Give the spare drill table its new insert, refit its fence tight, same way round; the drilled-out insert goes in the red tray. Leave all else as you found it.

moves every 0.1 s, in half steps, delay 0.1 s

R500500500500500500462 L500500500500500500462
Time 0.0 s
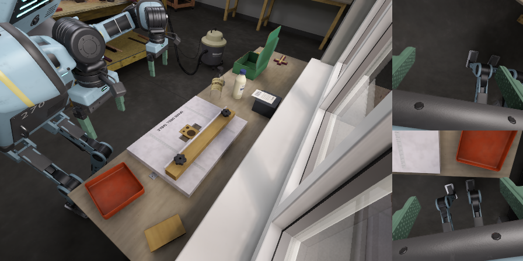C546 R449596349500600500465500406110e396557296 L469615459501600500466500406110e436581525

R501500498500508500500 L504498496500504500500
R503502499500524500500 L510496489500508500500
R508506497500548500500 L518494478500516500500
R511508496500574500500 L530490463500526500500
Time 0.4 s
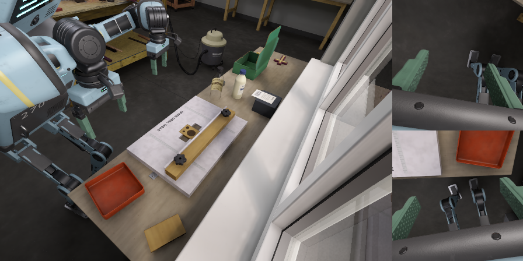C546 R450596349500600499447500415110e396557296 L471614456501600500460500408072e438579523

R513510493500592500500e495484506 L540486451500536500500
R514512494500602500500e494482508 L547484443500544500500
R514512494500606500500e499492506 L549484442500550500500
R514510494500604500500e505504503 L545488446500556500500
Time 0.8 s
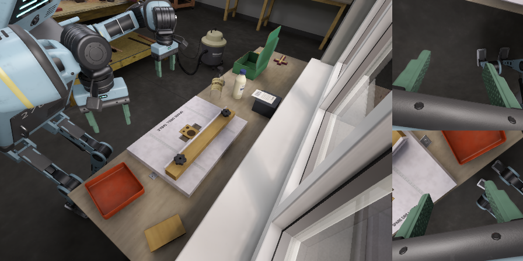C546 R453599348500600499404500473072e396554298 L481611444500600500433500426072e447575511

R516510495500604500500 L539492453498564499500
R513512496500606500500e504502504 L534496459498572499500
R513512496501606498500e504506500 L532498462501578498500e522494460
R514512494500606500500 L531498464501582498500e520494461
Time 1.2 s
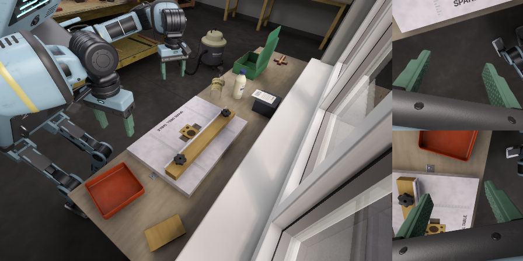C546 R456601347500600500413500550072e397555298 L489610435500600500405500470072e453573501

R515510492500606500500e507506504 L530500463498582499500e520498461
R514510494498604499500e508508502 L529502465498582499500e518504460
R514512494500604500500e504498506 L531500464500582500500e519502458
R514510494500606500500e504500506 L530500463500580500500e517500457
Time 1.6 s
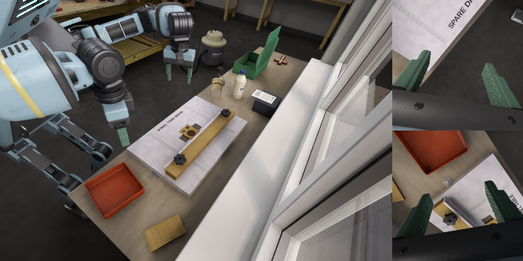C546 R459604345500600500475500597072e398555299 L496610427500600500405500531072e458573492

R514510494500606500500e507508504 L529500465498582499500e516502459
R513512496500606500500 L530500466498582499500e515502456
R513512496500604500500 L531500464500582500500e513500453
R514510494500604500500e506504505 L530500463500582500500
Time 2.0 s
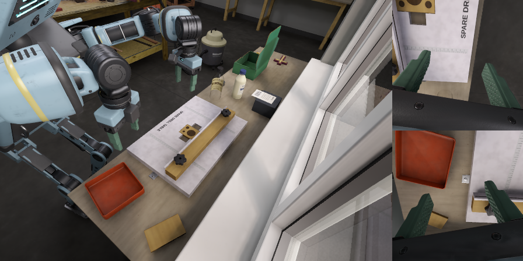C546 R462606344500600500552500585072e399555301 L502610419499600500441500581072e461574482

R515510492500606500500e510510503 L530500463499580497500
R514512494500606500500e507498508 L530498463498582499500
R513512496499602502500 L528500467498578499500
R513510496500598500500e509502509 L524502470498568499500
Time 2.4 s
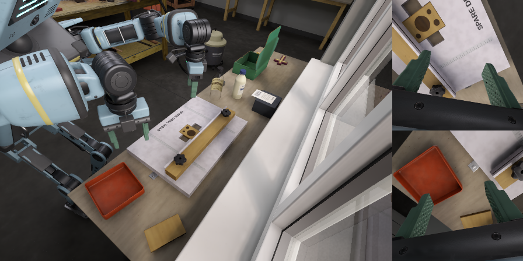C546 R466609342500600500597500524072e400555302 L509610412499600500497500600072e463574471

R511508496500580500500e506510501 L520500479501552498500
R507506495500556500500e504506500 L512500486501534498500
R504502497500530500500 L506500492498518499500
R502502501500510500500
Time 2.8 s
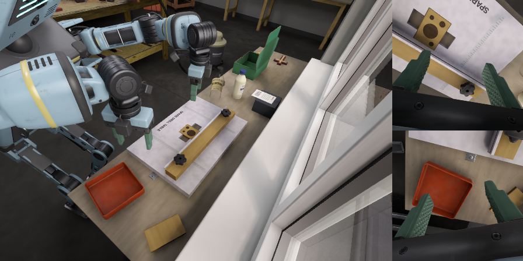C546 R467610342500600500598500479072e401557303 L512610408500600500525500597072e464574466

L500500500
hold
R498500499500500500500
B503502500
B511509498
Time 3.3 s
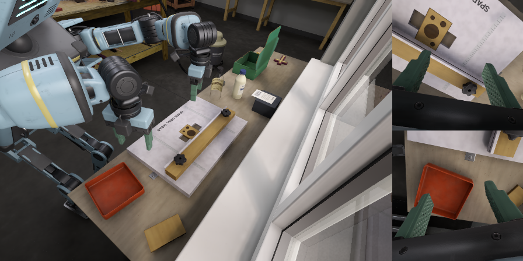C546 R467610342500600500598500478072e402557303 L512610408500600500525500597072e464574466

B522517496
B531524495
B538528495
B540530495
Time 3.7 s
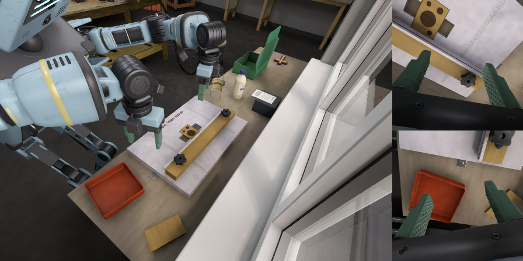C546 R479610344500600500597500477072e415557306 L524610410500600500526500597072e480574469

B538529495
B533525495
B525518496
R496498498 B514511497
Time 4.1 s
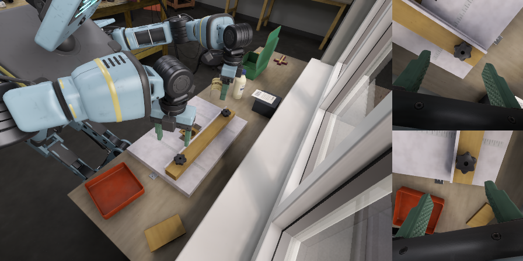C546 R498610348500600500597500476072e431557311 L544610413500600499528501596072e498574472

hold
hold
hold
hold
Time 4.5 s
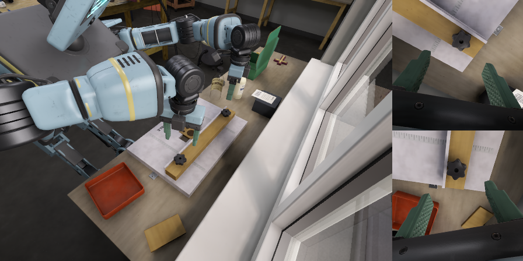C546 R499610348500600500597500475072e432557311 L545610413500600500528500596072e499574472

hold
hold
hold
hold
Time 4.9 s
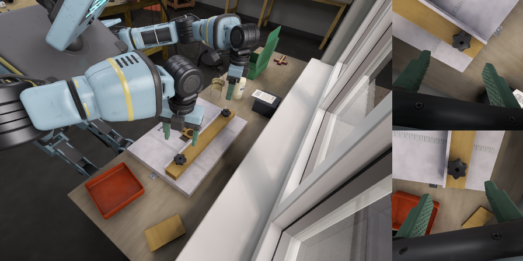C546 R499610348500600500597500475072e432557311 L546610413500600500528500596072e499574472

hold
R500512500500488500485 L502512501500496500485
R500528500500474500500 L501528503500492500500
R501552503500452500500 L504554504500486500500
R501572503500434500500 L506574505500482500500
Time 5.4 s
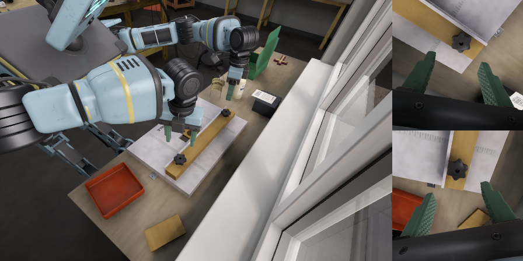C546 R499614348500600500599500489057e433560310 L546614413500600500524500597057e500577474

R499580502500432500500 L505584507502480501500
R501576503501440498500 L504578504500482500500e505534512
R499562502501460498500 L503564504500488500500e501522512
R499548502500480500500 L501548503
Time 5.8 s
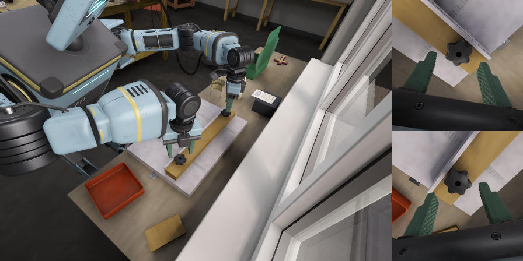C546 R500631349500600500593500536057e435569307 L547631415500600500510500599057e501585477

R500530500 L502532501
R500518500500498500470 L500518500500500500470
R500506500500500500500 L500508500
hold
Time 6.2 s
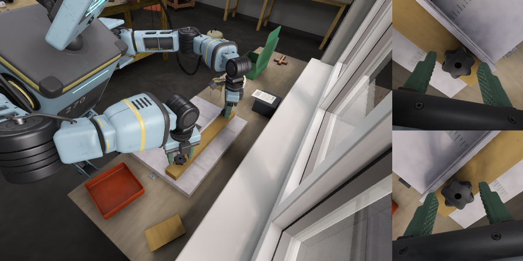C546 R500637349500600500591500541048e436572307 L547637415500600500509500600048e501587477

R500500500
hold
hold
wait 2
R498500499500488500500 L500500500500484500500
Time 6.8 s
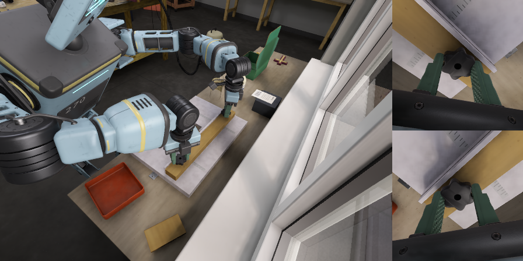C546 R500637349500600500591500541037e436572307 L547638415500600500509500600037e501587477

R498500499500472500500 L500500500500466500500
R500500500500446500500 L500500500500440500500
R500500500500424500500 L500500500500414500500
R500500500500410500500 L500500500500400500500e500492500
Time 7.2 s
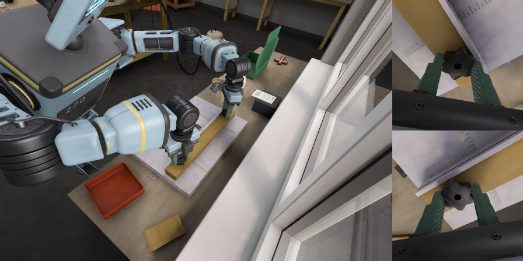C546 R500637349500600500570500572037e436573306 L547638415500600500467500594037e502588477

R500500500500404500500 L500500500500396500500
R500500500501400498500 L501500498502394501500
R500500500501400498500 L501500498502394501500
R500500500501402498500e499506497 L501500498502394501500e499494497
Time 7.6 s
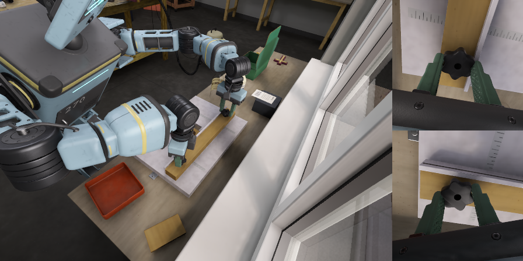C546 R500637349500600500503500600037e437576305 L547638415500600500410501543037e501587477

R500500500501400498500 L501500498502392501500
R500500500501400498500 L501500498501392503500
R500500500503400499500 L501500498501394503500e500494496
R500500500503400499500 L501500498501394503500
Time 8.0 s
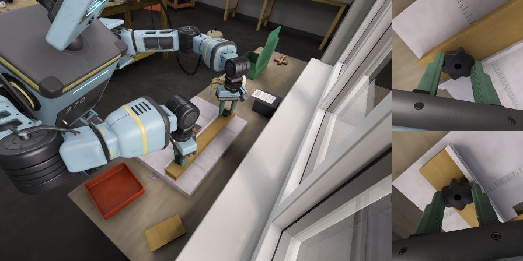C546 R500637349500600499434500575037e437578305 L547638415501600500407501464037e501586478

R500500500503402499500 L501500498501392503500
R500500500503402499500e498504499 L501500498501392503500e502498492
R500500500503400499500 L501500498501392503500
R500500500503400499500 L503500499500392504500e498490495
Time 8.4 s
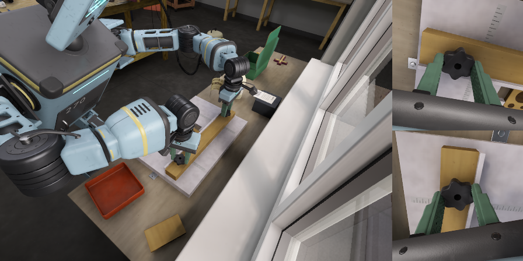C546 R500637349500600499401500511037e437580305 L547637415502600500461501408037e501585478

R500500500503400499500 L503500499500394504500
R500500500502400501500 L503500499498394504500
R500500500502400501500 L503500499499392502500
R500500500502400501500 L503500499499392502500e498494499
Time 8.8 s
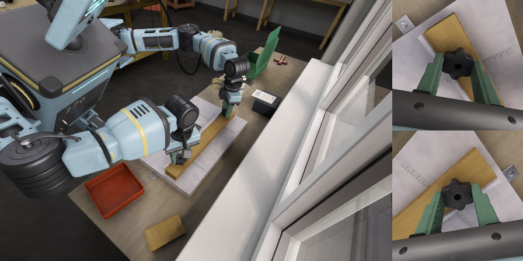C546 R500637349500600499420500440037e437582304 L547637415501600501539500408037e501584477

R500500500502400501500 L502500501499392502500
R500500500502400501500 L502500501499392502500
R500500500502402501500 L502500501499394502500e501498498
R500500500502406501500e502500501 L502500501499396502500
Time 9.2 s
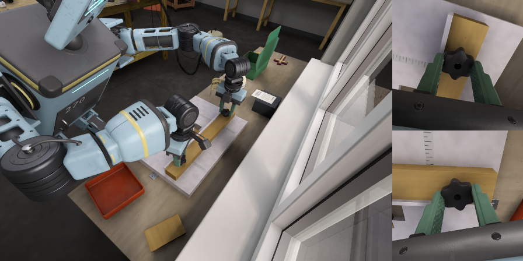C546 R500637349501600499483499402037e437584304 L547637415501600501594500465037e501583477

R502500501502416501500 L500500500499404502500
R502500501502436501500 L500500500499428502500
R502500501502460501500 L500500500499456502500
R502500501502482501500 L499500502499478502500
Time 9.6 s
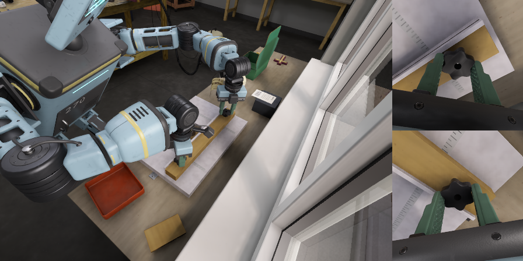C546 R500637349501600500531499405037e437584304 L547637415501600501598499519037e501582476

hold
hold
R502500501502500501514 L499500502499500502514
hold
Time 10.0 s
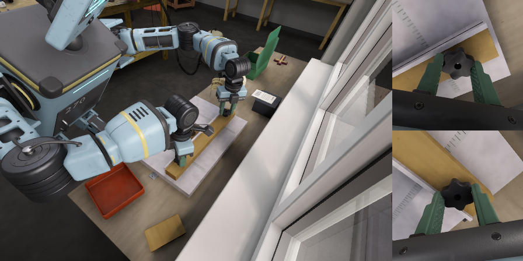C546 R500637349501600500533499406043e437584304 L547637415500600501597499522040e501582476

hold
hold
R500500500500504500500 L500500500498506499500
R500500500500522500500 L500500500498524499500
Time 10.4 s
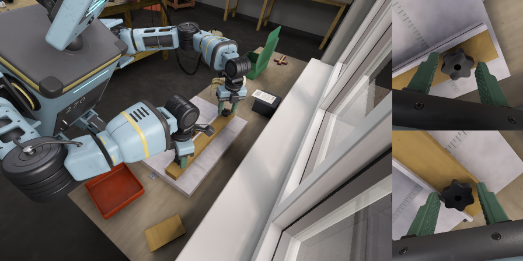C546 R500637349500600500532500405051e437584304 L547637415500600500598500521051e501582477

R499500502500546500500 L500500500500546500500
R500500500499574502500 L500500500500572500500e501502498
R500500500499594502500 L501500498500594500500
R500500500500604500500 L500500500500604500500e502502496
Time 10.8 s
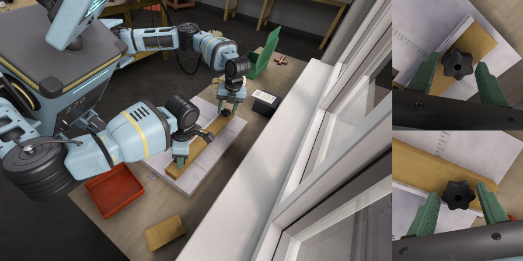C546 R500637349500600500482500402051e437584304 L547637415500600500595500470051e501583477

R500500500500608500500e496492498 L500500500500608500500
R498500499500608500500 L500498500498608499500
R500498500500606500500 L500500500497606501500
R500500500500606500500e499488502 L500502500500606500500e500502500
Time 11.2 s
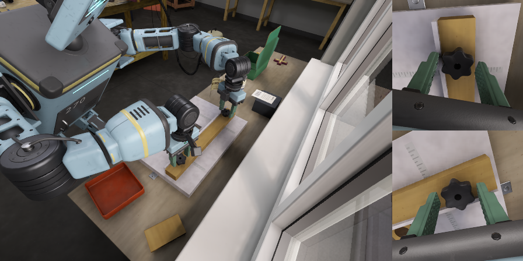C546 R500637349500600500416500445051e437582304 L547637415500600500544500410051e501584477

R500500500500606500500 L500500500500606500500
R500500500500608500500 L500500500500608500500
R500500500500608500500 L500500500498608499500e502506501
R500500500502606501500e499488502 L500500500498608499500
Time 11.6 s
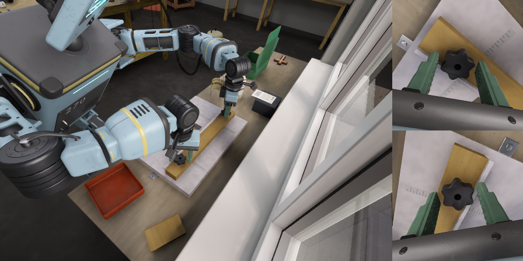C546 R500637349500600500403500523051e437580304 L547637415500600500466500406051e501585477

R500500500502606501500 L500500500500606500500
R500498500500608500500 L500500500500606500500
R500504500499608502500 L500504500500608500500e500504500
R500500500499606502500 L502500501498608499500
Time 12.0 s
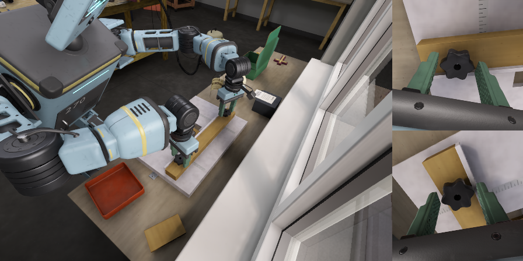C546 R500637349500600500449500586051e437578305 L547638415500600500408500460051e501586477

R500500500500606500500e496482503 L500498500498606499500
R500500500500608500500 L500498500500606500500e498498499
R500500500500608500500 L500500500500606500500
R500500500500606500500 L500500500498608499500
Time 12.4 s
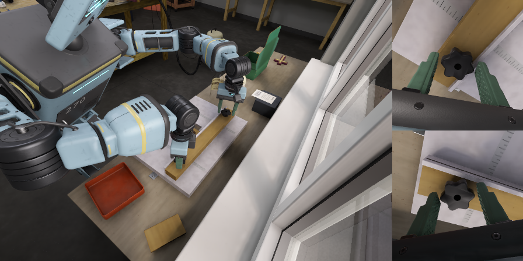C546 R500636349501600500527500596051e436574306 L547637415500600500407500538051e501586477

R500504500499606502500 L500506500500608500500
R500498500499606502500 L500500500498606499500e502500501
R500498500500606500500 L500500500498606499500
R498500499500608500500 L500498500499608497500
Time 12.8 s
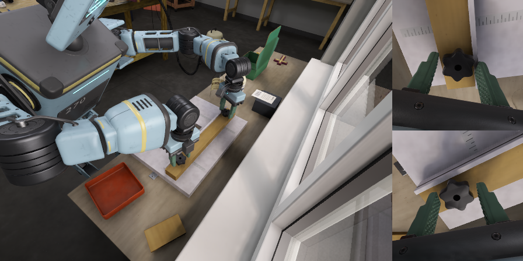C546 R500637349500600500588500548051e436573306 L547638415500600500463500593051e502587477

R501496498500604500500e498476508 L500496500500604500500e498498499
R500502500499584502500 L499502502500584500500
R502500501500560500500 L500502500500560500500
R500502500500532500500 L500502500500532500500
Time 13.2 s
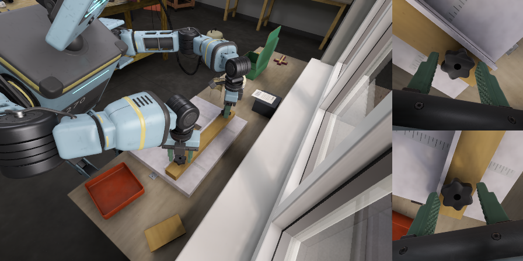C546 R500637349500600500599500486051e436569308 L547638415500600500526500597051e502588477

L501498498
hold
R499500502500500500477 L500500500500500500477
hold
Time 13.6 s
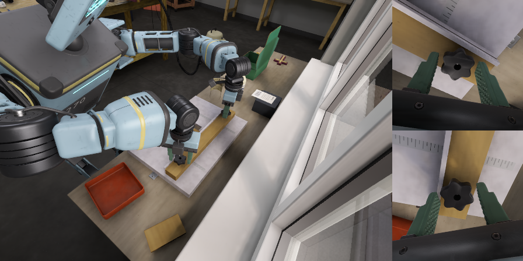C546 R500637349500600500598500481048e436569308 L547638415500600500530500595049e502588477

R500500500
hold
R500500500500496500500 L500500500500496500500
R500500500500478500500 L500500500500478500500
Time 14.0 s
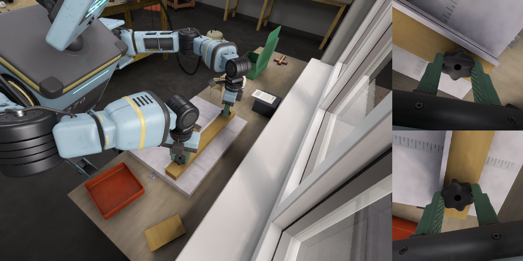C546 R500637349500600500598500482037e436569308 L547638415500600500529500596037e502588477

R500500500500454500500 L500500500500454500500e500494500
R500500500500426500500 L500500500500426500500
R500498500500404500500 L500498500500404500500
R500498500500396500500 L500498500502396501500e498492499
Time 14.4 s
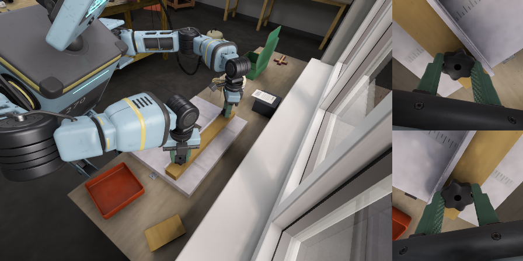C546 R500637349500600500594500533037e436571307 L547638415500600500478500598037e502587477

R500498500500394500500 L500498500502394501500
R502498501500392500500 L500498500502392501500
R502498501500392500500 L500498500502392501500
R502498501503394499500 L500498500502392501500e499492497
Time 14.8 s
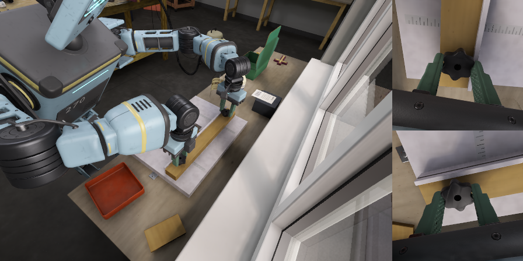C546 R500637349500600499541501591037e437575306 L547638415501600500415501552037e501587478

R502498501503394499500 L500498500501392503500
R502498501503392499500e501508498 L500498500501394503500
R502496501503392499500 L500498500501394503500
R502496501503392499500 L500498500501392503500e500494496
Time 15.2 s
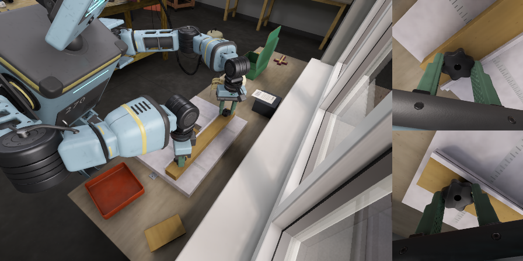C546 R500637349500600499463501593037e437577305 L547637415501600500403501474037e501586478

R502496501503394499500 L500496500501392503500
R502496501503394499500 L500496500500392504500
R502496501502394501500 L500496500500394504500e501494494
R502496501502392501500e502504501 L500496500500394504500
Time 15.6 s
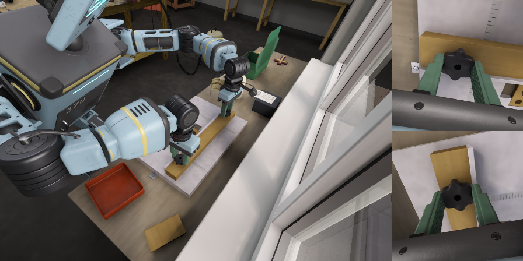C546 R500637349500600499407500538037e437580304 L547637415502600500452501413037e501585478

R502496501502392501500 L500496500500392504500
R502496501502394501500 L500496500498392504500
R502496501502394501500 L500496500498392504500
R502494501502392501500 L500496500498392504500
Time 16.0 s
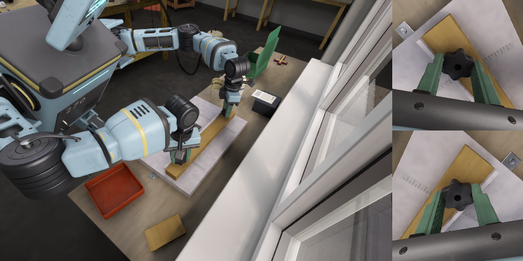C546 R500637349500600499409500459037e437582304 L547637415501600501530501405037e501584477

R502494501502392501500e500502500 L500496500498394504500e500490496
R502494501502394501500 L500496500499394502500
R502494501502394501500 L500496500499392502500
R500494500502392501500 L500496500497392501500
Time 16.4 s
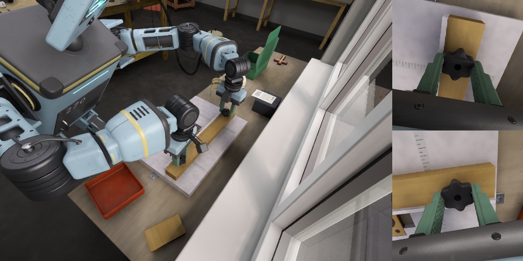C546 R500637349500600500467500406037e437583304 L547637415501600501590500456037e501583477

R500494500502396501500 L500494500497396501500e498492504
R500494500502416501500 L500494500497416501500
R500494500500440500500 L500494500497440501500
R500494500500468500500 L500494500497468501500
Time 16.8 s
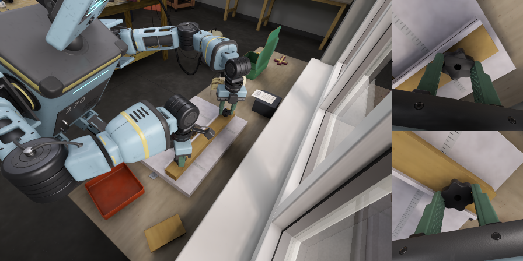C546 R500637349500600500529500404037e437585304 L547637415500600501599500517037e501582477

hold
hold
R500494500502500501514 L500494500497500501514
hold
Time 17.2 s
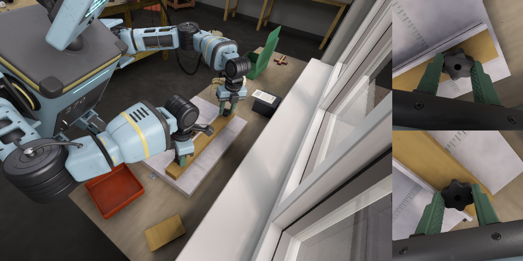C546 R500637349500600500534500406037e437585304 L547637415500600501598500522045e501582477

hold
hold
R500502500500504500500 L500504500500504500500
R499502502500522500500 L500502500500522500500
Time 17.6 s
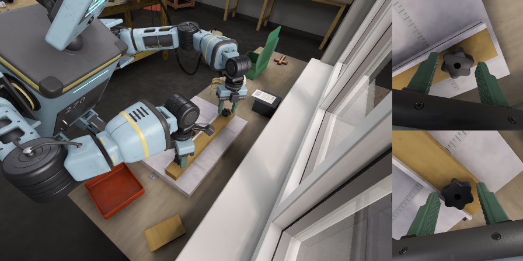C546 R500636349500600500532500405051e437585304 L547637415500600500598500521051e501582477

R500500500499546502500 L500500500500546500500
R500500500499574502500e501488503 L500500500500574500500e498498499
R500500500500596500500 L500502500500596500500
R499500502500604500500 L500500500498604499500
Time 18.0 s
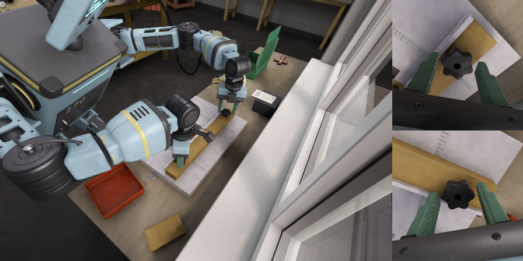C546 R500636349500600500481500402051e437583304 L547637415500600500595500470051e501582477

R500500500500606500500 L500500500498606499500
R500502500500608500500 L500500500500608500500e501504498
R500502500500606500500 L500500500500606500500
R500500500500606500500e498486504 L500500500498606499500e502502501
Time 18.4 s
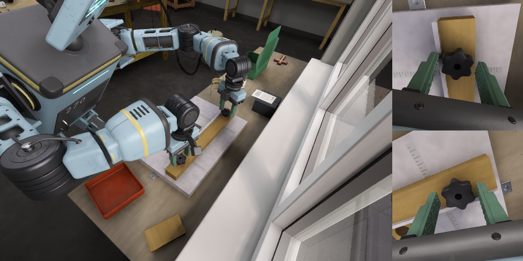C546 R500636349500600500416500445051e437582304 L547637415500600500544500410051e501584477

R500500500502608501500 L500502500498608499500
R500500500502608501500 L500500500500608500500
R500500500499606502500 L500500500500606500500e501502498
R500500500499606502500e502488505 L500500500500606500500
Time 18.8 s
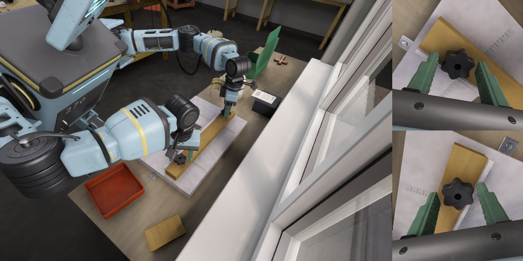C546 R500636349500600500403500523051e437580304 L547637415500600500466500406051e501585477

R500500500500606500500 L499500502498606499500
R500498500500606500500 L500500500498608499500
R498502499499608502500 L500504500500608500500e501504498
R500500500500608500500 L501500498500606500500
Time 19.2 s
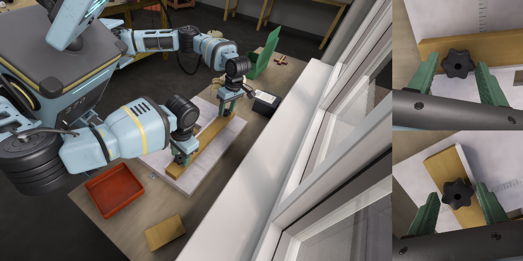C546 R500636349500600500449500586051e437578305 L547637415500600500408500460051e501586477

R500500500500606500500e500484504 L500498500498606499500
R500500500500606500500 L500500500498608499500
R500500500500606500500 L500500500500606500500
R500502500499608502500 L500502500500606500500e501502498
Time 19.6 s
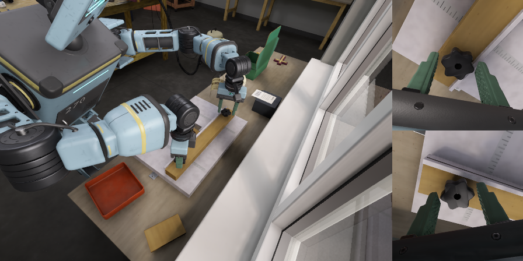C546 R500636349500600500526500596051e436575305 L547637415500600500408500538051e501587477

R500502500499608502500e499484506 L500500500498608499500
R500500500500608500500 L499500502498608499500
R500498500500606500500 L500500500498606499500
R498502499499606502500 L500502500500606500500e501504498
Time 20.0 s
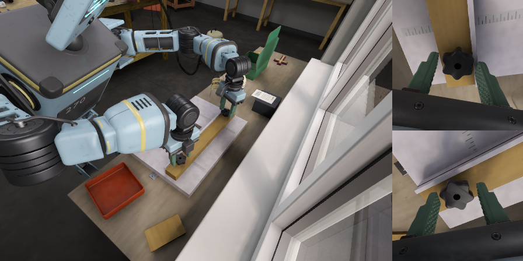C546 R500636349500600500588500547051e436572306 L547637415500600500464500593051e502587477

R500500500499604502500 L501500498500604500500
R500500500500584500500e499484506 L500498500498584499500
R500500500500560500500 L500500500498560499500
R500500500500532500500 L500500500500532500500
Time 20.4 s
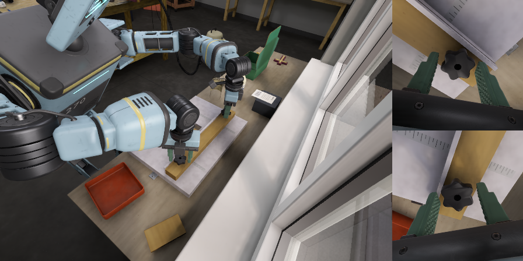C546 R500636349500600500599500486051e436569308 L547637415500600500526500597051e502588477

L500502500500510500500
hold
R500500500500500500477 L500500500500500500477
hold
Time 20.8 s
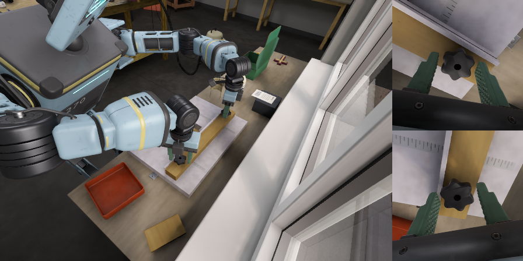C546 R500637349500600500598500481043e436569308 L547637415500600500530500595051e502588477

hold
hold
R500500500500496500500 L500500500500496500500
R500500500500478500500 L500500500500478500500
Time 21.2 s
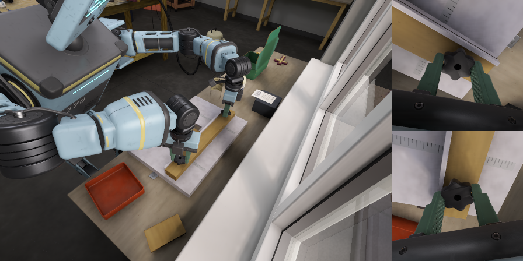C546 R500637349500600500598500482037e436569308 L547637415500600500529500596038e502588477

R500500500500454500500 L500500500500454500500e499492502
R500500500500426500500 L500500500500426500500
R500500500500404500500 L500500500502404501500
R500498500501396498500 L500498500502396501500
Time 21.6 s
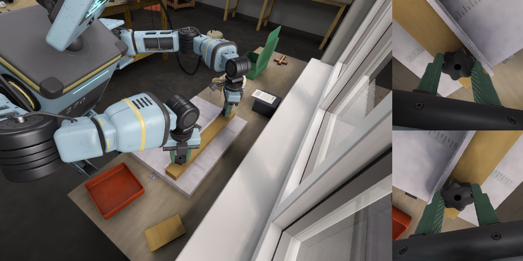C546 R500637349500600500594500534037e436572307 L547637415500600500478500598038e501587477

R502498501501394498500e498510495 L500498500502394501500e498492499
R502498501501392498500 L500498500502392501500
R502498501501392498500 L500498500502392501500
R502498501501394498500 L500498500502394501500
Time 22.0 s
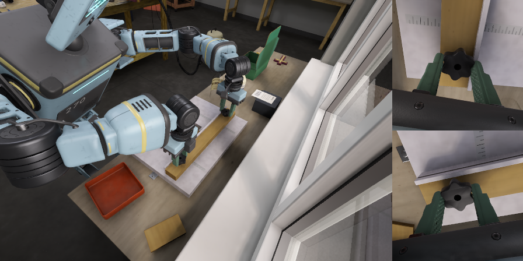C546 R500637349500600499541501591037e437575306 L547637415501600499414501552038e501587478

R502498501503394499500 L500498500501394503500e501492494
R502498501503392499500 L500498500503392504500
R502496501503394499500 L500498500501392503500
R502496501503394499500e499506497 L500498500501392503500e501494494
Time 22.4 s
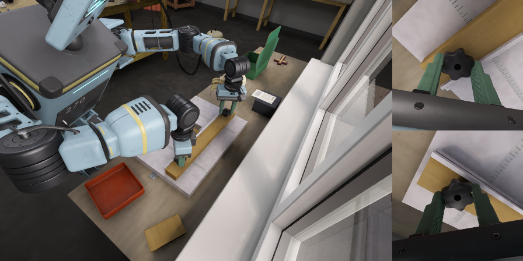C546 R500637349500600499463501593037e437578305 L547637415501600500403501474038e501586478

R502496501503392499500 L500498500501394503500
R502496501503392499500 L500496500500394504500
R502496501503394499500 L500496500500392504500e501496494
R502496501503394499500e499504497 L500496500500392504500
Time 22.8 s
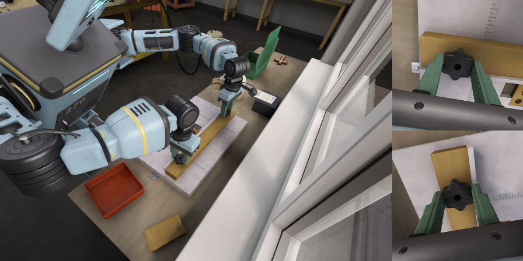C546 R500636349500600499407501537037e437580304 L547637415502600501452501412038e501585477

R502496501502392501500 L500496500498394504500
R502496501502392501500 L500496500498394504500
R502496501502394501500 L500496500498392504500
R502494501502394501500 L500496500498392504500e498490499
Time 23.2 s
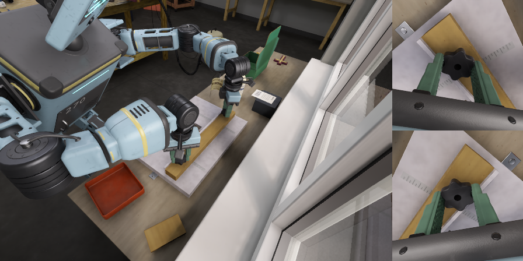C546 R500636349501600499409500459037e437582304 L547637415501600501530501405038e501584477

R502494501502392501500 L500496500499392502500
R502494501502392501500 L500496500499392502500
R502494501502392501500 L500496500497392501500
R502494501502394501500 L500496500497394501500e498490504
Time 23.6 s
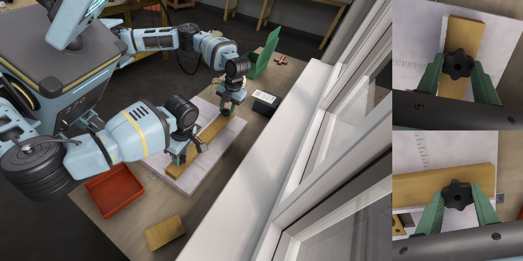C546 R500636349500600500467500406037e437584304 L547637415500600501590500456037e501583477

R502494501500398500500 L500494500499398502500
R502494501500416500500 L500494500500416500500
R502494501500440500500 L500494500498440499500
R502494501500468500500 L500494500500468500500
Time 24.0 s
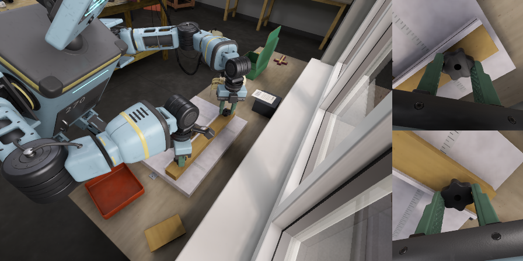C546 R500636349500600500529500404037e437585304 L547637415500600501599500517037e501582477

hold
L500494500498498499500
R502494501500500500500
hold
R502494501500500500514 L500494500500500500514
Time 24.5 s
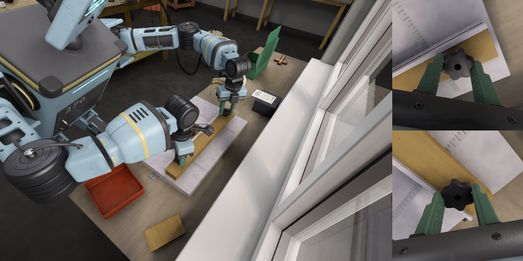C546 R500636349500600500534500406037e437585304 L547637415500600500598500522037e501582477

hold
hold
hold
R498502499500504500500e500492500 L500504500500504500500
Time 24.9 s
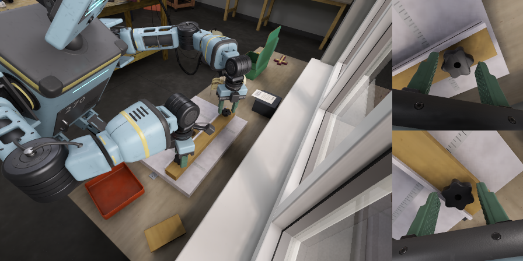C546 R500636349500600500534500406051e437585304 L547636415500600500598500522051e501582477

R498500499500522500500 L500504500500522500500
R500498500500546500500 L499500502500546500500
R500500500500574500500 L499500502498574499500e500498504
R500502500499596502500 L500502500497596501500
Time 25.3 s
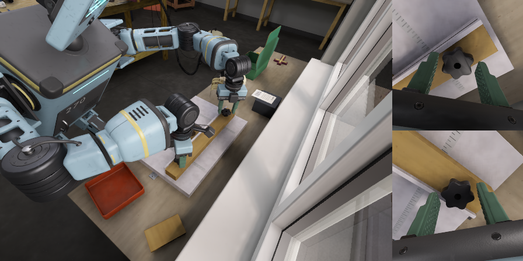C546 R500636349500600500510500400051e437584304 L547636415500600500600500498051e501582477

R500500500502606501500 L500500500500604500500
R500500500502606501500 L500502500500606500500e501504498
R500500500500606500500 L500500500500608500500
R500500500499608502500e497486501 L500500500500608500500
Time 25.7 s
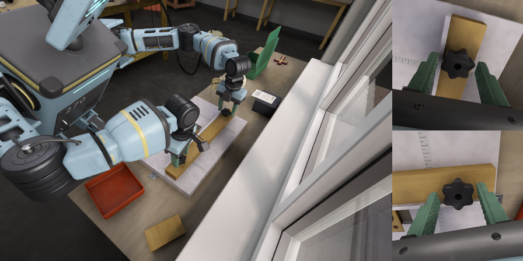C546 R500636349500600500436500423051e437583304 L547637415500600500569500428051e501583477

R500500500499606502500 L500500500498606499500e502504501
R500500500500606500500 L500500500498606499500
R500500500500608500500 L500498500500608500500e498498499
R500500500500608500500 L500500500500608500500
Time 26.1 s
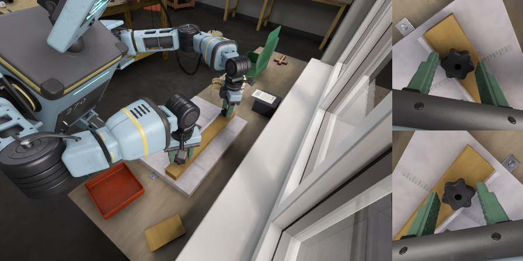C546 R500636349500600500400500492051e437580304 L547637415500600500495500400051e501584477

R499502502500606500500 L501500498498606499500
R499506502499606502500 L499506502500606500500
R501498498500606500500 L500500500500606500500e499498502
R500498500500606500500 L500500500500606500500
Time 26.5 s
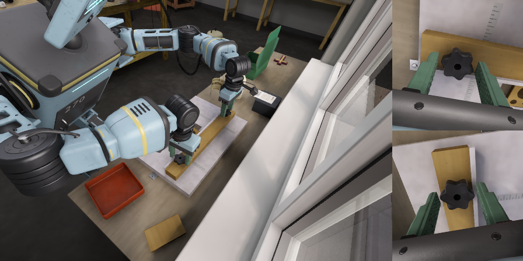C546 R500636349500600500426500567051e437578305 L547637415500600500425500434051e501585477

R498500499500608500500e500484504 L500498500500608500500
R500498500500608500500 L501498498498608499500
R500500500500606500500 L500502500498606499500e499500502
R500500500499606502500 L500500500500606500500
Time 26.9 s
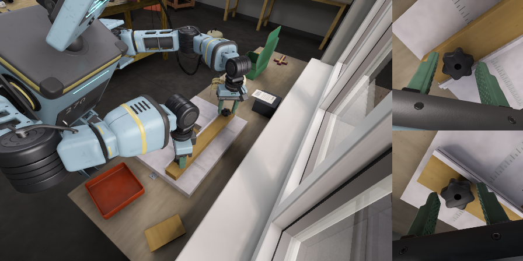C546 R500636349500600500497500600051e436575305 L547637415500600500400500509051e501586477

R500500500499606502500 L500500500500606500500
R500504500500608500500 L500504500500608500500
R500500500500608500500 L502500501498608499500e501502503
R500500500500606500500 L500500500498606499500
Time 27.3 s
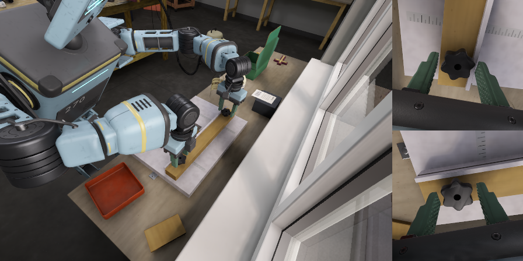C546 R500636349500600500570500571051e436573306 L547637415500600500438500578051e501587477

R500500500500606500500e499482506 L500500500498606499500e501500503
R500500500500604500500 L500500500500604500500
R500500500500584500500 L500500500500584500500
R500500500499560502500 L500500500500560500500
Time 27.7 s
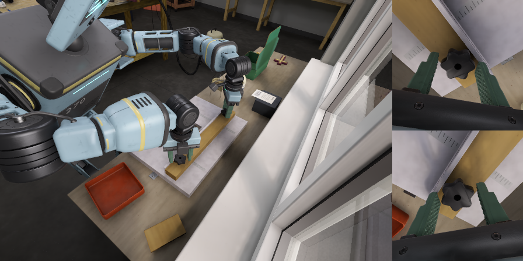C546 R500636349500600500600500502051e436570307 L547637415500600500510500599051e502587477

R500500500499532502500 L500500500498532499500
R500500500500510500500
hold
R500500500500498500477 L500500500500500500477
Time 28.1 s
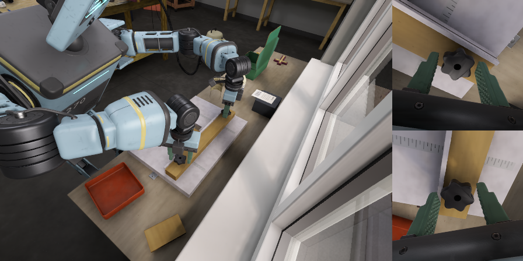C546 R500636349500600500598500481051e436569308 L547637415500600500530500595051e502588477

hold
R500500500500500500500
hold
R500500500500496500500 L500500500500496500500
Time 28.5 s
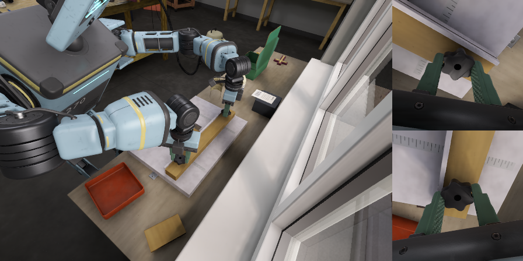C546 R500636349500600500598500482037e436569308 L547637415500600500531500595038e502588477

R500500500500478500500 L500500500502478501500e500494496
R500500500500456500500 L500500500502454501500
R500500500500426500500 L500500500500426500500
R500498500501404498500 L500500500502404501500e498492499
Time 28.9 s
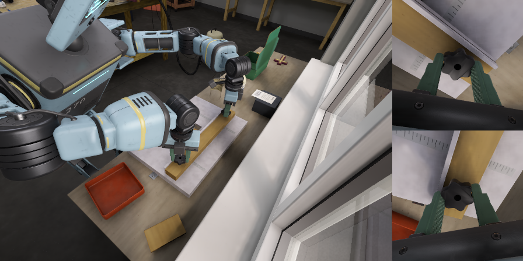C546 R500636349500600500600500506037e436571307 L547637415500600500506500600038e502588477

R500498500501396498500 L500500500502394501500
R502498501500394500500 L500498500502394501500
R502498501502392501500 L500498500502394501500
R502498501503392499500e498512495 L500498500502394501500e498492499
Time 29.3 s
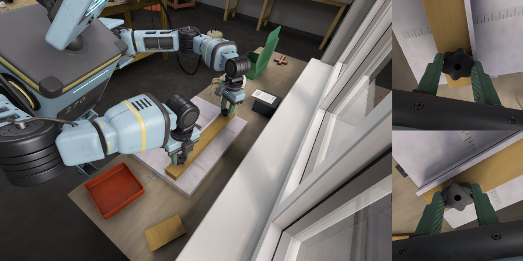C546 R500636349500600499567501575037e437575306 L547637415500600500434501575038e501587478

R500498500503394499500 L500498500501392503500
R500498500503394499500 L500498500502392501500
R500498500502394501500 L500500500502394501500
R500498500500392500500e502506501 L500500500500394500500e500494500
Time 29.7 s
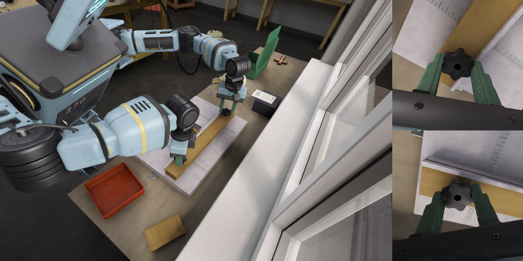C546 R500636349500600500492500600037e437577305 L547637415500600500400500504038e501586477

R502500501501392498500 L500500500500394500500
R500500500501394498500 L500498500500392500500
R500500500500394500500 L500500500500392500500e500494500
R500500500500392500500 L500500500502394501500
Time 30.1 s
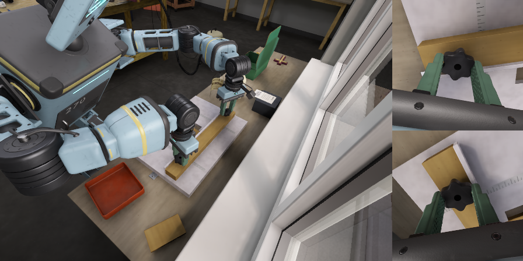C546 R500636349500600500423500563037e437579305 L547637415500600500428500430038e501585477

R501498503501392498500 L500498500500394500500
R500500500501394498500 L500500500500394500500e500494500
R500498500500394500500e502504501 L500500500500392500500
R500500500500394500500 L500498500500392500500
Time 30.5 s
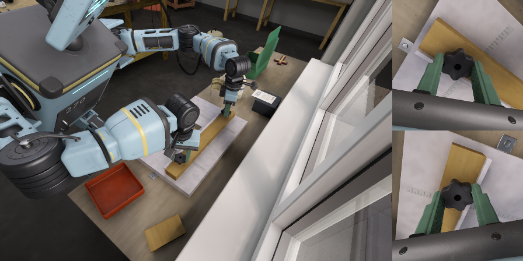C546 R500636349500600500401500488037e437581304 L547637415500600500500500400038e501584477

R500500500501392498500 L500498500500394500500
R500500500501392498500 L500500500502394501500
R500498500500394500500e500504500 L500500500502392501500e500494496
R500498500498394499500 L500498500500392500500
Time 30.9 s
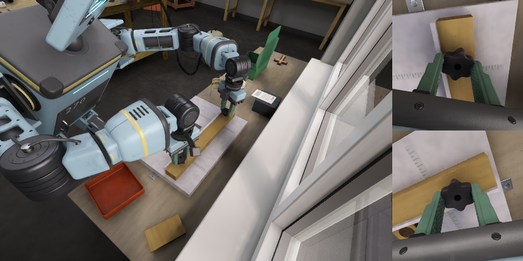C546 R500636349500600500440500420037e437583304 L547637415500600501572500431038e501583477

R500498500500394500500 L500498500500394500500e497488501
R500500500500396500500 L500500500500398500500
R502500501501416498500 L500500500500416500500
R500502500500440500500 L499502502500440500500
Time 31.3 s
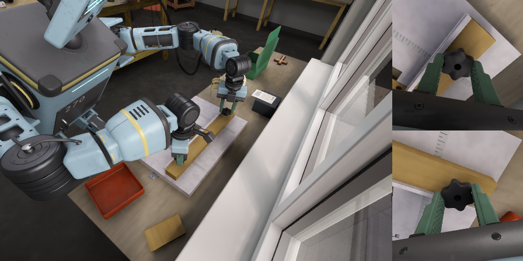C546 R500635349500600500513500401037e437584304 L547636415500600500600500501038e501582477

R500498500500468500500 L500498500500468500500
hold
R500500500
R500500500500500500500 L500500500500500500500
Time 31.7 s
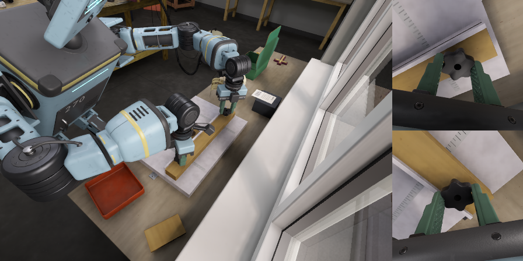C546 R500635349500600500533500406037e437584304 L547636415500600500598500522038e501582477

R500500500500502500500 L500498500500502500500
R500498500500510500500 L500496500500512500500
R500492500500524500500 L500492500500524500500
R500486500500548500500 L500486500500546500500
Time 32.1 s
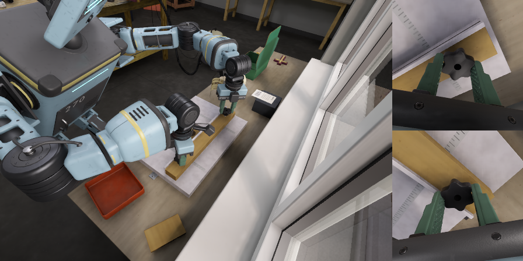C546 R500635349500600500525500403037e437584304 L547635415500600500599500513038e501582477

R496482503500566500500 L497480501500564500500
R486480511500574500500 L486480511500568500500
R471482521500574500500e497492496 L470484523500562500500e494490539
R450490538499570502500e489480490 L449490539500548500500e488488564
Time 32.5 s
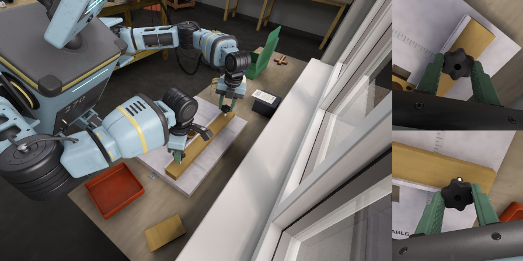C546 R497631351500600500472500404037e436582303 L544632417500600500594500465038e500581481

R433498549501566503500 L431498548499534502500
R428506551502566501500 L428506551499526502500
R434518547500568500500 L435516546499522502500
R454538533499570502500 L454538533500514500500
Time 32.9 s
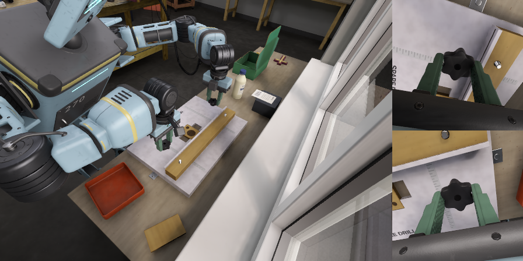C546 R482632362501600500429500429037e434579301 L529633427500600500584500445038e497581498

R475554519501570503500 L475556519502508501500
R489552508502554501500 L489554508e498514508
R497542501500532500500 L497542501
R500524500500514500500 L498524499
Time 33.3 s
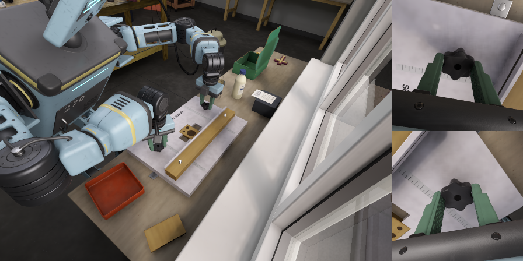C546 R479643364500600500408500462037e435583301 L526643430500600501581500442038e496585501

R500514500 L499514502
hold
hold
R500502500500502500521 L500504500500500500521
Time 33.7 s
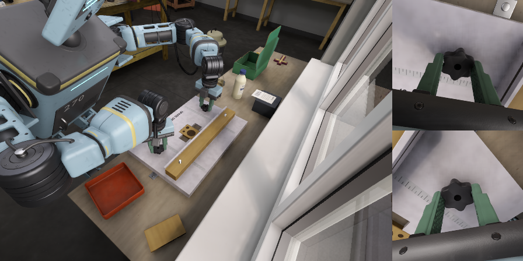C546 R479644364500600500407500464037e435583301 L526645430500600500581500442038e496586501

hold
hold
hold
R500492500 L500492500
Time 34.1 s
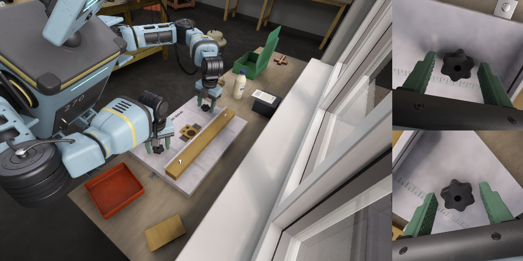C546 R479645364500600500407500464058e435584301 L526645430500600501581500442059e496586501

R500482500 L500482500
R504466497500504500500 L504468497
R511450492500514500500 L510454494
R525452481500534500519 L524452483500500500519
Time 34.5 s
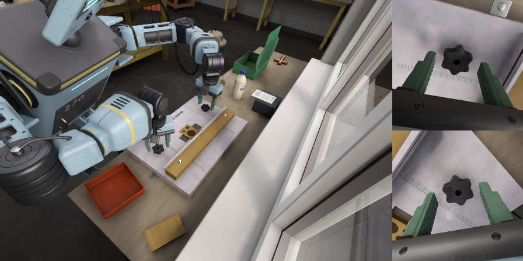C546 R480637364500600500405500469058e434580301 L527639429500600500582500442059e496584500

R543468468500558500500 L543464468
R557484457499576502500 L560482456
R564496452499588502500e506492510 L569496452e517494426
R563510455500586500500e507498513 L565512454e514502427
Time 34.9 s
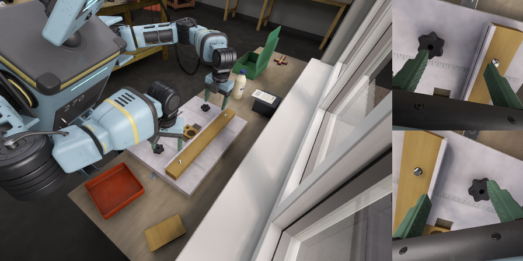C546 R491633355499600500403499522077e435578303 L539634421499600501582501442078e499582487

R552524463501572498500 L553526462498500499500e512514436
R535538475498550499500 L535542475e507522459
R520550487498526499500 L517552488e503520481
R507548495 L506546496e503522495
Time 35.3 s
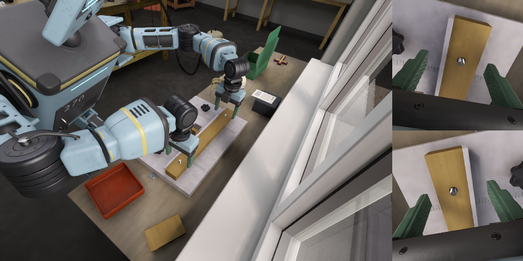C546 R499641349500600500419500558077e437581305 L547642415499600500581501442078e501585477

R501530498501502498500 L503526499e501510498
R498516499500500500464 L498514499500500500464e499504502
hold
hold
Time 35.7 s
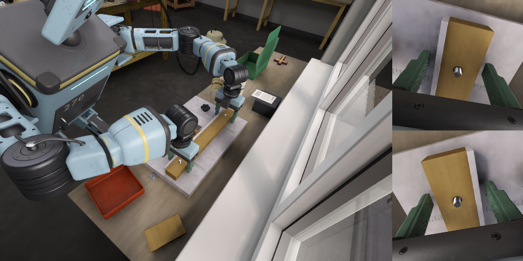C546 R499645349500600500419500559057e437583304 L547646415500600500581500442057e501587477

L502500501
R500500500
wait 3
R500490500 L500490500
R500480500 L500480500
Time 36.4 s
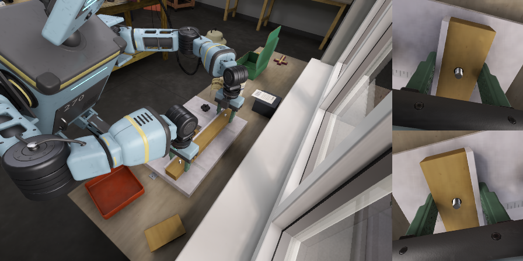C546 R500645349500600500419500559053e437583304 L547646415500600500581500442053e501587477

R500460500 L500460500
R501448498 L501448498
R507442495 L507442495
R517448488 L517448488
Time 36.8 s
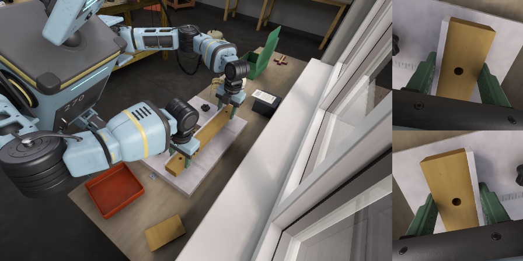C546 R500636349500600500419500559053e437579305 L547637415500600500581500442053e501583476

R535464475 L535464475
R547486465 L549486464
R547510463 L549508464
R539528470 L541528471
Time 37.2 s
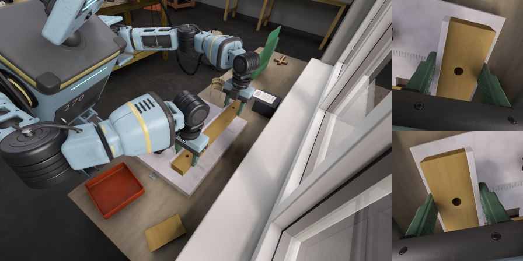C546 R508631343499600500419499559053e440578309 L555631409499600500581501442053e500582461

R524546483 L524546483
R510556494 L511556492
R503550499 L504552497
R500536500 L500536500
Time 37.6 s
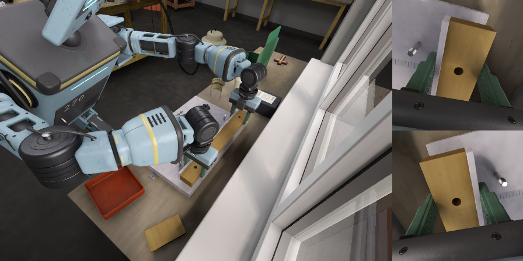C546 R512641340500600500419499559053e441584310 L560642406499600500581501442053e500589454

R500518500 L499518502
R497508501 L500508500501500498500
L500502500
hold
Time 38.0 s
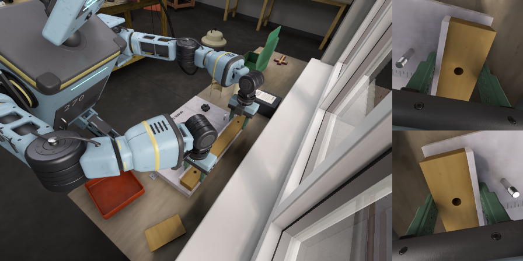C546 R512645340500600500419500559053e441586310 L560646406500600499581500442053e500590455

hold
R500502500500500500514
hold
hold
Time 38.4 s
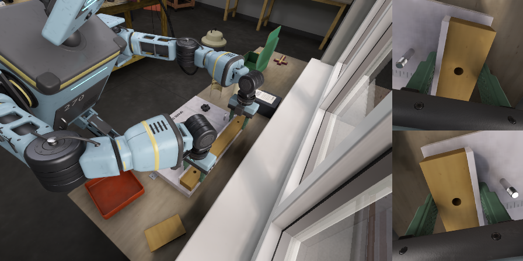C546 R512645340500600500420500559067e441586310 L560646406500600500581500442053e500590455

hold
R500498500
R500488500
R499474502500498500500
R498456508500492500500
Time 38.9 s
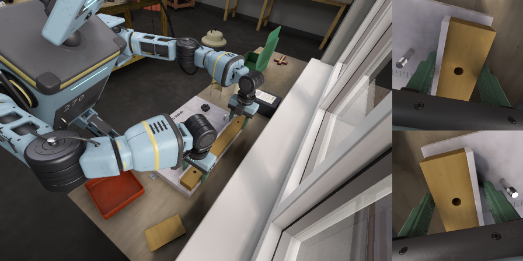C546 R512643340500600500419500559067e441585310 L560646406500600500581500442053e500590455

R497446519500484500515
R496456545500464500500
R493476568500444500500
R490492587500430500500
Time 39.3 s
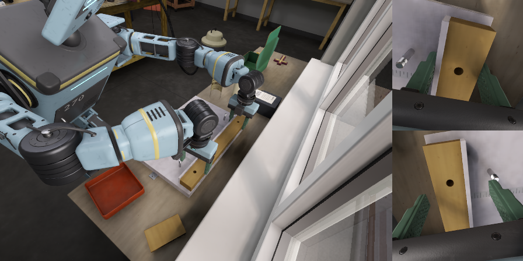C546 R511634347500600500409500541082e443580313 L560646406500600500581500442053e500590455

R487500592500424500500
R487504597500422500500e521496544
R487504597500420500500
R487504598500420500500
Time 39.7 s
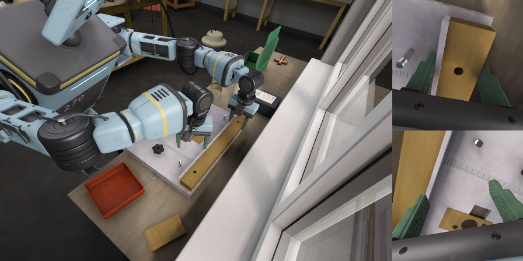C546 R509634367500600500401500485082e447580323 L560646406500600500581500442053e500590455

R487504597500422500500
R490504591500426500500
R490504582502432501500
R493504559502450501500
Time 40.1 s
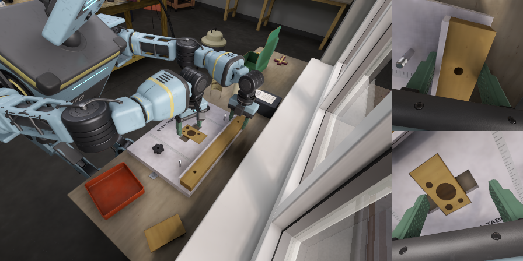C546 R506635388500600499426500433082e452582336 L560646406500600500581500442053e500590455

R496502536501470498500
R498500517501486498500
hold
hold
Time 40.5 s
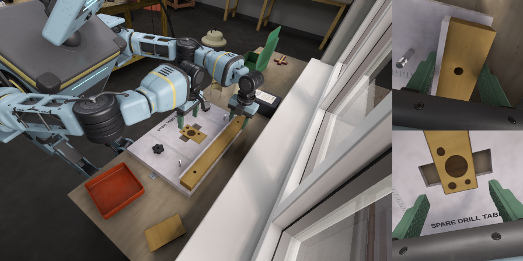C546 R505635395500600500441500419082e452582339 L560646406500600500581500442053e500590455

R501502498500500500500
hold
R501502498500500500494
R504508497
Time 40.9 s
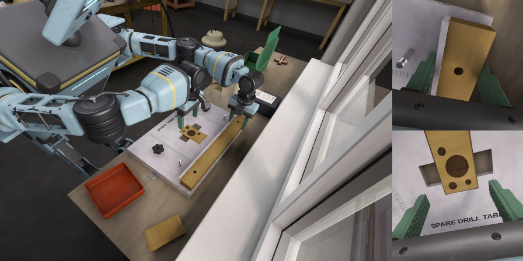C546 R505635395500600500441500419076e452582339 L560646406500600500581500442053e500590455

R508518493
R513534487
R517544484
R513546488
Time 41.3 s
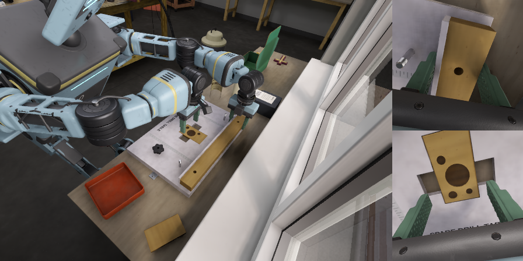C546 R508642392500600500441500419076e453586339 L560646406500600500581500442053e500590455

R505542494
R503528499
R500516500
R500506500
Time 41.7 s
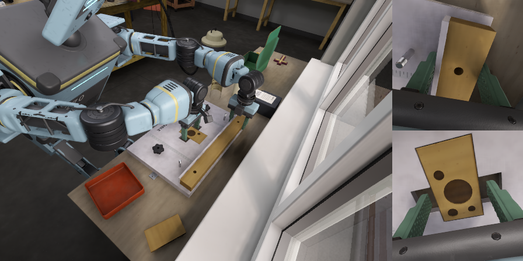C546 R509649392500600500441500419076e453590339 L560646406500600500581500442053e500590455

hold
R500500500500500500472
R500500500
hold
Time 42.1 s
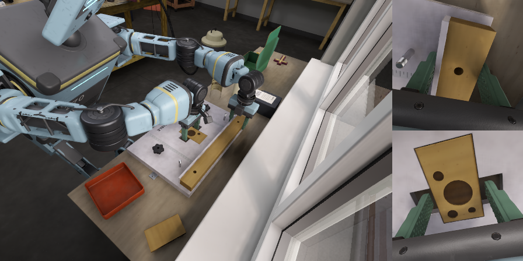C546 R509649392500600500441500419059e453590339 L560646406500600500581500442053e500590455

hold
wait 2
R500496500
R500486500
R500464500
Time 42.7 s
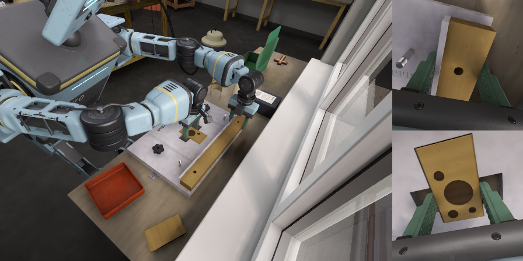C546 R509648392500600500441500419058e453589339 L560646406500600500581500442053e500590455

R499442497
R491430491
R480430481500502500500
R462452461500504500500
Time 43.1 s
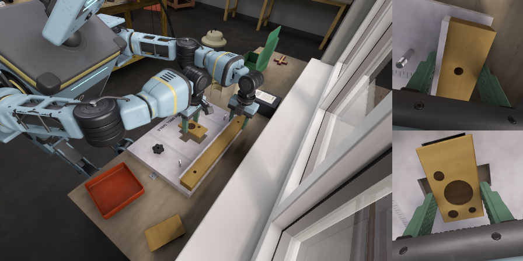C546 R507634390501600500440500420058e452582335 L560646406500600500581500442053e500590455

R440478441499506502500e470480416
R428494428501506503500e460486402
R424502424501506503500
R422504423499508502500
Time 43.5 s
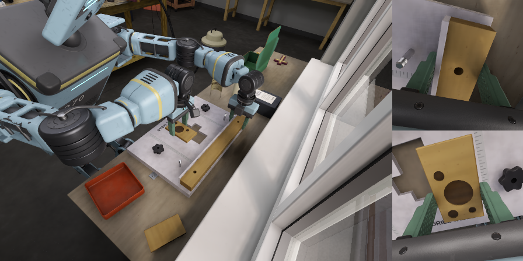C546 R492631375500600500437500422058e444579315 L560646406500600500581500442053e500590455

R420504422499508502500
R419504424499508502500
R419504424500508500500
R422504423502508501500e420500422
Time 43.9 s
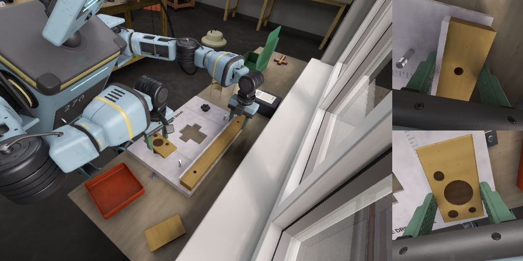C546 R475632358501600500432500426058e429579296 L560646406500600500581500442053e500590455

R422504423501508503500e417502429
R422504423499508502500e411504436 Le498492499
R422506423499506502500e403508438
R425510427499504502500e402512446
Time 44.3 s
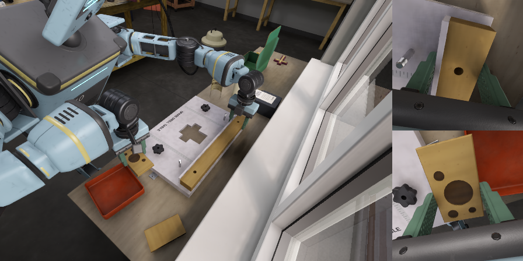C546 R458633341501600500428501430058e410580281 L560646406500600500581500442053e500589455

R431514432499504502500e407516458
R449512450
R469510469
R487506487
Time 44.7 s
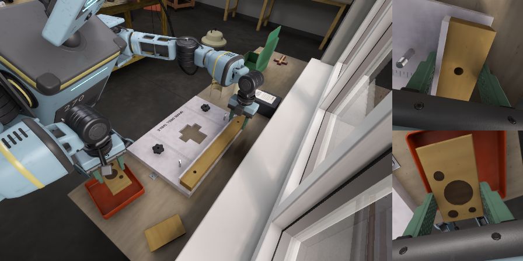C546 R447635330500600500427500431058e394583274 L560646406500600500581500442053e500589455

hold
R500500500
hold
R500502500
R501512498
R501528498
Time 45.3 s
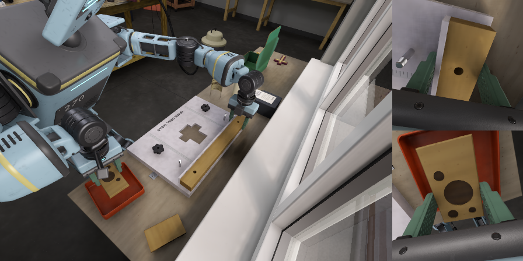C546 R446636330500600500427500431058e393584274 L560646406500600500581500442053e500589455

R501550498
R501566498
R500560500
R500544500e499514497
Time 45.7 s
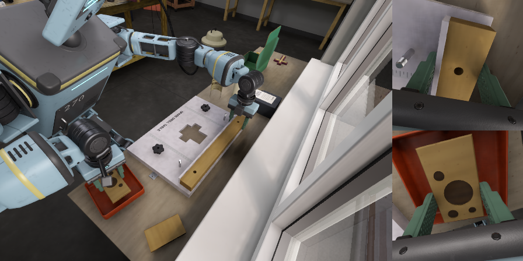C546 R446648329499600500427499431058e393590274 L560646406500600500581500442053e500589455

R500526500e502506501
R500510500e500502500
R500504500
hold
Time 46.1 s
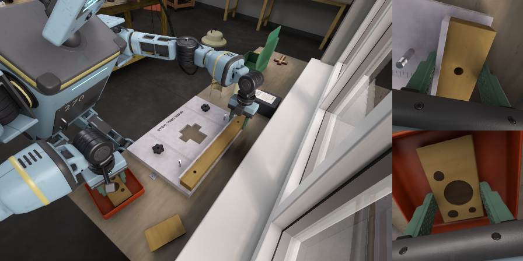C546 R446652329500600500427500431058e393590274 L560646406500600500581500442053e500589455

hold
R500504500500500500513
hold
hold
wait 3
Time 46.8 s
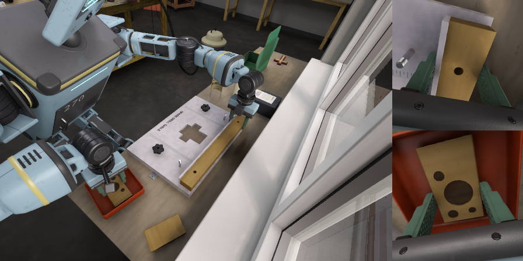C546 R446653329500600500427500431071e393591274 L560646406500600500581500442053e500589455

hold
hold
R500492500
R500478500
R504456497
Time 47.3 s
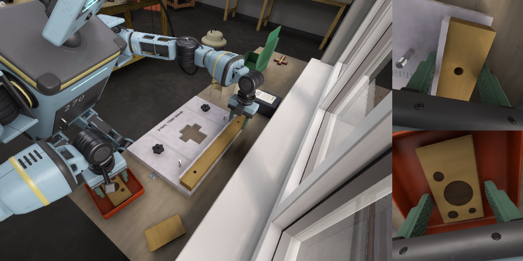C546 R446651329500600500427500431071e393590274 L560646406500600500581500442053e500589455

R507432495
R521430484500498500518
R543450468500494500500
R564472452500490500500e521484508
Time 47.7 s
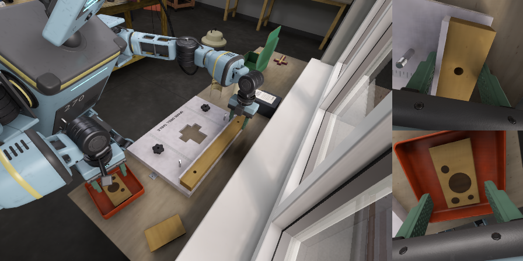C546 R450638327500600500428500430084e394585274 L560646406500600500581500442053e500589455

R580490442500490500500e529490510
R588500436500488500500e535500511
R589502435498488499500e544504515
R586502436498488499500e543500517
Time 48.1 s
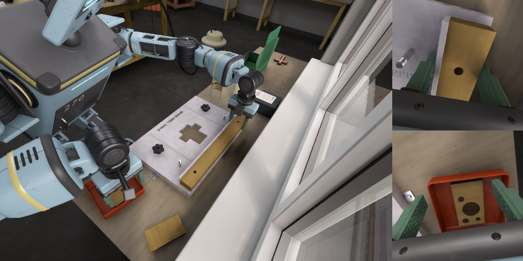C546 R467636314500600501434500425089e401584277 L560646406500600500581500442053e500590455

R582500438498490499500
R568502449498492499500
R548504466498494499500
R528502480498496499500
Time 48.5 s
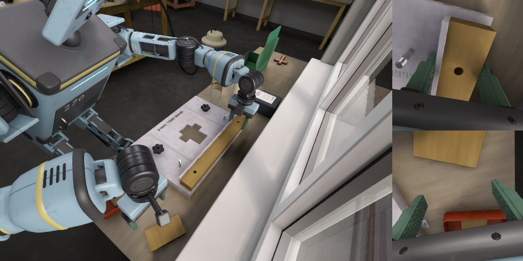C546 R483636302499600500440500420089e410584281 L560646406500600500581500442053e500589455

R511502492
hold
hold
R504508496500510500460
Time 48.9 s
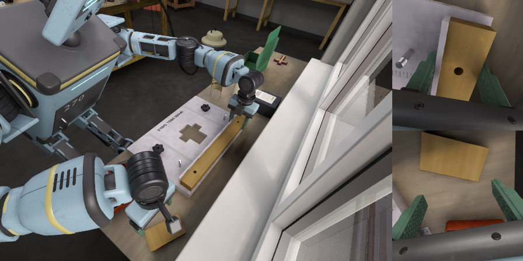C546 R485636301500600500441500419089e411584281 L560646406500600500581500442053e500589455

R512518490500522500460
R519530485500540500460
R525540481500554500468
R524544483500550500500
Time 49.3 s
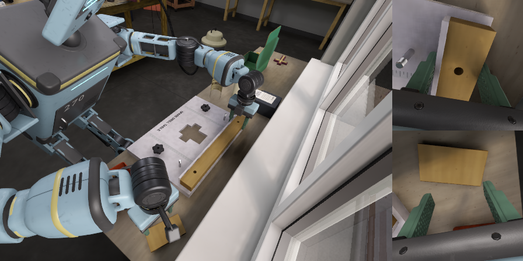C546 R489641298500600500424500435053e414587283 L560646406500600500581500442053e500589455

R515542487500536500500
R510534494498518499500
R504528497
R500520500501500498500
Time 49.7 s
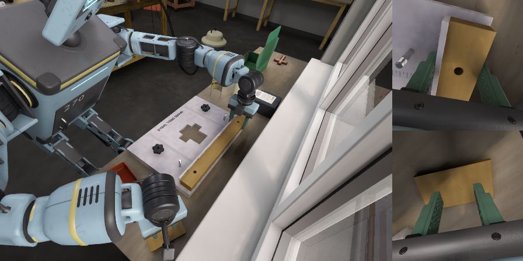C546 R492649296499600500412499453043e416591284 L560646406500600500581500442053e500589455

R498512499
R500504500
hold
hold
R496504503
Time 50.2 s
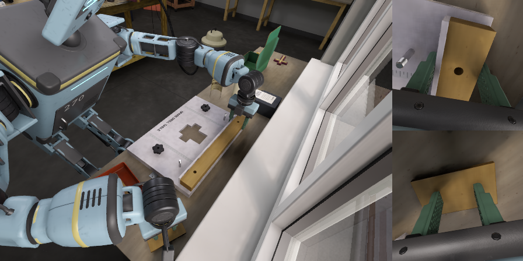C546 R492651296500600500412500453043e416592284 L560646406500600500581500442053e500589455

R493504505500498500500
R488504510500496500500
R486504511500492500500
R486504511500492500500
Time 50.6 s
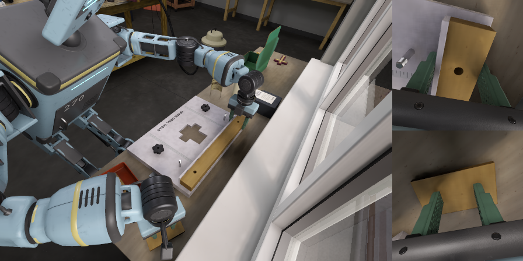C546 R490651297500600500412500452043e414591283 L560646406500600500581500442053e500589455

R490506506502494501500e491494496
R495506502502496501500
hold
hold
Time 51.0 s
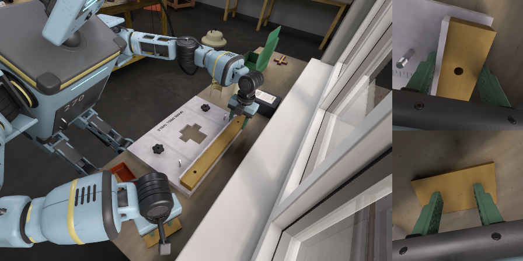C546 R488651298500600500415500448043e413590282 L560646406500600500581500442053e500589455

R497496501500502500500
R499486502500506500535
R508474506500526500500
R515468514500552500500
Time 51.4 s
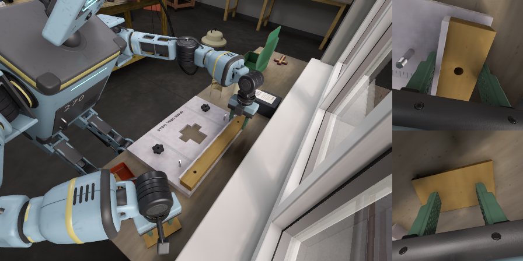C546 R489648299500600500410500456063e414589283 L560646406500600500581500442053e500589455

R520472519500578500500
R520480519500596500500
R513484513500606500500
R508486506500608500500e508486506
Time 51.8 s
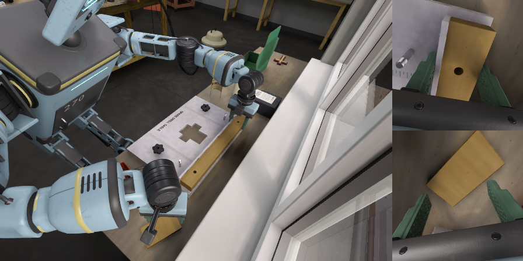C546 R492643303500600500403500522078e418587285 L560646406500600500581500442053e500589455

R504490502500604500500e501484503
R502492501500596500500
R500494500500572500500
R500496500500548500500
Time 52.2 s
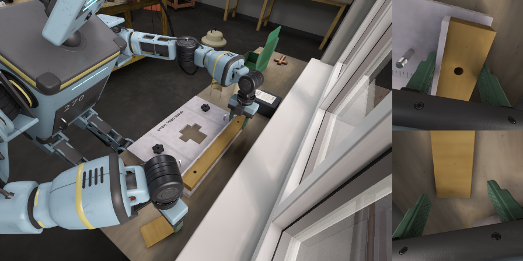C546 R493641303500600500439500579078e418585286 L560646406500600500581500442053e500589455

R500498500500524500500
hold
hold
hold
R497506496
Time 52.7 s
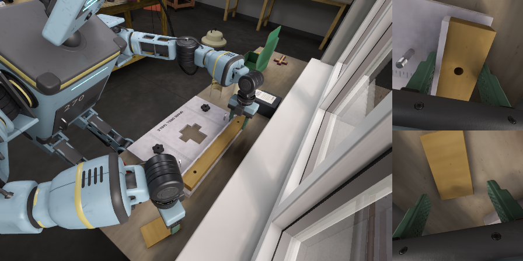C546 R493641303500600500448500585078e418585286 L560646406500600500581500442053e500589455

R495514493
R493526487500502500500
R494536486
R496540491
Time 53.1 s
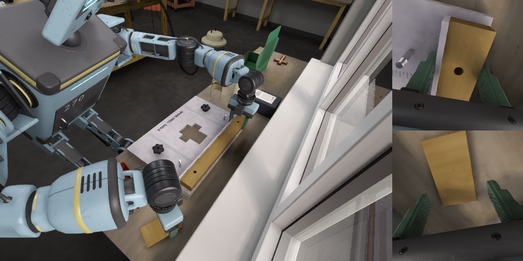C546 R492646301500600500448500586078e417588284 L560646406500600500581500442053e500589455

R497538496
R499528497
R499518497
R500508500
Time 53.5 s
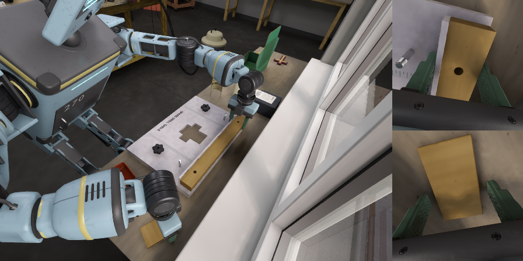C546 R491652300500600500448500586078e416590284 L560646406500600500581500442053e500589455

hold
hold
R500500500501502498470
hold
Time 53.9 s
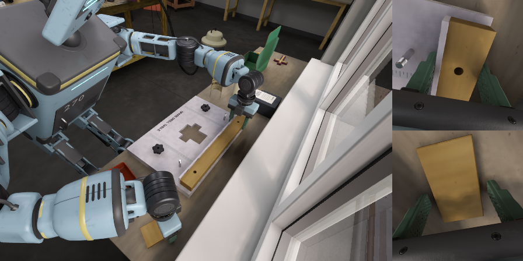C546 R491653300500600500449500586074e416591284 L560646406500600500581500442053e500589455

R500500500500500500500
hold
hold
hold
R501486498
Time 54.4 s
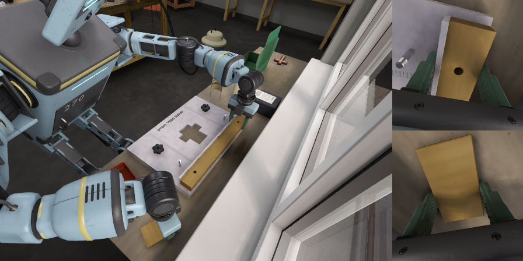C546 R491653300501600500449500586058e416591284 L560646406500600500581500442053e500589455

R500466500
R499436502
R498416508500496500500
R502418528502484501500
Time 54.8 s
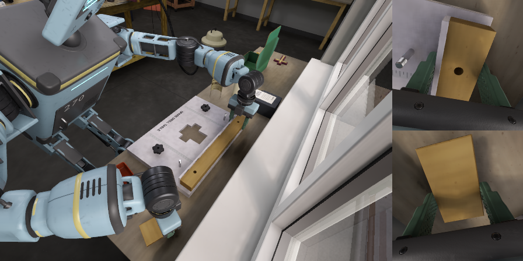C546 R491643301501600500448500586058e416586284 L560646406500600500581500442053e500589455

R507436553499470502500e522466518
R514460579499452502500e531470527
R519478597500438500500
R521490606501430498500
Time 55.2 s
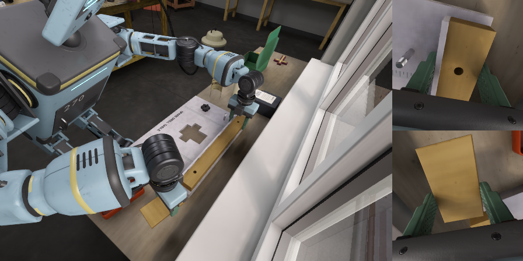C546 R493630314500600500426500568058e422580289 L560646406500600500581500442053e500589454

R520500608500424500500
R522498607500422500500
R522500607502424501500
R523500606503424499500
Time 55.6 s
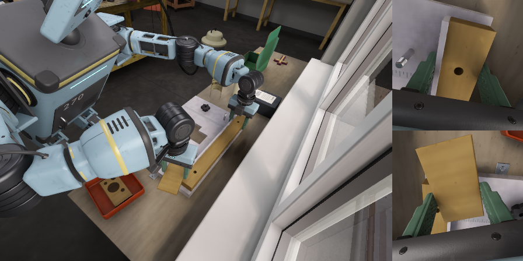C546 R498630337500600500401500517058e433580300 L560646406500600500581500442053e500589454

R523500606501422498500
R521500606500422500500
R521502606500426500500
R521510605501434498500
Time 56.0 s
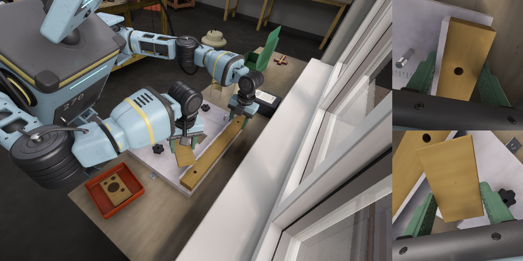C546 R502630361499600500409500459058e444581315 L560646406500600500581500442053e500589454

R522518603501442498500
R520526599501452498500
R516534593501462498500
R513542569501474498500
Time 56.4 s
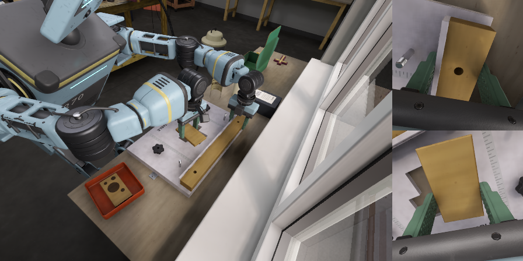C546 R507635383500600501433500426058e451585333 L560646406500600500581500442053e500589454

R509542545500484500500
R505534521500492500500
R502524505
R499512497
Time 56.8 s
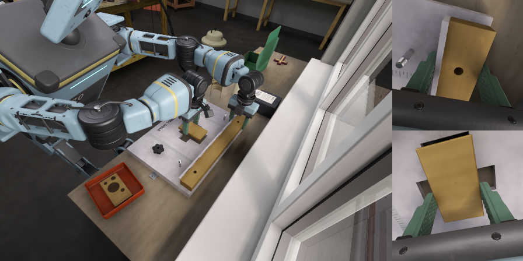C546 R509643392500600500441500419058e453589339 L560646406500600500581500442053e500589454

R498504499
R500500500
hold
hold
R500500500
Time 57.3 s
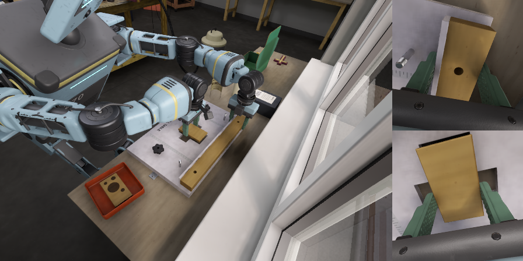C546 R508644392500600500441500419058e453589338 L560646406500600500581500442053e500589454

R502502501
R503506499
R503508499
R503512499
R500514500
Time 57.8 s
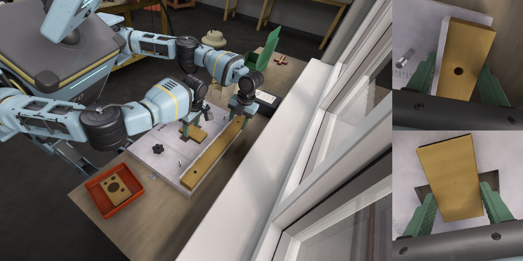C546 R509646391500600500441500419058e453590339 L560646406500600500581500442053e500589454

R500516500
R500516500
R500512500
R500508500
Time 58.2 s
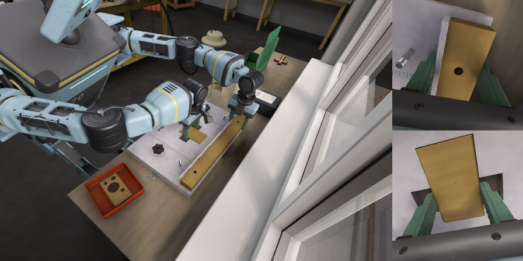C546 R509649392500600500441500419058e453592339 L560646406500600500581500442053e500589454

hold
hold
R500506500501500498517
hold
hold
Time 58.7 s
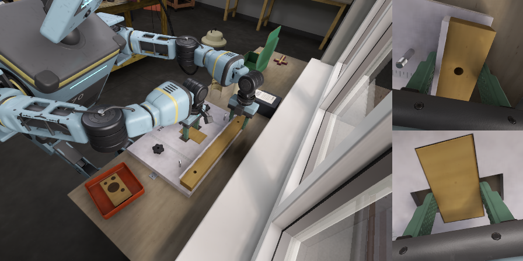C546 R509649392500600500441500419067e453592339 L560646406500600500581500442053e500589454

hold
R501492498
R501480498
R500460500
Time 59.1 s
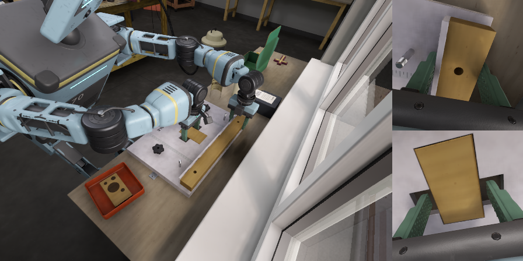C546 R509648391500600500441501419075e453591338 L560646406500600500581500442053e500589454

R501438498500502500500
R502428487500512500497
R501438467499530502500
R502460443499550502500
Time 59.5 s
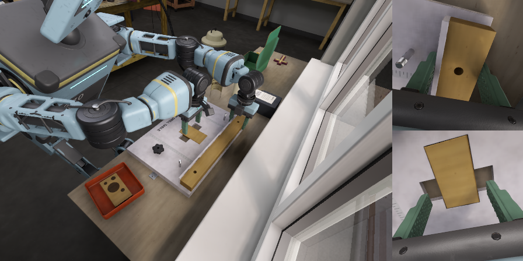C546 R509635389501600500436501423072e452584336 L560646406500600500581500442053e500589454

R502480420500570500500
R504494408500582500500
R504500402499586502500
R503502401499588502500
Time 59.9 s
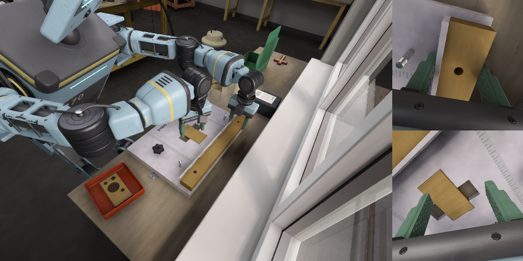C546 R510631372501600500405501468072e448582324 L560646406500600500581500442053e500589454

R503502401500588500500
R504502403500586500500
R503500410500582500500
R503500428500566500500
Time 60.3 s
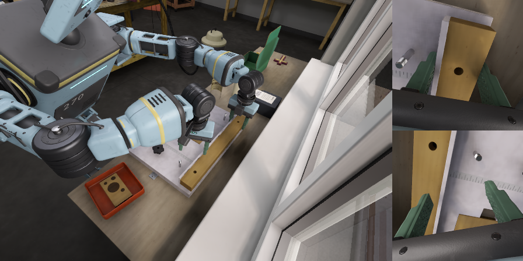C546 R510632350500600500405500532072e442583312 L560646406500600500581500442053e500589454

R503500450500544500500
R500500473500524500500
R501500489500510500500
hold
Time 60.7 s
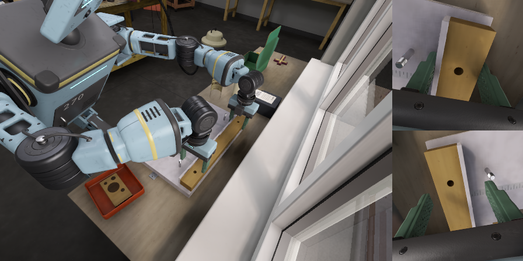C546 R511631341501600500419500559072e440583309 L560646406500600500581500442053e500589454

hold
hold
R501504498500500500497
R504510497
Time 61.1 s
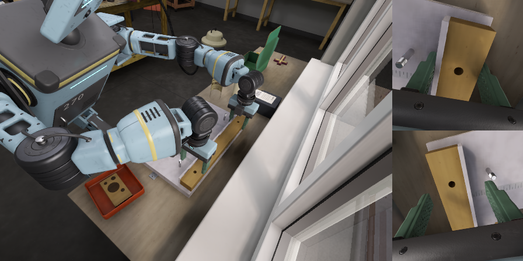C546 R511631341501600500419500559072e440583309 L560646406500600500581500442053e500589454

R507526495
R509540496
R506550496
R503548499
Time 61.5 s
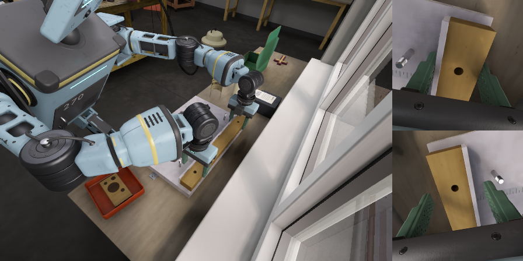C546 R512638340500600500419500559069e441587310 L560646406500600500581500442053e500589454

R501536498
R500520500
R500508500
hold
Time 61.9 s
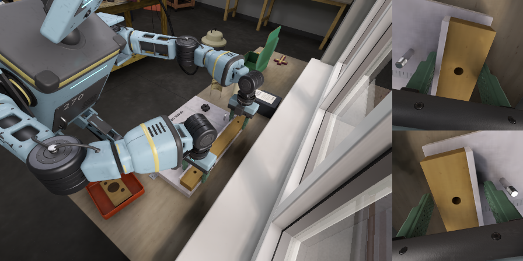C546 R512645340500600500419500559069e441590310 L560646406500600500581500442053e500589454

R500500500500500500472
hold
hold
hold
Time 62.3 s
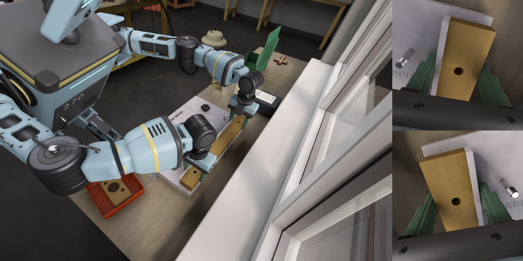C546 R512645340500600500419500559053e441590310 L560646406500600500581500442053e500589454

hold
hold
R500490500 L500490500
R500476500e500482500 L500478500
R500454500e501466503 L500454500
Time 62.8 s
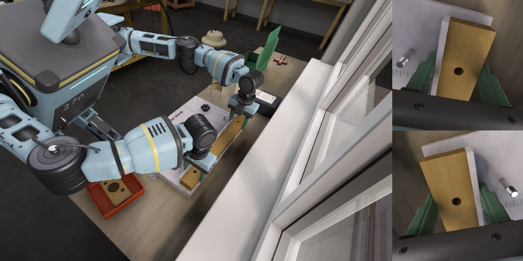C546 R513643340500600500419500559053e441588310 L560644406500600500581500442053e500588454

R496440503e501464503 L496438503
R487442509e496470496 L487440509
R473456518e492478489 L473458518
R458474530e486488479 L461476530
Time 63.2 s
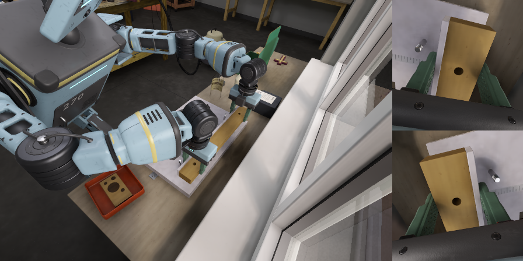C546 R510632342500600500419500559053e440582309 L557633408500600500581500442053e500581460

R450492538500502500500 L450492538
R453506532 L452508534
R466508523 L465508525
R482512513 L482512513
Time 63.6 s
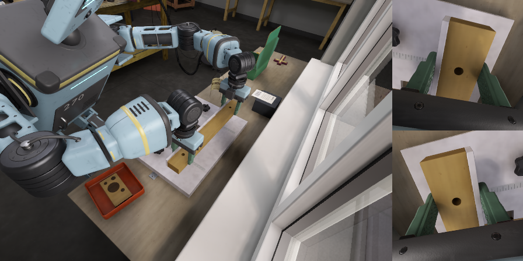C546 R500632349501600500419500559053e437582304 L548633414501600500581499442053e501581476

R494510504 L493510505
R500504500
L500500500
R500498500
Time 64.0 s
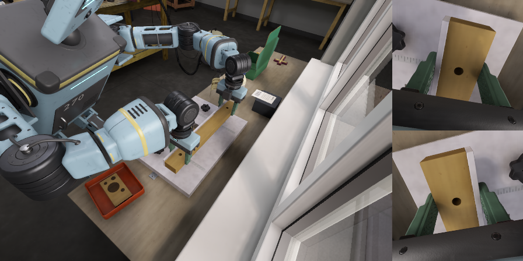C546 R499634349500600500419500559053e437583304 L547635415500600500581500442053e501582477

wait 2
L498500499
R501502498 L497502501
R501508498 L497510501
R500514500 L497514501
R500514500 L500514500
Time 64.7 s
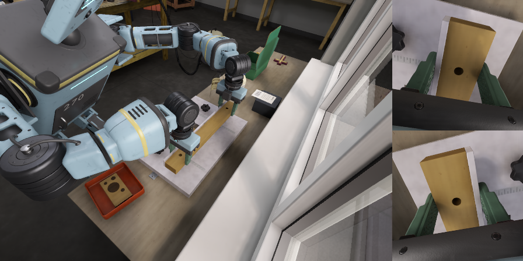C546 R499635349500600500419500559053e437584304 L547637415500600500582500442053e501583477

R500510500 L500510500
hold
R500500500
hold
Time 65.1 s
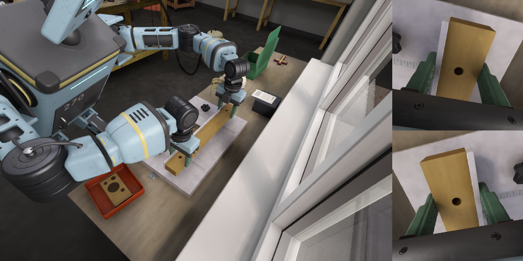C546 R499638349500600500419500559053e437585304 L547639415500600500581500442053e501584477

hold
R500508500 L500508500e501500498
R500518500 L500518500e501504498
R500528500 L497528501e502512501
R500530500 L497532501e502514501
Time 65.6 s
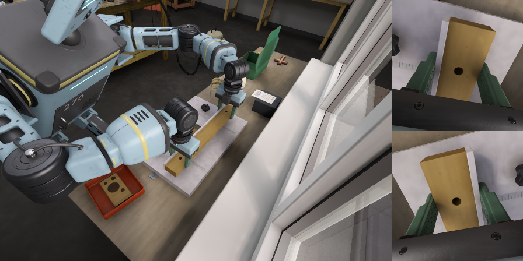C546 R500640349500600500419500559053e437587304 L547641415500600500581500442053e501585477

R498524499 L497526501e501508498
R500510500 L500510500e501504498
R500504500 Le501502498
hold
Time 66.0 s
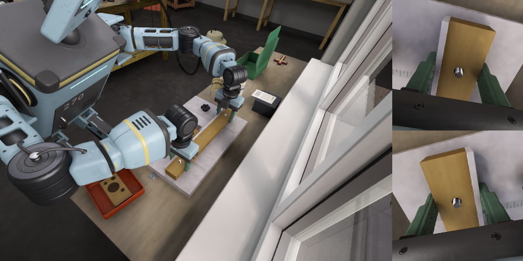C546 R499645349501600500419500559053e437588304 L547646415501600500581499442053e501587477

hold
hold
R500502500500500500516 L500504500499500502517
hold
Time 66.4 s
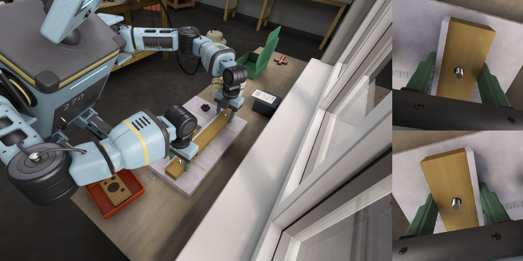C546 R499645349501600500419500559054e437588304 L547646415501600500581499442055e501587477

hold
hold
R500498500 L500496500
R500484500 L500484500
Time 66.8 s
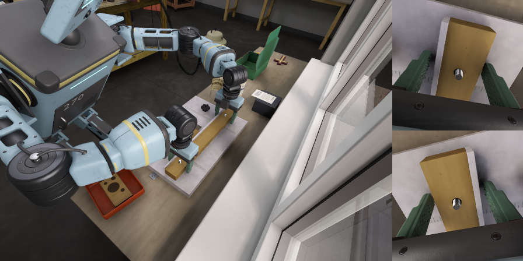C546 R499645349501600500419500559069e437588304 L547646415500600500581500442070e501587477

R499468502500498500500 L497470501
R489450508500486500500 L489452508
R476442517500470500497 L479442516500498500496
R453456532500442500500 L457454532
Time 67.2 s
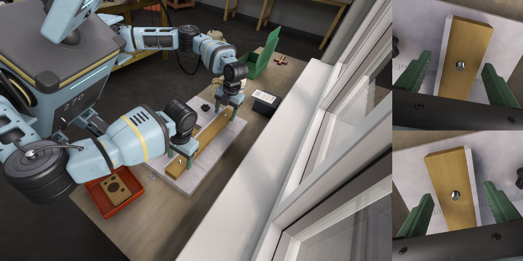C546 R498637350501600500415500552068e436584303 L545638416500600499582500442070e500583481

R436480548500416500500 L436476547e487480572
R428500554500402500500 L428498554502498501500
R432510551500404500500 L429510552
R449518535499428502500 L447518538
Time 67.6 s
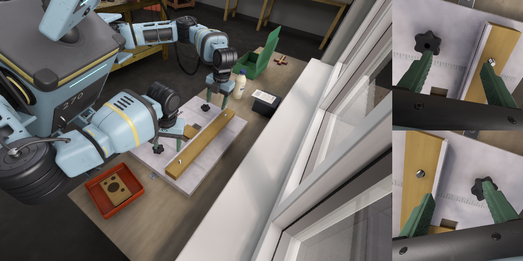C546 R484634360501600500400501492066e434583301 L532634426500600500582500443066e497581497

R472514520499454502500 L469514522
R488510510500478500500 L487510509
L496504503500498500500
hold
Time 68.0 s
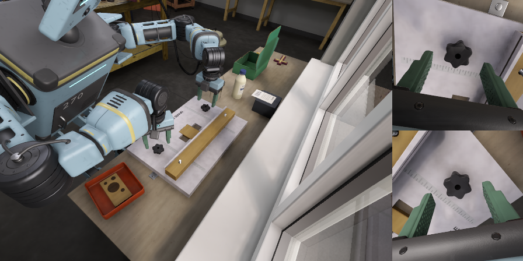C546 R479636364501600500407501463066e434584301 L526637430500600500583500444066e495582501

hold
R500508500501500503490 L500508500500502500490
R500518500 L501518498
R500528500500502500500 L501528498
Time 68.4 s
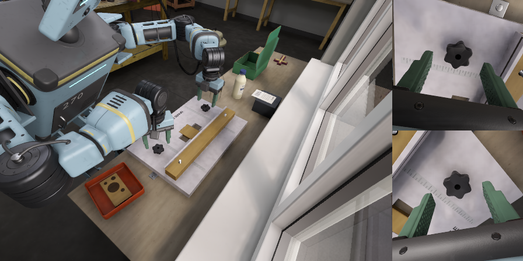C546 R479637364500600500407500463058e435586301 L526638430500600500583500444059e495583501

R500532500 L501534498
R500528500 L500528500499500502500
R500518500 L500518500
R500508500
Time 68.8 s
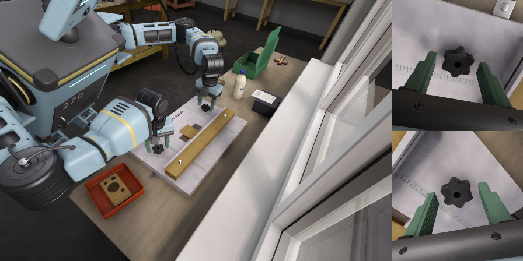C546 R479643364500600500407500464056e435589301 L526644430500600500582500443056e496586501

L500502500
R500500500
R500500500500500500471 L500500500500500500471
hold
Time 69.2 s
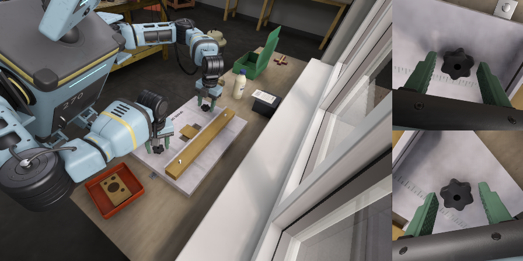C546 R479644364500600500407500464053e435589301 L526645430500600500582500443051e496586501

L500502500
hold
hold
hold
R502486501500486500500 L500488500502488501500
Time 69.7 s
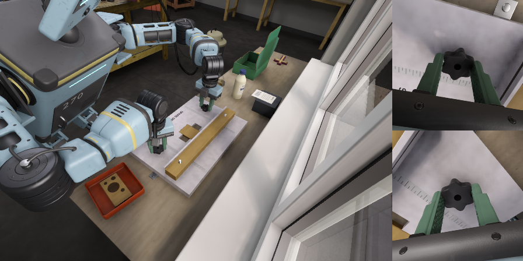C546 R479644364500600500407500464037e435589301 L526645430500600500582500443037e496586501

R503468499500466500500 L500472500502472501500
R507446495500438500500 L506450496501450498500
R515434487500416500500 L513438491501434498500
R530450477500410500500 L528448480500438500500e507470472
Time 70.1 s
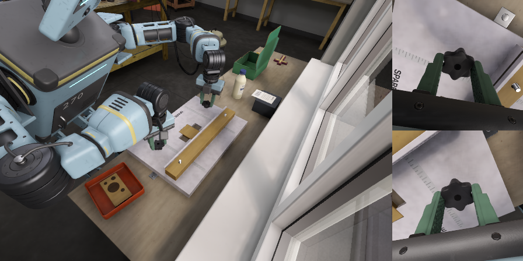C546 R480634363500600500431500428037e435584301 L527635429500600500597500475037e496582499

R543472468500410500500e503488504 L542468470500450500500
R553488462500410500500e505496507 L554484460500462500500
R559494458501410498500e505500507 L561492454500470500500
R557504457501414498500e507504508 L563502455501476498500
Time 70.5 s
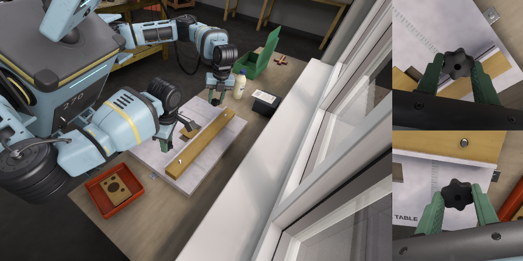C546 R491629355499600501491501400037e436583302 L538630421499600500600501506037e499579487

R551512461499424497500e510504512 L555512462501480498500
R539512470499442497500e506506510 L540516473501486498500
R521514484498468499500 L521514486498492499500
R507516495500488500500 L507514495
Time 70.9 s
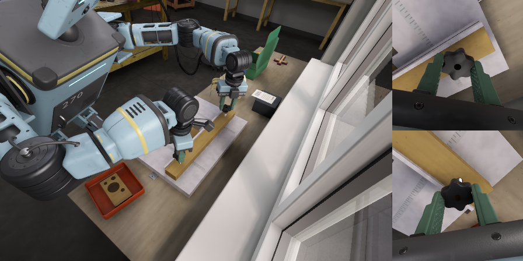C546 R500632349500600500533500406037e437584304 L547633415499600500598500518037e500579476

hold
hold
hold
hold
L499502502
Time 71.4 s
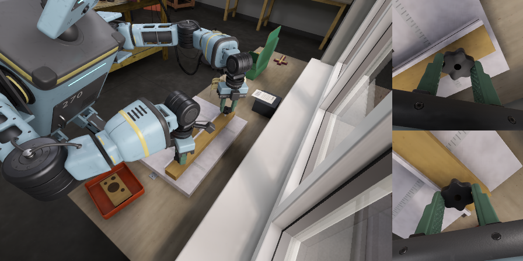C546 R500633349500600500535501406037e437585304 L547634415500600500598500518037e500580476

R499504502 L497504501
R499510502 L498510499
R499514502 L500514500
R500514500 L500514500
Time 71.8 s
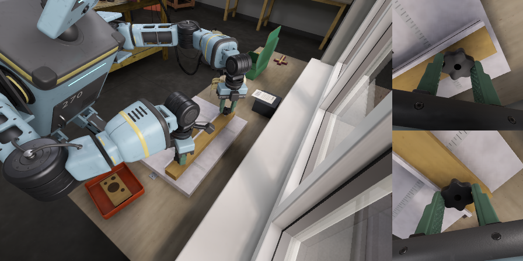C546 R500635349500600501534501406037e437586304 L547636415500600500598500518037e500581477

R500512500 L499512502
R500506500
L499504502
hold
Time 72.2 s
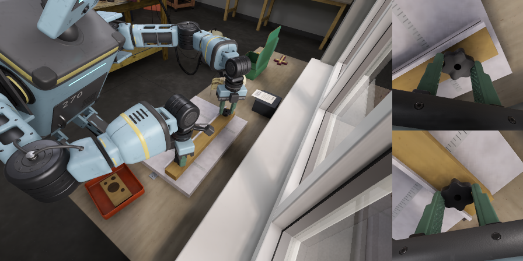C546 R500636349500600500534500406037e437587304 L547637415500600499598500518037e501581477

L499504502502500501500
R499502502500502500500 L499504502502502501500
R499502502500520500500 L499504502502520501500
R499502502502542501500 L499504502500542500500
R499502502500568500500 L499504502500568500500
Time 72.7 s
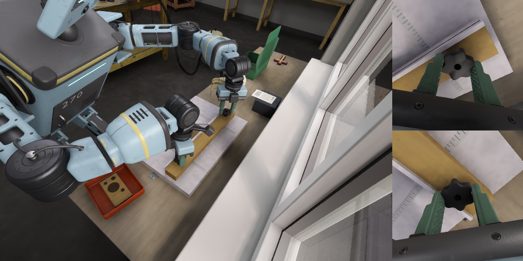C546 R500636349500600500524500403037e437587304 L547637415500600500600500508037e501582477

R499502502500590500500 L499504502500590500500e501500498
R499502502502600501500 L499504502500600500500
R499502502502602501500 L499504502500602500500
R499502502500602500500 L499504502498604499500e499502502
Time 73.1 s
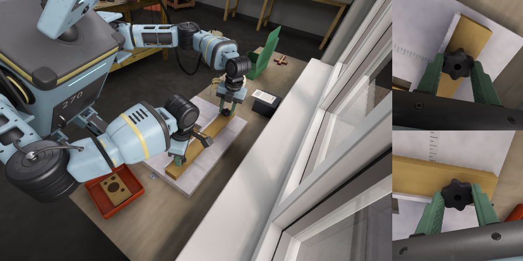C546 R500636349500600500459500409037e437587304 L547637415500600500583500445037e501582476

R499502502499602502500 L499504502498604499500
R499502502502602501500 L499504502498604499500
R500502500502602501500 L499504502497602501500
R499502502501602503500 L499504502497602501500e502502505
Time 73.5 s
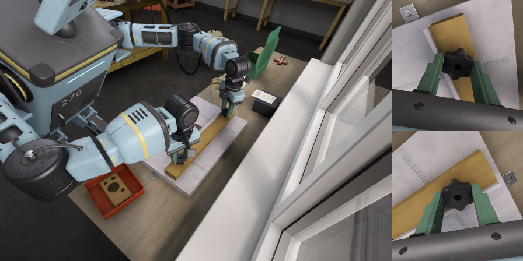C546 R500636349500600500407500463037e437586304 L547637415500600501521501402037e500583476

R499502502501602503500e501500498 L499504502497602501500
R499502502501600503500 L499504502497602501500
R500502500501602503500 L499504502497604501500
R500502500501602503500 L499504502497604501500
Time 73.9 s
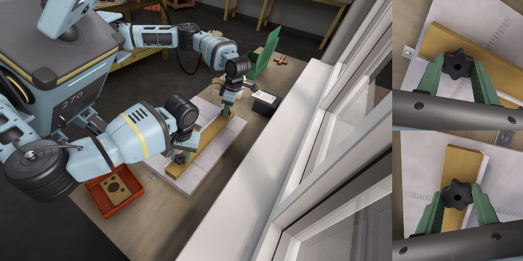C546 R500636349500600500407501537037e437586304 L547637415500600501448501415037e501583476

R500502500501602503500 L499504502496604503500e500502504
R500502500502602501500 L499504502496602503500
R500502500502602501500 L499504502496602503500
R500502500501602503500 L499502502498602504500e501502503
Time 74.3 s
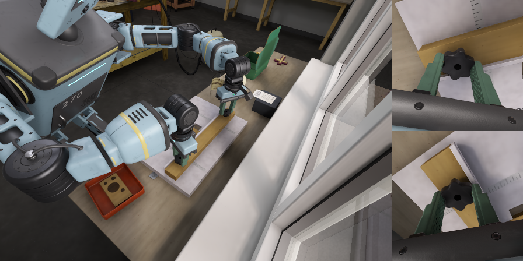C546 R500636349500600499459501591037e437586304 L547637415501600501403501475037e501584477

R500502500502602501500e500498500 L499502502498602504500
R500502500502602501500 L499502502498602504500
R500502500502598501500 L499502502498598504500
R500502500502580501500 L499502502498580504500
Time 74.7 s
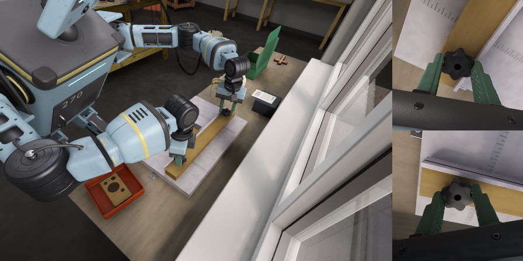C546 R500636349500600499534501594037e437586305 L547637415501600501413501549037e501583477

R500502500502554501514 L499504502500556504514
R500502500502528501500 L499504502500530504500
hold
hold
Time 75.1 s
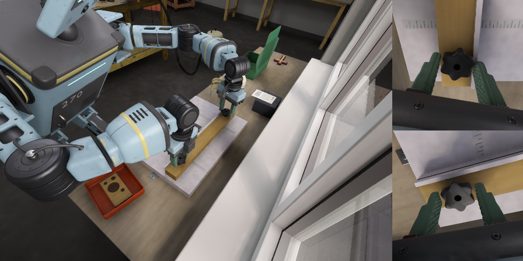C546 R500637349500600499564501577051e437586304 L547638415500600501435500576051e501584477

R500498500503498499500 L500498500499496502500
R500498500500480500500 L500498500500480500500
R500500500500458500500 L500500500500458500500
R500500500500432500500 L500500500500432500500
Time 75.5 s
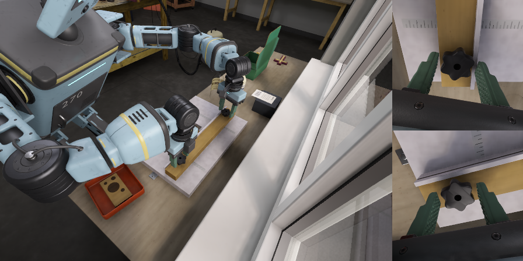C546 R500637349500600500555500583051e437587304 L547637415500600500428500569051e501584477

R500500500501410498500 L500500500502410501500e500496500
R500500500501400498500e500496500 L498500499502402501500
R498500499500400500500 L500498500502400501500
R500498500500398500500 L501498498500398500500
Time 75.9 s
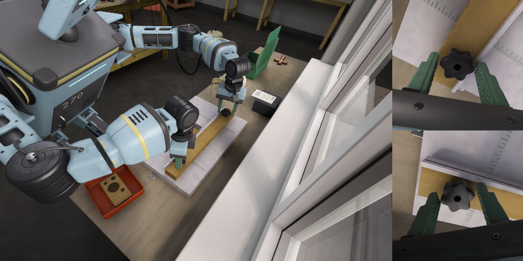C546 R500636349500600500492500600051e437586304 L547637415500600500400500509051e501583477

R499504502500398500500 L500506500502398501500
R502498501501398498500 L500500500500398500500
R500500500501398498500 L498498499500398500500
R500500500500398500500 L500498500502398501500e500494500
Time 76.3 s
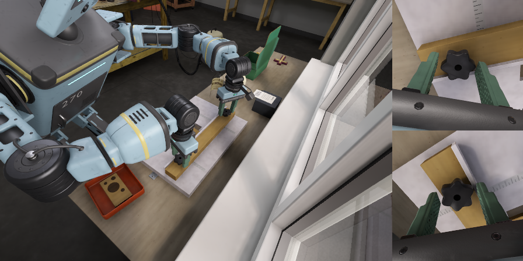C546 R500636349500600500425500566051e437587304 L547637415500600500422500437051e501584477

R500500500500398500500e500498500 L500500500502398501500
R500500500500400500500 L500500500502398501500
R500496500501400498500 L500498500500398500500
R498504499500398500500 L500504500502398501500
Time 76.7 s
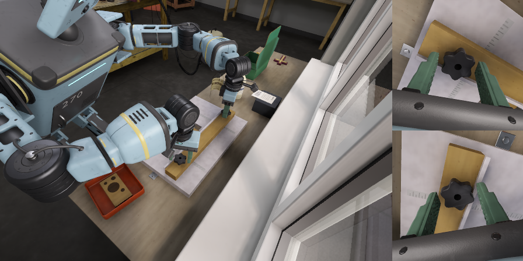C546 R500636349500600500400500496051e437587304 L547637415500600500488500401051e501583477

R501500498500398500500 L500500500502400501500
R500500500500398500500 L500500500500400500500e499496502
R499500502501398498500 L500500500501398498500
R499500502501398498500 L500498500503398499500
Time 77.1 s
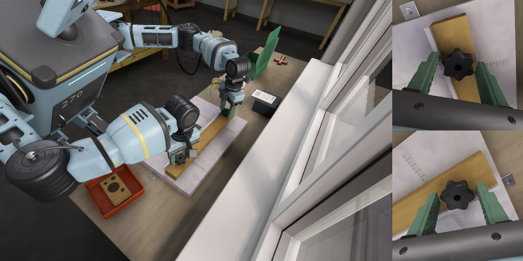C546 R500636349500600500431500427051e437586304 L547637415500600500560500420051e500582477

R500502500500398500500 L498502499502398501500e500498500
R501498498500400500500 L500498500500398500500
R500498500500402500500 L500498500500402500500
R500498500500422500500 L500498500500422500500e500494500
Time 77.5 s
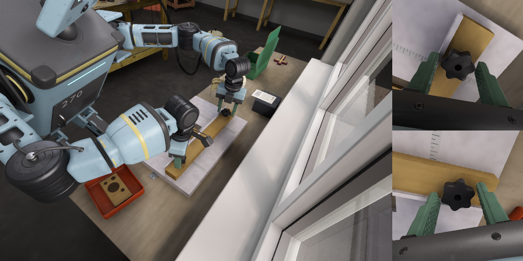C546 R499636349500600500500500400051e437587304 L547637415500600500599500484051e501582477

R500500500500446500500 L500502500500446500500
R500500500500470500500 L500500500500472500500
hold
hold
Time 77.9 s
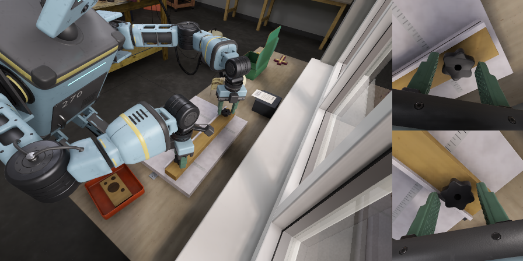C546 R499636349499600500535500406051e437587304 L547637415500600500598500518051e500582477

R500500500500502500477 L500500500500500500477
hold
hold
hold
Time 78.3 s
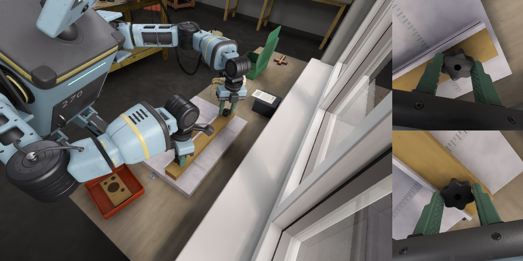C546 R500636349499600500534500406038e437587304 L547637415500600500598500518038e500582477

hold
hold
R500500500500518500500 L498500499500520500500
R500500500500542500500 L498500499500544500500
R500500500500570500500 L498500499500570500500
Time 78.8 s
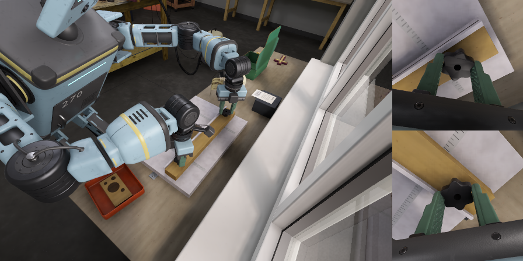C546 R500636349499600500520500402037e437587304 L547637415500600500600500503037e501582477

R500500500500590500500 L498500499500590500500e500500500
R502500501500600500500e500494500 L498500499500600500500
R502500501500602500500 L498500499498602499500
R502500501500602500500 L498500499497604501500
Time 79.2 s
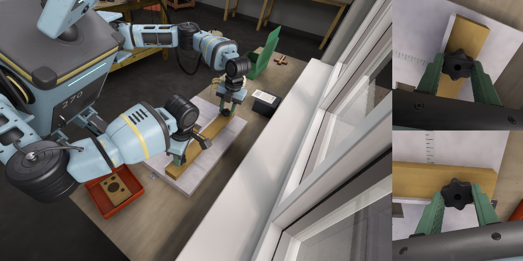C546 R500636349500600500451500413037e437587304 L547637415500600501578500437037e501582476

R500500500499602502500 L498500499497604501500
R500500500499602502500 L498500499497602501500e501500503
R502500501499602502500e502496501 L498500499497602501500
R502500501499602502500 L498500499497604501500
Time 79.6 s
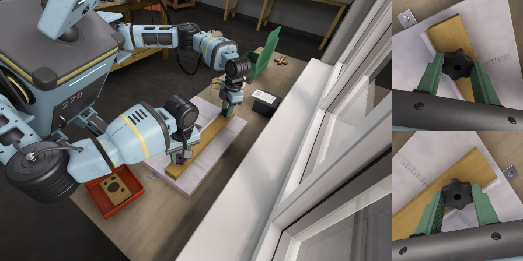C546 R500636349500600500404500472037e437587304 L547637415500600501512501401037e501582476

R502500501501602503500 L498500499497604501500
R500500500501602503500 L498500499496602503500e499502502
R500500500501602503500 L498500499496602503500
R500500500501600503500 L497500501496602503500
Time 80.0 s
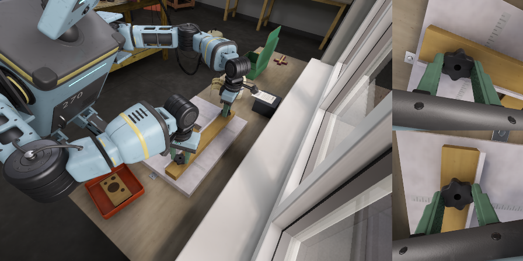C546 R500636349501600500411501546037e437586304 L547637415501600501439502421037e501583476

R500500500501600503500 L497500501496602503500
R500500500501602503500 L497500501498602504500
R500500500501602503500 L497500501498602504500e500496500
R500500500503602504500 L499500502498600504500
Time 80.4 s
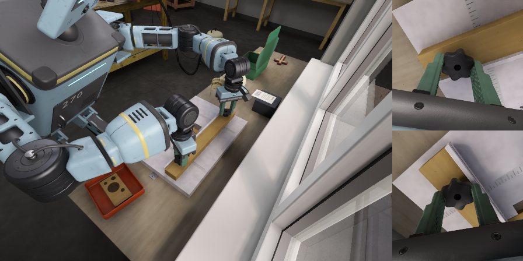C546 R500636349501600499468501595037e437586304 L547637415501600501401502485037e501584477

R500500500504602502500 L499500502498600504500
R500500500504602502500 L499500502498602504500
R500500500504598502500 L499500502500598504500
R500500500504578502500 L499500502500578504500
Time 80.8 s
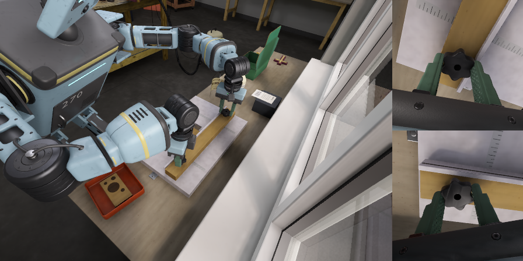C546 R500637349500600499542501591037e437586304 L547637415501600500418501557037e501585477

R500500500504556502514 L499500502500554504514
R500500500504530502500 L499500502500530504500e500490496
hold
hold
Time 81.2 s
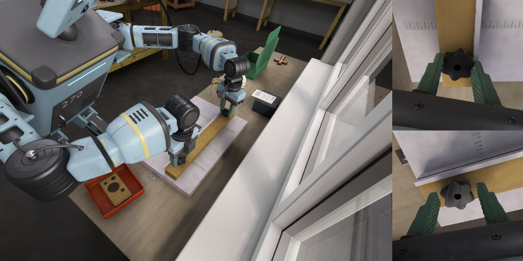C546 R500636348500600500564500577051e437586304 L547637415501600500436501577037e501584477

hold
hold
R500500500500496500500 L498500499499496502500
R500500500500480500500 L498500499500480500500
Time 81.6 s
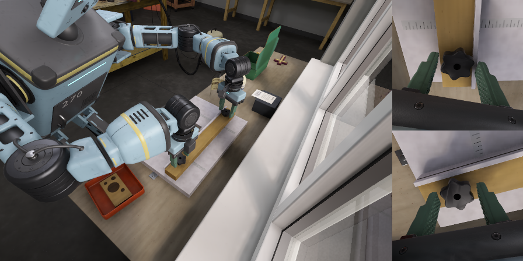C546 R500637349499600500563500578051e437586304 L547637415500600500435500576051e501584477

R500500500500460500500 L500500500502458501500
R500500500501432498500 L500500500502432501500
R500500500501410498500 L501500498500410500500e500496500
R500500500500400500500 L500500500500402500500
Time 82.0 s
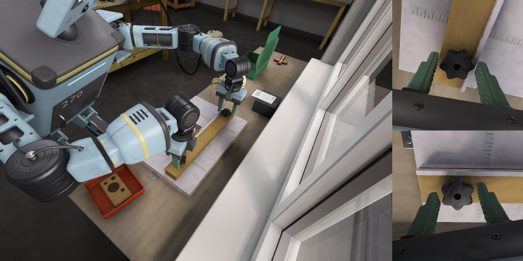C546 R500636349500600501520499598051e437587304 L547638415500600500407500537051e501584477

R499500502498398499500 L500498500502400501500
R499502502501398498500 L500500500502398501500
R500500500501398498500 L500500500500398500500e500494500
R500500500500400500500 L500500500500398500500
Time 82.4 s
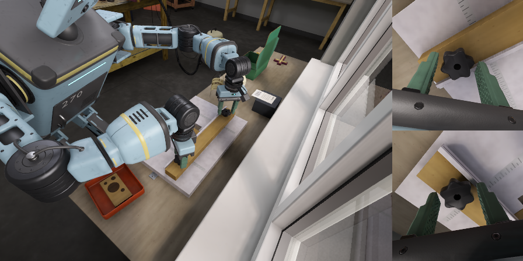C546 R500637349500600500446500584051e437587304 L547637415500600500407500462051e501584477

R500500500500400500500 L500500500502398501500
R498502499500398500500 L500504500502398501500e500498500
R501498498501398498500e499498497 L500500500500398500500
R500498500501398498500 L499498502500400500500
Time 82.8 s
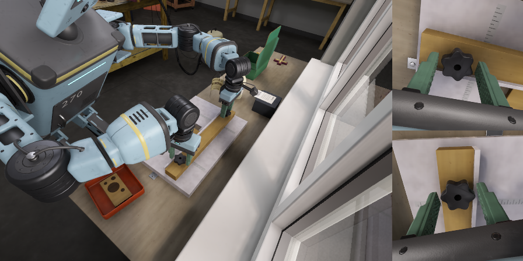C546 R500637349500600500403500524051e437587304 L547638415500600500460500408051e501583477

R499498502501398498500 L500498500500400500500
R497504501500398500500 L500502500502398501500
R500500500500398500500 L500500500502398501500e501496498
R500500500500400500500 L500500500500398500500
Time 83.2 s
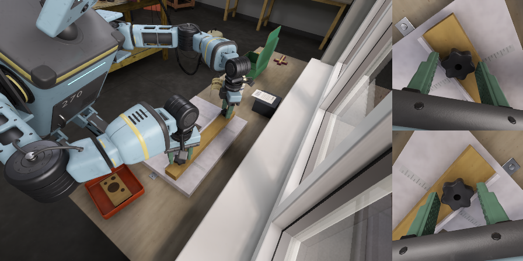C546 R500637349500600500414500449051e437587304 L547637415500600500535500406051e501583477

R500500500500400500500e500494500 L500500500500398500500
R500498500501398498500 L500498500500398500500
R500500500500398500500 L500500500502400501500
R500500500500398500500 L500500500502400501500
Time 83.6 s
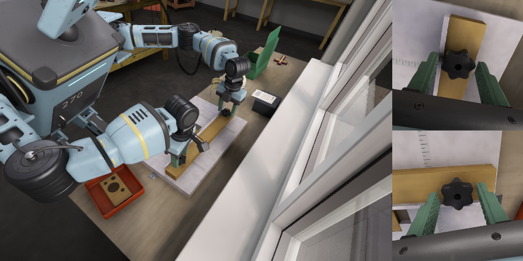C546 R499637349500600500473500404051e437587304 L547637415500600500590500456051e501583477

R500500500501402498500 L500500500500402500500e498490499
R500500500501422498500e498500499 L500500500500420500500
R500500500500446500500 L500500500500446500500
R500506500499472502500 L499506502502472501500
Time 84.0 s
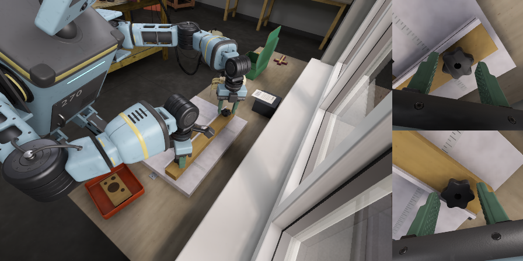C546 R499637349499600501531501405051e437587304 L547638415499600500599501514051e501583477

hold
hold
R498500499500500500477 L498500499500500500477
hold
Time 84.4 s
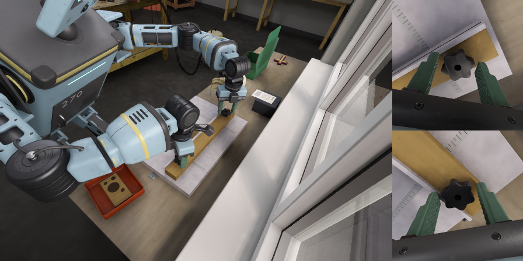C546 R500637349500600500535500406044e437587304 L547637415500600500598500518049e501582477

hold
L498500499
hold
hold
R500500500500520500500 L498500499500520500500e500494500
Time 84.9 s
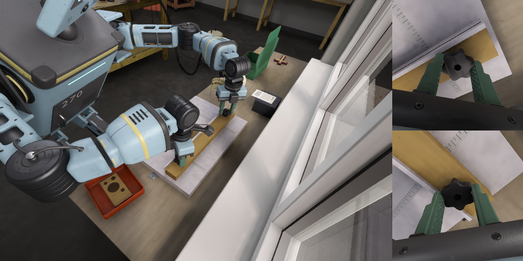C546 R500637349500600500535500406037e437587304 L547637415500600500598500518037e501582477

R500500500500542500500 L498500499500544500500
R500500500500568500500 L498500499500570500500
R499500502500590500500 L498500499499592502500
R501500503500600500500 L498500499499600502500e500500500
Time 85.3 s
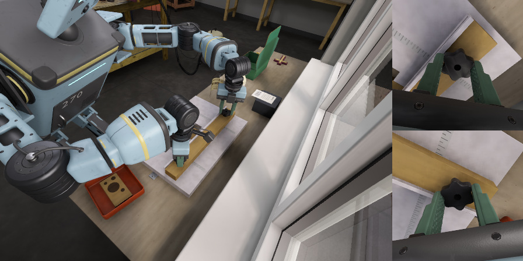C546 R500637349500600500487500401037e437587304 L547637415500600501595500470037e501583477

R502500501499602502500e502494501 L498500499497602501500
R502500501499602502500 L498500499497602501500
R502500501499602502500 L498500499497604501500
R502500501499602502500 L498500499497604501500e500502500
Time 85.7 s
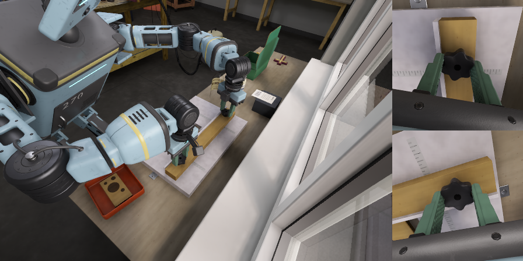C546 R500637349500600500422500438037e437587304 L547637415500600501548501412037e501583476

R502500501499602502500 L498500499497602501500
R502500501499602502500 L498500499497602501500
R502500501499600502500 L498500499497602501500e499502502
R502500501499602502500e503502504 L498500499496602503500
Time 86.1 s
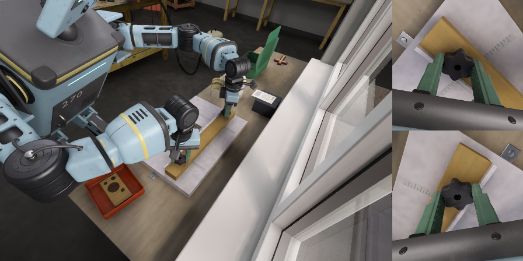C546 R500637349501600500400500509037e437586304 L547637415501600501474501403037e501583476

R502500501499602502500 L498500499496604503500e501500503
R502500501501602503500 L497500501498602504500
R502500501501602503500 L497500501498602504500
R500500500501602503500 L497500501498602504500
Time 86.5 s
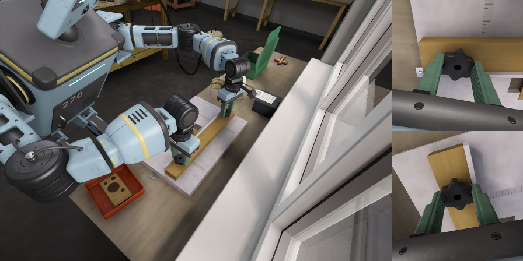C546 R500637349501600500435501576037e437587304 L547637415501600501414501449037e501584477

R500500500501602503500 L497500501498602504500e500500500
R500500500501602503500 L497500501498602504500
R500500500503602504500 L499500502498600504500
R500500500503602504500e502494501 L499500502498600504500e501500498
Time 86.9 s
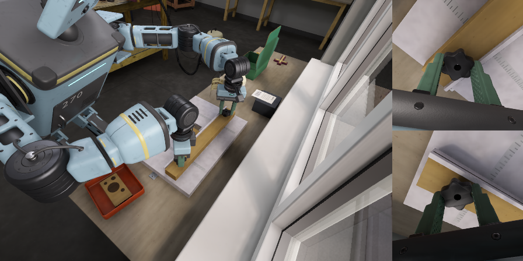C546 R500637349501600499506501600037e437587304 L547638415501600500403501523037e501584477

R500500500503596504500 L499500502498598504500
R500500500504578502500 L499500502500580504500
R500500500504556502514 L499500502500556504514
R500500500504530502500 L500500500501528503500
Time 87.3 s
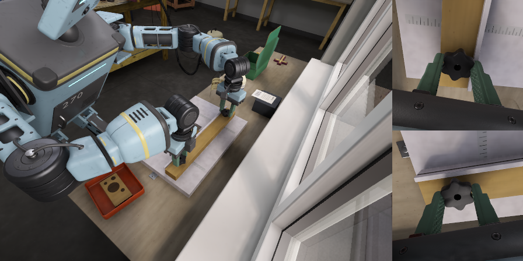C546 R500637349500600499561501579044e437586304 L547638415501600500432501574039e501585477

L500500500501508503500
L498500499
R500500500500496500500 L498500499499496502500
R500500500500480500500 L500500500499480502500
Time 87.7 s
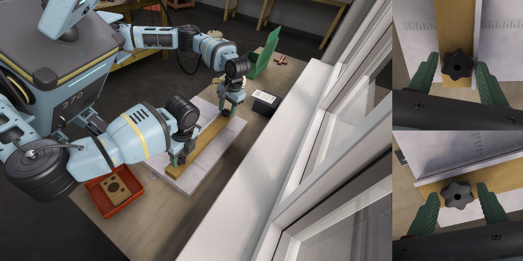C546 R500637348500600500563500577051e437586304 L547638415500600500435500576051e501585477

R500500500500458500500 L500500500500458500500e498494499
R499500502501432498500 L500500500502432501500
R499500502501410498500 L500500500502410501500
R498504499500400500500 L499504502502400501500e501500503
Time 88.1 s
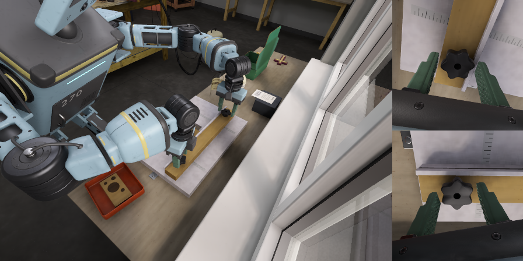C546 R500637349500600500520500598051e437586304 L547638415499600501407499537051e501585476

R501498498500398500500 L500498500500400500500
R500498500500398500500 L500498500500400500500
R502496501501398498500 L501496498500398500500e500494500
R500502500501400498500 L499502502502398501500
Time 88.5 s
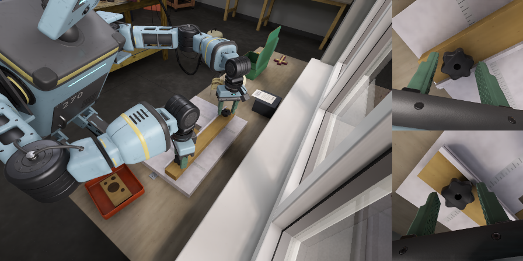C546 R500637349500600500446500584051e437587304 L547637415500600500407500462051e501584477

R500500500500400500500 L500500500502398501500
R500498500500398500500e499492502 L500500500502398501500e498496499
R500500500501398498500 L500502500500398500500
R500500500501398498500 L500500500500398500500
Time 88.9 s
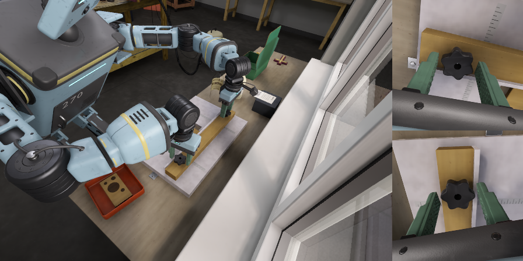C546 R500636349500600500403500524051e437586304 L547637415500600500460500408051e501583477

R499504502500398500500 L500502500502400501500e501500498
R500500500500398500500 L500500500502398501500
R498500499500398500500 L500500500500398500500
R500498500501398498500 L500498500500398500500e499492502
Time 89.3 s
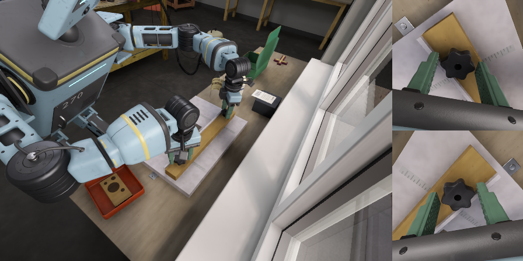C546 R500637349500600500414500450051e437587304 L547638415500600500535500406051e501584477

R500500500500398500500 L500500500502398501500
R500500500500400500500 L500500500502400501500
R499502502500400500500 L500502500502400501500
R500500500501398498500 L500500500501398498500
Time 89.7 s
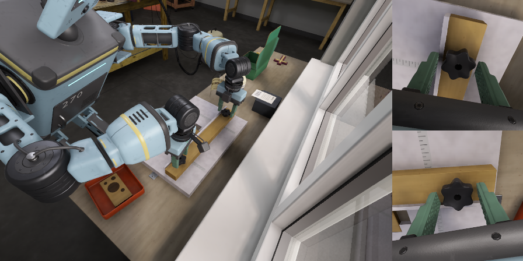C546 R500637349500600500472500404051e437587304 L547638415499600500590501456051e501583477

R500500500501402498500 L500500500501402498500e499492502
R498500499500422500500 L500500500500422500500
R500500500500446500500 L500500500500446500500
R500502500500470500500 L500502500502470501500
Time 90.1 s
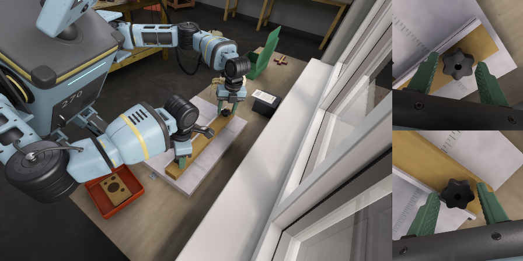C546 R499637349500600500531500405051e437587304 L547638415500600500599500514051e501582477

hold
hold
R500498500500502500477 L499500502498502499477
hold
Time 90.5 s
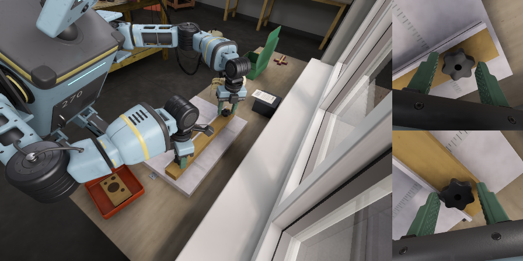C546 R499637349500600500535500406043e437587304 L547638415500600500598500518044e501582477

R500500500500500500500 L500500500500500500500
hold
hold
hold
R500500500500518500500 L498500499502518501500
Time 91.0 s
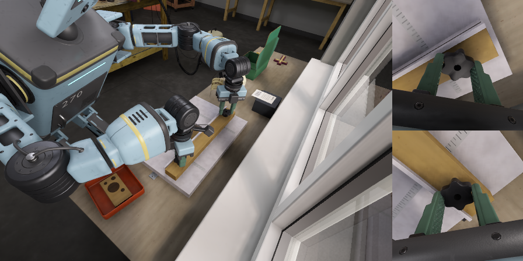C546 R500637349500600500535500406037e437587304 L547638415500600500598500518037e501582477

R500500500500540500500 L498500499500542500500
R500500500500568500500 L498500499500570500500e501496498
R500500500500592500500e502494501 L498500499500592500500
R500500500499602502500 L498500499500602500500
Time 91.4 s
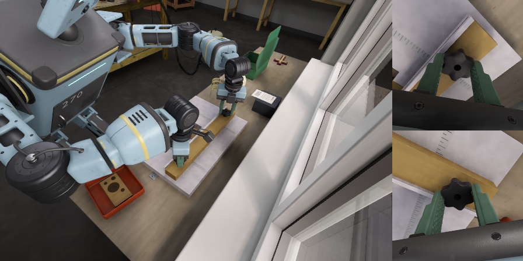C546 R500637349500600500487500401037e437587304 L547638415500600500596500471037e501582477

R500500500499602502500 L498500499500606500500
R500500500499602502500 L498500499500606500500
R500500500499604502500 L498500499497606501500
R500500500499604502500 L498500499497604501500e501498503
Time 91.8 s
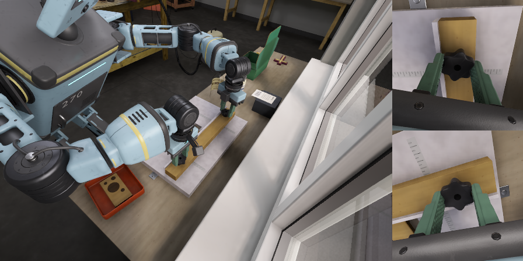C546 R500637349500600500422500438037e437587304 L547638415500600501547501412037e501583476

R500500500499604502500e502496501 L497500501497606501500
R498500499499604502500 L497500501497606501500
R498500499501604503500 L497500501497604501500
R498500499501604503500 L497500501497604501500
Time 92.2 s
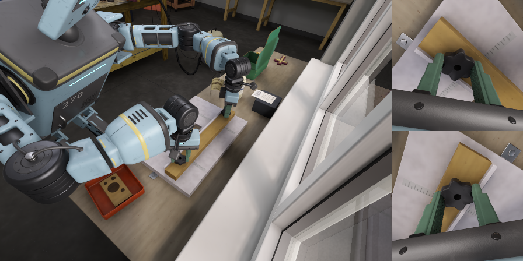C546 R500637349501600500401501511037e437587304 L547638415500600501471501404037e501583476

R498500499501604503500 L497500501497604501500
R498500499501604503500 L497500501496604503500e500500504
R498500499501604503500e501496503 L497500501496604503500
R498500499501604503500 L497500501496606503500
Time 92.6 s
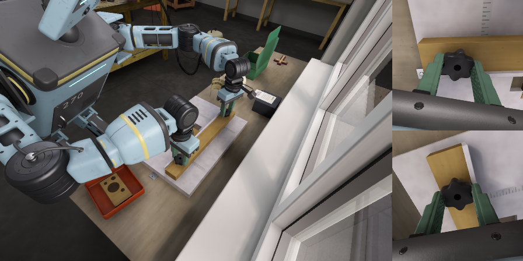C546 R500637349501600500438501578037e437587304 L547638415501600501412501453037e501583476

R498500499501602503500 L499500502498604504500
R497500501503600504500 L499500502498600504500
R497500501503594504500 L499500502498596504500
R497500501503582504500 L499500502498582504500
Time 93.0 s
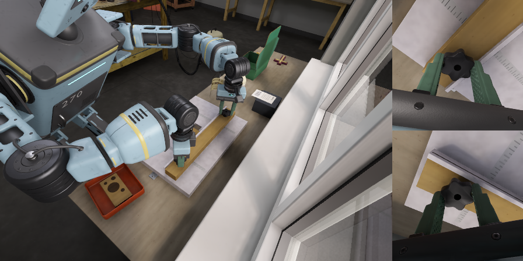C546 R500637349501600499507501600037e437587304 L547638415501600501404501527037e501584477

R497500501503568504500 L499500502498568504500
R497500501504558502500 L499500502498560504500
R497500501504556502500 L499500502498556504500e500496500
R497500501504554502500 L499500502500554504500
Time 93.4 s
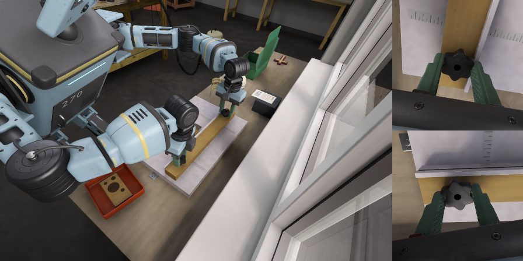C546 R500637349501600499552501585037e437587304 L547638415501600500426501568037e501584477

R497500501504552502500e499494497 L499500502500552504500
R497500501504542502500 L499500502500542504500
R497500501504530502500 L499500502501530503500
R499500502504518502500 L499500502501518503500
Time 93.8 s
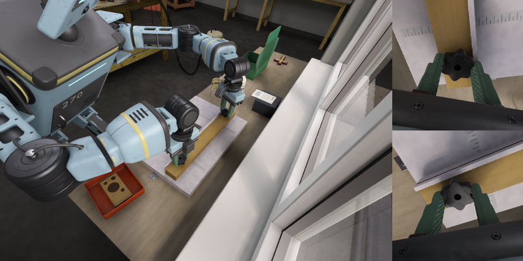C546 R500637349500600499575501567037e437586304 L547638415501600500449500586037e501585477

hold
hold
R497500501502514501500 L499500502501516503500
R497500501502528501500 L499500502499530502500
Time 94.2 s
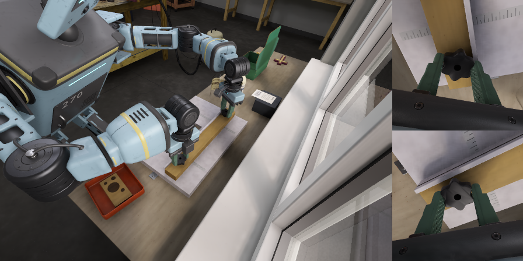C546 R500637349500600499578501563037e437586304 L547638415501600500454500589037e501585477

R499500502502546501500 L499500502499546502500e499496497
R499500502502558501500 L499500502499558502500
R499500502502564501500 L500500500499564502500
R499500502502564501500 L500500500499564502500
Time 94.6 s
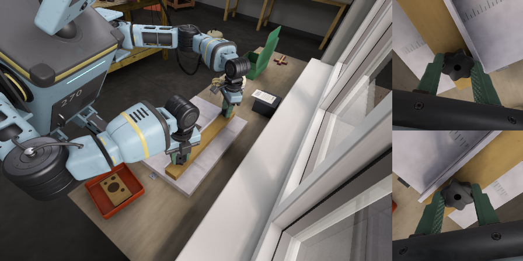C546 R500637349500600499595500532037e437585305 L547638415500600500487500599037e500585477

R499500502502554501500 L500500500500554500500
R499500502502542501500 L500500500500542500500
L500500500500530500500
R499500502502516501500
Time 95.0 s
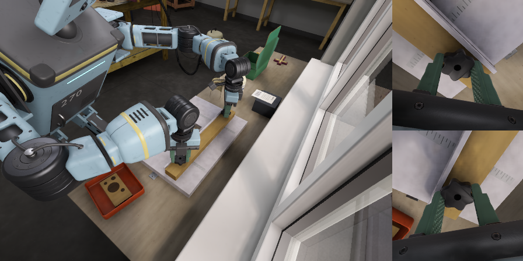C546 R500637349500600500600500509037e437585305 L547638415500600500511500599038e501585477

hold
hold
R499500502502512501523 L500500500500512500523
hold
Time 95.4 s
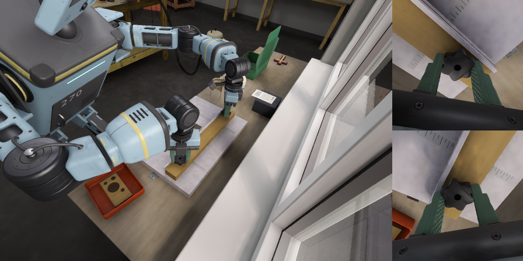C546 R500637349500600500600500507038e437585305 L547638415500600500513500599045e501585476

hold
hold
R501498498500502500500 L500496500
R501486498 L500486500
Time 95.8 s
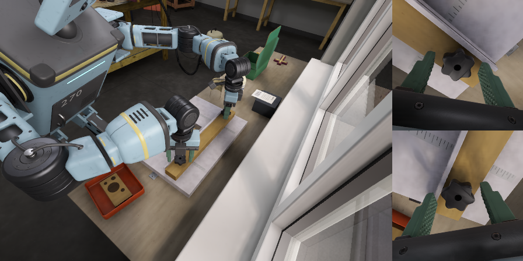C546 R500637349500600500600500503060e437585304 L547638415500600501517500599061e501585476

R500468500 L499470502
R493444505 L493444505
R486424511500500500540 L486424511500500500540
R475420519500500500540 L475418519500500500540
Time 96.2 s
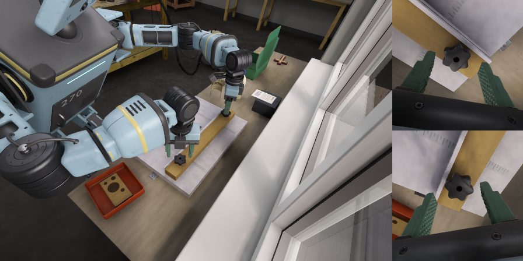C546 R498626350500600500600500503067e436580304 L545626416500600500517500599063e500580478

R465428525500500500540 L465428525500500500540
R469448522500500500528 L469448522500500500532
R479468516 L479468516e495478524
R490486506 L489486508
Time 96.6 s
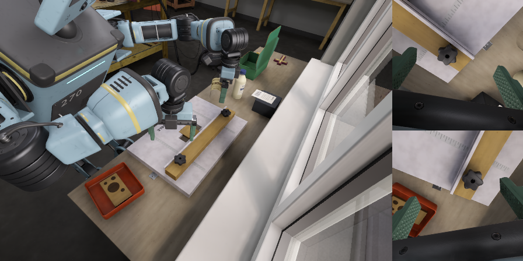C546 R492614354500600500600500503110e435574304 L539614420500600500517500599110e499575485

R499496502
hold
hold
hold
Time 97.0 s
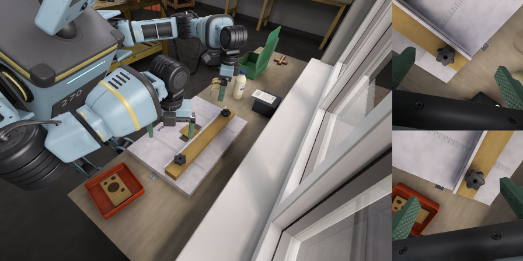C546 R492613355500600500600500503110e435574304 L539614421500600500517500599110e499574485

hold
hold
hold
hold
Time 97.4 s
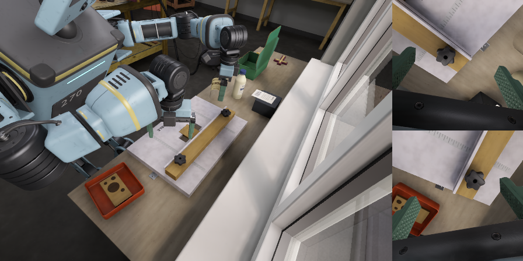C546 R492613355500600500600500503110e435574304 L539614421500600500517500599110e499574485

hold
hold
hold
hold
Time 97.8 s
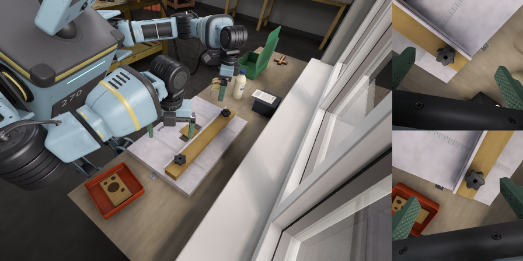C546 R492613355500600500600500503110e435574304 L539614421500600500517500599110e499574485

done
